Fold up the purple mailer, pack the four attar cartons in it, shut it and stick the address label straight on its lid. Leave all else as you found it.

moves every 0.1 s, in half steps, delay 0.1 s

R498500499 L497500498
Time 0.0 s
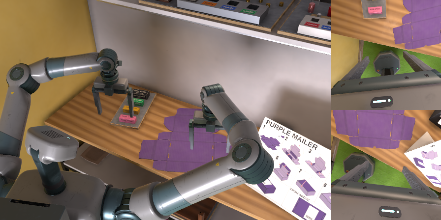C541 R533766500500600500599500484128e552693417 L437754542500600500599500484128e353703535

B501498495
B503493482
L501502498 B506486465
B509480450
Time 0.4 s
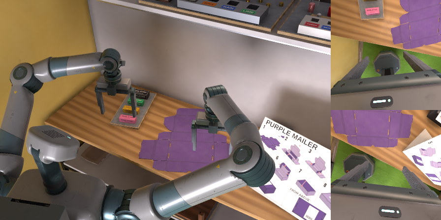C541 R540765493500600500598500479128e554693410 L445754540500600500598500479128e363703539

B511475440
B512473435
B512473434
B510476438
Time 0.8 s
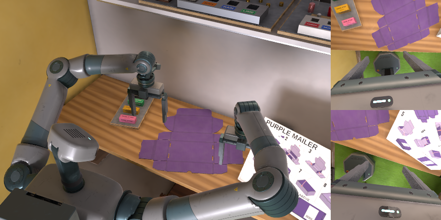C541 R565766469500600500592500461128e563693384 L482754533500600500592500461128e399703547

B508480448
B506485462
R493498500 B504492479
hold
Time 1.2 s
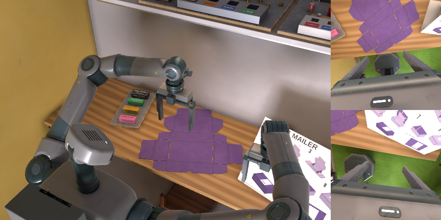C541 R577766450499600500587501450128e565693367 L502754524499600500587501450128e422703548

hold
hold
hold
hold
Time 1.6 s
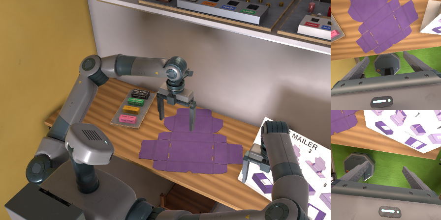C541 R576766451500600500587500450128e565693367 L501754524500600500587500450128e422703548

hold
hold
hold
hold
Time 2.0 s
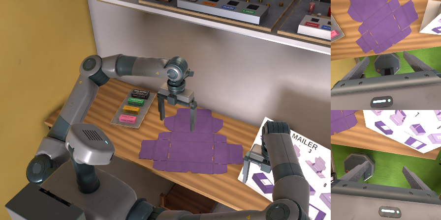C541 R577766451500600500587500450128e565693367 L502754524500600500587500450128e422703548

hold
R498492499e499490502 L497492500e500492500
R497478500e499476502 L497478500e500478500
R497460500e499460502 L497460498e501460498
R496442499e499448502 L497444498e502448497
R497436498e497442500 L497436498e502442497
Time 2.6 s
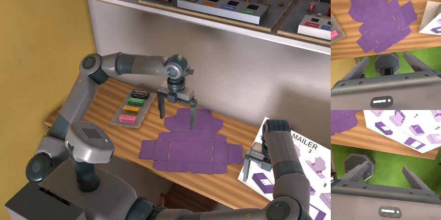C541 R577762451500600500587500450128e564688367 L502750524500600500587500450128e422698548

R497438498e499442502 L497438500e501442498
R497440498e499442502 L497442500e501442498
R497444500e500442503 L497446500e500444500
R497446500e500442503 L496446499e500444500
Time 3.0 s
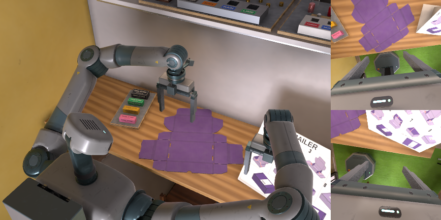C541 R577752451500600500587500450128e564679367 L502740524500600500587500450128e422688547

R498446499e500442503 L497446498e500444500
R497446498e499442502 L496446499e500444500
R497450498e502446501 L497450498e502446501
R496464499e504454501 L496464499e500454503
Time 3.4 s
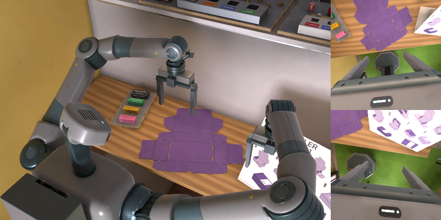C541 R577743451500600500587500450128e564670367 L502731524500600500587500450128e422679547

R497480500
L497494500
hold
hold
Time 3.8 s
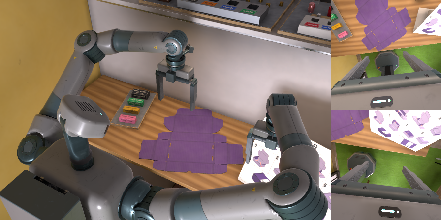C541 R577739451500600500587500450128e565667367 L501728524500600500587500450128e422676548

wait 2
R497500498
R499502494
R503504492502502501500
R507508488503504502500
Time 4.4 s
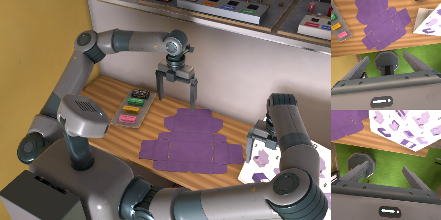C541 R577739450500600500587500450128e565667366 L502727524500600500587500450128e422676548

R510512483503506502500
R514518478505508504500
R516522475505510504500
R519528471505512506500
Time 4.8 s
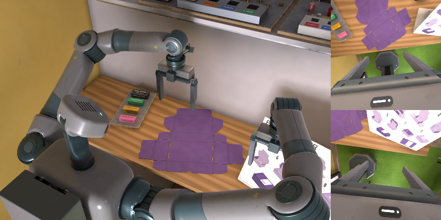C541 R579741448498600502585503447128e566672362 L502727524500600500587500450128e422676548

R520534470507512508500
R520540470507512510500
R519546471507512510500
R515554474507510510500
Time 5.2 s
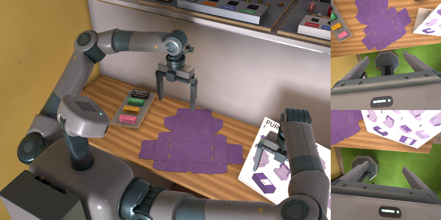C541 R583747443493600507581509442128e569682355 L502727524500600500587500450128e422676548

R511562478509510512500e519580467
R508570483508508513500e524592471
R503576492506508515500e528600479
R499580502506506515500e530602490
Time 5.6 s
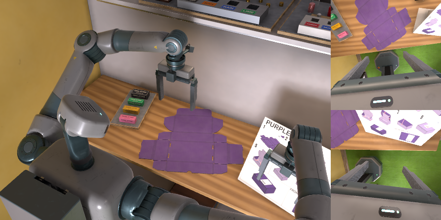C541 R585757440487598512577518438128e572696349 L501727524500600500587500450128e421676548

R490584513506502515500e531608498
R482584524506500515500e533610512
R475586537505496516500e535612521
R470584547506494515500e537610537
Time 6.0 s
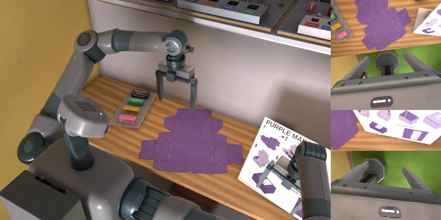C541 R584770442478596516574527438128e577713350 L502727524500600500587500450128e421676548

R463582557505490514500
R456576567503488512500
R448572576503484510500e538594576
R444566583501482508500e536586586
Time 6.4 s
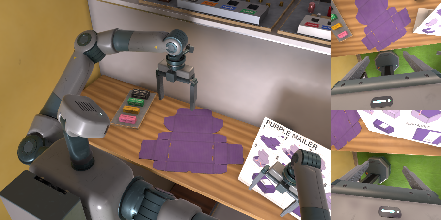C541 R578783451470594517574535443128e583730358 L502727524500600500587500450128e421676548

R440556588500480503500e533572597
R439548589500478500500e530560607
R436540590500476497500e528544610
R437534588498474496500e525530618
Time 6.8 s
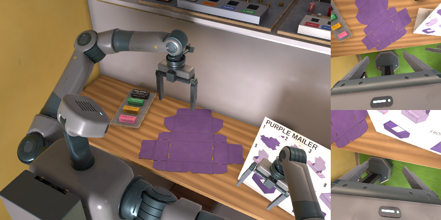C541 R570792466466593514579537451128e588740374 L502727524500600500587500450128e421676548

R439526586498474493500e521518615
R441518583497474490500e517508615
R443514580500474487500e513496614
R448508574499476484500e507490615
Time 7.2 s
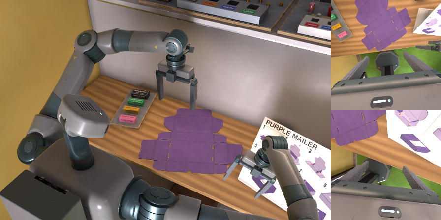C541 R560797480467594507587533463128e591743393 L502727524500600500587500450128e422676548

R453504567498476483500e505480608
R458500561497478480500e501474603
R464498555497478480500e497470598
R467496551497480480500e495464591
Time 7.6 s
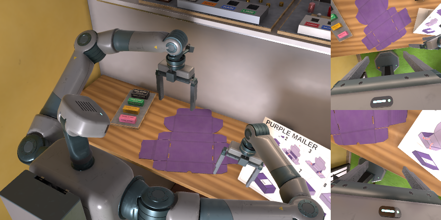C541 R553797491476597502594524475128e592739410 L502727524500600500587500450128e422676548

R474494545499482482500e493460580
R479492539499484482500e491460573
R483490532499486482500e491464563
R485492526499488484500e490468554
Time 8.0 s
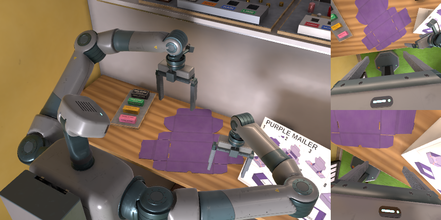C541 R550796498486599498598514484128e591733422 L502727524500600500587500450128e422676548

R488492523500490487500e491470546
R491492518498492489500e492470534
R494496515500494490500
R496496509
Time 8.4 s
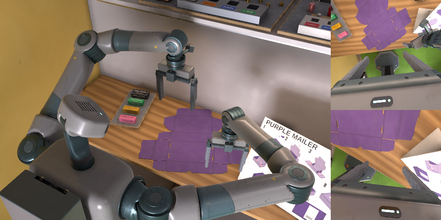C541 R548795502493600497599506489128e590728429 L502727524500600500587500450128e422676548

R496498505501498496500
hold
hold
hold
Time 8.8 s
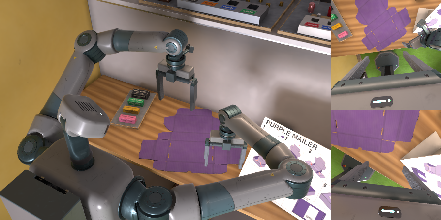C541 R548795503496600497599504491128e590728430 L502727524500600500587500450128e422676548

hold
hold
R496500499
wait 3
R507510538500500500479 L482540501500494500484
R517518575500500500460 L465578504501488498468
R525524608500500500460 L452612507501484498500
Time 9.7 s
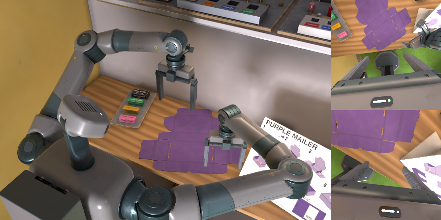C541 R548795505496600497599504491128e589729434 L501730524500600500587500451102e420678550

R528526620498500499460e465508594 L447622511500482497484e451550546
R531526623501500498460e461508596 L445624507500482497500e466532529
R531528623501500498460e456508597 L446622505501480498484e453552540
R531528623501500498460 L445624504501480498500e456558539
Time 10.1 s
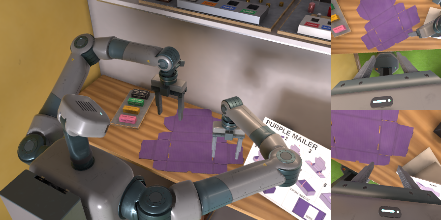C541 R553799524495600496599504491071e583730449 L493749526501600501592500460067e412685556

R533528624501500498466 L445624507500480497484
R533526624 L447624508500482497500
R531526623502500497478 L445624507500482497484
R531526620 L446622505501482498500
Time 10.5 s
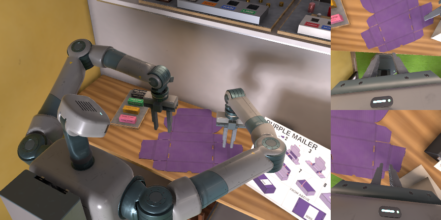C541 R559804544495600496599505491008e573733465 L485769527502600501596498471035e406696563

R530526614 L448620506501482498484e467562525
R522518584 L448622506501482498500e469562522
R513510547 L449622505501482498484
L448624504502480497500
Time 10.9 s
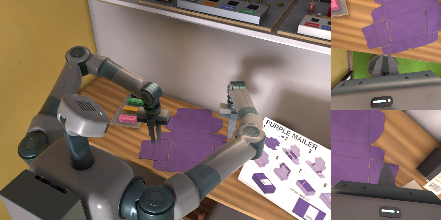C541 R563807561495600496599504491000e561735479 L476789529503600502598498480002e401706567

R502502504 L449618505501482498500
L460590503501486498500
hold
hold
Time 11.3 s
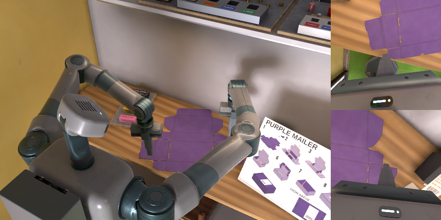C541 R564807562496600496600503491000e561735480 L469806530504600503599497490000e396717569

hold
hold
hold
hold
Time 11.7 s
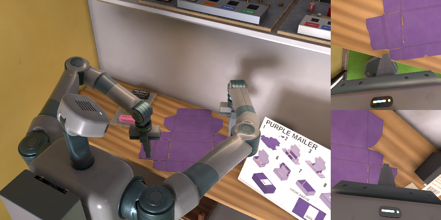C541 R564808562496600497600503491000e561735480 L468807530504600503599497491000e396717569

hold
R501500498
hold
hold
R500500497
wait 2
R498532499 L498534499
R498560499 L498562499
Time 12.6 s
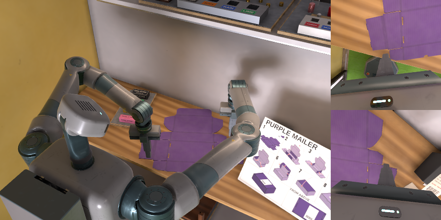C541 R564807562496600497600503491000e561735480 L469807530504600503599497491000e396717569

R498574499 L498574499e510546503
R498560499 L500562500e509534502
R496538495 L504538501
R491518488 L503520502
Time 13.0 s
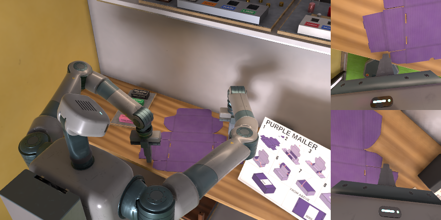C541 R564818562496600496600503491000e560741480 L469818530503600503600497491000e398724569

R482506477500506500500 L494506508501506498500
R475506464500512500500e534496468 L479506515501512498500
R468506449499518502500 L459506522500518500500
R459506437499524502500 L444506526500522500500
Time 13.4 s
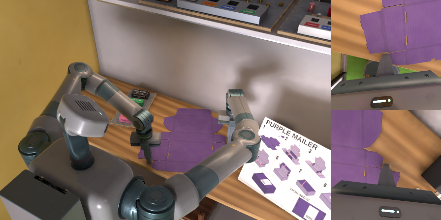C541 R562818560497600498599503487000e565740475 L468818531504600503599496487000e395724570

R452506427496528502500 L431506529502526501500
R447506421496530502500 L427506528502530501500
R444506418498530503500 L426506530502532501500
R441506419498530503500e538500449 L429506529502532501500e421488499
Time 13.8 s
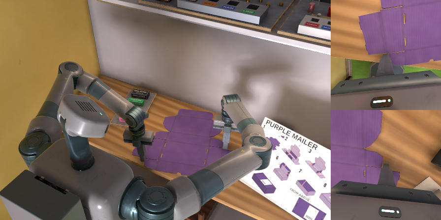C541 R555818549497600499596502473000e573740466 L458818536505600502596495473000e382723571

R440506420496530505500 L431506529502530501500
R442506424495528504500 L437506528502528501500
R446506432495526504500 L445506524500526503500
R453506443496522502500 L452506521500522503500
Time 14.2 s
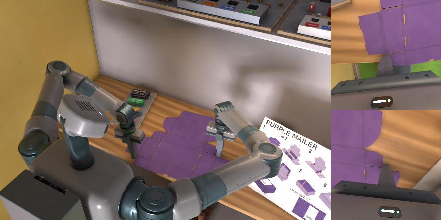C541 R546818538497600500590503457000e577740458 L449818540506600501590495457000e370722570

R471506461 L462506514
R487500480498508503510 L471500506
R494474491498502503507 L485474496503504502500
R488448499499502502533 L500446483506502502500
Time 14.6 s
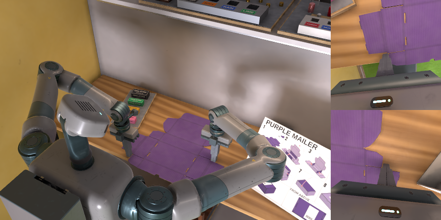C541 R542818532496600499587503450009e579740456 L443818542505600501587496451000e365721569

R455440507501500498500e489464524 L527440453514500501500e559452504
R420454510501500496540e475472544 L548454421523498502500
R389474515502500494535e461482563 L565476399529498501500
R375488517502500494537e450488575 L573488388532498501500
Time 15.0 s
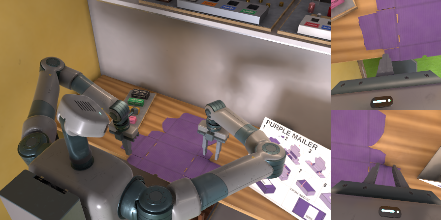C541 R534810533497600499587502450062e576736461 L447810535504599509587501451000e380714570

R371498516 L576494384532496501500
R375508514501500496500 L571496388532496501500
R393530510 L552498416523498499500
R417550508 L529500451
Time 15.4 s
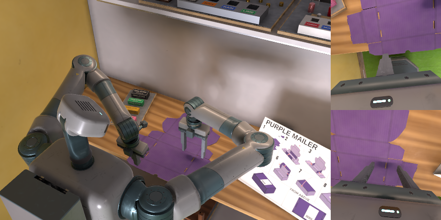C541 R514810536500600500587500450085e567736473 L459809517503596527588510453000e417714564

R448558506
R472554504 L499502494500500500500
R490536500
R497520498 L500502497
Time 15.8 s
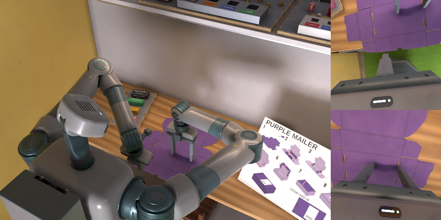C541 R506818538501600500587499450084e563741476 L461808513503595530588511453000e421715562

hold
hold
hold
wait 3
L499502502
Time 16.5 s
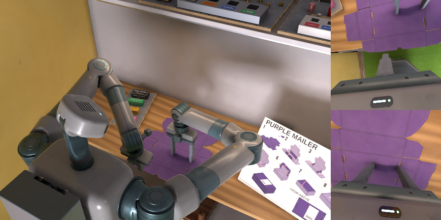C541 R506818538500600500587500450084e564741476 L461809513503595530588512453000e421715562

hold
hold
L507534498512498497500
L514568495524496495500
L522594491532496491500
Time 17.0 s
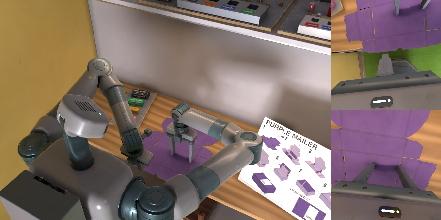C541 R506818538500600500587500450084e564741476 L462811513504594533588512454000e426719561

L525596493534496491500
L524576505526498492500
R497518498 L523550519e529536484
L515510524505500496500e500492500
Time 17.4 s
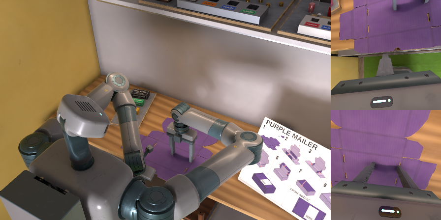C541 R506818538500600500587500450084e563741477 L465825513507588548590516459000e439732554

L510476517502500497500
L503454510
L502442507500502497500
L506440512501502496500
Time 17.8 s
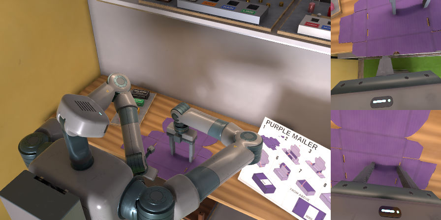C541 R506818538500600500587500450084e563741476 L467822515508587549590515459000e438726555

L510438517501502496500
L514442525501502496500
L516446532501502496500
R498518496 L520452540500504493500
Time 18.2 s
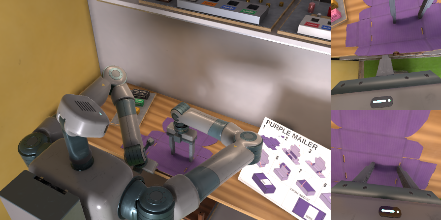C541 R506818538500600500586500450084e563741477 L469812518510587549590513458000e433718557

L522460544498504489500
L526470549497506488500
L528480553497506488500
L530490554496506489500
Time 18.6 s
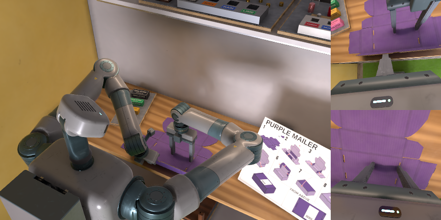C541 R506818538500600500586500449084e563741476 L472806524516587547589508455000e424712561

L526498552494506491500
L524506545493506492500
L520514540494504495500
L518520533492504497500
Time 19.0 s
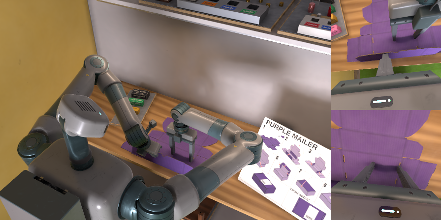C541 R506818538500600500586500449084e563741476 L476806532521588543588502452000e415712564

L516524532494502498500
L514528528494502498500
L514530525494500501500
L510536520e495516504
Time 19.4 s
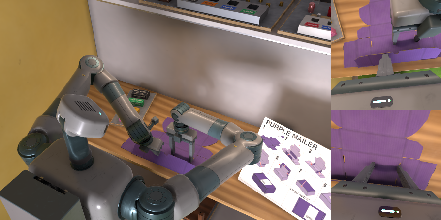C541 R506818538500600500586500449084e563741476 L479809536522589539587500451000e411715566

L510540517
L506538515
hold
hold
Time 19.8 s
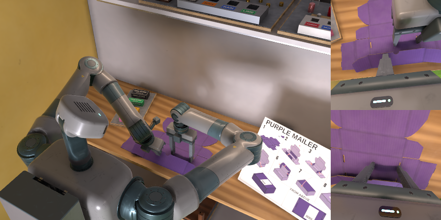C541 R506818538501600501586500449084e563742476 L480811538522589539587500451000e411715566

L502522507
L500498503
L500470500499500502510
L506442502507500498509
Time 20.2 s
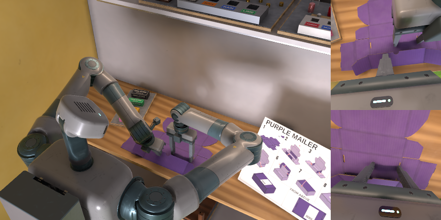C541 R506818538500600500586500449084e563742476 L480811538522590539587500451000e411715566

R500514497 L515424504516500492532
R505486504 L518438506521500488500
R515458516500498500480 L521466508521500488540
R541446543500498500500e498462506 L517512510516500492536
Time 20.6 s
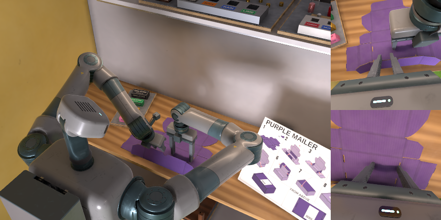C541 R506817538500600500586500450083e564741477 L482801539525585546587500451053e413709564

R567452564500498500477e497462508 L511550508509500494525
R586470581e489472514 L505576506
R596484589500498500482 L502586504
R599488591 L500578503e514558501
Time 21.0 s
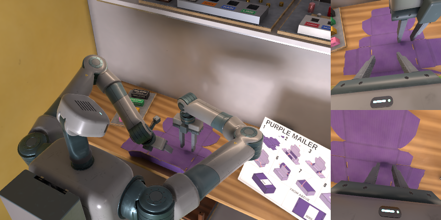C541 R517810548500600499587500451031e562736478 L484808541528582550587500451080e416717564

R601492592501500498483 L498564499
R598494593 L498542496
R597496594501500498490
R588498590
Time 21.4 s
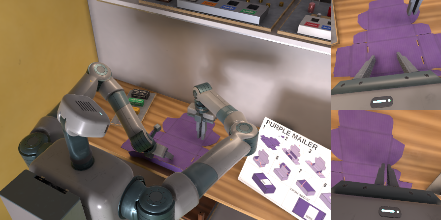C541 R533808563499600499587500451000e557735484 L484816541528581551587500452080e418722564

R580502587
R564510578
R548526563
R533544549
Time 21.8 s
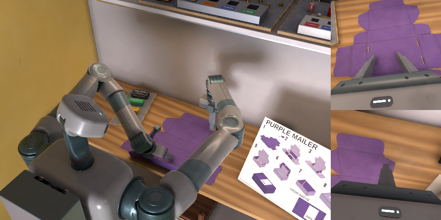C541 R546808577499600499587500451000e543736494 L484816541529581551587500452080e418722564

R523548537
R513536522
hold
hold
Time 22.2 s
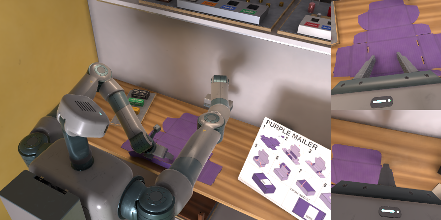C541 R549814582499600499587500451000e530740501 L484816541529581551587500452080e419722564

hold
hold
R500512497
R499520494
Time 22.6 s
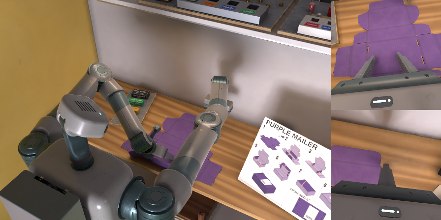C541 R550815583500600499587500451000e530740501 L484816541529581551587500452080e418722564

R501524496
R501522496
R496516492
R492510484
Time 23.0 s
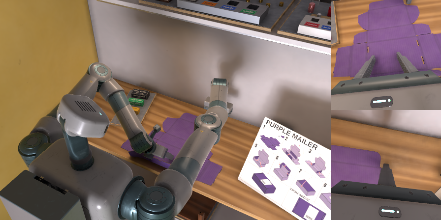C541 R550818582500600499587500451000e530742500 L484816541529581551587500452080e418722564

R493504482
hold
R494500491
R495494494
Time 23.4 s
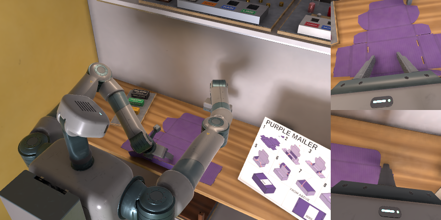C541 R549818581501600500587500451000e537742497 L484816541529581551587500451080e418722564

R495484494
R495474494e508476496
R493466492e511474496 L498518499
R493460490499500502500
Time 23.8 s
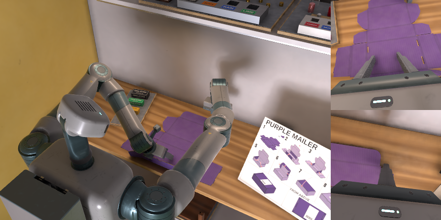C541 R549815580501600500587499451000e539739496 L484816541529581551587500451080e418722564

R491454488
R491450486
R488446483
R485442476
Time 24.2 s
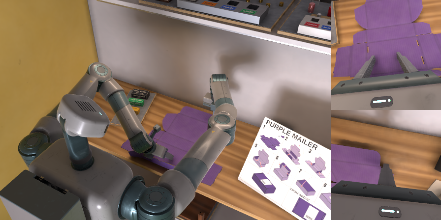C541 R548807579501600500587500450000e543735494 L484816541529581551587500451080e418722564

R481440471495500504500
R479436465492500504500
R477430461491500506500e521458485 Le496510502
R475430454488500506500e521454481
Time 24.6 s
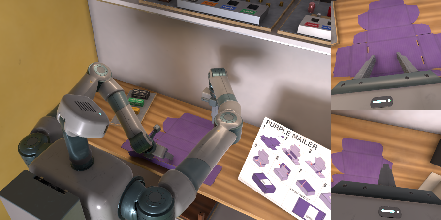C541 R545797574499600498587500450000e548730491 L484816541529581551587500451080e418722564

R470428446487500508500
R465428437484500508500
R460430426483500510500
R456436418480500510500
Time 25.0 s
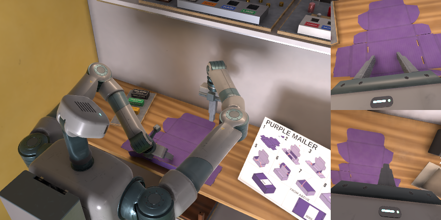C541 R540785565495599490587499450000e553723487 L484816541529581551587500451080e418722564

R451446409482500511500
R447460404483500510500
R446472398487500508500e550486453
R445482397e551472448
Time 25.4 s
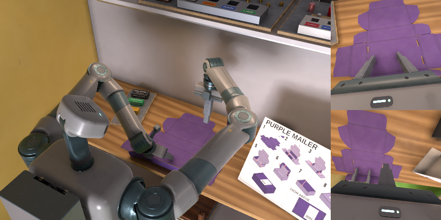C541 R532777550490598482587500451000e560721481 L484816541529581551587500451080e418722564

R445494397492500504500e547474450
R445504402494500505500e543484452
R453514413494500505500
R461516429495500504500
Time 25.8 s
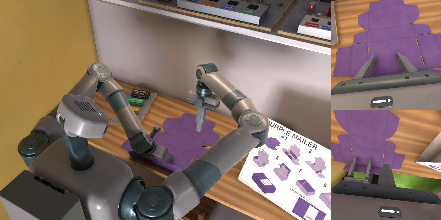C541 R523777535489597479587500451000e567717473 L484816541529581551587500451080e418722564

R473514453
hold
hold
R498504499499500502500
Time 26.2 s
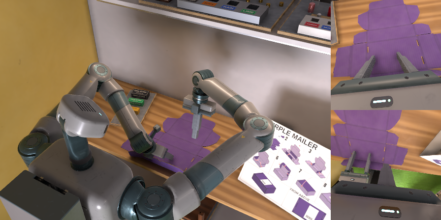C541 R520778529488597478587499451000e569718470 L484816541529581551587500451080e418722564

hold
R500502500
hold
hold
R500502500
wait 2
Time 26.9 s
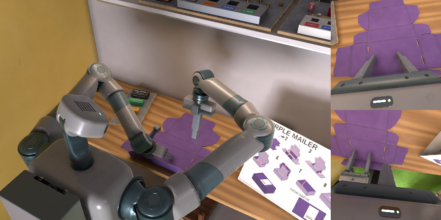C541 R520778529487597477587500451000e569718470 L484816541529581551587500451080e418722564

R518516536505500496500
R539528571512500494500
R553540599517500490500
R560546607520500490500
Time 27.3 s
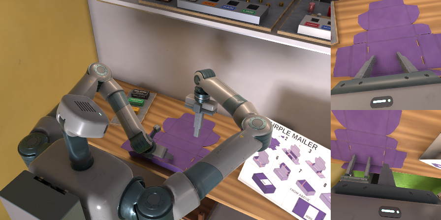C541 R524781538490598482587500451000e567720473 L484816541529581551587500451080e418722564

R560552607518500489500e468518536
R560556607518502489500e465518537
R560562604518502489500e462524541
R558566603517500490500e459528539
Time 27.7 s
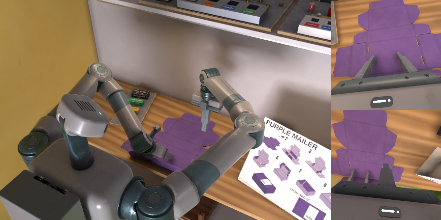C541 R534790554495599491587500450000e562723479 L484816541529581551587500451080e418722564

R558570600516500492500
R555574598513500492500
R551580592510500493500
R547582587
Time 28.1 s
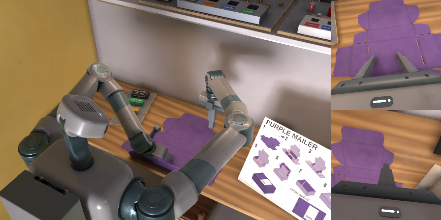C541 R543801570498600497587500450000e553730487 L484816541529581551587500451080e418722564

R541578573505500496500
R534572558
R525562543
R515542526
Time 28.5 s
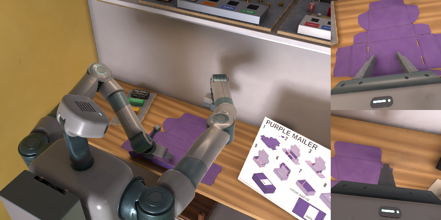C541 R549812580499600499587500450000e537738498 L484816541529581551587500451080e418722564

R506524512
hold
hold
hold
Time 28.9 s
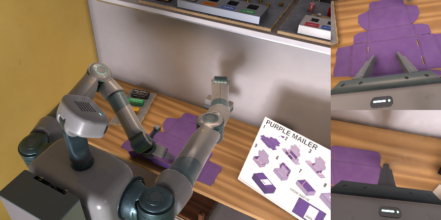C541 R550815582500600499587500450000e532739500 L484816541529581551587500451080e418722564

R498512499
R498520499
R500524497
R500524497
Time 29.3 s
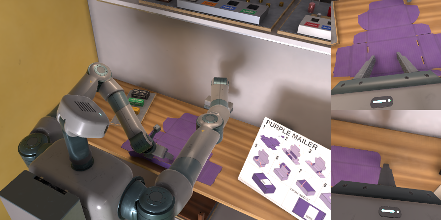C541 R550817582500600499587500450000e531741500 L484816541529581551587500451080e418722564

R496516492
R491508486
R489506484
R492506487
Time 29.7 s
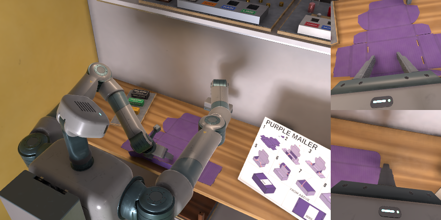C541 R549818581500600500587500450000e536741498 L484816541529581551587500451080e418722564

hold
hold
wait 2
R498504496
hold
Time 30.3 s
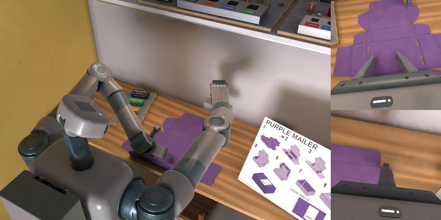C541 R549818581500600500586500450000e538741497 L484816541529581551587500451080e418722564

R498500496
R498496496
R498488496
R498480496
R498474493
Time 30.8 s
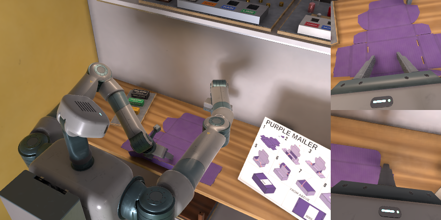C541 R549817581500600500586500450000e538740497 L484816541529581551587500451080e418722564

R498470493
R496468492e511474496
R494468491
R496476492
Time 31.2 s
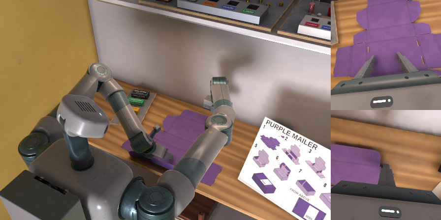C541 R549813580500600500586500450000e540737496 L484816541529581551587500451080e418722564

hold
hold
hold
hold
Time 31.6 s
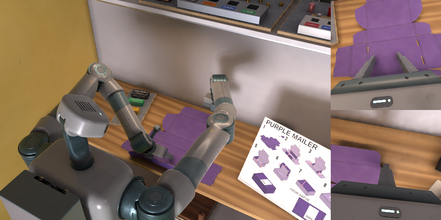C541 R549810580500600500586500450000e541736495 L484816541529581551587500451080e418722564

R496486492
R494470488
R491454481
R488446476496500502500
R484440471492500504500
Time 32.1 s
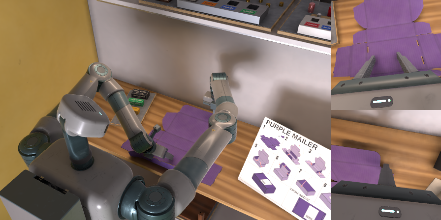C541 R548805579500600500586500450000e545732493 L484816541529581551587500451080e418722564

R481438466491500506500
R475434457488498506500
R471432449488498506500
R465432439487498508500e529458477
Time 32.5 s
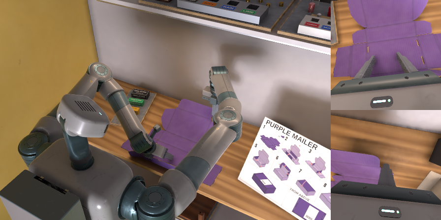C541 R545795574498600497586500450000e548727491 L484816541529581551587500451080e418722564

R461430431486500509500e531458478
R457432423482500511500e529460474
R453436415480500510500
R449448408482500511500
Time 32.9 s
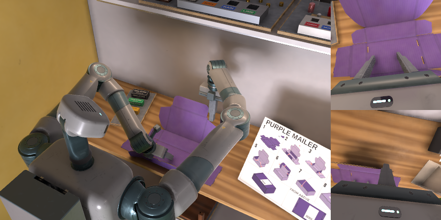C541 R539784563494599489587500450000e554720486 L484816541529581551587500451080e418722564

R445460402484500508500
R443472398487500508500
R443484398e550490450
R445496400492500504500
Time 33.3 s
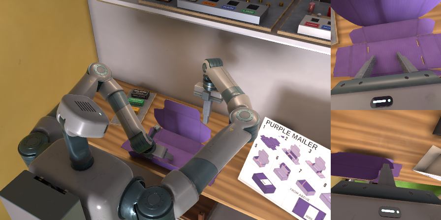C541 R530777548490598482587500450000e562718478 L484816541529581551587500451080e418722564

R447506404492500504500
R454514414
R462516430495500504500
R475514454
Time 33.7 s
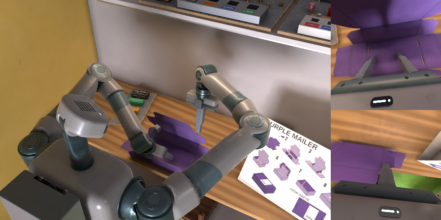C541 R522777533488597479587500450000e568719471 L484816541529581551587500451080e418722564

R486510475
hold
hold
hold
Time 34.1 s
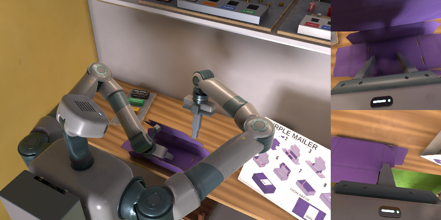C541 R520778529487597478587500450000e569720470 L484816541529581551587500451080e418722564

hold
R521492535504500498500
R541484573509500494500
R557482604513500492500
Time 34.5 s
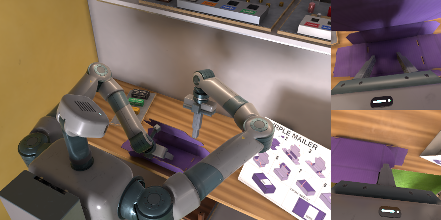C541 R522777533488597479587500450000e568719472 L484816541529581551587500451080e418722564

R561490615513500492500e454486548
R562506618512500494500e449492549
R563522616511502496500e442500554
R563538614511502498500
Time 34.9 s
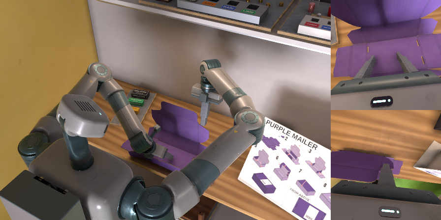C541 R533777551491598485586500450000e560718480 L484816541529581551587500451080e418722564

R562550611512500501500
R561564602514498505500
R559570591516498509500
R544556562512498507500
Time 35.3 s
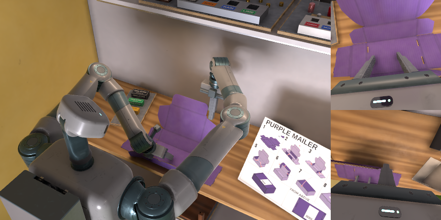C541 R542785568488599490586506450000e550723490 L484816541529581551587500451080e418722564

R525534533
R509514514
hold
hold
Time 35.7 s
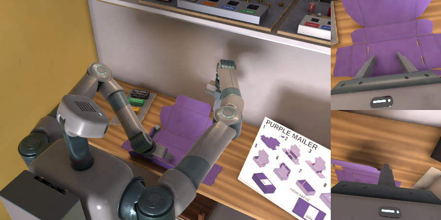C541 R546789572486599493587509451000e546726492 L484816541529581551587500451080e418722564

hold
R493542492500500513500
R486578482500498527500
R474596468497498540500
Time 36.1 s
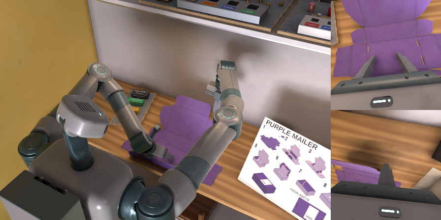C541 R545794571481598494586513451000e547729491 L484816541529581551587500451080e418722564

R462586454495498546500e533576469
R444566444496500549500e547568460
R429548435493502550500
R418534432494504548500
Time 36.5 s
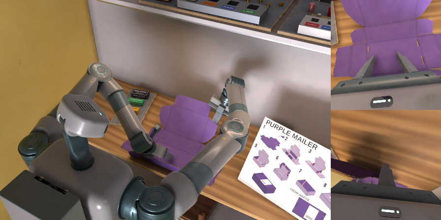C541 R537806564457590492580534451000e554741485 L484816541529581551587500451080e418722564

R411520432497506545500
R411510429498506536500
R414500429500506527500
R428488432502504517500
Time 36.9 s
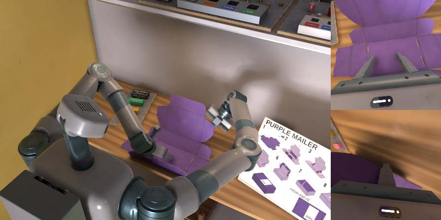C541 R523807553438578493569550448000e564751473 L484816541529581551587500451080e418722564

R439488435504500508500e549514434
R452488437506496495500
R460494440508494486500
R467506443507494480500
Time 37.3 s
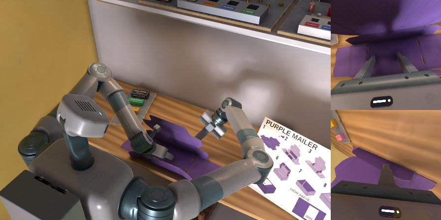C541 R515806543438579496570552450000e572752463 L484816541529581551587500451080e418722564

R471518449507494480500
R475524457505494484500
R479530462502494487500
R482534467
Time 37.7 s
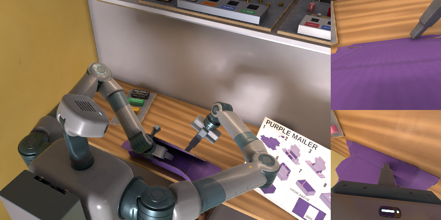C541 R511808537447585498576546454000e575752458 L484816540529581551587500450080e418722564

R484540471499498494500
R485548474
R486556475
R488554479
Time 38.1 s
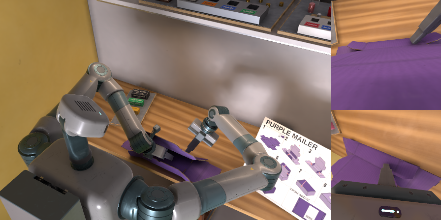C541 R510810535449586500577546455000e576753457 L484816540529581551587500450080e418722564

R490550480494496498500
hold
hold
hold
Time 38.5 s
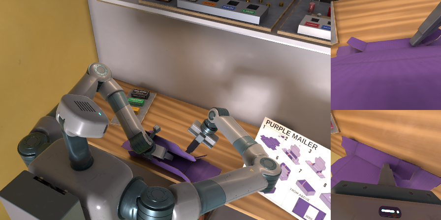C541 R509812534448585499577546455000e576754456 L484816540529581551587500450080e418722564

hold
R494536488
hold
hold
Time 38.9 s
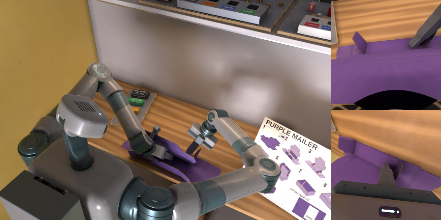C541 R509813533449586498577545455000e575755456 L484816540529581551587500450080e418722564

hold
hold
hold
hold
hold
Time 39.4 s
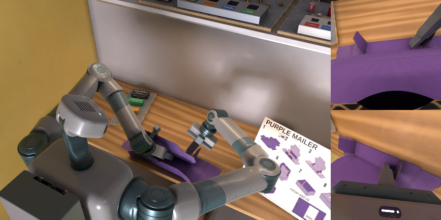C541 R509813533449586498577545455000e575754457 L484816540529581551587500450080e418722564

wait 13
R498522493
R502504501497500500500
R507484510496500502500
R515470524495502506500
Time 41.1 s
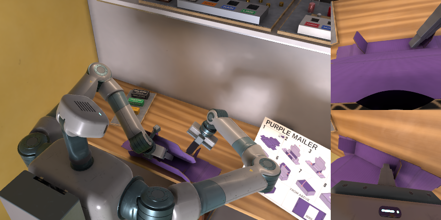C541 R509813534449586498577545455000e575754457 L484816540529581551587500450080e418722564

R523460539494502511500
R529466551492504517500e483486530
R532474558492506521500
R535488561492508521500
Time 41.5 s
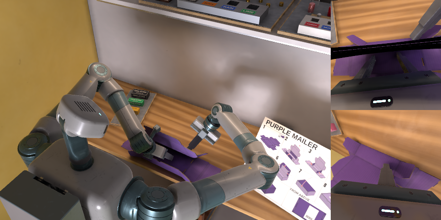C541 R512807539442582495573549452000e573752461 L484816540529581551587500450081e418722564

R536498559493506520500
R542510554495504514500
R544518545
R535518531
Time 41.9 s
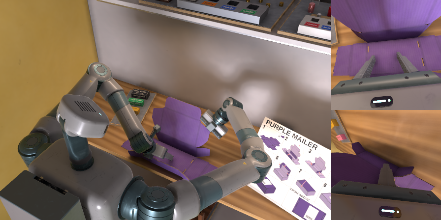C541 R519806548434575494566554448000e567754469 L484816540529581550587500450081e418722564

hold
hold
hold
hold
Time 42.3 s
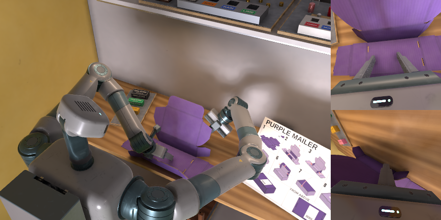C541 R522808551434575494566554448000e566754471 L484816540529581550587500450081e418722564

hold
R500502500
R506508502503504492500
R515518504510510483500
R525526503516516472500
R534528501521520465500
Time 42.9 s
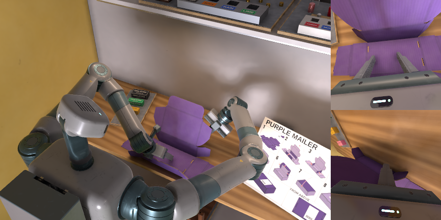C541 R524809551438578498567552447000e569753467 L484816540529581550587500450081e418722564

R543524489520518470500e550482435
R550514473515514479500
R550506453511508488500
R545500436
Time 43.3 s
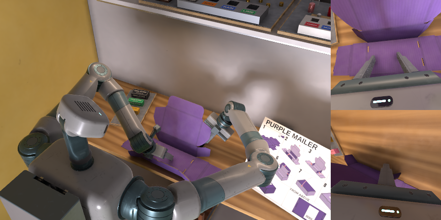C541 R530812549451587511570546446000e577751456 L484816540529581550587500450081e418722564

R529498424504500498500
R510496420506500499500
R491494421507500498500
R476492425511500496500
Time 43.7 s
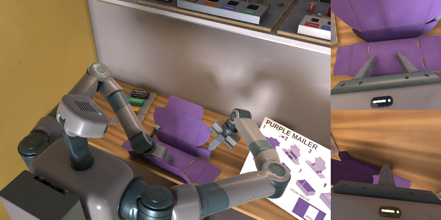C541 R535812537453587515570547447000e583751443 L484816540529581550587500450081e418722564

R460492433513498492500e527488433
R445494447514498488500
R433494466512498484500
R425496484510500480500
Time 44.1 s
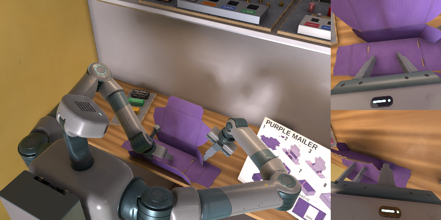C541 R528810527458588521573547450000e587749434 L484816540529581551587500450081e418722564

R422498504509500477500
R423498523509500477500
R433500540509500477500
R445504554508500479500
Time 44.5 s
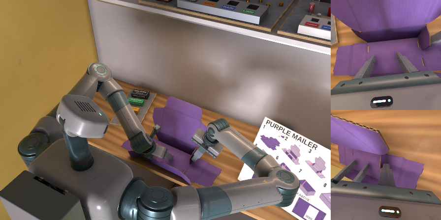C541 R516810528470592526579539452000e584748442 L484816540529581551587500450081e418722564

R460504560508500483500
R478506561
R490506547
hold
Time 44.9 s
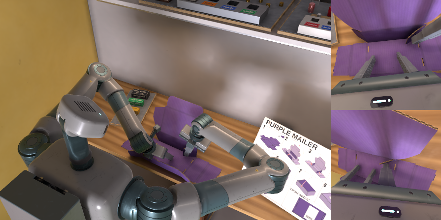C541 R511810537478593529582534454000e579748453 L484816540529581551587500450081e418722564

hold
hold
hold
hold
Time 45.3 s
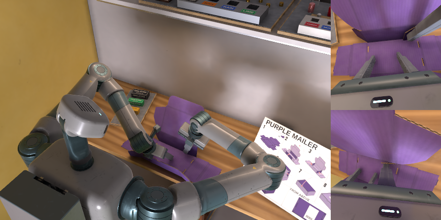C541 R510810540478593529582534454000e578748454 L484816540529581551587500450081e418722564

hold
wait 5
R504486495
R508458486e512466491
R513432470
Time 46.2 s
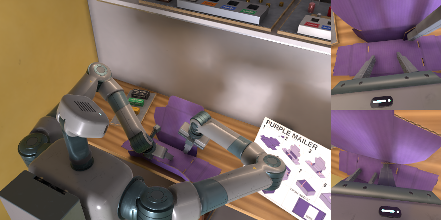C541 R511808539478593530582534454000e579747453 L484816540529581550587500450081e418722564

R514418451
R508428426494500501500
R492456400488500503500
R478484379485500504500
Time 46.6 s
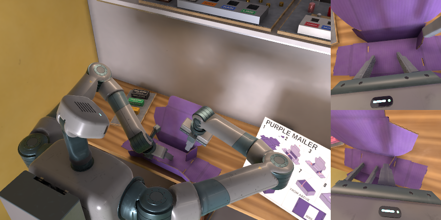C541 R512796529478593528582534453000e583739447 L484816540529581551587500450081e418722564

R470504366486500505500
R470514363
R472520363493500502500e526504427
R472530373
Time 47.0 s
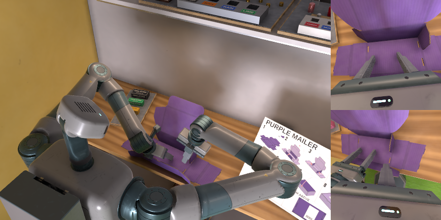C541 R507797507476594523581533451000e587740437 L484816540529581551587500450081e418722564

R471548394496500502500
R473570425
R474586461
R490582487
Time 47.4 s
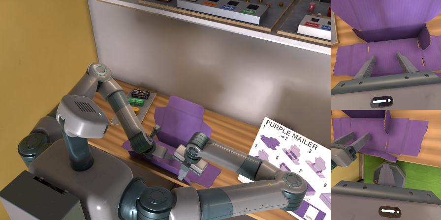C541 R503806493476594522581532450000e588746430 L484816540529581551587500450081e418722564

R511560506
R538532516
R558508526
R561492538
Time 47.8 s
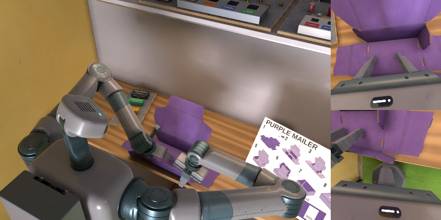C541 R507813495475594522581532450000e589749426 L484816540529581551587500450081e418722564

R556484552497500500500e506472499
R541480565496500502500e498472526
R524480575496500502500
R503482577495500504500
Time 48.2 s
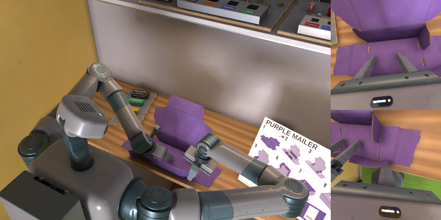C541 R515810504474595520580532450000e589745428 L484816540529581551587500451080e418722564

R484484578495500504500
R463488570492500504500
R445494561491500506500
R432500544490500507500
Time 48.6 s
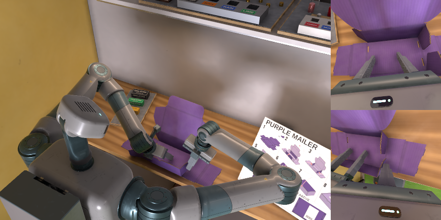C541 R511808516472595515580532449000e585745441 L484816540529581551587500451080e418722564

R425506527490500507500
R427510508491500506500
R435514494
R452512487
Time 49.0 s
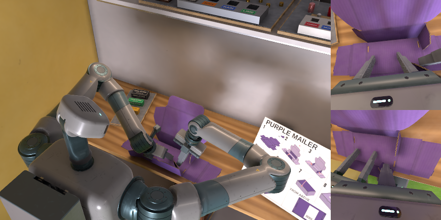C541 R500809519469594510579532447000e580747451 L484816540529581551587500451080e418722564

hold
R489506494
R495504496
hold
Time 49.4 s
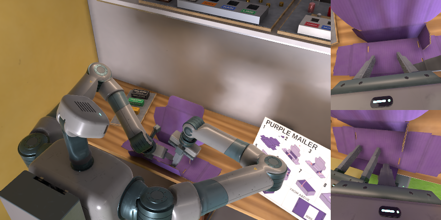C541 R496810517468594510578532447000e579748453 L484816540529581551587500451080e418722564

hold
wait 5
R500498500
R510472500
R524442501 L498514503496498502503
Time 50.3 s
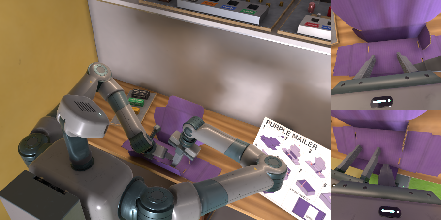C541 R496809517468594510578532447000e579747452 L484816540529581551587500451080e418722564

R546422505e518446479 L496490502484496505500
R565420503e525438466 L494460498468494509506
R592442493499500492500e527450453 L492436494458490509500
R614470480498500483500e530460443 L492420487455484507506
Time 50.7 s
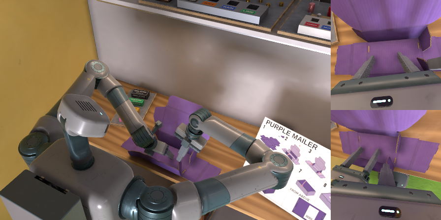C541 R506797518469594510579532447000e583739448 L484812541524588541588498453086e413716565

R633494469496500475500 L492424487459476505500
R640514462495500469500 L492438487465466504505
R638526458494500468500 L490452490472460504500
R630542452492498467500 L488464489476456505503
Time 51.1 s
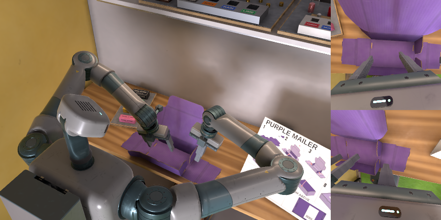C541 R528797512483598508582519447000e587735437 L482801539516596525595492470097e405708566

R612566446490498470500 L484476488476456505500
R591582448488500476500 L482484484475458507503
R557570460490500483500e504512481 L470496470471460506500
R529542477e502506491 L461504456466464505500e470514507
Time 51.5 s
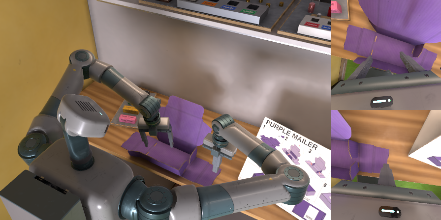C541 R544808504496600502584504446000e589737430 L480797536508599514600493494103e403707566

L457514451464466505500
L462524454462468504500
L474552468465470504500
L488578486470474503500
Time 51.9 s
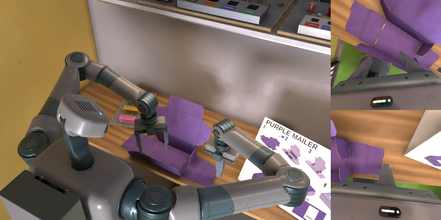C541 R545810503498600501584502446000e589737430 L474801529504600495599497514103e397712568

L499590502480482503500
L508588513
L508576516
L508562513497500500500e513538500
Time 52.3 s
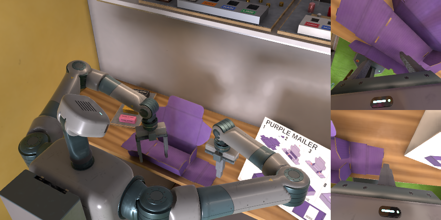C541 R545810503499600501584502446000e589737430 L474814531503599487598500522104e397724570

L504538508490500507500e513522500
L502514504480500513500
L500508503480500513503
hold
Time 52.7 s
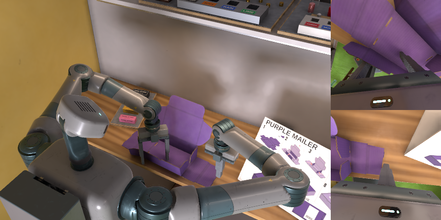C541 R545810503499600501584502446000e589737430 L475817531499598479598505521103e398726569

hold
hold
hold
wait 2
R503526500498502499500 L499514502497500508500
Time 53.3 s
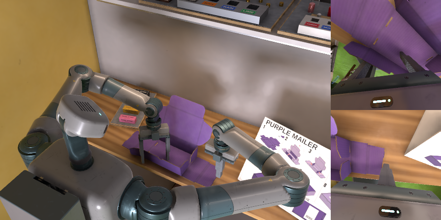C541 R545810503499600501584502446000e589737430 L475816532499597477598506521103e398727569

R504548501497502498500 L499512502493500510500
R504558501497502498500 L499510502489500512500
R502550501 L498510499489500512500
R494532505 L498510499
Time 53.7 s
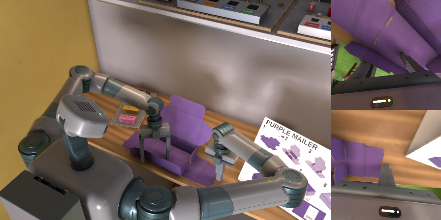C541 R545817503500600499584500445000e589741431 L475816532496596473597509520103e399728569

R487518508 L498512499
R487508508
R487506508
R489502504 L498514499
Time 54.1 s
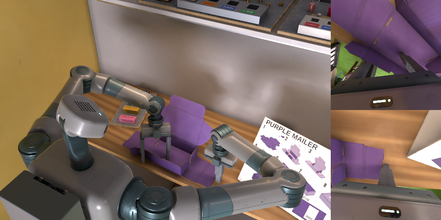C541 R545818504500600499583499445000e588742432 L475816532495596472597511520103e399728569

R492496504
R493486502
R493472502
R487460508
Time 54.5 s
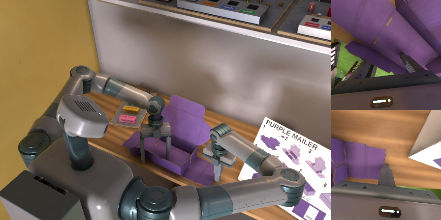C541 R544817504500600499584499445000e588741433 L475816532495596472597511520103e399728569

R480452513
R473452517
R465454521503500502500
R458464526507500510500
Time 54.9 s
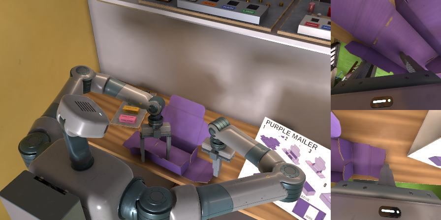C541 R541809506500600499583499445000e587738436 L475816532495596472597511521103e399728569

R451474529515500521500e500492500
R445494534517500525500e504510488
R446516532517500525500e499520494
R461536523e498532496
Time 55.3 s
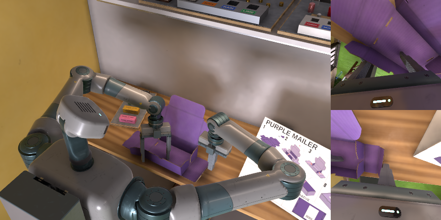C541 R534806511490599506583512445000e587738436 L475816532495596472597511521104e399728569

R486540509505500506515e499526494
R504542495498498499500e500518497
R516544489496498495524
R521542485495500494500
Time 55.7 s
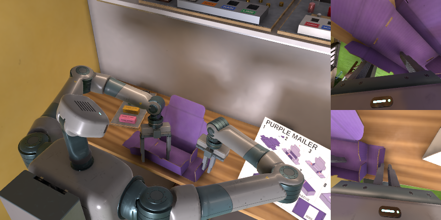C541 R533812511488599508583514446032e587741436 L475816532495596472597511521104e399728569

R521538485495500494512 L497514498498500506500
R516528489496500495500
hold
R504512495
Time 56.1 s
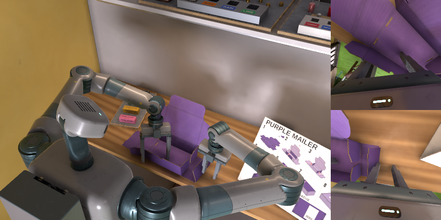C541 R536816509491599506583511445043e587743434 L475816532495596472597511521104e399728569

hold
R498508499
hold
hold
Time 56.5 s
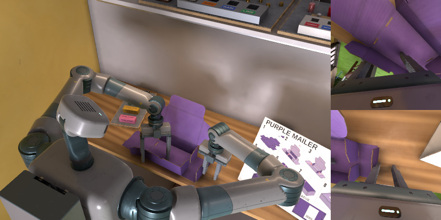C541 R536817509491599506583511445043e587743434 L475816532495596472597511521104e399728569

R493490502504500505500
R488478506508502513500
R479462512515502524500
R469452519521500533500
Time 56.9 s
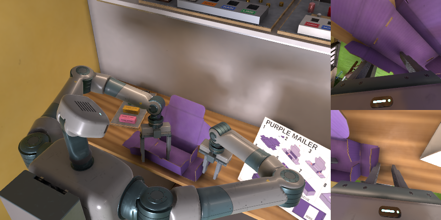C541 R535814510486599509582517445042e588743432 L475816532495596472597511521104e399728569

R457452525524500538500
R449456532526500539503
R444466536526500539500
R442476534526500539506
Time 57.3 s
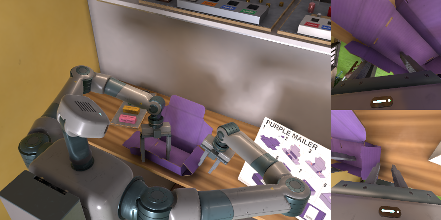C541 R528807514467592522576540449044e590745424 L475816532495596472597511521104e399728569

R450486530526500539500
R457492525526500539500
R461494523522500534500
R459494525515500524500e496522495
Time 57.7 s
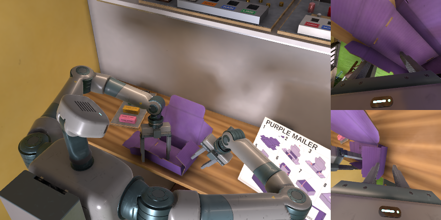C541 R521804519449579534566562456049e590751418 L475816532495596472597511521104e399728569

R457494528504500505500e493502537
R454494528491500488500e489484572
R454496528483498475500e483470600
R458498526481500471500
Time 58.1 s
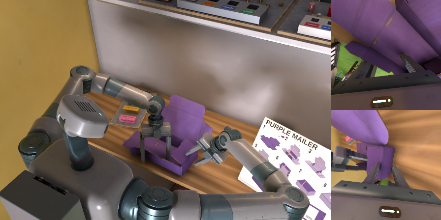C541 R514803523450580533566560456049e588750426 L475816532495596472597511521104e399728569

R471500519485500476500
R484502511
R495502504
hold
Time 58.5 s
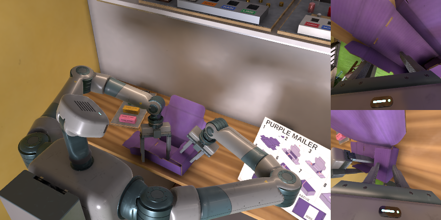C541 R511803526458586528572550452049e586747437 L475816532495596471597511521104e399728569

hold
hold
hold
R500508500492500487500
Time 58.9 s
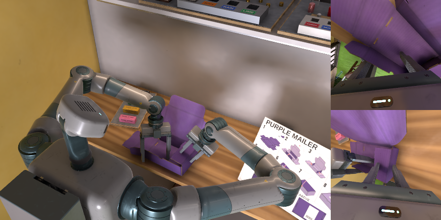C541 R511803526458587527572550452049e586746437 L475816532495596471597511521104e399728569

R500514500485500476495
R500520500478500466500
R501526498476500462495
R504530498474500461500
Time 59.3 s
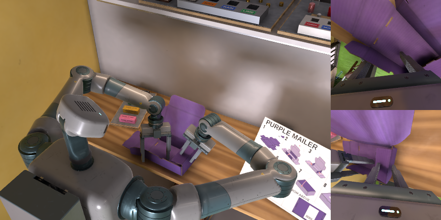C541 R511805526471594519578534448039e583743447 L475816532495596472597511521104e399728569

R506536495475500459493
R509536494475500459500
R512534494476500462490
R512530494472498477500
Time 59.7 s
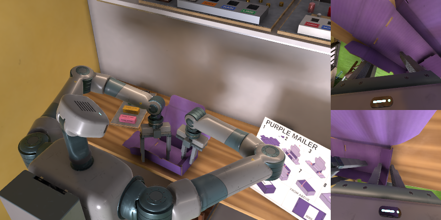C541 R512810525492600505583509445025e576739461 L475816532495596472597511521104e399728569

R510532493469498495490
R510536493474500505490e485508521
R506538495481500509491e489518512
R504530495e494516505
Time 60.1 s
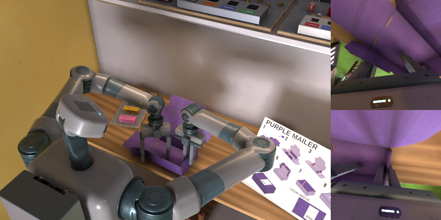C541 R513813524494599491583500445013e572739466 L476816532495596472597511521104e399728569

R502524497495500504494e496514502
Re501504498
R500516497499500502495
R500514497499500502495
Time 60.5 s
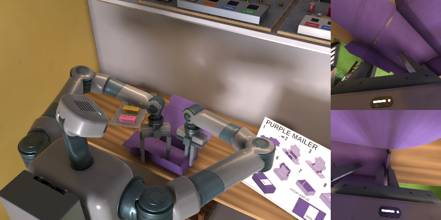C541 R514814524493599489583500445009e572739466 L476816532495596472597511521104e399728569

R498514499
hold
hold
hold
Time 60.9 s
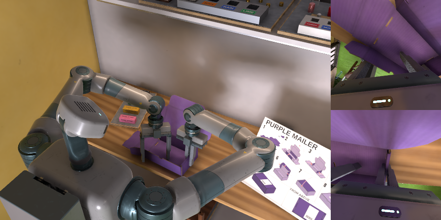C541 R514814524493599489583500445008e572739466 L476816532495596472597511521104e399728569

R498514499
hold
hold
L494480495505508496500
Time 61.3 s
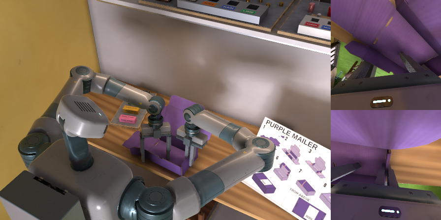C541 R514814524493599489583500445008e572739466 L476816532495596472597511521104e399728569

L493446492511516488500
L498416489517524480500
L504406488522528474500e468428499
L511418488521530471500e472438497
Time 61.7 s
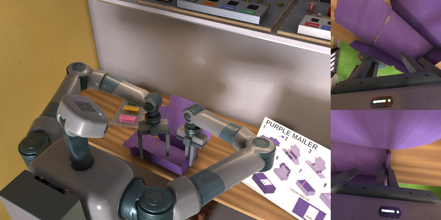C541 R514814524493599489583500445008e572739466 L475805531502598479599500511105e395721570

L516436489523530469490
L521456488521530468500
L527472490521530468478
L533484489521530468500
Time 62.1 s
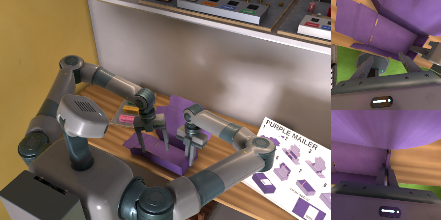C541 R514814524493599488583500445008e572739467 L478796529517598490598482493074e391715569

L540490490523530469475
L546492489523530469500
L548494489524530468482
L551494488522530467500
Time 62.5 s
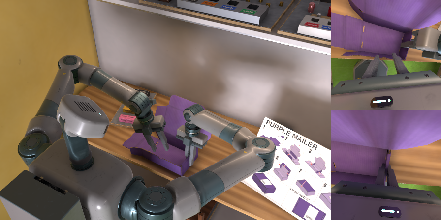C541 R514814524493599488583500445008e572739467 L485795528533595498591468474031e391716570

L552496484522530467489e507516500
L552496484522530467500e507520500
L549498481523530469491e506524502
L547500480523530469500
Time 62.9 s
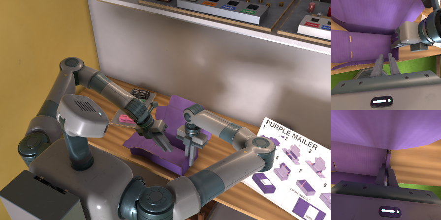C541 R514814524493599488583500445008e572739467 L493794525549587502578457455011e392719570

L548500479522530467489
L551502475522530467500
L553506472521528468500
L557518467518524476500
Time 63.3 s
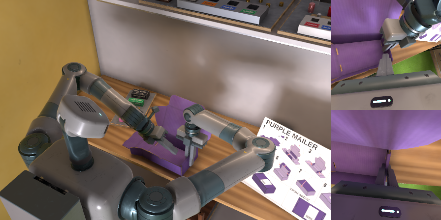C541 R514814524493599488583500445008e572739466 L502794521564577503561451437000e392727570

L556528464513516482500
L543538472
L526542482
L509540494e507536498
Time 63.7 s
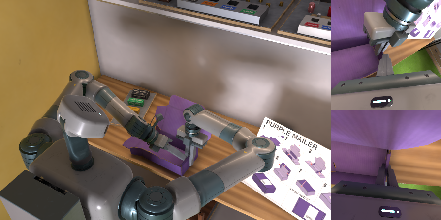C541 R514814524493599488583500445008e572739467 L509799517570571502553451431000e399736569

L500536500e498524499
L494532501
L494530501499500502500
hold
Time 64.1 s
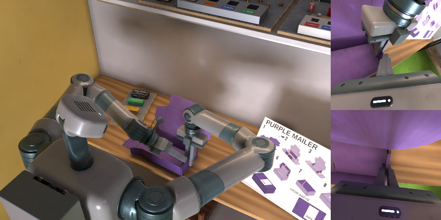C541 R514814524493599488583500445008e572739467 L509800517572569502551449430000e397738569

hold
hold
hold
hold
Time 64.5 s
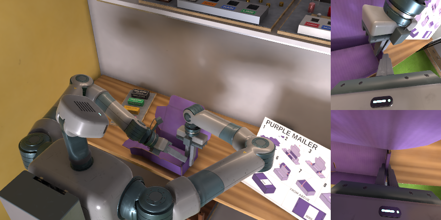C541 R514814524493599488583500445008e572739467 L509800517573568502550449430000e397739569

hold
hold
R498514499500500500509
R498516496
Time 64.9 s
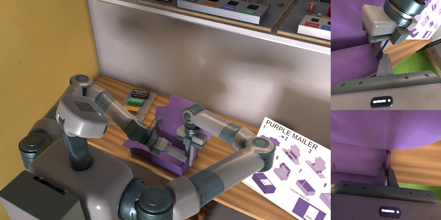C541 R514815524493599488583499445009e572740467 L509800517573568502550449430000e397739569

R498516496500502500500
R498512496
R498510496
hold
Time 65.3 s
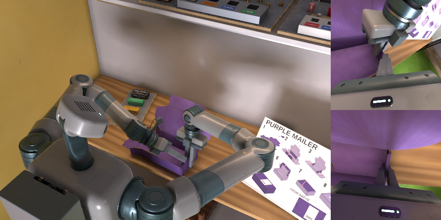C541 R514816524493599488583499444009e572740467 L509800517573569502550449430000e397739569

hold
hold
hold
hold
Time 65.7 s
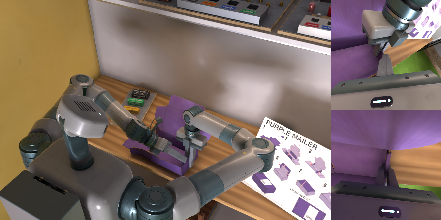C541 R514816524493599488583499444009e572740467 L509800517573569502550449430000e397739569

hold
hold
hold
hold
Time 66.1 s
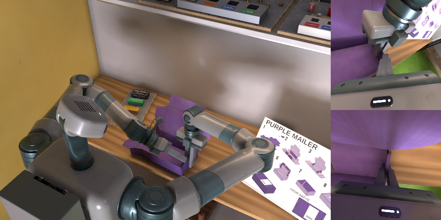C541 R514816524493599488583499444009e572740467 L509800517573569502550449430000e397739569

L497530500
L496532502
hold
hold
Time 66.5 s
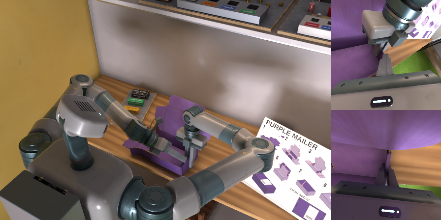C541 R514816524493599488583499444009e572740467 L509800517573569502550449430000e397739569

hold
hold
hold
hold
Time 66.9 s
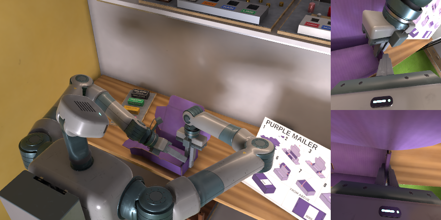C541 R514816524493599488583499444009e572740467 L509800517573568501550448430000e396739569

hold
hold
L497532500
hold
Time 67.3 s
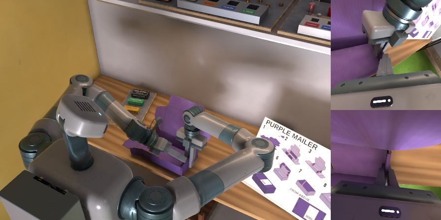C541 R514816524493599488583499444009e572740467 L509800517573568501550448430000e396739569

hold
hold
R498504499500500503510
R498504499500500503505
hold
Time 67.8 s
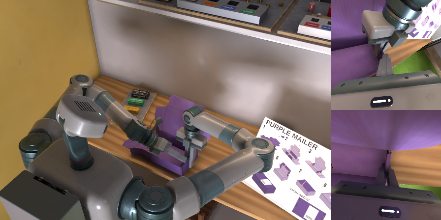C541 R513817523493599488583499444010e572741466 L509800517573569502550448430000e397739569

hold
hold
hold
hold
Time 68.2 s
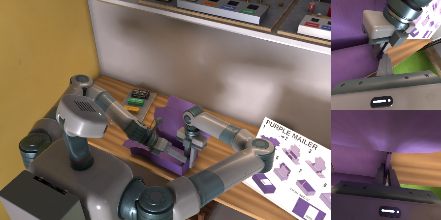C541 R513817523492599488583500444014e572741466 L509800517573569502550449430000e397739569

L496532502
hold
R501502498
hold
hold
R500502500
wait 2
R500480500500500500507 L498520499
R500456500500500500512 L501508498
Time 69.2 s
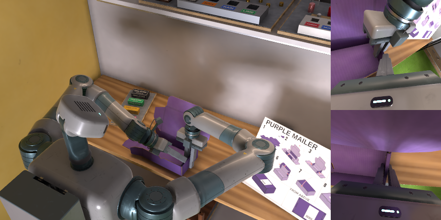C541 R513817523492599488583500444014e572741466 L509800517573568501550448430000e396740569

R500430500 L501506498
R501416498
R511414498505502506500
R520420497509502514500 L498500499
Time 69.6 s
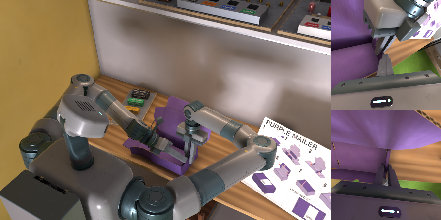C541 R514806523492599489583500444026e573734465 L509800517571570502551449431000e398738569

R520446497509502514500 L488478506
L473454517499500504500
R504490498 L445448541493498510500
R496498502501500498500 L416462562485498516500e401402506
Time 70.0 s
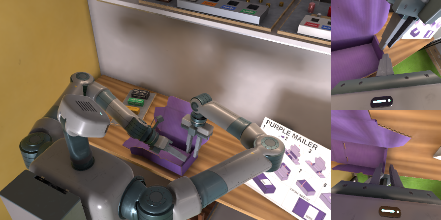C541 R517797523485599493582508444026e577732460 L507796518570571502552450431000e394732570

R484502508510502490500 L400482578479498522500
R469504515521502481504 L394492586475496524500
R457504521530502473500 L395498589475496524500
R453502523535500469507 L396502590477496525500
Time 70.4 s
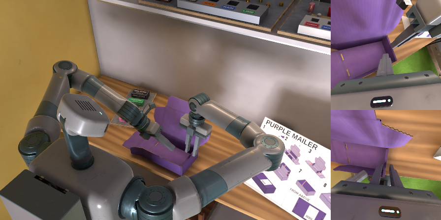C541 R514797525491600500582507443030e575730462 L492793531561579495559450437000e374718570

R451500523535500469500 L398506591479498525500
R449500525537500470508 L398508594479498525500
R451502526537500470500 L401512596481498526500
R452502524537500470522e445486564 L409514599481498526500e451506489
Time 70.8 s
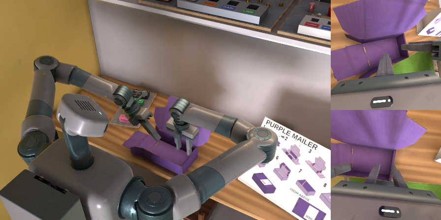C541 R506797529509598519583503444042e570728470 L476794547550585486567451444000e360714568

R455510521533500472500 L418518604482500524500e470508493
R460520517531502475514 L427524608484500525500
R472550511520500483500 L447532612484500525500
R485578506512500491500 L469538616485500524500
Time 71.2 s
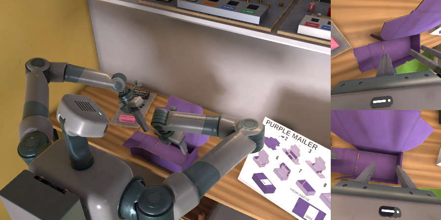C541 R499799533524590536583500444079e561729480 L463797564538590478574456449000e357717567

R496594502e490564507 L507542612483500522500
R501594498e494558501 L538538600484500518500
R500578497 L543528567
R498560496 L529516534495500506500
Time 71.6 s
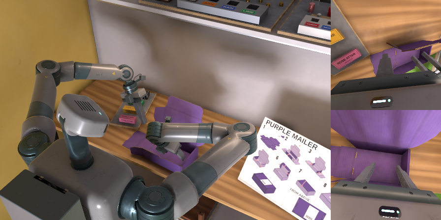C541 R498812534527588538583500444079e559738481 L464802582527591468579460453000e372722570

R498538496
hold
R498520496497500500503 L501504498
R498520496497500500503
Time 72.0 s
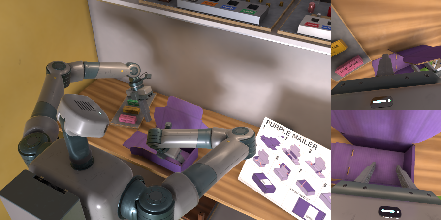C541 R498816534527588540583500444078e559740481 L466803585526591467579461453000e375723570

R499520494497500500503
R499520494497500500503
R499520494496500502503
R499520494496500502503
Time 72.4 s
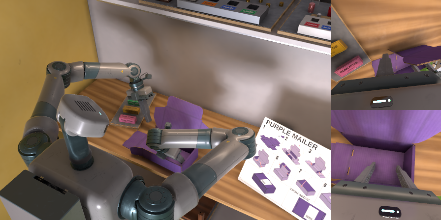C541 R498816534527588540583500444078e559741481 L466804585526591468579461453000e375723570

R499520494496500502503
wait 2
L527518517499500502500
L554532528
L578540516494498501500
L589536491494498498500
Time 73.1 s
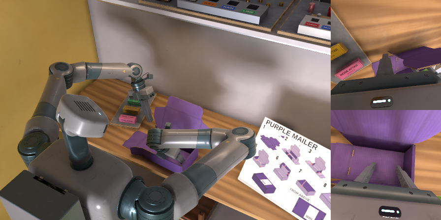C541 R498816534527588540583500444078e559741481 L471806588525591467579461454000e384726571

L586530464492496494500e564528498
L576522447490496490500e544522498
L537514450493498490500
L493508462497498490500
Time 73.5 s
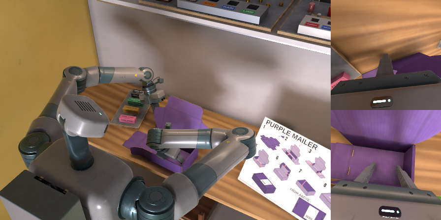C541 R498816534527588540583500444078e559740481 L484811582528588463579456457000e392730570

L452504477
L431500486501500496500
L425498484501500496500
L427500471504500495500
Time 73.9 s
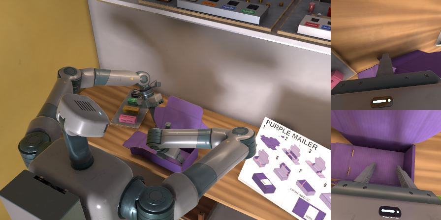C541 R498816534527588540583500444078e559740481 L478811578532587463578453458000e380730571

L440500453508500493500
L454498438512500491500
L472498430516500492500e436468490
L489498424521502495500e459460492
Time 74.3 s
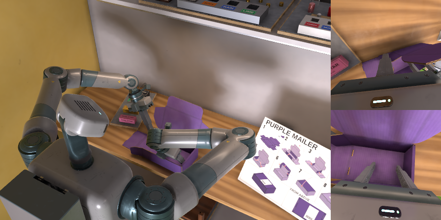C541 R498816534527588540583500444078e559741481 L468811572536587467576452456000e365727570

L510500426524502498500
L529498427524502501500
L546500437524500501500
L560500450524500501500
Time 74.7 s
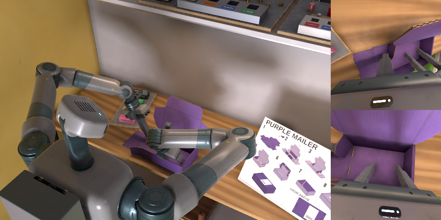C541 R498816534527588540583500444078e559741481 L470811560537591479575458449000e367720569

L568502466522500501500
L571502481519500501500e586472504
L566502499e576478502
L554502510507500500500e559492501
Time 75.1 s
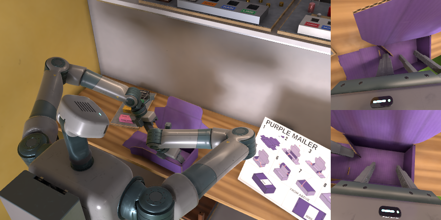C541 R498816534527588540583500444078e559741481 L480811555536593490575465445000e380716570

L535502513
hold
L508502503
hold
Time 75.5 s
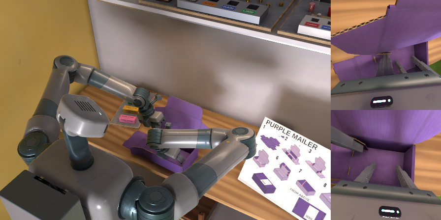C541 R498816534527588540583500444078e559741481 L485811556536593492575466444000e384716570

hold
hold
L488470499
L474440498
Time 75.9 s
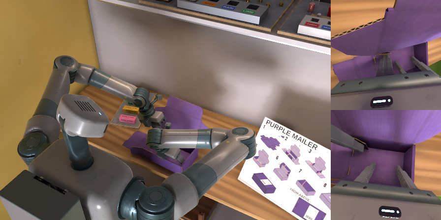C541 R498816534527588540583500444078e559741481 L486811556536593492575466444000e383715570

L454418495
L435418487499498502500e428448486
L417442461495498506500e426456485
L400470436490500510500e425466484
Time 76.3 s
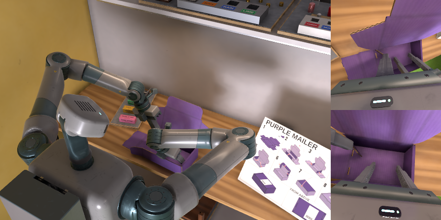C541 R498816534527588540583500444078e559741481 L478799556536593492576466444000e373708568

L390492421490500510500
L385502417491500508500
L381508419
L384514424495500504500
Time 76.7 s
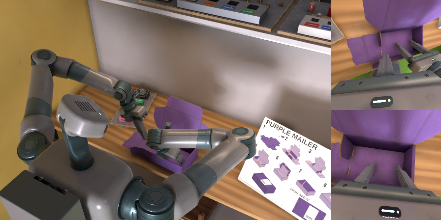C541 R498816534527588540583500444078e559741481 L461796544532594488578467446000e358706566

L415536437e435520484
L451562451
L484580471
L500582493
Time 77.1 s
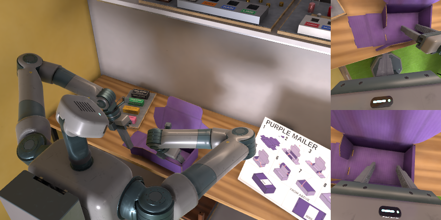C541 R498816534527588540583500444078e559741481 L448802535531594487578467447000e351710564

L505560524
L506534552
L512512571499500502500e506498502
L523502577
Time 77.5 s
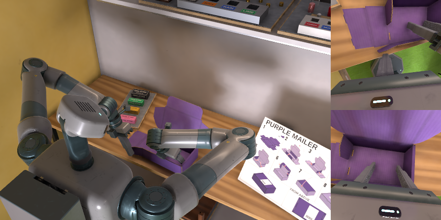C541 R498816534527588540583500444078e559741481 L448811539530594486578467447000e352715566

L540500570498500503500
L557500557498500503500
L573500536495500504500
L581498515495500504500
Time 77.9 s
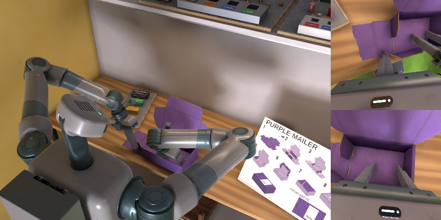C541 R498816534527588540583500444078e559740481 L455811549529595484578467447000e360715568

L582500491491500506500e591496515
L577500473490500507500e593496512
L566500454490500507500e586498509
L552502439490500507500e571496505
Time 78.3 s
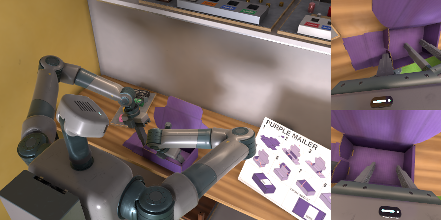C541 R498816534527588540583500444078e559741481 L467811548525595479579468449000e374714570

L533502435492500504500
L517504440
L505502459
L502502477
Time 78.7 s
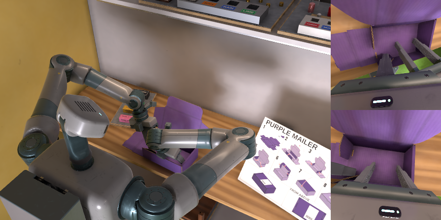C541 R498816534527588540583500444078e559741481 L473811539523594476580468450000e381714570

hold
hold
hold
hold
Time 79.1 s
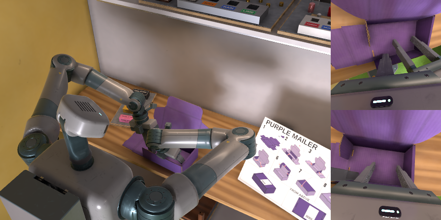C541 R498816534527588540583500444078e559741481 L473811537523594476580468450000e382714570

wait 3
L497498500
L494472508
L489442522
L482420541
L474418558502500501500e453460490
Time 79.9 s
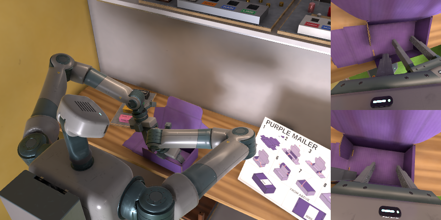C541 R498816534527588540583500444078e559741481 L472805539523594476580467450000e378711569

L454442578506500505500e448466489
L433472594514500508500e444472488
L411496603522500514500e440478488
L399508602525502516500e442480487
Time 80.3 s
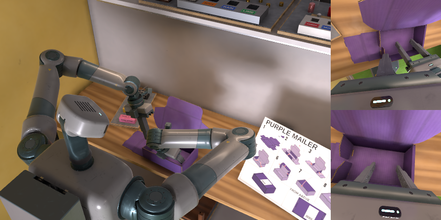C541 R498816534527588540583500444078e559741481 L464796552521596480581472449000e369706567

L393520597527502520500e450486487
L393538587523500522500e457494491
L399564572519500524500
L413582557516500522500
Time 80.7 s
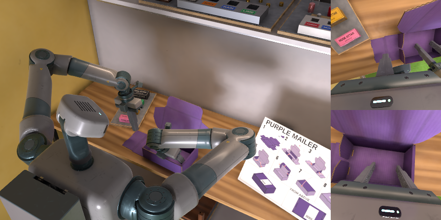C541 R498816534527588540583500444078e559741481 L448800567511599493583487445000e361705566

L441570536511500518500
L469542519507500510500
hold
hold
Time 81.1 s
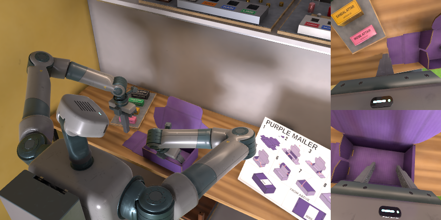C541 R498816534527588540583500444078e559741481 L439810574502600499583498445000e361708567

hold
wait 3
L502502497
hold
hold
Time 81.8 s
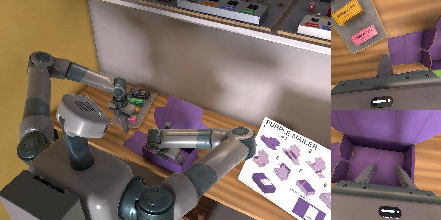C541 R498816534527588540583500444078e559741481 L438810574501600499583498445000e361708567

hold
hold
L500526500502500501500
L500548500e508542509
L498558499500500503500e507552510
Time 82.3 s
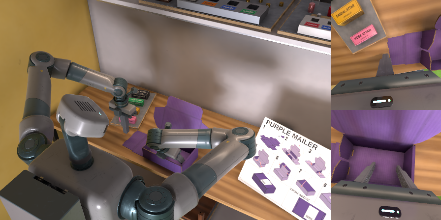C541 R498816534527588540583500444078e559741481 L439812573501600500583499445000e362710567

L501550498
L506532495502500501500
L513516492
L513506490
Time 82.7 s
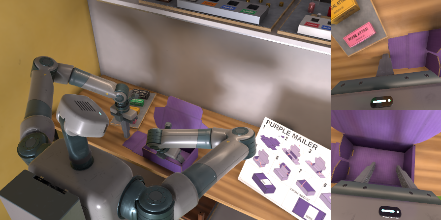C541 R498816534527588540583500444078e559741481 L439818573500600500583500445000e363715568

L512504491
L508502493
L505496496
L505484496
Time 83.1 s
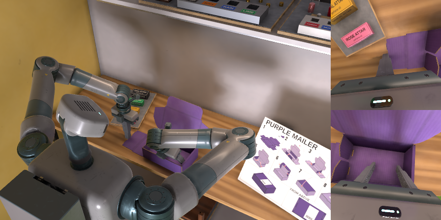C541 R498816534527588540583500444078e559741481 L440818573500600501583501445000e364715568

L508470493
L514458491
L521454485
L529452481
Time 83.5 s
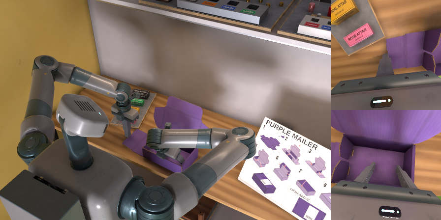C541 R498816534527588540583500444078e559741481 L440814572499600501583501445000e364712568

L535454476498500496500
L543464472492500487500e502482497
L549476467487500478500e490500497
L555496463485500474500
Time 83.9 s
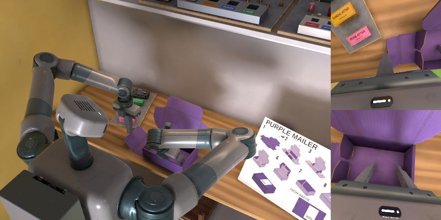C541 R498816534527588540583500444078e559741481 L445806569502600499583498445000e365709567

L552516466485500476500
L534528478
L513536492495500494515
L493542502502500501500
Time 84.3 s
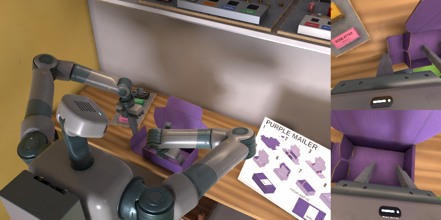C541 R498816534527588540583500444078e559741481 L452808565513599492582485445000e364713568

L483544510504500505521
L479542512505500506500
L479538512505500506512
L484528508
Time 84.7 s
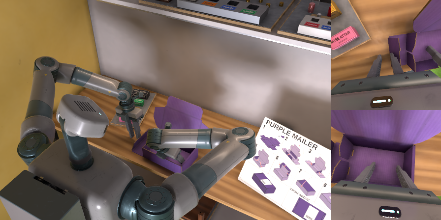C541 R498816534527588540583500444078e559741481 L450814566511599493583487445043e364716568

L489518504500500503500
L498500499497500498500
L506484495491500488500
L518466486487500478500e462502491
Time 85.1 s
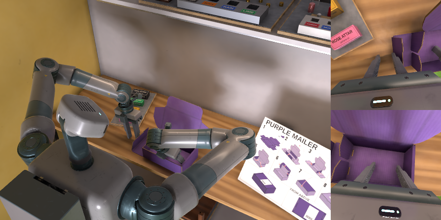C541 R498816534527588540583500444078e559741481 L448816567511599493583487445043e362717568

L528454479481500469500e447506488
L540452473476500462500
L549456467474500461500
L553466465474500461500
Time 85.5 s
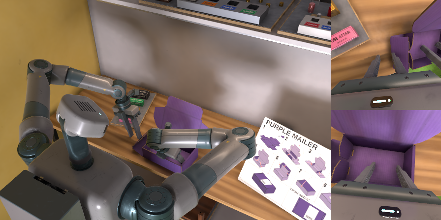C541 R498816534527588540583500444078e559741481 L452809564526595483579469448043e354719567

L553474465475500459506
L547484467475500459500
L540492473475500459500
L539494474479500467500
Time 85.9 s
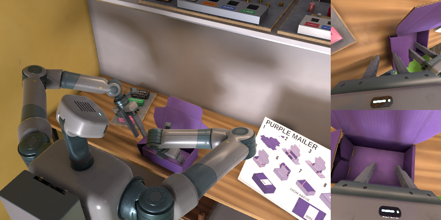C541 R498816534527588540583500444078e559741481 L460805559546584470570445454049e348728565

L542496474485500476500e500530500
L546494472496500495500e533494512
L547494470509500512500
L545496469517500525500
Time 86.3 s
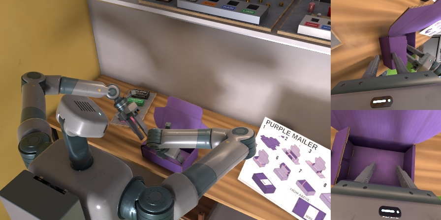C541 R498816534527588540583500444078e559741481 L466804555554576464563435458049e351729566

L540498473520500530500
L530500480515500524500
L517502490509500514500
L505502496
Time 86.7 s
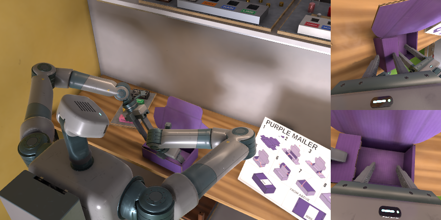C541 R498816534527588540583500444078e559741481 L473803551543586472571448453049e363721569

hold
hold
hold
L500508497508500513500
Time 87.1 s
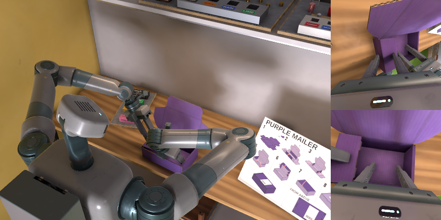C541 R498816534527588540583500444078e559741481 L473803551542586472572450452049e363720569

L498514499515500524495
L498520499522500534500
L497524500524500538495
L495530504526500539500e606448499
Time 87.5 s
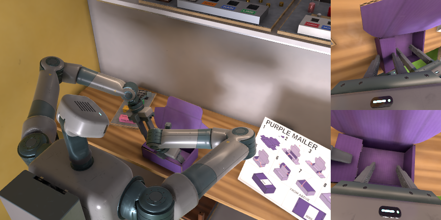C541 R498816534527588540583500444079e559741481 L472805551529594481578466448040e374714569

L494536505526500539490e608454495
L491536506526500539493e609458491
L490536507523502537490e606470489
L490532507509502534490
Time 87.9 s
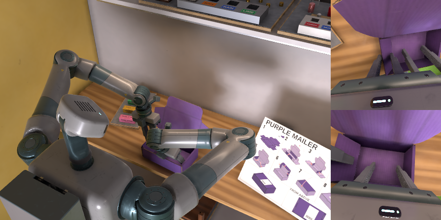C541 R498816534527588540583500444079e559741481 L471810551508600495583490445032e391707568

L488528509495500531485
L490530507486500522500
L491532506485500516487
L492526504
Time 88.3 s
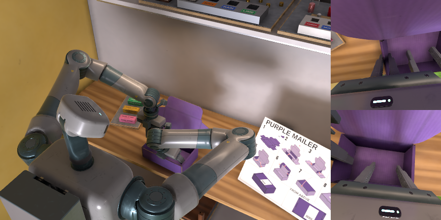C541 R498816534527588540583500444079e559741481 L470813553494599491583500445011e399709567

L497522500495500504494
L497518500497500500490
L498516499
hold
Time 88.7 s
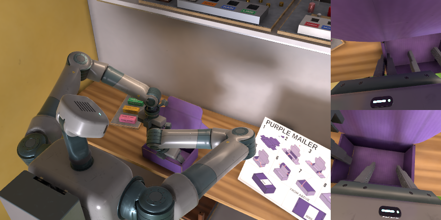C541 R498816534527588540583500444079e559741481 L470814553493599489583500445009e399710568

hold
hold
hold
R498484496496500502463
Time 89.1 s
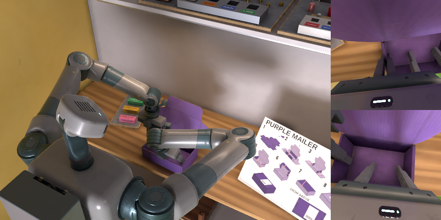C541 R498816534527588540583500444079e559741481 L470814553493599489583500445008e400710568

R490450497499498504460 L498516499
R465426504510492510460e504454501
R437416511520484517460e503462500
R414432511528478523464e501484498
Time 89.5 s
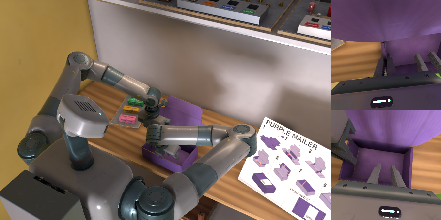C541 R494807534522587544585506447007e559736481 L470814553493599489583500445008e399710568

R406446515530476527500
R409458519529476531500
R417466525525474536500
R426472532521474538500
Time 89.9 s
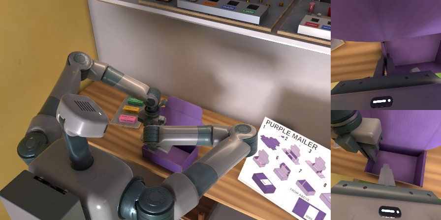C541 R479799537501581559588527461000e561738480 L470814553493599489583500445008e399710568

R434476538519474539500e534536461
R433488543515478534500e517536478
R437502545512484524500e501536496
R449520535508490516500
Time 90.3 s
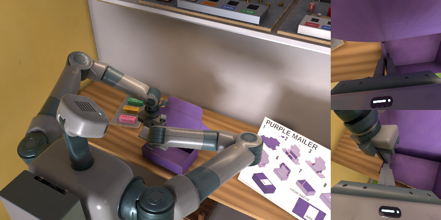C541 R469796544479573565585546475000e564744476 L470814553492599489583500445008e399710568

R469534522
R488540509
R500538500
R502534497
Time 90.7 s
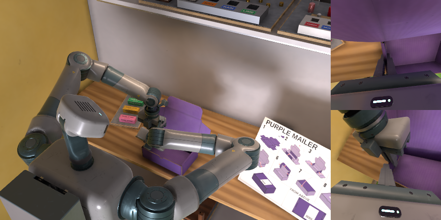C541 R465799547475570567584550479000e562749476 L470814553493599489583500445008e399710568

hold
hold
hold
hold
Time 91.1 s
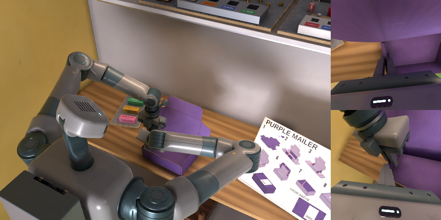C541 R465800547474569568583551480000e563751475 L470814553492599489583500445009e400710568

hold
hold
hold
hold
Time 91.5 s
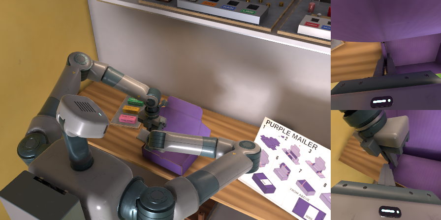C541 R465800547474569568583551480000e563751475 L470814553492599489583500445009e400710568

L498516499498500499509
L498518499
L498516499
L500512500500500500500
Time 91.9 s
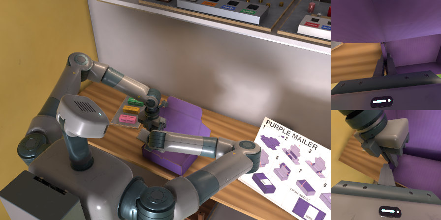C541 R465800547474569568583551480000e563751475 L470816553493599489583500445010e399711568

hold
hold
hold
hold
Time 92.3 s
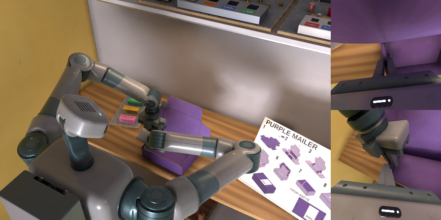C541 R465800547474569567583551480000e563751475 L470816553492599489583500445010e400712568

hold
R502530497
R502532497
R504534498
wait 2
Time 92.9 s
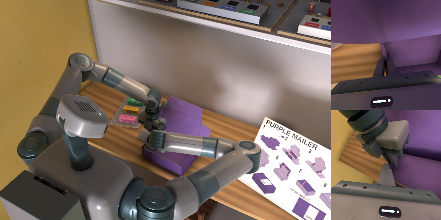C541 R465800547474569568583552480000e563751474 L470816553492599489583500445010e400712568

hold
hold
L498504499498500499510
L498504499498500499504
hold
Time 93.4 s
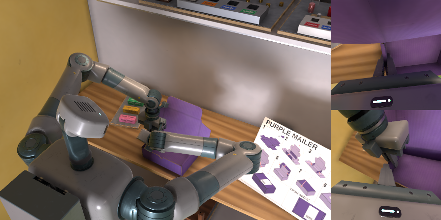C541 R465800547473569568583552480000e563752474 L470817553492599489583500445020e400712568

hold
hold
hold
R502536497
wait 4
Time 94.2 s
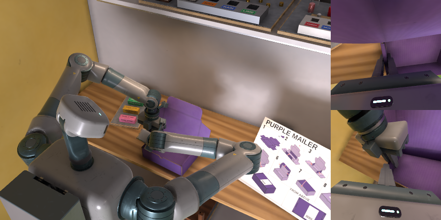C541 R465800547474568568583552480000e563752474 L470817552493599488583500445014e400712568

hold
L499502502
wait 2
L499504502500500500486
hold
R504536498
L499504502
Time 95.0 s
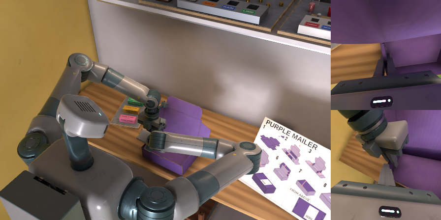C541 R465800547473568568583552480000e563752474 L470817553493599488583500445009e399712568

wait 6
L499504502500500500509
hold
hold
hold
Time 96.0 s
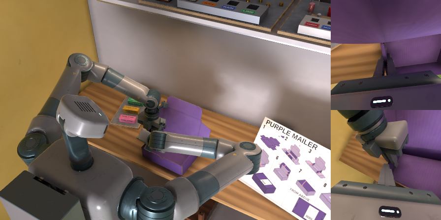C541 R465800547473568568583552480000e563752474 L470817553493599488584500445010e399712568

hold
hold
hold
hold
hold
R504538498
R505540496
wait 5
L499504502500502500510
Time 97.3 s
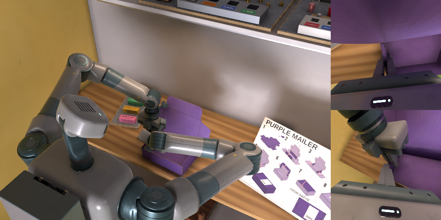C541 R465800547473568568583552481000e563752474 L470817553493599488584500445010e399712568

L499504502500502500504
hold
L500502500500500500500
hold
R505542496
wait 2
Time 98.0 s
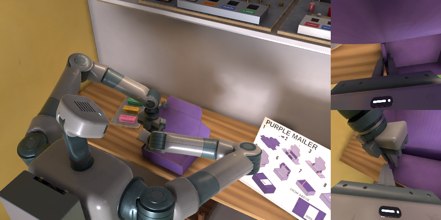C541 R465800547473568568583552481000e563752474 L470817553493599489583500445014e399712568

L502502501
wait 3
R501526498e489488514 L500480500500500500508
R499510502 L500456500500500500512
R497508500 L500430500
R497506500 L497418500498500499500e482448491
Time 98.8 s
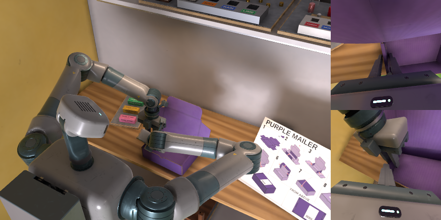C541 R465800547474569567583551480000e563750475 L470813553493599489583500445026e398709567

L493414510495498494500
R501502498 L490422517491498486500
R510478493 L488446516491498486500
R524452485497500498510 L491472508
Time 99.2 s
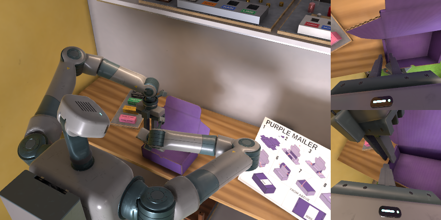C541 R465800547475571566584550479000e562749476 L469799555497599486584495445026e390703567

R553438469492500494507e540418473
R580440452483500490503
R604456440476500485500
R613466435470500483508
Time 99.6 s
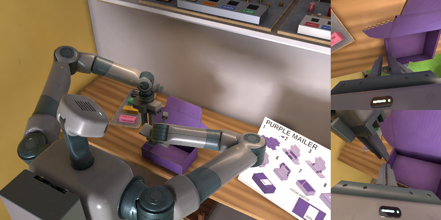C541 R474791542477575562586546476011e570735470 L468797555500599484583491446026e388703567

R619474434467498481500e551404428
R620474432465498479510e548406426 L500502500
R620470432464494478500
R614464433465490479511
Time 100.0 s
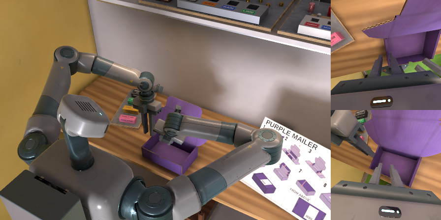C541 R493786532485587548590532470029e578721458 L468797556500599484584491446026e388703567

R608460435466482482500
R598458438468474483508
R590458445468468486500
R587462450470466487500
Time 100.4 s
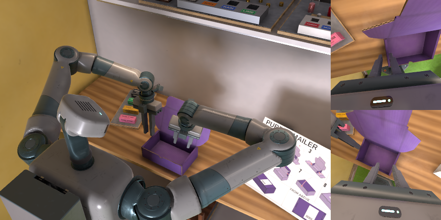C541 R510780521490595530595518475048e582712447 L468797556500599484583491446026e388703567

R591466458470466490500
R600468469469466492500
R609474491469466495500e501484488
R609478511471470496503 L493500502503498500515
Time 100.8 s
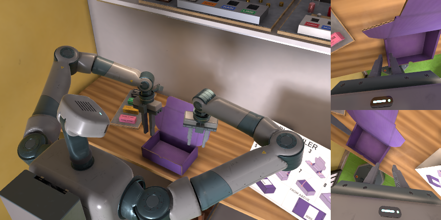C541 R525774515491599512599510491048e584709441 L468797556500599484584491446026e388703567

R581486515480478497500 L466490529510494497500
L436476562519488494517e426472492
L415468591528484493500e400466488
L411468606530480493515e396470485
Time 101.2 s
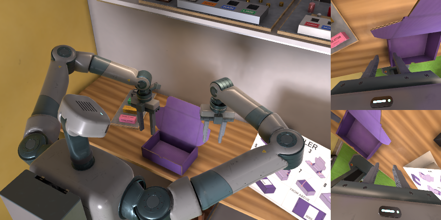C541 R537771517491600500600509502051e583708442 L463795562502599490585493449056e379699567

L422478622533480492500e411482486
L438488634533480492514e433494490
L453498644532482494500e455502494
L463502647530482493511e470510497
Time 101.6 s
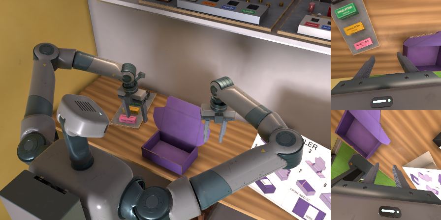C541 R537771517491600500600509502051e583708442 L451791582507599508590497457085e366698565

L469506649529482494500e484514501
L475508651528484493510e496518505
L482512651526486495500
L488518650524486495508
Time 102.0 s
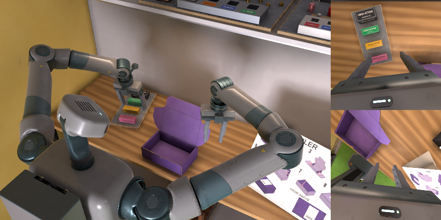C541 R537771517492600500600508502051e583708442 L447792606510597523594499466106e364700565

L495524648524488495500
L502528646521488495506
L507532645519490494500
L512534636516492495500
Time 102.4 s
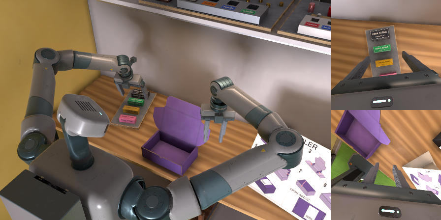C541 R537771517492600500600508502051e583708442 L447795630510593535596500472120e370707568

L510528597512494497500
L508516553
hold
R500500497
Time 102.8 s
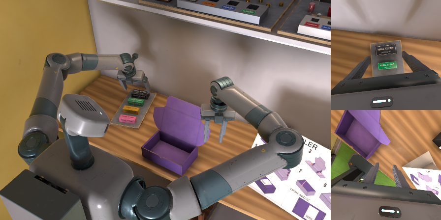C541 R538771517492600500600508502051e583708442 L448799645510591540597500476120e376712569

hold
hold
hold
hold
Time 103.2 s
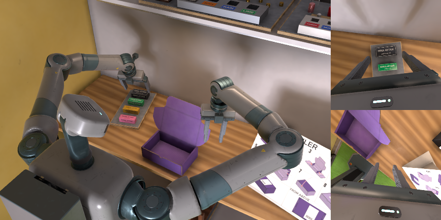C541 R538771517492600500600508502051e583708442 L448799645510591541597500476120e376713569

hold
L500500497
hold
L500500497
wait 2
L503522510500502500497
L506546522500506500500e526530505
L507562528500506500497
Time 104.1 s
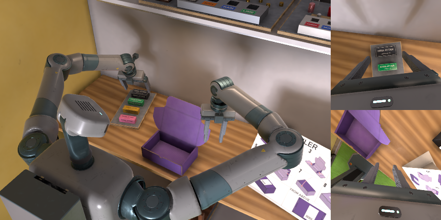C541 R538771517492600500600508502051e583708442 L449801646511591541597500475117e378714570

L506560529
L505552524500502500497
L506542519
L502530511
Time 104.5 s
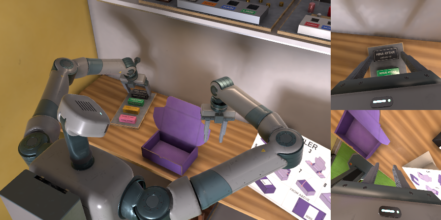C541 R538771517492600500600508502051e583708442 L450810651512591540596500473111e382721570

L501516506
L500506500503500500500
L501500498503500500497
hold
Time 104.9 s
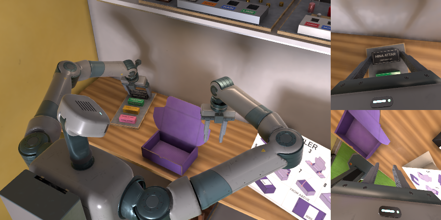C541 R538771517492600500600508502051e583708442 L450813652512591541596500473108e383722571

L498500499500500500497
hold
L498500499500500500497
hold
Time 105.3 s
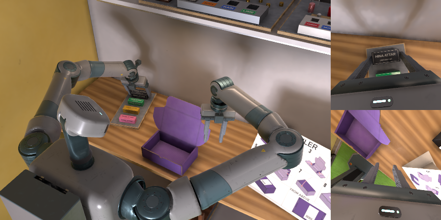C541 R538771517492600500600508502051e583708442 L450813652512591541596500473102e383723571

L500500497500500500497
hold
L500500497500500500497
hold
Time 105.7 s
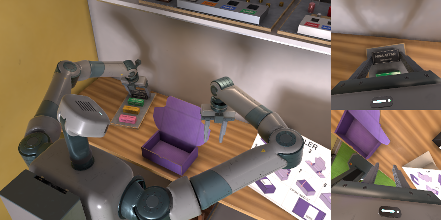C541 R538771517492600500600508502051e583708442 L450813652512591541596500473096e383722571

L500500497500500500497
hold
L498500499500500500497
hold
L500496497500500500497
L498478496500500500497
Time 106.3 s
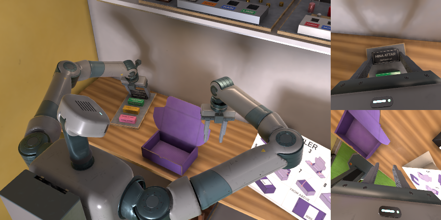C541 R538771517492600500600508502051e583708442 L450813652511591541596500473094e383723571

L496454492500500500497
L492424484
L485410476500500500497
L487426480
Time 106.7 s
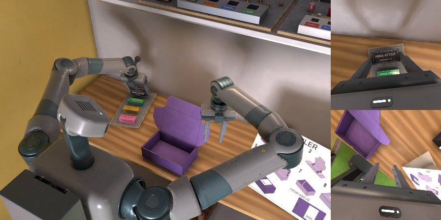C541 R538771517492600500600508502051e583708442 L449803650512591541596500473094e380716570

hold
hold
hold
hold
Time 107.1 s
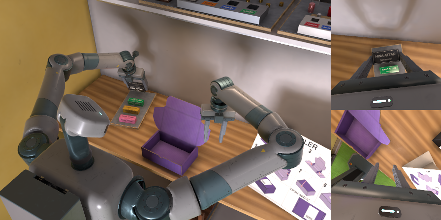C541 R538771517492600500600508502051e583708442 L448798649511591540596500473094e377713570

hold
L498498496
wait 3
L495492454501504498500
L491486408501508498500e442456487
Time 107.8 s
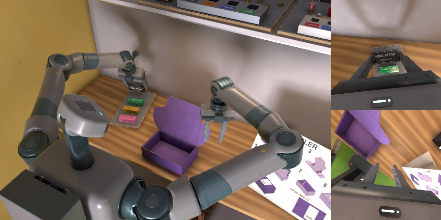C541 R538771517492600500600508502051e583708442 L448798649511591540596500473094e376713569

R498500496 L489480370500510500500e426450482
L492478357500510500500e419470482
L497480353500512500500e428482484
L502482352500512500500
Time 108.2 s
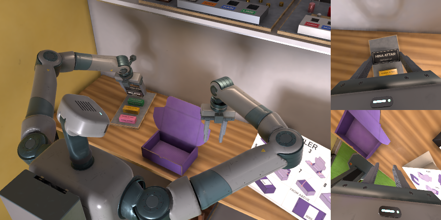C541 R537771517492600500600508502051e583708442 L447795629514590541595500468094e363706567

L505484352499512502500
L511484351497512500500
L515488349497512500500
L519490350498512499500
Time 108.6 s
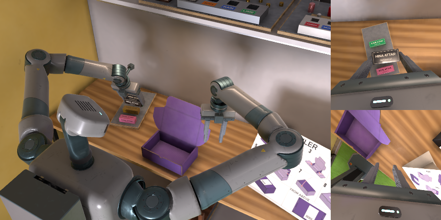C541 R538771517491600500600509502051e583708442 L447792606516590540592500461094e357703565

L524494351500510500500e511480498
L527496353500510500500e529480501
L534498353499512502500e546478505
L542500357497512500500e565478506
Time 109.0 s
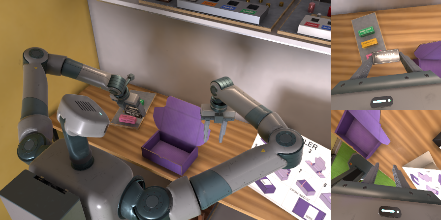C541 R537771517492600500600508502051e583708442 L451791583519590539590500456094e360700565

L552504362497510500500
L566506370498510499500
L587508385500510500500
L606506404500510500500
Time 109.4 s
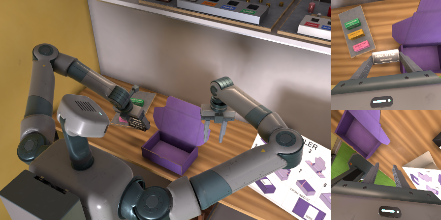C541 R538771517492600500600508502051e583708442 L459791561521590537587500451094e376698566

L620506422e652492496
L630504435498508499500e654494484
L636502444
L637504452498506499500
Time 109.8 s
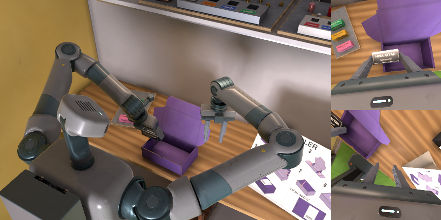C541 R538771517492600500600508502051e583708442 L479792549522590536585500447094e401697564

L629520464
L617540477
L581568488
L547588497501502498500
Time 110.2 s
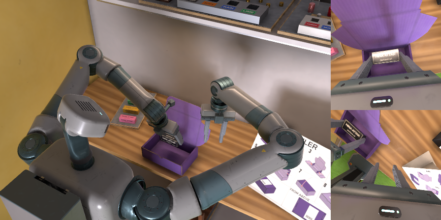C541 R538771517492600500600508502051e583708442 L499796543522591535584500446094e420702560

L517592500e534562501
L503584502
L500568500
L498554499
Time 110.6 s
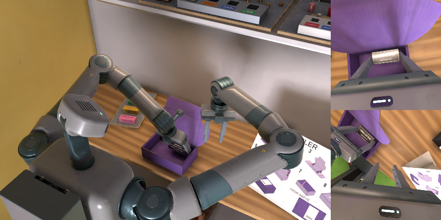C541 R538771517492600500600508502051e583708442 L503810543523591536584500445094e425712560

L498534499
L496518499
hold
hold
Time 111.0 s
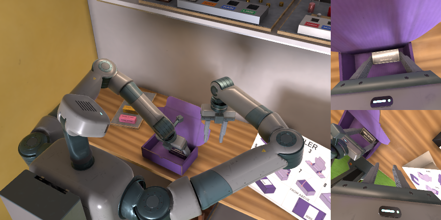C541 R538771517492600500600509502051e583708442 L503815543523591536584500445094e425715561

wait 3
L497502500
L494502501
hold
hold
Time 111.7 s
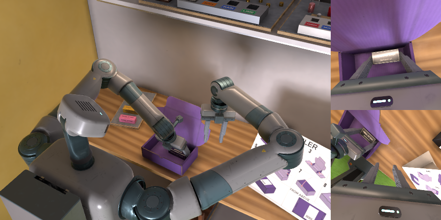C541 R538771517491600500600509502051e583708442 L503815543523591536584500445094e425715561

hold
R497500500
hold
L498502499500500500507
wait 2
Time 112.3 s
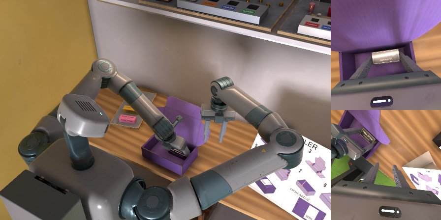C541 R538771517491600500600509502051e583708443 L503815543523591535584500445101e425715561

hold
L498484499
L498454499
L496418495
L491388486
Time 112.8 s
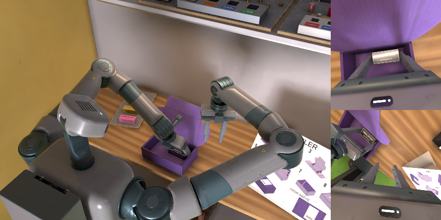C541 R538771517491600500600509502051e583708443 L503811543523591535584500445101e424711561

L467390488
L430414500497496500500e428428506
L396446520496494502500
L372470535493492502500
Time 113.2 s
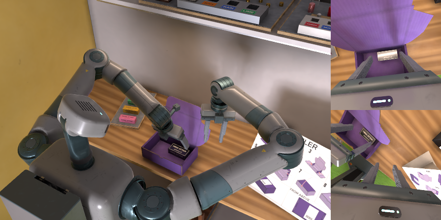C541 R538771517491600500600509502051e583708443 L497795542523591535584500446101e414700561

L363486543492492504500
L360494548492490504500
L366494557489488504500e349494512
L373494568488486506500e352496505
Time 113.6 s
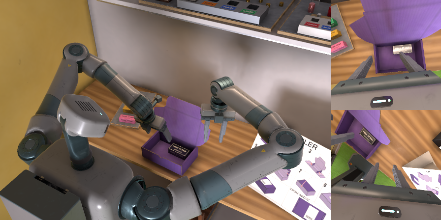C541 R538771517491600500600509502051e583708443 L475792550520592533587499450101e390698566

L388494584488486506504e362500498
L408494601487484508500e382506495
L421496616487484508500e403512493
L428500621485482506500e419512492
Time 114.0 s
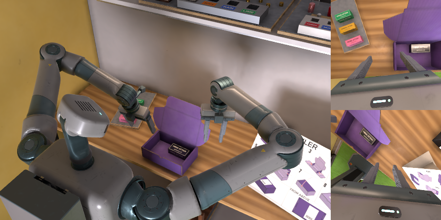C541 R537771517492600500600508502051e583708443 L458791564515595527590498457105e370699566

L425508621485482506504
L423518617485480506500
L419532612485480506500
L419546609485480506500
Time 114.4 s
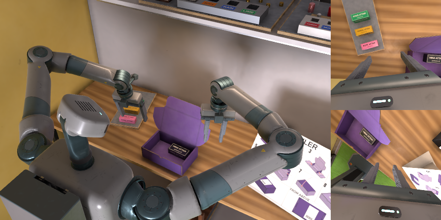C541 R537771517492600500600508502051e583708443 L447792584508598520594499467109e359703565

L430544588488484506500
L455530554
L478514523
hold
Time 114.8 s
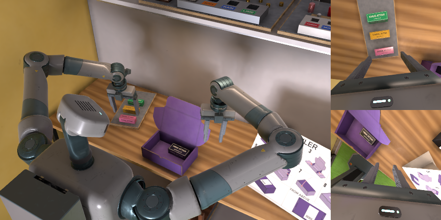C541 R537771517492600500600508502051e583708443 L437799597504599513597499474109e356708565

hold
hold
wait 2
R500502497 L502500497
L504500498
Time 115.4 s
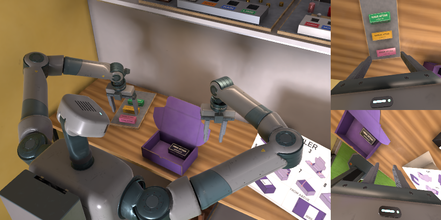C541 R537771517492600500600508502051e583708443 L436799598504599514597500475109e356708565

hold
hold
hold
hold
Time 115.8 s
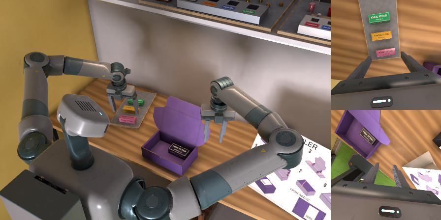C541 R537771517492600500600508502051e583708442 L437799598504599514597500475109e356708565

L500526503500500500496
L501552506e517518508
L501568508500498500497
L501566508500498500497
L500556507500498500497
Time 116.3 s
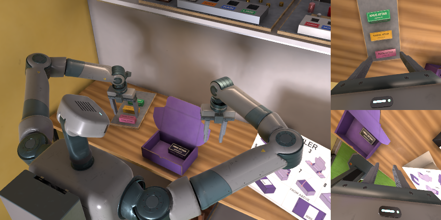C541 R538771517492600500600508502051e583708442 L437806599504599514597500475102e359711567

R500500497 L502546504500500500497
L500530503
L500518500
hold
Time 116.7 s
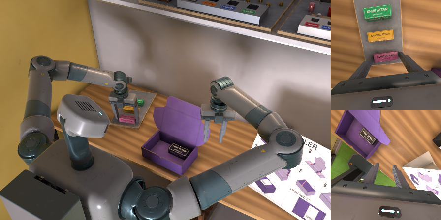C541 R538771517492600500600508502051e583708442 L437813600503599513597500475099e360714568

L500502497500500500497
hold
L501500498500500500497
L500500500
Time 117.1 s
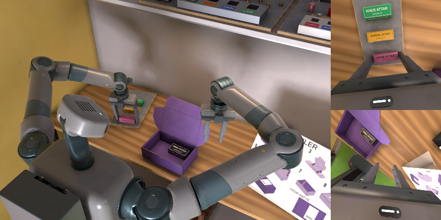C541 R538771517492600500600508502051e583708442 L437814599503599513597500475093e360715568

L500500500500500500497
hold
L500502497500500500497
L500502497
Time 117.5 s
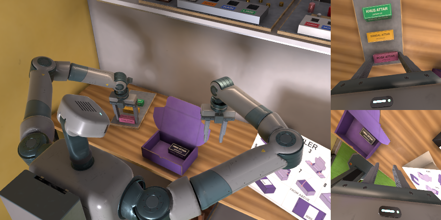C541 R538771517492600500600508502051e583708442 L438813600503599513597500475087e360715568

L500502497501500498497
hold
L498500499500500500497
hold
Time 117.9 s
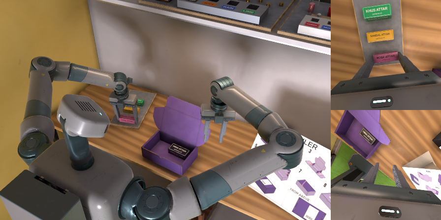C541 R538771517492600500600508502051e583708442 L438814600504599514597500475085e360715568

L498496499500500500497
L498478496500500500497
L496454492500500500497
L492426484500500500497
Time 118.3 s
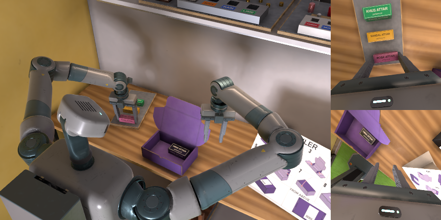C541 R538771517492600500600508502051e583708442 L437812599504599513597500475084e359713567

L487410478e472452484
L488428479500500500497
hold
hold
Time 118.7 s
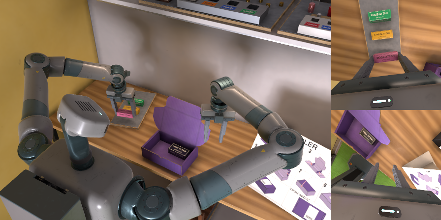C541 R538771517492600500600508502051e583708442 L436799597504599514597500475084e355707565

hold
hold
hold
L527480467500506500500
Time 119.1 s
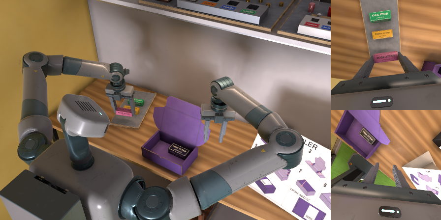C541 R538771517492600500600508502051e583708442 L436799597504599513597500475084e355707565

L555464436500512500500
L579454407500518500500e552462504
L586460394500520500500e562458504
L583474385500520500500
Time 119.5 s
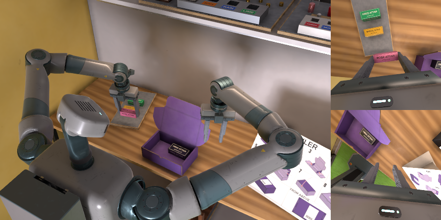C541 R538771517492600500600508502051e583708442 L446793585505599513595500468084e362702565

L579486380500520500500
L574498373500518500500
L574502373500518500500
L579506380500518500500e598488503
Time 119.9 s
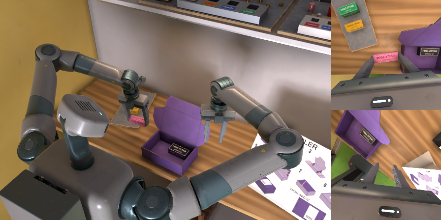C541 R538771517492600500600508502051e583708442 L458791565506599513591500458084e374698566

L589508387498516499500e611486498
L604506400498514499500e625488493
L614506410498514499500e634494487
L621504420498512499500e639500481
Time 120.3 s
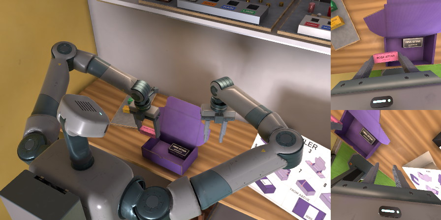C541 R538771517492600500600508502051e583708442 L474792548507599512587500450084e394696565

L624508427500512500500e637506477
L614524433e631518475
L600546442e617534477
L568572458500504497500e585548486
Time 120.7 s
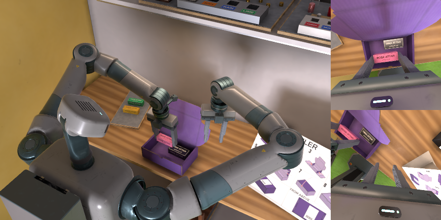C541 R538771517492600500600508502051e583708442 L492795537507599512584501446084e415699561

L538590476500502497500
L513592490
L502584497
L498568499
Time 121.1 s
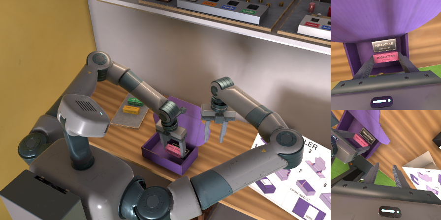C541 R538771517492600500600508502051e583708442 L497809534507599512584500445084e423708560

L498552499
L498534499
hold
hold
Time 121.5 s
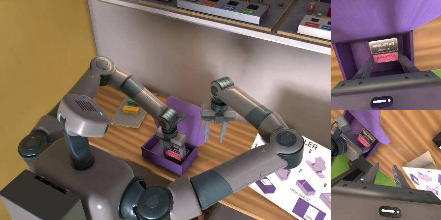C541 R538771517492600500600509502051e583708442 L497816534508599512584500445084e424713561

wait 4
L496502499
R496500499
hold
hold
L497502500
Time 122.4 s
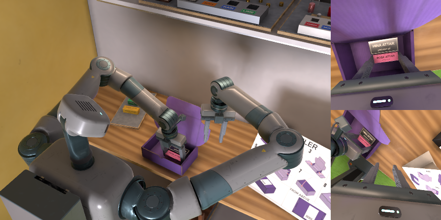C541 R538771517491600500600509502051e583708443 L497816534508599512584500445084e424713561

hold
hold
L497502500500500500507
hold
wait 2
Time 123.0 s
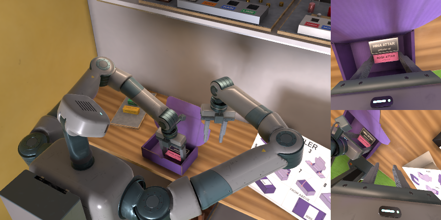C541 R538771517491600500600509502051e583708443 L497816534508599512584500445091e424713561

L498484499
L498456499
L498422499e488444493
L498394499
L482390507
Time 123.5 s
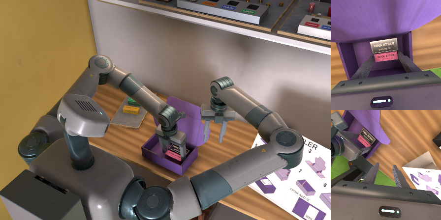C541 R537771517491600500600509502051e583708443 L497808534508599512584500445091e422706560

L453408520500498500500
L420438538
L396464553500496500500e386472523
L382482562500496500500e373484523
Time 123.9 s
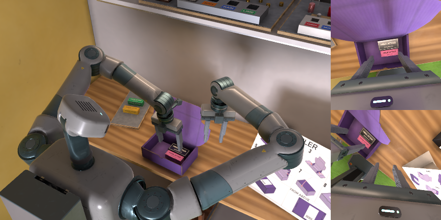C541 R538771517491600500600509502051e583708443 L490794538508599512584500446091e409698562

L378490567500494500500e366492520
R498502499 L381494574500494500500e364502516
L386496580499492502500e368504510
L393494590499492502504
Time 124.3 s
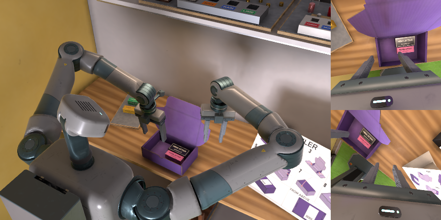C541 R537771517491600500600509502051e583708443 L471792550508599512586499448091e387697566

L403494600500490503500
L416496610502490501505
L430498618502490501500
L442500626500488500500e441516496
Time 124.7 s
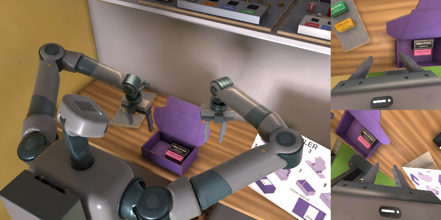C541 R537771517492600500600508502051e583708443 L456791566507599512588500453100e369700566

L449502629500488500500
L455504631502488501505
L460508632502488501500
L466514634502488501500
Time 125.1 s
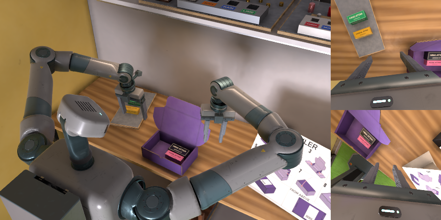C541 R537771517492600500600508502051e583708443 L449791587506599512591499459105e364703566

L470518635503488500500
L476522637503488500504e524528511
L483524637503488500500e540530513
L489526636503488500500e558534516
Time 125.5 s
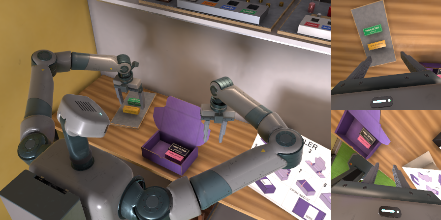C541 R537771517492600500600508502051e583708443 L444794610505599512594499465109e366708568

L497528635503488500500
L502526611503490500500
L503518570
hold
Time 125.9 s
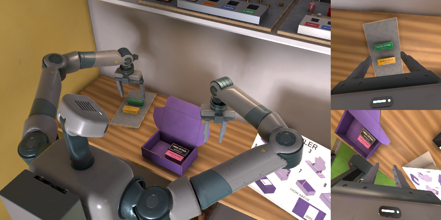C541 R537771517492600500600508502051e583708443 L444798630504599512596499471109e376714570

hold
L502500501
hold
hold
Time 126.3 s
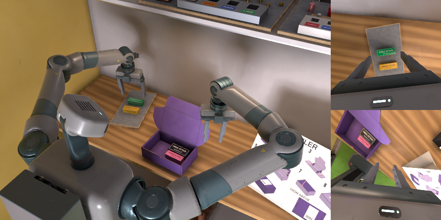C541 R537771517492600500600508502051e583708443 L444799632505599513596500471109e377715570

hold
hold
R500500497
L502500497
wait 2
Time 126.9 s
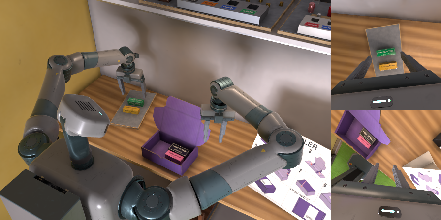C541 R537771517492600500600508502051e583708442 L445799632504599514596500471109e378715570

hold
hold
L500526503500498500496
L500552507
L500568510500498500496
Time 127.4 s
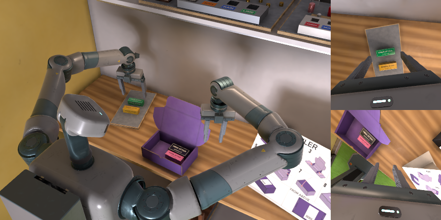C541 R537771517492600500600508502051e583708442 L445800633504599513596500472105e379717570

L502566511
L502556507
L502546504
L500530503
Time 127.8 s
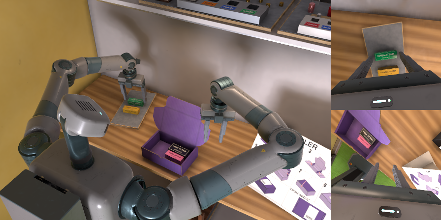C541 R537771517492600500600508502051e583708442 L445811634504599513596500472101e381723571

hold
L498506499500500500497
hold
L500502497500500500497
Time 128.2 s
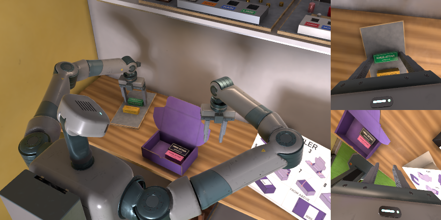C541 R537771517492600500600508502051e583708442 L445813635504599513596500472098e382724571

R500502497
L498502499502500501497
L498500499
L498500499500500500497
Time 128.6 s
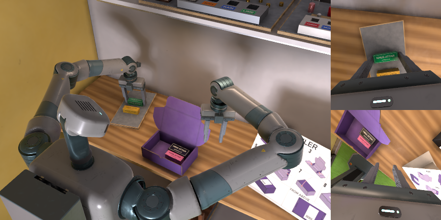C541 R538771517492600500600508502051e583708442 L445814635504599513596500472092e382724571

hold
L500500497500500500497
hold
L500500497500500500497
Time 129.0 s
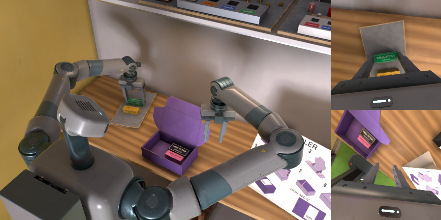C541 R538771517492600500600508502051e583708442 L445814635504599513596500472086e382724571

hold
L498500499500500500497
hold
L498500499500500500497
L498496499500500500497
L498478496500500500497
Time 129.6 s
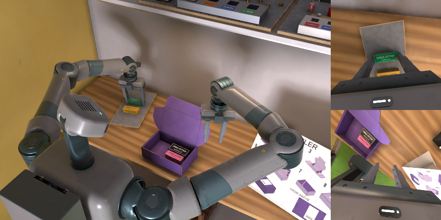C541 R538771517492600500600508502051e583708442 L445814635504599513596500472084e382724571

L496454492
L490426483500500500497e476452495
L487410478e470442493
L488426479e476448492
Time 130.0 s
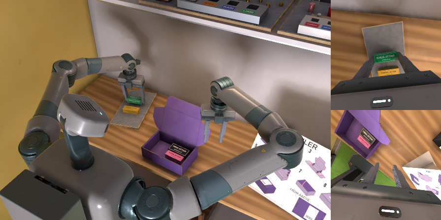C541 R538771517492600500600508502051e583708442 L444806633504599513596500472084e378718570

Le486472495
L498484493
hold
hold
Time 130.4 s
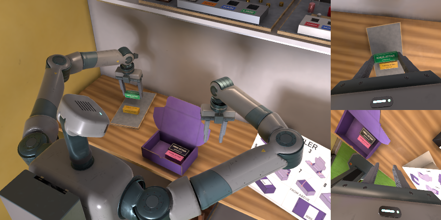C541 R538771517492600500600508502051e583708442 L443799632504599513596500472084e376714570

hold
L499490454500504500500
L498480412500506500500
L502472377500510500500
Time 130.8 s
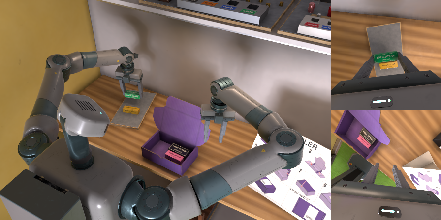C541 R538771517492600500600508502051e583708442 L443798629504599513596500471084e373712569

L506472365500512500500
L512476360500512500500e456460485
L520480358500512500500
L526482357498512499500
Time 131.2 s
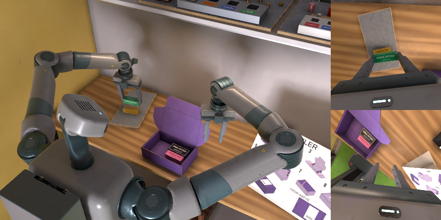C541 R537771517492600500600508502051e583708442 L444794608505599514594500466084e364706567

L532484359498514499500
L536488360497514500500
L541492361497514500500e527474497
L547498363497512500500e543474499
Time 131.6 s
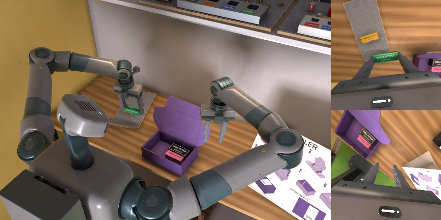C541 R537771517492600500600508502051e583708442 L449791586506599513591500459084e365702566

L553500368500512500500e559476501
L562504372500512500500e575480503
L572506376498512499500e590484502
L580508382497510500500e603488502
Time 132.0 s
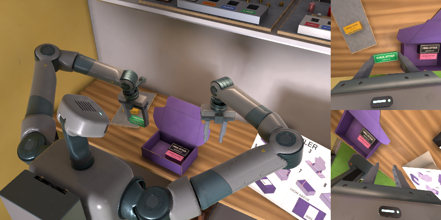C541 R538771517492600500600508502051e583708442 L458791565507599513588500453084e375698566

L586508387497508500500e614488497
L591506391498508499500e623490492
L596504394498508499500e628490485
L599504397500508500500
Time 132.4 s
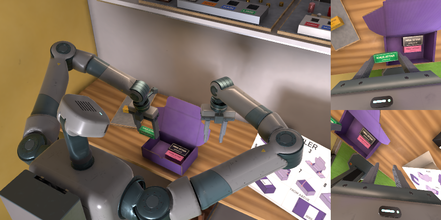C541 R538771517492600500600508502051e583708442 L472792547507599512586500449084e395696565

L600508402500506500500
L593528415
L581552431498504499500
L553576455e580546487
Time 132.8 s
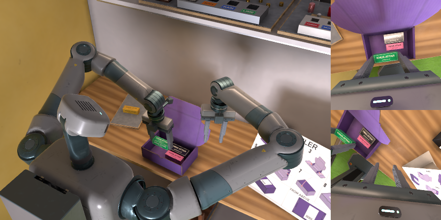C541 R538771517492600500600508502051e583708442 L487794531507599512584501446084e416698560

L528590476
L510588490
L502580497
L500564497
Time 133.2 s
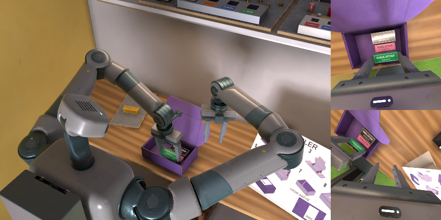C541 R538771517492600500600508502051e583708442 L493808527507599511584500445084e423706560

L498552499
L498532499
L498518499
hold
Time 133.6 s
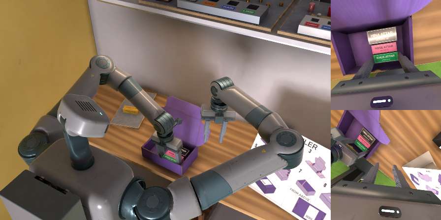C541 R538771517492600500600508502051e583708442 L493815527507599511584500445084e424711560

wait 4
L496502499
R497500500
hold
hold
L497502500
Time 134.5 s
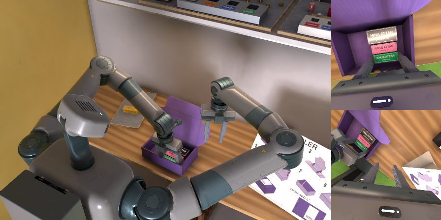C541 R538771517491600500600509502051e583708443 L493816527508599511583500445084e424711560

hold
hold
L497502500500500500507
hold
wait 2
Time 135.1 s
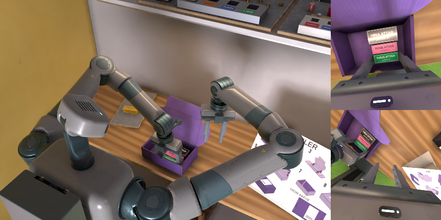C541 R538771517491600500600509502051e583708443 L492816527507599511583500445091e424711560

L498484499
L498456499
L498420499
L498390499e478422489
L483388510500494500500
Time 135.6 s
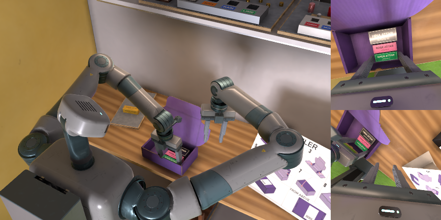C541 R538771517491600500600509502051e583708443 L493808527508599511584500445091e422704560

L456408532500484500500
L426440560500474500500
L406466580500468500500
L395484591500462500500e379484522
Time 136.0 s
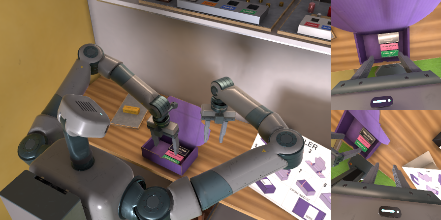C541 R538771517491600500600509502051e583708443 L486794533507599512588500453091e409696562

L393492595500458500500
L397494595500456500500
L405494594500454500500
L418496591502452501497
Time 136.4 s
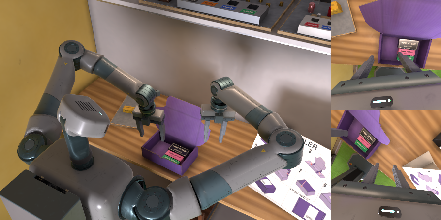C541 R538771517491600500600509502051e583708442 L469792549504599513597499474091e389695565

L430498585502450501500
L442498579502450501497e448500499
L448498574502450501497e457496498
L456496569500450500497
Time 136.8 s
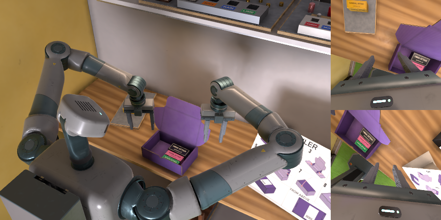C541 R538771517492600500600508502051e583708443 L459791563500599514600500501085e379696565

L460496567500450500497
L463500567500450500497
L466502569502450501497
L468502571502450501497
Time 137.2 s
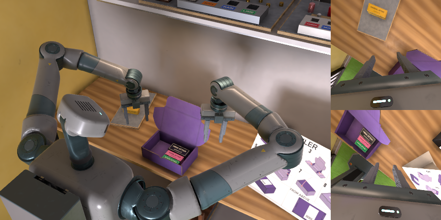C541 R538771517492600500600508502051e583708443 L452791574496599513596500529079e374697566

L472504571502450501497
L472506571502450501497
L472508571500450500497e503508502
L474512573500450500497
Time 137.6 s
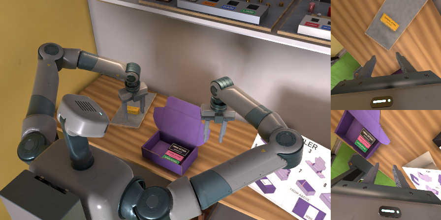C541 R538771517492600500600508502051e583708443 L448791586492599511584500555073e373699566

L475514574501450498497
L478516573503450500497
L479518572502450501497
L481518573502450501497
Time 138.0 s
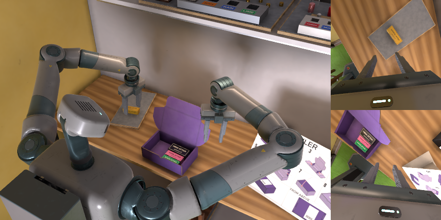C541 R537771517492600500600508502051e583708443 L444794598490599509565500576067e375701567

L484520572502450501497
L487522575503450500497
L490524574501452498497
L493520560501460498497
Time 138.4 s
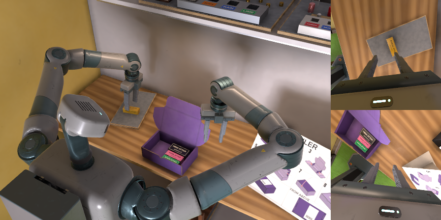C541 R538771517492600500600508502051e583708443 L442797610487599505541501591061e380706568

L496512539502474501497
L498506516502488501497
L499502504503496500497
hold
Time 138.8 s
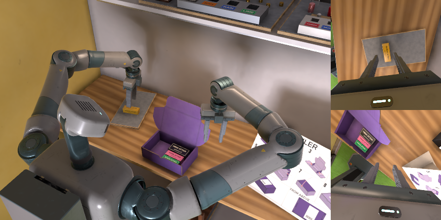C541 R538771517492600500600508502051e583708443 L442799617486599503528501596055e383709569

hold
L494526501500500500497
L492552501
L489568502500500500497e510532507
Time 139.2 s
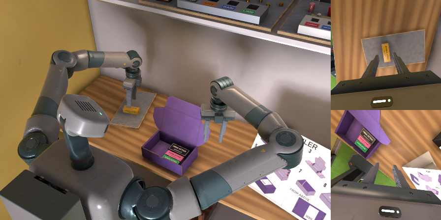C541 R537771517492600500600508502051e583708442 L441800617487599504528500596052e383710569

L490566503500500500500
L492556501500500500497
L493548500
L494532498
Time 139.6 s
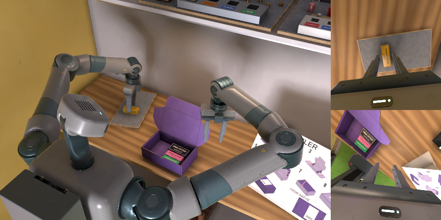C541 R537771517492600500600508502051e583708443 L440811618486599504527500596046e384715570

hold
hold
L498502499501500498497
hold
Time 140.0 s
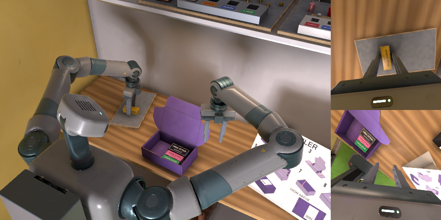C541 R537771517492600500600508502051e583708443 L440814618486599504527500596043e384716570

L500500500500500500497
hold
L500500497500500500497
hold
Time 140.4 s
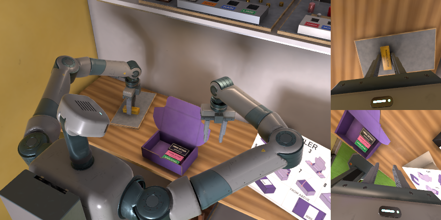C541 R537771517492600500600508502051e583708443 L440814618486599504527500596037e384716570

L498500499500500500497
hold
L500500497500500500497
hold
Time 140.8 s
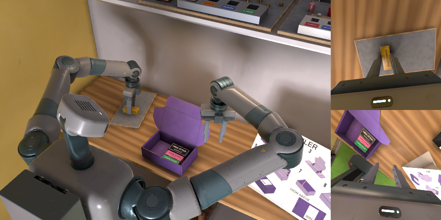C541 R537771517492600500600508502051e583708443 L440814618486599504527500596031e384716570

L500502497500500500497
hold
L498502499500500500497
hold
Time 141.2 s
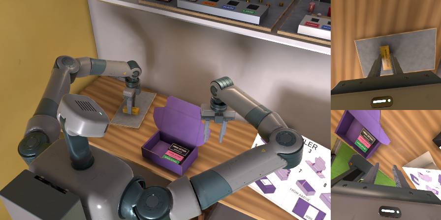C541 R538771517492600500600508502051e583708443 L440814618487599504527500596030e384716570

L498498499500500500497
L498480496500500500497
L496456492
L492424484500500500497
L487408478
L487426480
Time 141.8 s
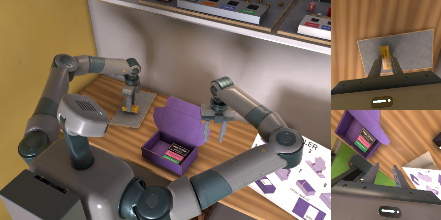C541 R538771517492600500600508502051e583708443 L439806616486599504527500596030e380710569

L490458487500500500500
hold
L500496497
hold
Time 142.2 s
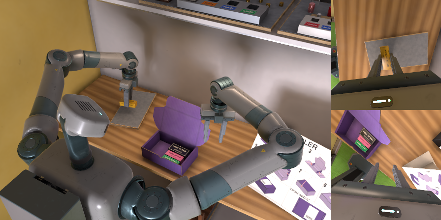C541 R537771517492600500600508502051e583708443 L438799615487599504528500596030e378707569

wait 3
R500500497 L501500498
hold
hold
L506492475500516500500
L513484452500530500500
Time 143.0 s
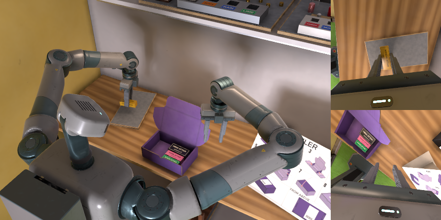C541 R538771517492600500600508502051e583708442 L438799614486599504528500596030e378707568

L520478433500544500500e484466491
L522478427500548500500e484468491
L525478426500550500500
L525482426500550500500
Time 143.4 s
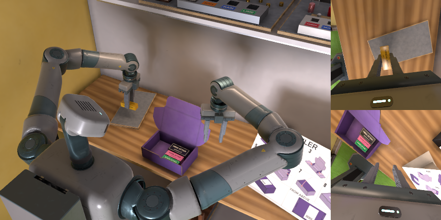C541 R538771517492600500600508502051e583708442 L441795605488599507549500587030e375702567

L526482427500550500500
L526484427500550500500
L526486427500548500500
L526490427498548499500
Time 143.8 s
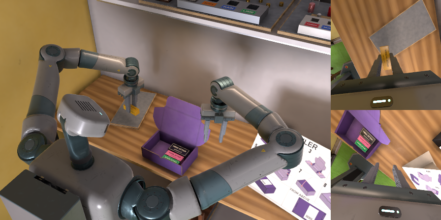C541 R538771517492600500600508502051e583708442 L445792593490599511571500570030e373699566

L528492429498550499500
L527492430498550499500e508484496
L527494430500550500500
L528498429499550502500
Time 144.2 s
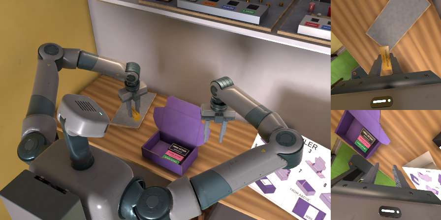C541 R538771517492600500600508502051e583708442 L450791582494599513588499548030e374697566

L529500427499550502500
L528502426500550500500
L528504426498550499500
L528504426498550499500
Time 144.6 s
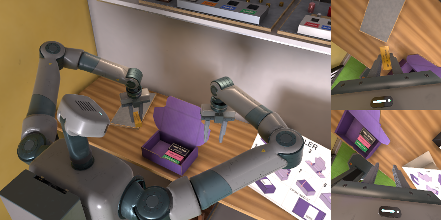C541 R538771517492600500600508502051e583708442 L454791570497599514598500522030e377696565

L530504430500550500500
L533506435500550500500e533494499
L538504446500550500500
L543504455500548500500
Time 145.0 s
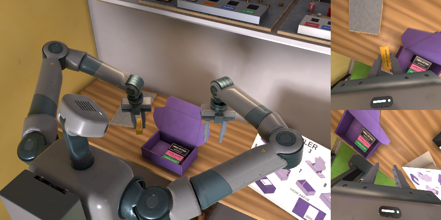C541 R538771517492600500600508502051e583708442 L459792560501599515600500494030e381695565

L548504466500548500500
L551504471498550499500
L556504474498550499500
L562508474498548499500
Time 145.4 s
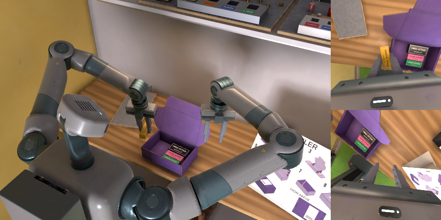C541 R538771517492600500600508502051e583708442 L467792554505599513594500467030e387696566

L570526470500540500500e568516498
L571550468500530500500
L553576472500518500500
L530590483
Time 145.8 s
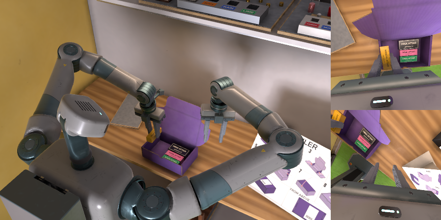C541 R538771517492600500600508502051e583708442 L478797549507599512585500447030e399701565

L510590493
L502582497
L500566497e516538505
L498552499
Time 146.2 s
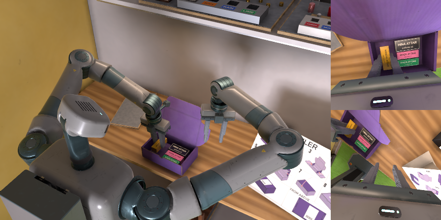C541 R538771517492600500600508502051e583708442 L480811548507599511584500445030e403709567

L498534499
hold
hold
hold
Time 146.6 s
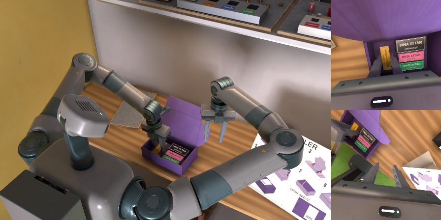C541 R538771517492600500600508502051e583708442 L480816548508599511584500445030e404712567

hold
hold
L498502499500500500507
hold
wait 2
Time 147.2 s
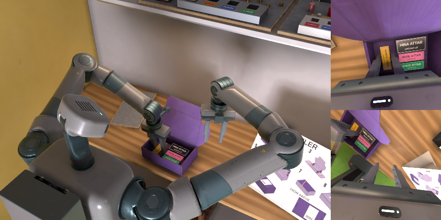C541 R538771517492600500600508502051e583708442 L480816548508599511584500445037e404712567

L498484499
L498458499
L498424499
L498396499
L497378500500504500504e470424487
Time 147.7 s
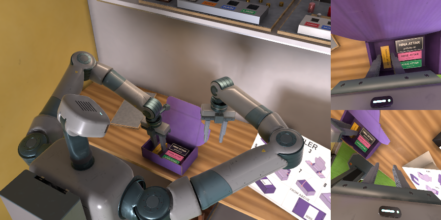C541 R538771517492600500600509502051e583708442 L480809548508599511584500445037e402706566

L491370506498508499500e459422485
L483372517494516498513
L470378530488524499500
R498496516496500505513 L461390543484534498510
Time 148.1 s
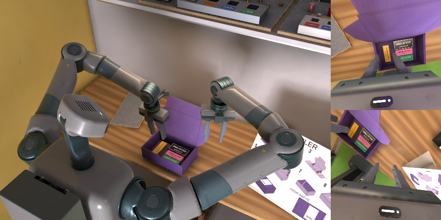C541 R538771517491600500600509502051e583708442 L479788549509599510581498441051e393695565

R499488549490502513500 L456400552482540497500
R498484580487502518511 L457414558482542497509
R495486601486502519500 L460426565481544496500
R485496604488502516500 L468442571481544496504e462516504
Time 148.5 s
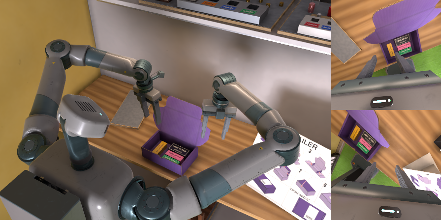C541 R538769525485599495599515501072e579709452 L473772558511599498566491426070e380695565

R472510601 L477460578481544496500e490522507
R470518580 L501488583484540498500
R477514551 L527524585487534498500
L539540569491526498500
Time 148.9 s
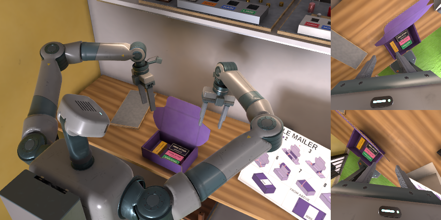C541 R534770540479597490598521499072e571711466 L470766571511598484547481414074e381700567

L531534543
hold
hold
L500504500
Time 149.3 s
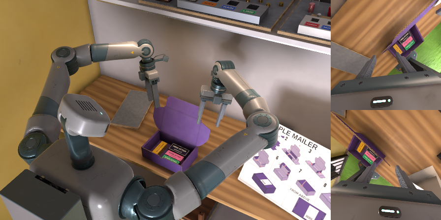C541 R534771542479597491598521499072e571711467 L475770578510598480539478411074e387704568

hold
hold
hold
hold
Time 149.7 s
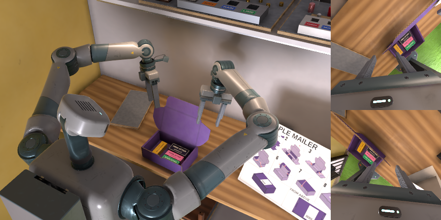C541 R534771542479597491598521499072e571711466 L475771578510598481539478411074e387704568

R501502498
hold
hold
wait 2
R495520496 L502520494
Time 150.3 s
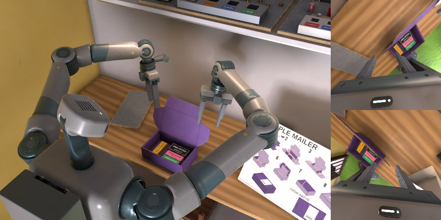C541 R534771542479597491598521499072e571711466 L475771579510598481539478411074e387704568

R490540493 L504540491
R487558490e504524501 L505558486501500498500
R487564490501498498497e506526499 L505564486501500498497
R486564492e506526495 L504566485
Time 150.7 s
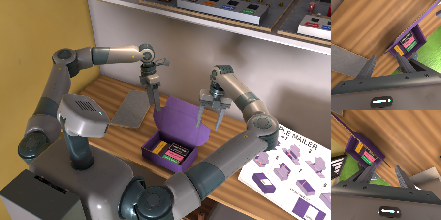C541 R533778541479597491598521499072e572715466 L476778577510598481539479411071e387708568

R486562492503500500500e506530499 L505562486501500498500
R489544494 L504544488
R494526495 L503526492
hold
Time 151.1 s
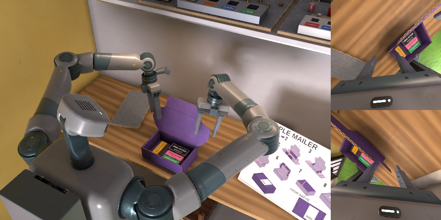C541 R531786541479597492598521500069e572718466 L477786575510598481539479410071e387711569

R500502497500500500471 L500504497501500498471
hold
hold
R498502499 L498500499
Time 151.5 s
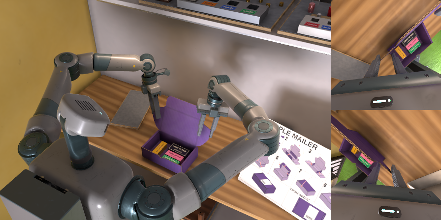C541 R531786541479597492598521500040e573719466 L477787575511598482539479410042e387711569

R498500496
R499498492 L492498494
R498496486501500498488 L487494490500500500488
R496494482 L484492485
R493494480500500500480 L484492481500500500491
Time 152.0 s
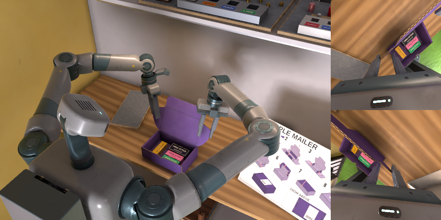C541 R531786539480598492598520500032e573718465 L475786575511598482539479410030e385711569

R489494482 L488492479
R485494484500500500490 L492492477500500500494e497486498
R484494485500500500490 L496490475
R484494488500500500494 L496492475500500500491
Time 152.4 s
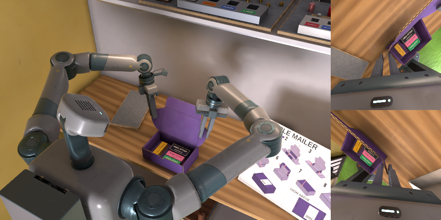C541 R529785537479597492598521500014e574718463 L474785572511598482539479410018e383709569

R480494490 L500492473500500500491
R480496493 L501494478500498500495
R484496495 L503496482
L502498491500498500506
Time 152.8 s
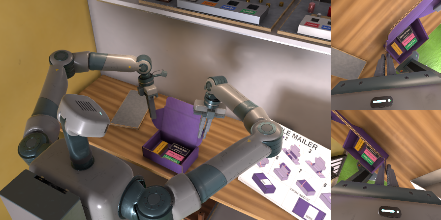C541 R526784536479597492598521500009e574717463 L474784568511598482539479410005e383708569

hold
hold
R498500499500500500491 L498500499500500500489
hold
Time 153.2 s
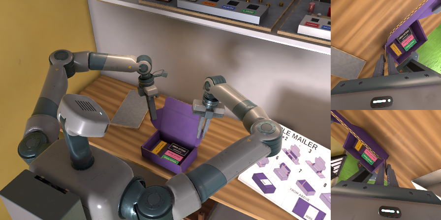C541 R526784535479597492598521500009e574717463 L474783568511598482539479410009e383708569

hold
hold
hold
R506502495
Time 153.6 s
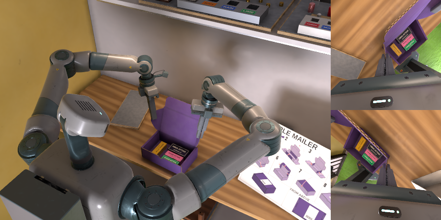C541 R525784536480598491598521502002e573717464 L474783567510598482538480410003e384708569

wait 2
R496498492508512493500 L494500491510488497500
R487496488514520485500 L493498482519480494500
R482494484520526480500 L493496475526474492500
R484494485523530479500 L495496476528470489500
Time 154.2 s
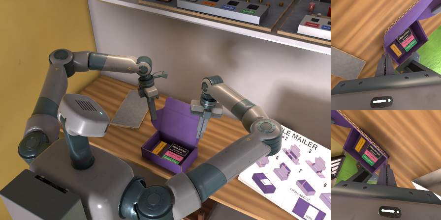C541 R524783535484599496599516497002e574715462 L474783566513599489543485411002e380705568

R487500490523530479500 L500500480528468489500
R492504497523532482500 L505506484527468487500
R498506503525532483500 L508506489525468486500
R501506506525530483500 L512508491525468486500
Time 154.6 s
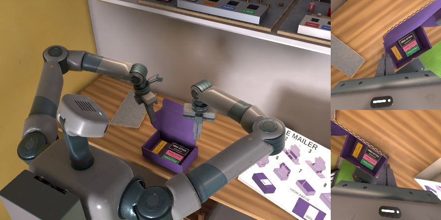C541 R522783534497599510598505482002e575711460 L474783563519598508557495418002e378701567

R504506508526530485500 L516508495525466483500e518482496
R506508512527528487500 L518510499523466482500
R508510516528528489500 L520512500523466482500
R510512517528528489500e499498502 L522514504521466481500
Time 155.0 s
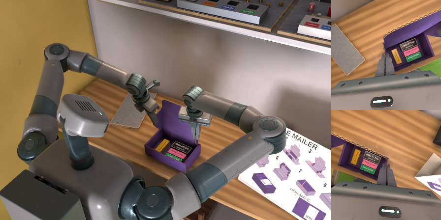C541 R522784535508597523594500467002e575710460 L477785562525594525570501429002e382699566

R511512518530528490500 L524514505523466479500
R512512521530528490500 L525514506521468478500
R515514521532526491500 L525514506521468478500
R515514521533524492500 L527516507522470477500
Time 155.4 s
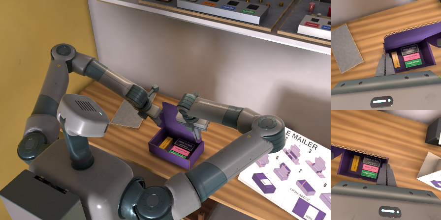C541 R524786539519592535588499453002e574711461 L481787563528586542582501443002e389701567

R517518520536516489500 L526520509526478475500
R519520519538508486500 L522522511531486475500
R518524513540500483500 L516526509535492476500
R514526508540498480500e511548496 L511528506538496476500
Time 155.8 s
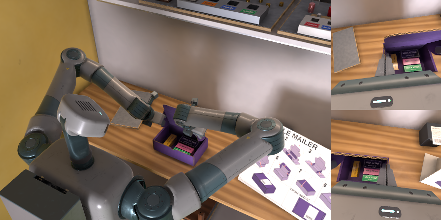C541 R527789542529582549584502446002e575716462 L485790565533575558588498453002e397708568

R507530500540498480500e506556502 L504532498538498476500
R501530496539498481500e500562507 L499532494537498477500
R496524492530500487500e500548507 L498526493525500483500
L498516493513500490500
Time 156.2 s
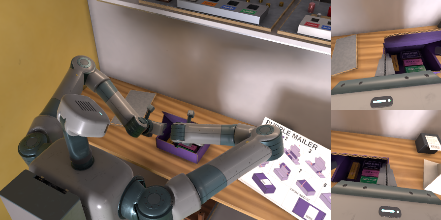C541 R528793543538566565585503448002e575725463 L486795565540557572588497453002e404719568

hold
hold
hold
hold
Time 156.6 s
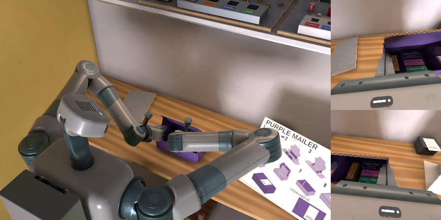C541 R528794542540562568585504447002e574726464 L486796565542552574588496453002e405721568

R498502499500498503522
hold
hold
hold
R493500490
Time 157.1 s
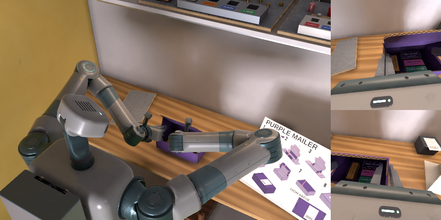C541 R528794542538562568585505448024e575726463 L486796565542553574588496453002e405721568

R485498474
R477496458496500502500
R473494450488500506500
R485494449479500512500e508472483
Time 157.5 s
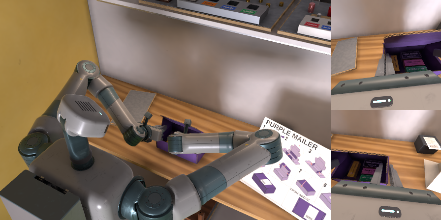C541 R526794538538563568585505448024e575726463 L486796565542553574588496453002e405721568

R507496453471500516500e521454461
R534498458463500520497e536450435
R555500463459500522500e542450419
R555494466461494519496
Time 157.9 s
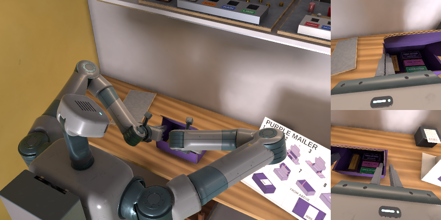C541 R527793531531576557585504448024e579719455 L486796564543553574588496452003e405721568

R542480464468482506500
R527466463475472497491
R520458463480464487500
R518452466481462486491 L475504521
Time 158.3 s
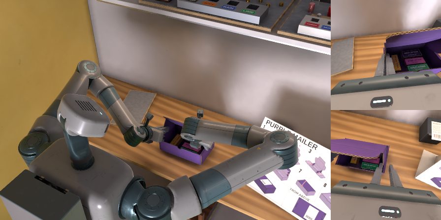C541 R530790528519586547592501460024e583713446 L489795562546553571586494448003e405721568

R519448471482462484500
R520446473480462483500e499440467
R521442475481462481500
R520434480481460481500
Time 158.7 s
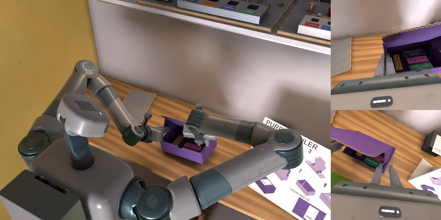C541 R531783525514589543598493483015e584705440 L487795563545553572586494450003e404721568

R498430499484456485500
R493428512484454485500
R489422522482454487500 L497504500500498500500
R485424531484454488505
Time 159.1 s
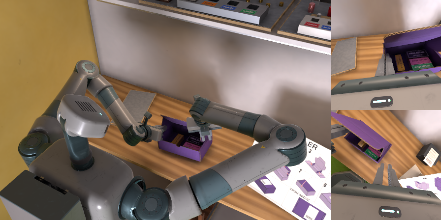C541 R532771524512592538598484508015e581696439 L486795565543553574588496452002e405721568

R480432537484454488500
R476452542484454488508e465464547
R471472549484454488500
R466490557484454488512
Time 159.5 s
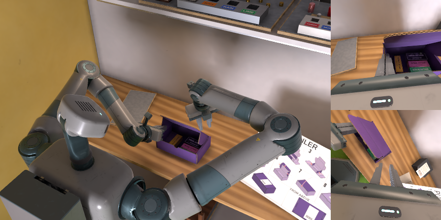C541 R529761530508595532592480535026e576691446 L486796565542552574588496453002e405721568

R457498565484454488500
R450502567486454489510
R444504566486454489500
R444506556486454489504e440498580
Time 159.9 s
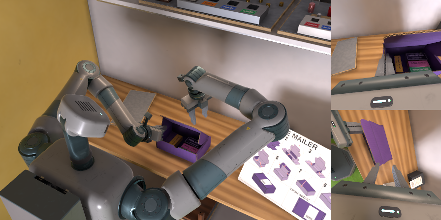C541 R523760541507597524578479559048e569690459 L486796565542552574588496453002e405721568

R447508545487454488500
R452516531487456488500
R458528523486458489500
R466538515489466492500
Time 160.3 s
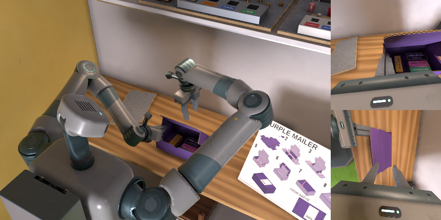C541 R514762548508598518560481578052e560691470 L486796565542552574588496453002e405721568

R478544503
R484544491501490496503
R486542482506498495500
R488542479509500494500
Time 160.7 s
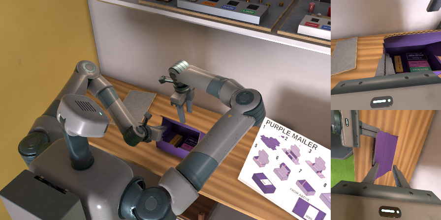C541 R511768549509598515549482585055e559694474 L486796565542552574588496453002e405722568

R490546483512500494500
R494550488512500494500e507510498
R498552496513500492500
R502544501512500494500
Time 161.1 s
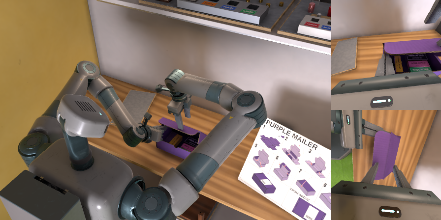C541 R509774546512597521548476584055e560695473 L486796565542552574588496453002e405722568

R503530502
hold
hold
hold
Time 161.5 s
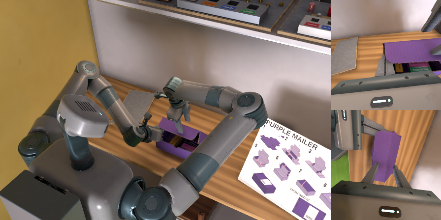C541 R509778547514596525547471583055e560696473 L486796565542552574588496453002e405722568

R501504498
R500500497500502500500 L498502499497500500522
hold
hold
hold
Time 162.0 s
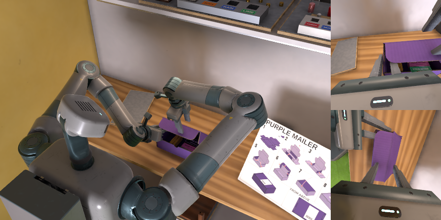C541 R509778547514596524548472583055e560696473 L486796565542552574588496453024e404721568

R501502498 L498500496
L491498481e506494499
L481496466e508496499
L476494452492500504500e507486498
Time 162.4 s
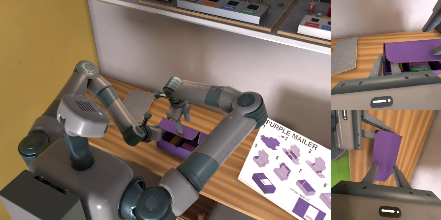C541 R509777547514596524548472583055e560696473 L485796564542553574588495453024e405721568

L469496452483500510500
L461496471474500515500
L450498493467500521497
L443500517462500521500
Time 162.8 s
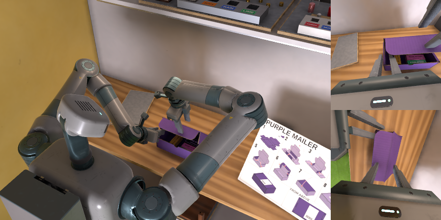C541 R509777546514596524548472583055e560696473 L480795558539562568588496453024e401716568

L442498534459500522493
L458482543456502519500
L481464546453506517500
L499456549450508513500
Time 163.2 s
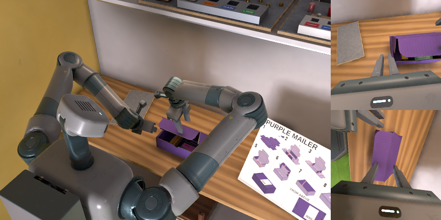C541 R509778546514596524548472583055e560696473 L472794563530580552589497454016e383707568

L511460556452508511500
L523478569452508511500
L536494582452508511505
L556506589454508511500
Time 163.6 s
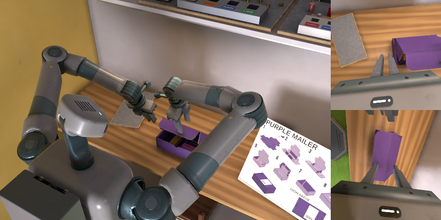C541 R509777546514596524548472583055e560696473 L474788573525593528587491451018e377702567

L570516587457508511515
L584522567458508509500
L594528545458508509533
L600536517458508509500
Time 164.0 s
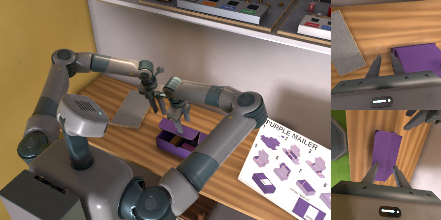C541 R509777546514596524548472583055e560696473 L485790587519598503586485451050e393711569

L604542497461508509500
L605550483467508508511
L605556476475506507500
L596560464484504505500
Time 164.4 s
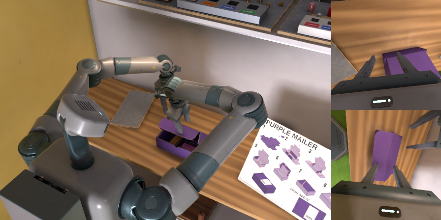C541 R509777546514596524548472583055e560696473 L502797587513597480584479451080e419723564

L582558449
L559550444
L534532461
hold
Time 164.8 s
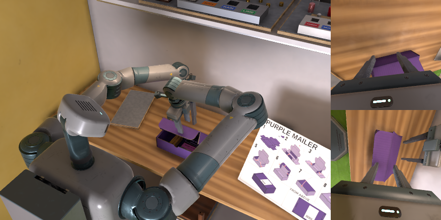C541 R509777546514596524548472583055e560696473 L514805579511596475584478451080e432729558

L503506492
hold
hold
L498506486e498496503
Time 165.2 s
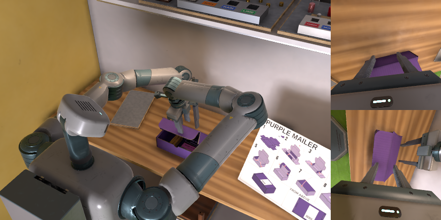C541 R509777546514596524548472583055e560696473 L515807578511596475584478451080e432730558

R501504498 L499512474500502500500e492494504
R500518497 L496510472
R498532493503504500500 L495506479500502500500
R499544494
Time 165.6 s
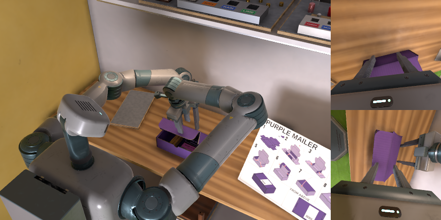C541 R509778546514596524548472583055e560697474 L515808575511596475584478450080e430729559

R500546497 L498502493
R503544502
R505540506501502498497
R507538508
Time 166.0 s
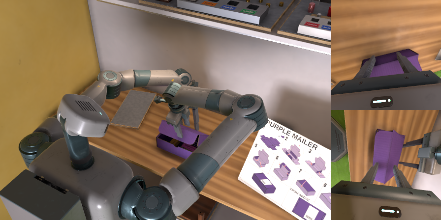C541 R509785546514596524549472582056e561700475 L515808574511596476584478450080e430728559

R507534510
R506532509
R504532505
R503530502e498512506
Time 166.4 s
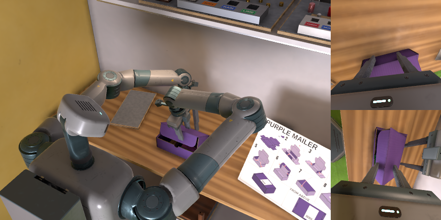C541 R509790547514596524549472582053e561704476 L515808574511596476584478450080e430728559

R500530500
R500528497
R498526496504500498500
R498524493509500494500
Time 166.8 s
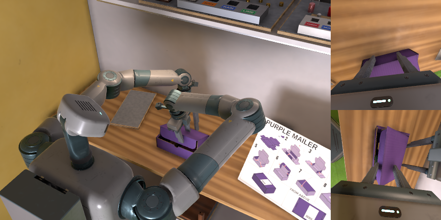C541 R509794547515596524549472582053e560705477 L515808574511596476584478450080e430728559

R496520492513500492500
R496514492513500492500
hold
hold
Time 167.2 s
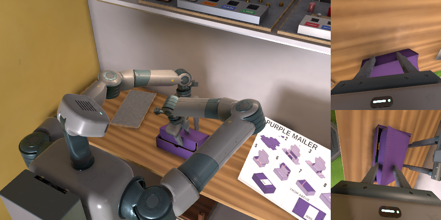C541 R509796546518594530548465580054e560706477 L515808574511596476584478450080e430728559

hold
hold
R494508491497500500500
R490512483495500504500
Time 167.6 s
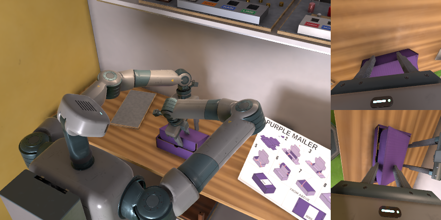C541 R509797546518593531548464580054e560706477 L515808574511596475584478450080e430728559

R489514482484500508496
R492512484474500515500 L499500502
R494512488466500519509 L498498509497502500500
R494514491465500521500 L496496515493502502500
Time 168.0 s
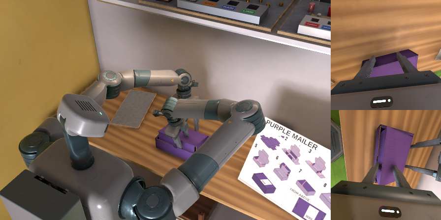C541 R507798543514596523549473583053e561708477 L515808574511596475584478450080e430729559

R498512493474500515500e498516506
Re495508506
hold
hold
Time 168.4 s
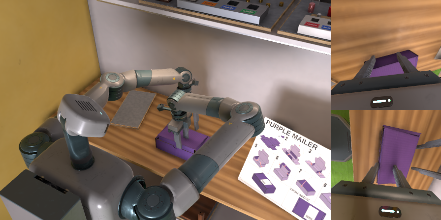C541 R507799543506599510550488586054e560709478 L515807576509596472584477450080e433730558

hold
R498502499500500500500
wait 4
R498510496488502506500 L495498504496500502500
R496518492478502513500 L493496510495502504500
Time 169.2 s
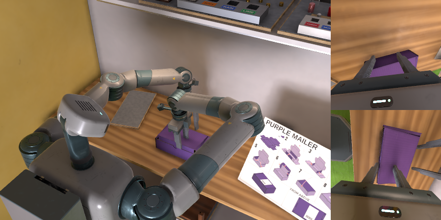C541 R507799543506599509550489586054e560709478 L515807576509596472584477450080e433730558

R496524492476502515500
R496532492482500511500 L496500505496500502500
R496534492487500508500
hold
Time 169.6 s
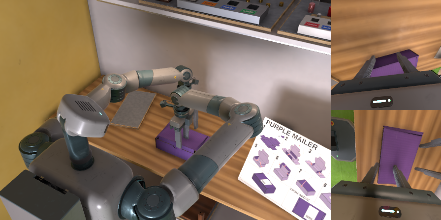C541 R507799543500600501551499586054e560712479 L514807577508595470584477450080e436731556

L499502502500500500500
hold
hold
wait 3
L498502503
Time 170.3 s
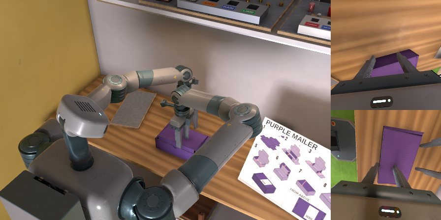C541 R507799543500600500551500586054e560712480 L514807577508595470584477450080e436731556

hold
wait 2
L500502500
hold
R498532493 L498496503500500500472
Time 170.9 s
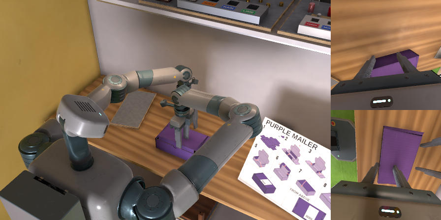C541 R507799543500600500551500586054e560712480 L514807577508595470584477450080e436731556

R498514496496500502500 L483468512508500499500
R501492496500500500500 L464438525517498498460
R513474490503500500500 L437428525525498496475
R527456483504500498486 L416436515531496495478
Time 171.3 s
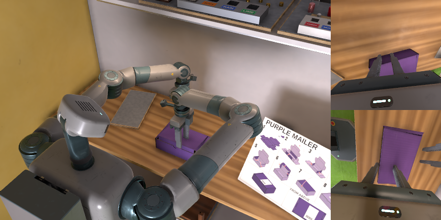C541 R507798542501600501551499586054e560711479 L509800581509597477584480449027e427724561

R547452473512500494500e537458450 L402452497534496495500
R566466462522500487500 L393466483535496493500
R583490455530500483472 L392482467535496493496
R597508450535500479500 L396496448538496493500e377432508
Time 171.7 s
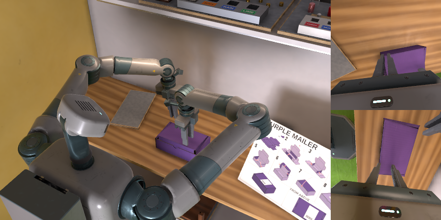C541 R517792537506599511551487585012e568705469 L493793581513599497585488448004e403711567

R591528455534500481488 L408510429539496494495e401436499
R565548469529500484500 L420520413539498494500
R537552483520500487500 L436532415536498495500
R515538494510500493500 L456542428531498495500
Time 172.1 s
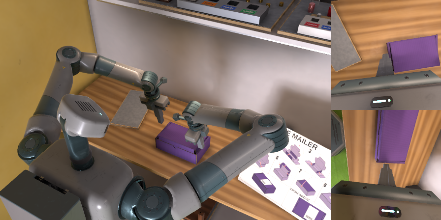C541 R529798531516595527549468581000e576708457 L480795569516597520585496448000e389702567

R504520498 L475542449522498497500
hold
L496514485
hold
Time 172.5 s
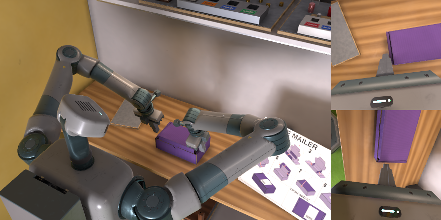C541 R529800531517594529548466581000e576709457 L477800563518594529586500449000e391702567

hold
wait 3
L500502497
L499502494
hold
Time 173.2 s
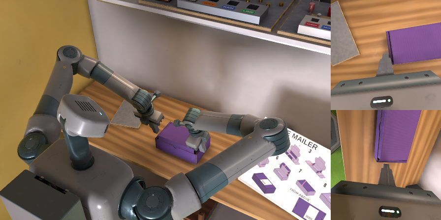C541 R529800531517594529548466581000e576709457 L477800563517594529586500449000e391702567

hold
hold
hold
R489502502 L506502492
R480504507 L514502488
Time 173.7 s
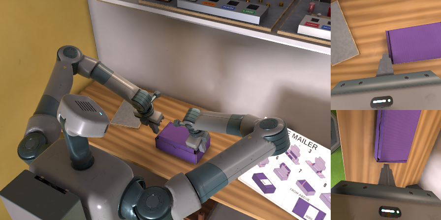C541 R529800531517594529548466581000e576709458 L477800562517594529586500449000e391702567

R477504508 L516502485
R481502509 L514502488
R489498504499500502500 L508500493
R494496501496500502500 L504496495497500500500
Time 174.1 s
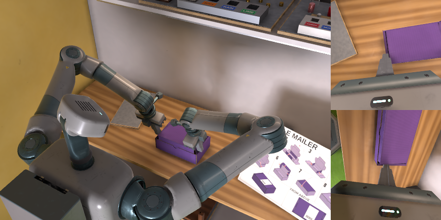C541 R526800533517594529548466581000e575710460 L479800561517594529586500449000e394702567

R497492500494498505500 L501492498492500504500
R497488500490498507500 L503488500488500506500
R499484502486500509500 L503484502484500508500
R498482503483500510500e492484507 L503482500483500510500e508486496
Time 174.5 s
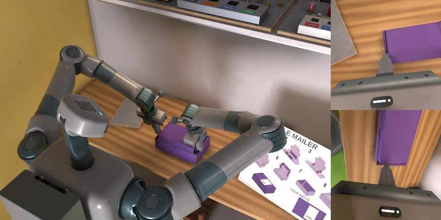C541 R526799533514596524549472583000e574709460 L479799561514596524586500449000e395702566

R498486503487500508500e492486507 L503486500485500506500e505488496
Re494488505
hold
hold
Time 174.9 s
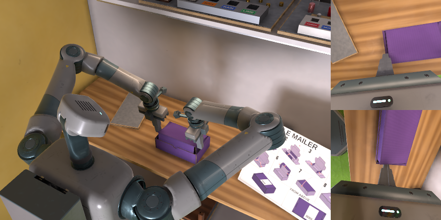C541 R526797533511598518550479584000e573707461 L479797561510598518586500449000e395700566

hold
R512502494 L490500507
R526506489 L480504517501500498500
R536522492507500498500 L475522527506500492500
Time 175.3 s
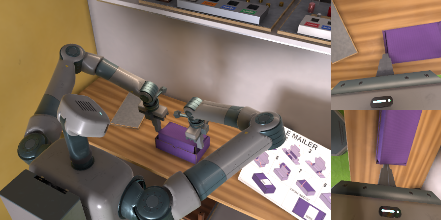C541 R528797533511598518550479584000e574707460 L478797562511598518586500449000e394700566

R533540499512500494500 L481540529510502487500
R521552508517500490500 L493554522514502485500
R509554514517500490500 L505554516515502486500
R498540513 L514540505
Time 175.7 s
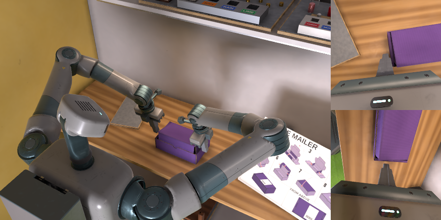C541 R532804534515596525549471582000e576712458 L477804566518596524585497448000e389705568

R490524510 L515524496
R488510509504500498500 L515510494
hold
R496498505496500502500 L506498499496500502500
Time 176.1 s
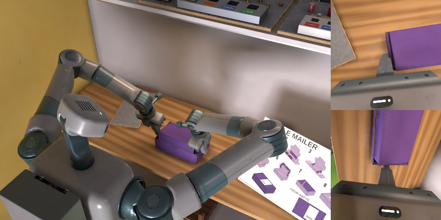C541 R531807535517595528548468581000e576714460 L479807566519595526585497448000e391708568

R499492504488500506500 L503492502488500506500
R503484510479500512500 L507484508479500512500
R505476514473500517500 L508476513471500516500
R507474518467500521500e479486525 L511472516467500518500e531492495
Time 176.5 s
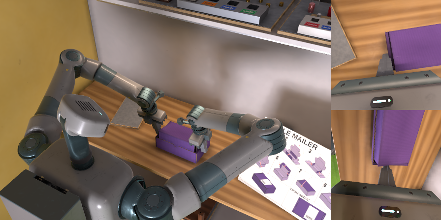C541 R532805537512598518550478584000e574713462 L480805567514598517586497448000e393707568

R509472522465500521500 L512472517463500520500
R509472522463500523500 L514474518463500520500
R511474523463500523500 L515474521463500520500
R509478522465500521500 L516478519464500518500
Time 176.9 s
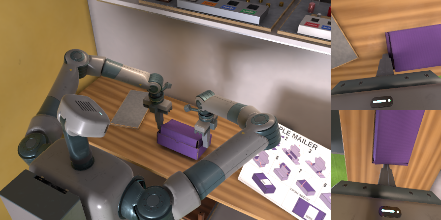C541 R534801540499600498551502586000e570712467 L482801571502600497586497449000e400708567

R509480522467500521500 L514480518464500518500
R509484519470500517500 L512482517468500516500
R509484519473500517500 L512486517471500516500
R507490518478500513500 L509488514476500512500
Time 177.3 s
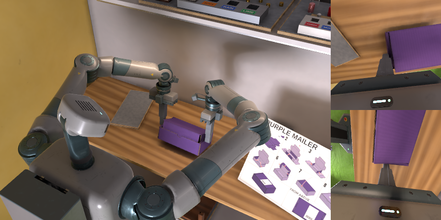C541 R536798544489597480550523584000e564716476 L484798574492597479586497450000e410713566

R505492514482500511500 L509492512482500511500
L505496506488500506500
R500498503495500504500
hold
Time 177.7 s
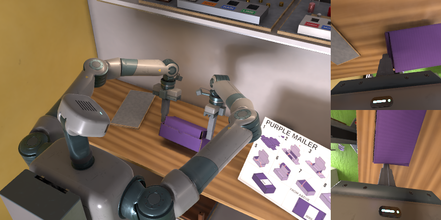C541 R537796546483595472548533581000e559719481 L485797576487595470586496450000e417717564

hold
L500500497
hold
R495504496505500496500 L498502493504500498500
R493506490513500492500e520480480 L494506488513500492500
R489512482522500487500 L491510481524500488500
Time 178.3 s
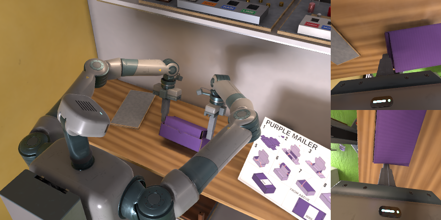C541 R537797545484595473548532582000e560718480 L485797576487595471586496450000e415716565

R485514476530500483500 L488514476532498484500
R483518473535500479500 L486516472535498479500e427456511
R483518473538500479500 L484520471537500477500
R483522473538500479500 L484522471537500477500
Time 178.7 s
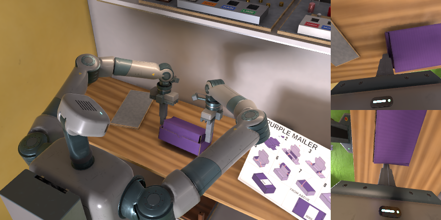C541 R535799542494599488551513585000e568713471 L483799573496599488586498450000e404709567

R485524474539500481500 L485524474537500477500
R485526474537500480500 L486524475537500477500
R487526478536500482500e522488467 L488524476534500478500
R487524480532500484500e514492478 L487526478529502481500
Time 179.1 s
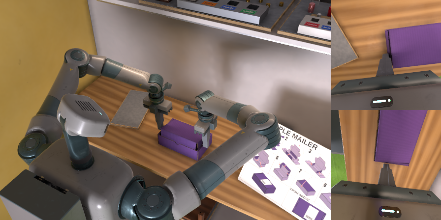C541 R533803538507599509551489585000e573710464 L481802569509599509586497449000e395704567

R489522484528500486500e508496486 L488532479525502486500
R491520488523500489500 L489536482520502490500
R494516491517500490500 L489540482515500494500e500512503
R498510493512500494500 L485540484508500496500e503512502
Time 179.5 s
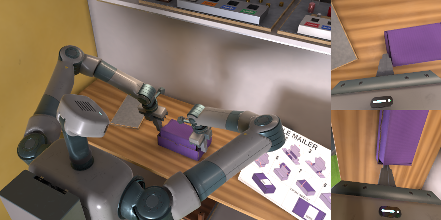C541 R531806536515596524549472582000e574710461 L481802568519595525586496448000e392702567

R502506494 L482540487502502501500
R509502492 L476536492
R517494490 L468532496
R518474489496500502500 L465518504489500514500
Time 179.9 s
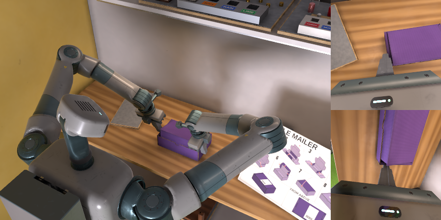C541 R532807535516595528549468581000e575710460 L480802567524593528585494448000e390702567

R510444493487500508500 L466496519483498522500
R496420502479500512500 L473484523481498526500
R478408513471500516500 L486482519
R454412525470500517500
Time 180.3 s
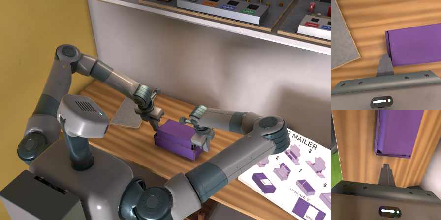C541 R533798534513597521550475583000e575704458 L476801570514597521586498449000e390700566

R431430536470500517500e443468567
R416454542475498514500e434482578
R412478545480498510500e433496580
R414494546487500508500e433504577
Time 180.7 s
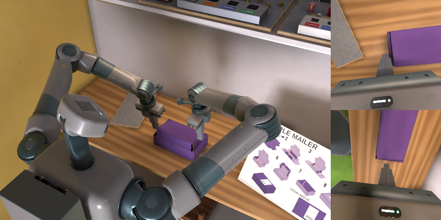C541 R523787540504600506551493586000e565701469 L475800570512597519586500449000e391699566

R415502544491500506500e435508571
R430506538495500504500
R453504523
hold
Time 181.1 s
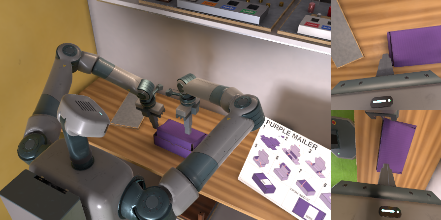C541 R511787547500600500551500586000e556702479 L475800571512597519586500449000e391699566

hold
hold
hold
R498520509500504500500
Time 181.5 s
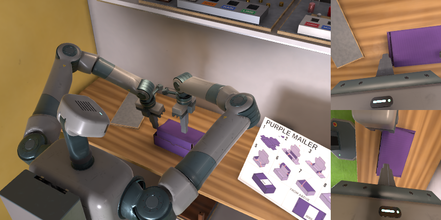C541 R509787548500600500551500586000e556702480 L476800570512597519586500449000e391699566

R497538518500506500500
R495548516500506500500
R496546512 L498502499
R496540502
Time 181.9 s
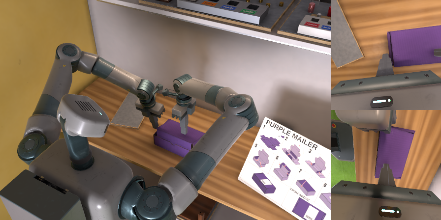C541 R509792551500600499553500585000e555706483 L475800571512597519586500449000e391699566

R497534498
R498530496
R498530496e500512503
R500524497e499504502
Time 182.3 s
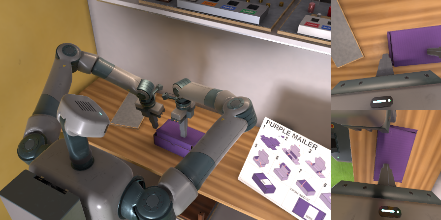C541 R508797551500600500553500585000e555709483 L475800570512597519586500449000e391699566

Re499502502
hold
hold
R498508499
R498512499
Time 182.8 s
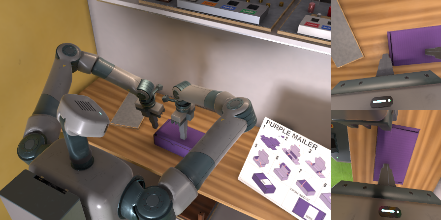C541 R508799550500600500553500585000e554709484 L475800571512597519586500449000e391699566

R498516499
R498516499
R498514499
hold
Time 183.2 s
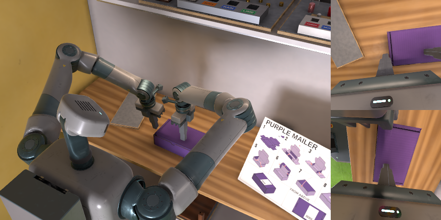C541 R508801550500600499553500585000e554710484 L475800571512597519586500449000e391699566

hold
hold
R498508499
R498514499
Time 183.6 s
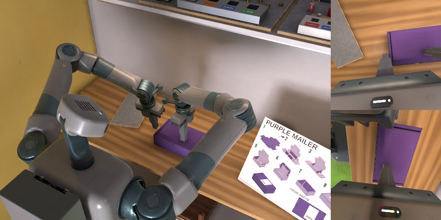C541 R508802550500600500553500585000e554711484 L475800570512597519586500449000e391699566

hold
hold
hold
R509476494500502500500
R524444488501502498515
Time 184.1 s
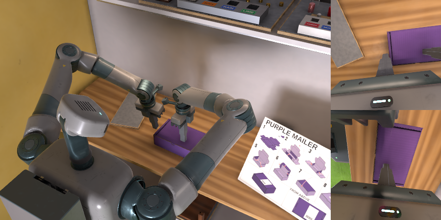C541 R508803550500600500553500584000e555711484 L475800570512597519586500449000e391699566

R553424482508506486500e523438462
R578422476515508474522e521420455
R593440475519510461500
R599454477519512457510 L500496500
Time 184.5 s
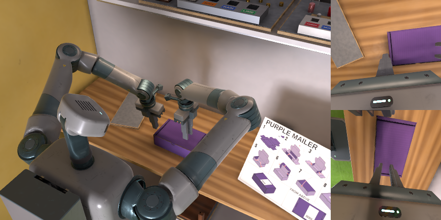C541 R516792548509600504556491583027e558700477 L475800571512597519586500449000e391699566

R599468481521514455500 L509472512
R600474482521514455500 L519444524
R600480482522514454500e498460483 L543428537496500502500
R600484482522514454500e494466488 L567428544491502506500
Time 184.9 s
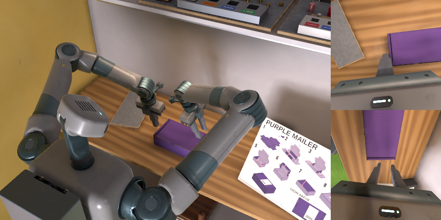C541 R533786545533593514557469576037e559692473 L477795573512597519586500449000e392697565

R599488484522512454500e492474494 L591440545482502511500
R598494485521512455500e494490501 L606456541476502515500
R587496487521512458500e502512504 L608470533474504515500
R576498489519512461500e510530507 L602482523474504515500
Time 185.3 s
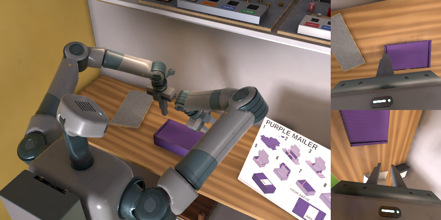C541 R549785542557580521551446567037e558690472 L491785580505599509586500448000e409699563

R568498488517510463500e511540508 L587490517476504512500
R574498488519512461500e520554507 L557494510
R584502485520512460500e517554508 L529498504
R597506483521514455500e517554508
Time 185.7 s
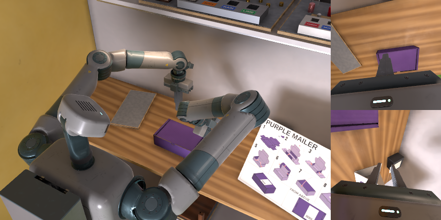C541 R561784540573564524542430558037e561697473 L505783583498600497584500446000e426705558

R610510482519512457500e515550504
R625520483516510465500e540564480
R632532490512506477500e557576460
R631548505507504488500e565596449
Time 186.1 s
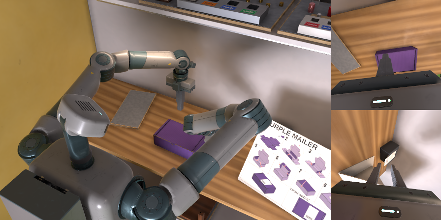C541 R579786538587544524529417548037e567707470 L505783583498600497584500446000e426705558

R614554517e556598452
R577542517e537576467
hold
R512506504
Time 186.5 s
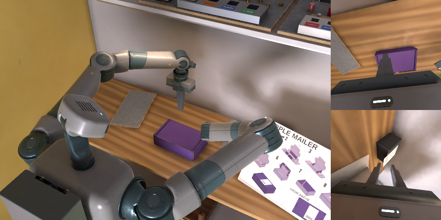C541 R596794539588541523527415546037e574719464 L505783583498600497584500446000e426705558

hold
hold
hold
hold
hold
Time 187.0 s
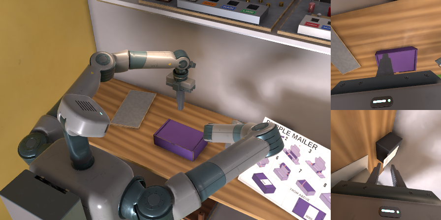C541 R597794540588540524526415546037e574720464 L505783583498600497584500446000e426705558

R496500499
hold
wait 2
R516508505
R536516509e509528492
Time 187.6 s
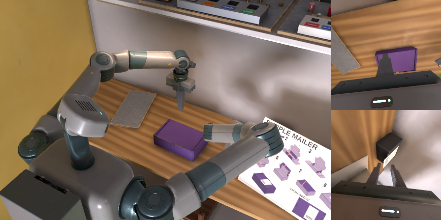C541 R597794540588540524526415546037e574720464 L505783583498600497584500446000e426705558

R548522513e514542485
R549524511
R542520511
R533514509
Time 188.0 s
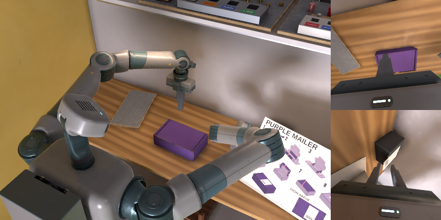C541 R605798542588541523527415546037e576725462 L505783583498600497584500446000e426705558

R521502505
R510494503501500498493
R503488500
R498486499
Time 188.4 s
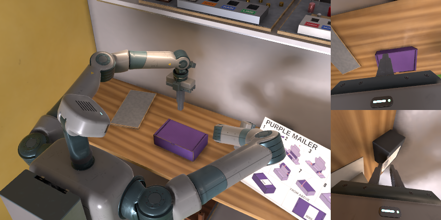C541 R608798543589540523526415546030e576726461 L505783583498600497584500446000e426705558

R498488499
hold
hold
R498500499500500500470
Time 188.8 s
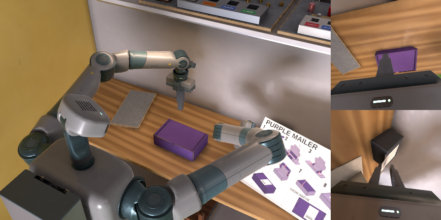C541 R608796543589540523526415546030e576725461 L505783583498600497584500446000e426705558

hold
hold
hold
hold
R498490499
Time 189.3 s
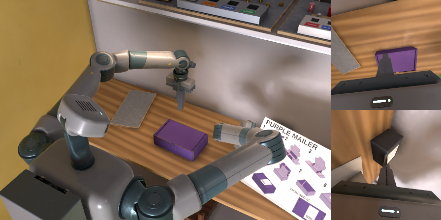C541 R608796543589540523526415546000e576725461 L505783583498600497584500446000e426705558

R500480500
R498464496
R493454490
R485444486
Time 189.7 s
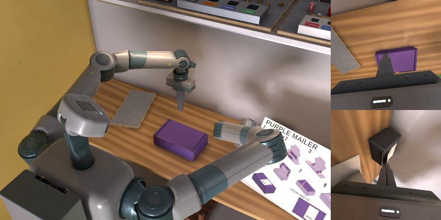C541 R608792543589540523526415546000e577722459 L505783583498600497584500446000e426705558

R474438488e500458493
R456438495
R444442501
R452460504
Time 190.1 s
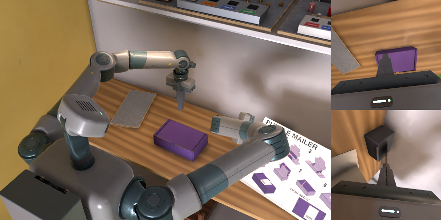C541 R602782542589540524526415546000e577716459 L505783583498600497584500446000e426705558

R470478503
hold
hold
hold
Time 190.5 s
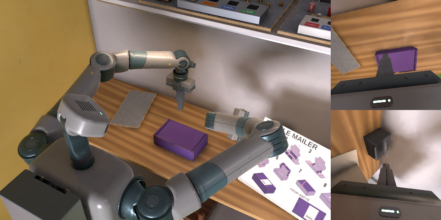C541 R599779542589540523526415546000e576715460 L505783583498600497584500446000e426705558

hold
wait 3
L496500499
hold
hold
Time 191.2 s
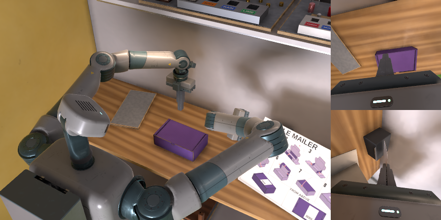C541 R599779542589540523526415546000e576715460 L505783583498600497584500446000e426705558

L498500499
hold
hold
R457496491499500502500
R413492483496502502500
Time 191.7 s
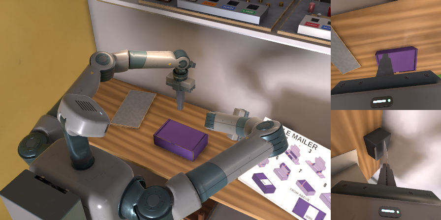C541 R598779542589540523526415546000e576715460 L505783583498600497584500446000e426705558

R377488481496502502500e464488548
R363486483496502502500
R360488488496502502500e440478570
R357490491495504504500e419454582
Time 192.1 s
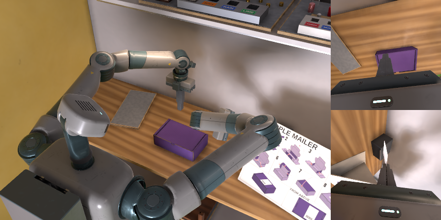C541 R578778540588542522528417548000e570713468 L505783583498600497584500446000e426705558

R358492497493504502500e394430593
R358492500e375418594
R360494504494504501500e366426590
R361496506496504502500e363434580
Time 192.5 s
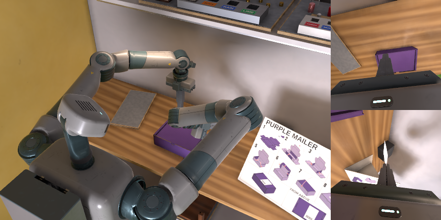C541 R555776540588543520529418550000e552701483 L505783583498600497584500446000e426705558

R362498512495504504500e359444572
R361500519e360458565
R363500528496502502500e369482560
R365502534496502502500e381504554
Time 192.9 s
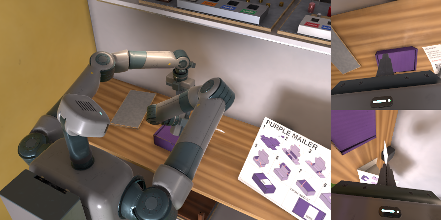C541 R533776544588545517531420551000e530694495 L505783583498600497584500446000e426705558

R367504541e390518548
R371506546498502503500
R375510547498502503500
R386520543
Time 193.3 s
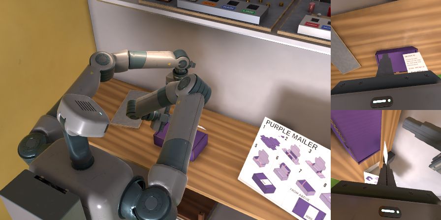C541 R512776551587546515533421552000e512698503 L505783583498600497584500446000e426705558

R417542525
R451564506
R476574489e474548515
R486572482e483546512
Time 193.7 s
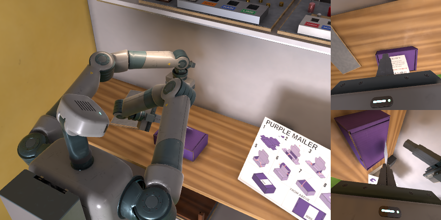C541 R501785554587547514534422552000e502706507 L505783583498600497584500446000e426705558

R489562482
R490556483
R494550485
R494546488
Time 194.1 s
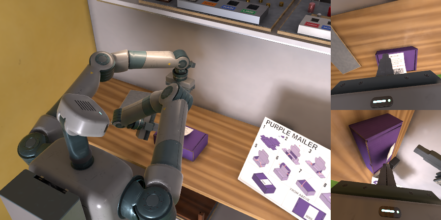C541 R500794552587547515533422552000e501713509 L505783583498600497584500446000e426705558

R496532492
hold
R498508496
hold
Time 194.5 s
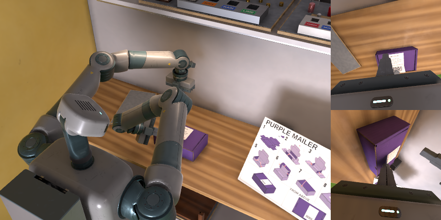C541 R499798551587547515533421552000e500716509 L505783583498600497584500446000e426705558

hold
hold
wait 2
R501500496 L502500497
hold
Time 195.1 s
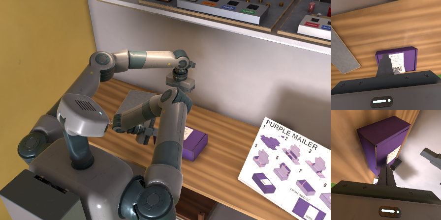C541 R499798551587547515533421552000e500716509 L505783583498600497584500446000e426705558

hold
hold
hold
L510520470499500502500
L520540443
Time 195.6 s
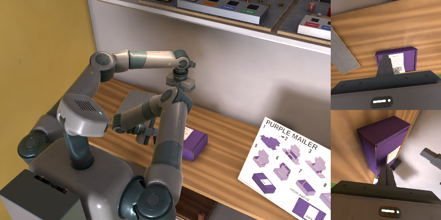C541 R499798551587547515533422552000e500716509 L505783583498600497584500446000e427705558

L526558422
R502502497 L527566420
L520568433
L514570451
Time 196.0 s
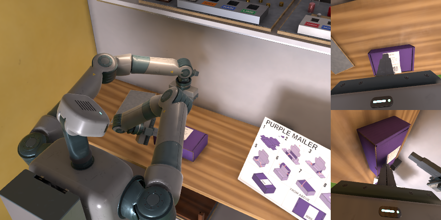C541 R499798551587547515533422552000e500716509 L509792572498600496584500446000e429708557

L506564472
L501556486
L498538493e504516501
R500500497500500500510
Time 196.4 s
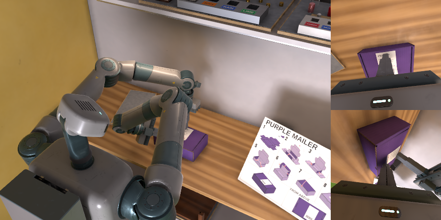C541 R499798551587547515533422552000e500716509 L510802568498600496584500446000e430713558

R501500498500500500509
hold
hold
R497500498 L498510496
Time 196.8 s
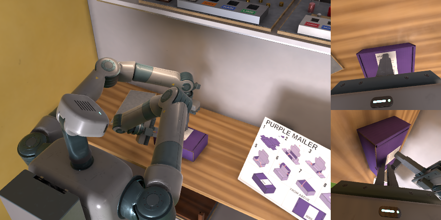C541 R499798551587547515533422552009e501716509 L510802567498600497585500447000e431712558

R476492495 L496496492
R459482492 L492480484
R457468491 L481480466
R472460491 L470486453
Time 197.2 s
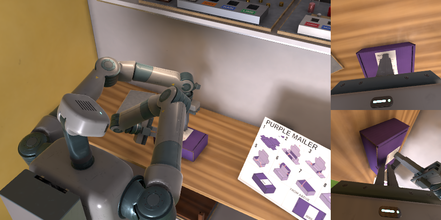C541 R495796550587547515533422553009e498715509 L509800566498600496584500446000e429710558

R504474495 L473510455
R531498498e521486495 L484530471
R546520502 L494530485
R546532502 L498520493
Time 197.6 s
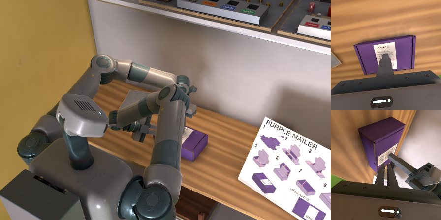C541 R497794550587547515533422552009e500712509 L506802561498600497584500447000e426709559

R531538498
R516538499
R506528499
R503516500
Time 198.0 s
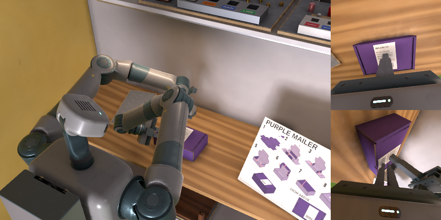C541 R501799550587547515533422552008e501716509 L506802561498600497585500447000e426709559

hold
hold
hold
R494482498 L501490498
R487454498499500502515 L502466504499500502510
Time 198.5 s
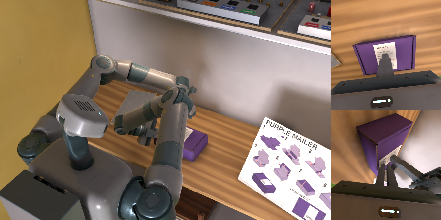C541 R501799550587547515533422552008e501716509 L506802560498600497584500446000e426709559

R475420494 L502436514499500502508
R467396491500500500540 L497414525500500500517e492458494
R460384490500500500528e479416485 L489410539e485456496
R460388490e463400480 L480412555500500500530e480460497
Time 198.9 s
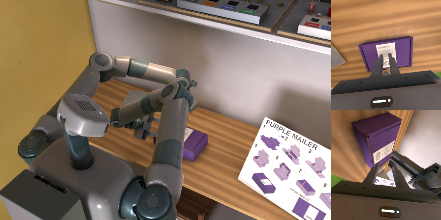C541 R496784549587547515533422553050e500706507 L505791564498600497584500446027e425704559

R469418492e461418481 L472418564e474468501
Re474450488 L468424566e476474502
L474448548e482482501
L485472526
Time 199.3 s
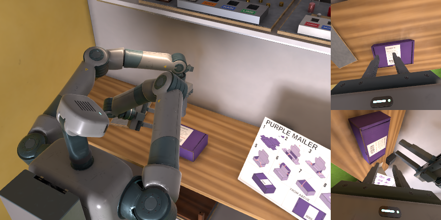C541 R492774549587547515533422553050e496695505 L501778574498600496584500447050e420699559

hold
hold
hold
hold
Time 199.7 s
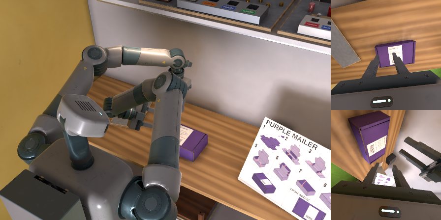C541 R492774549587547514533422553050e496695505 L500777576498600496584500446050e420698559

hold
hold
hold
hold
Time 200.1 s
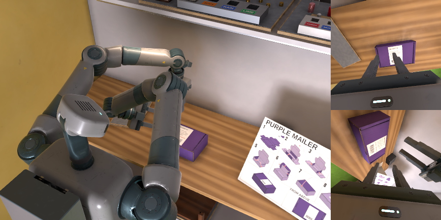C541 R492774549587547514533422553050e496695505 L500777576498600496584500446050e420698559

hold
hold
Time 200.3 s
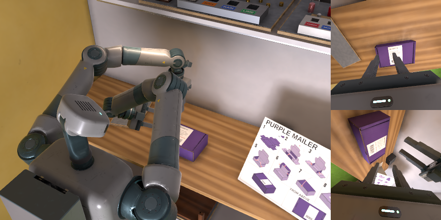C541 R492774549587547514533422553050e496695505 L500777576498600496584500446050e420698559

hold
hold
hold
hold
hold
hold
hold
hold
hold
L501500498
done
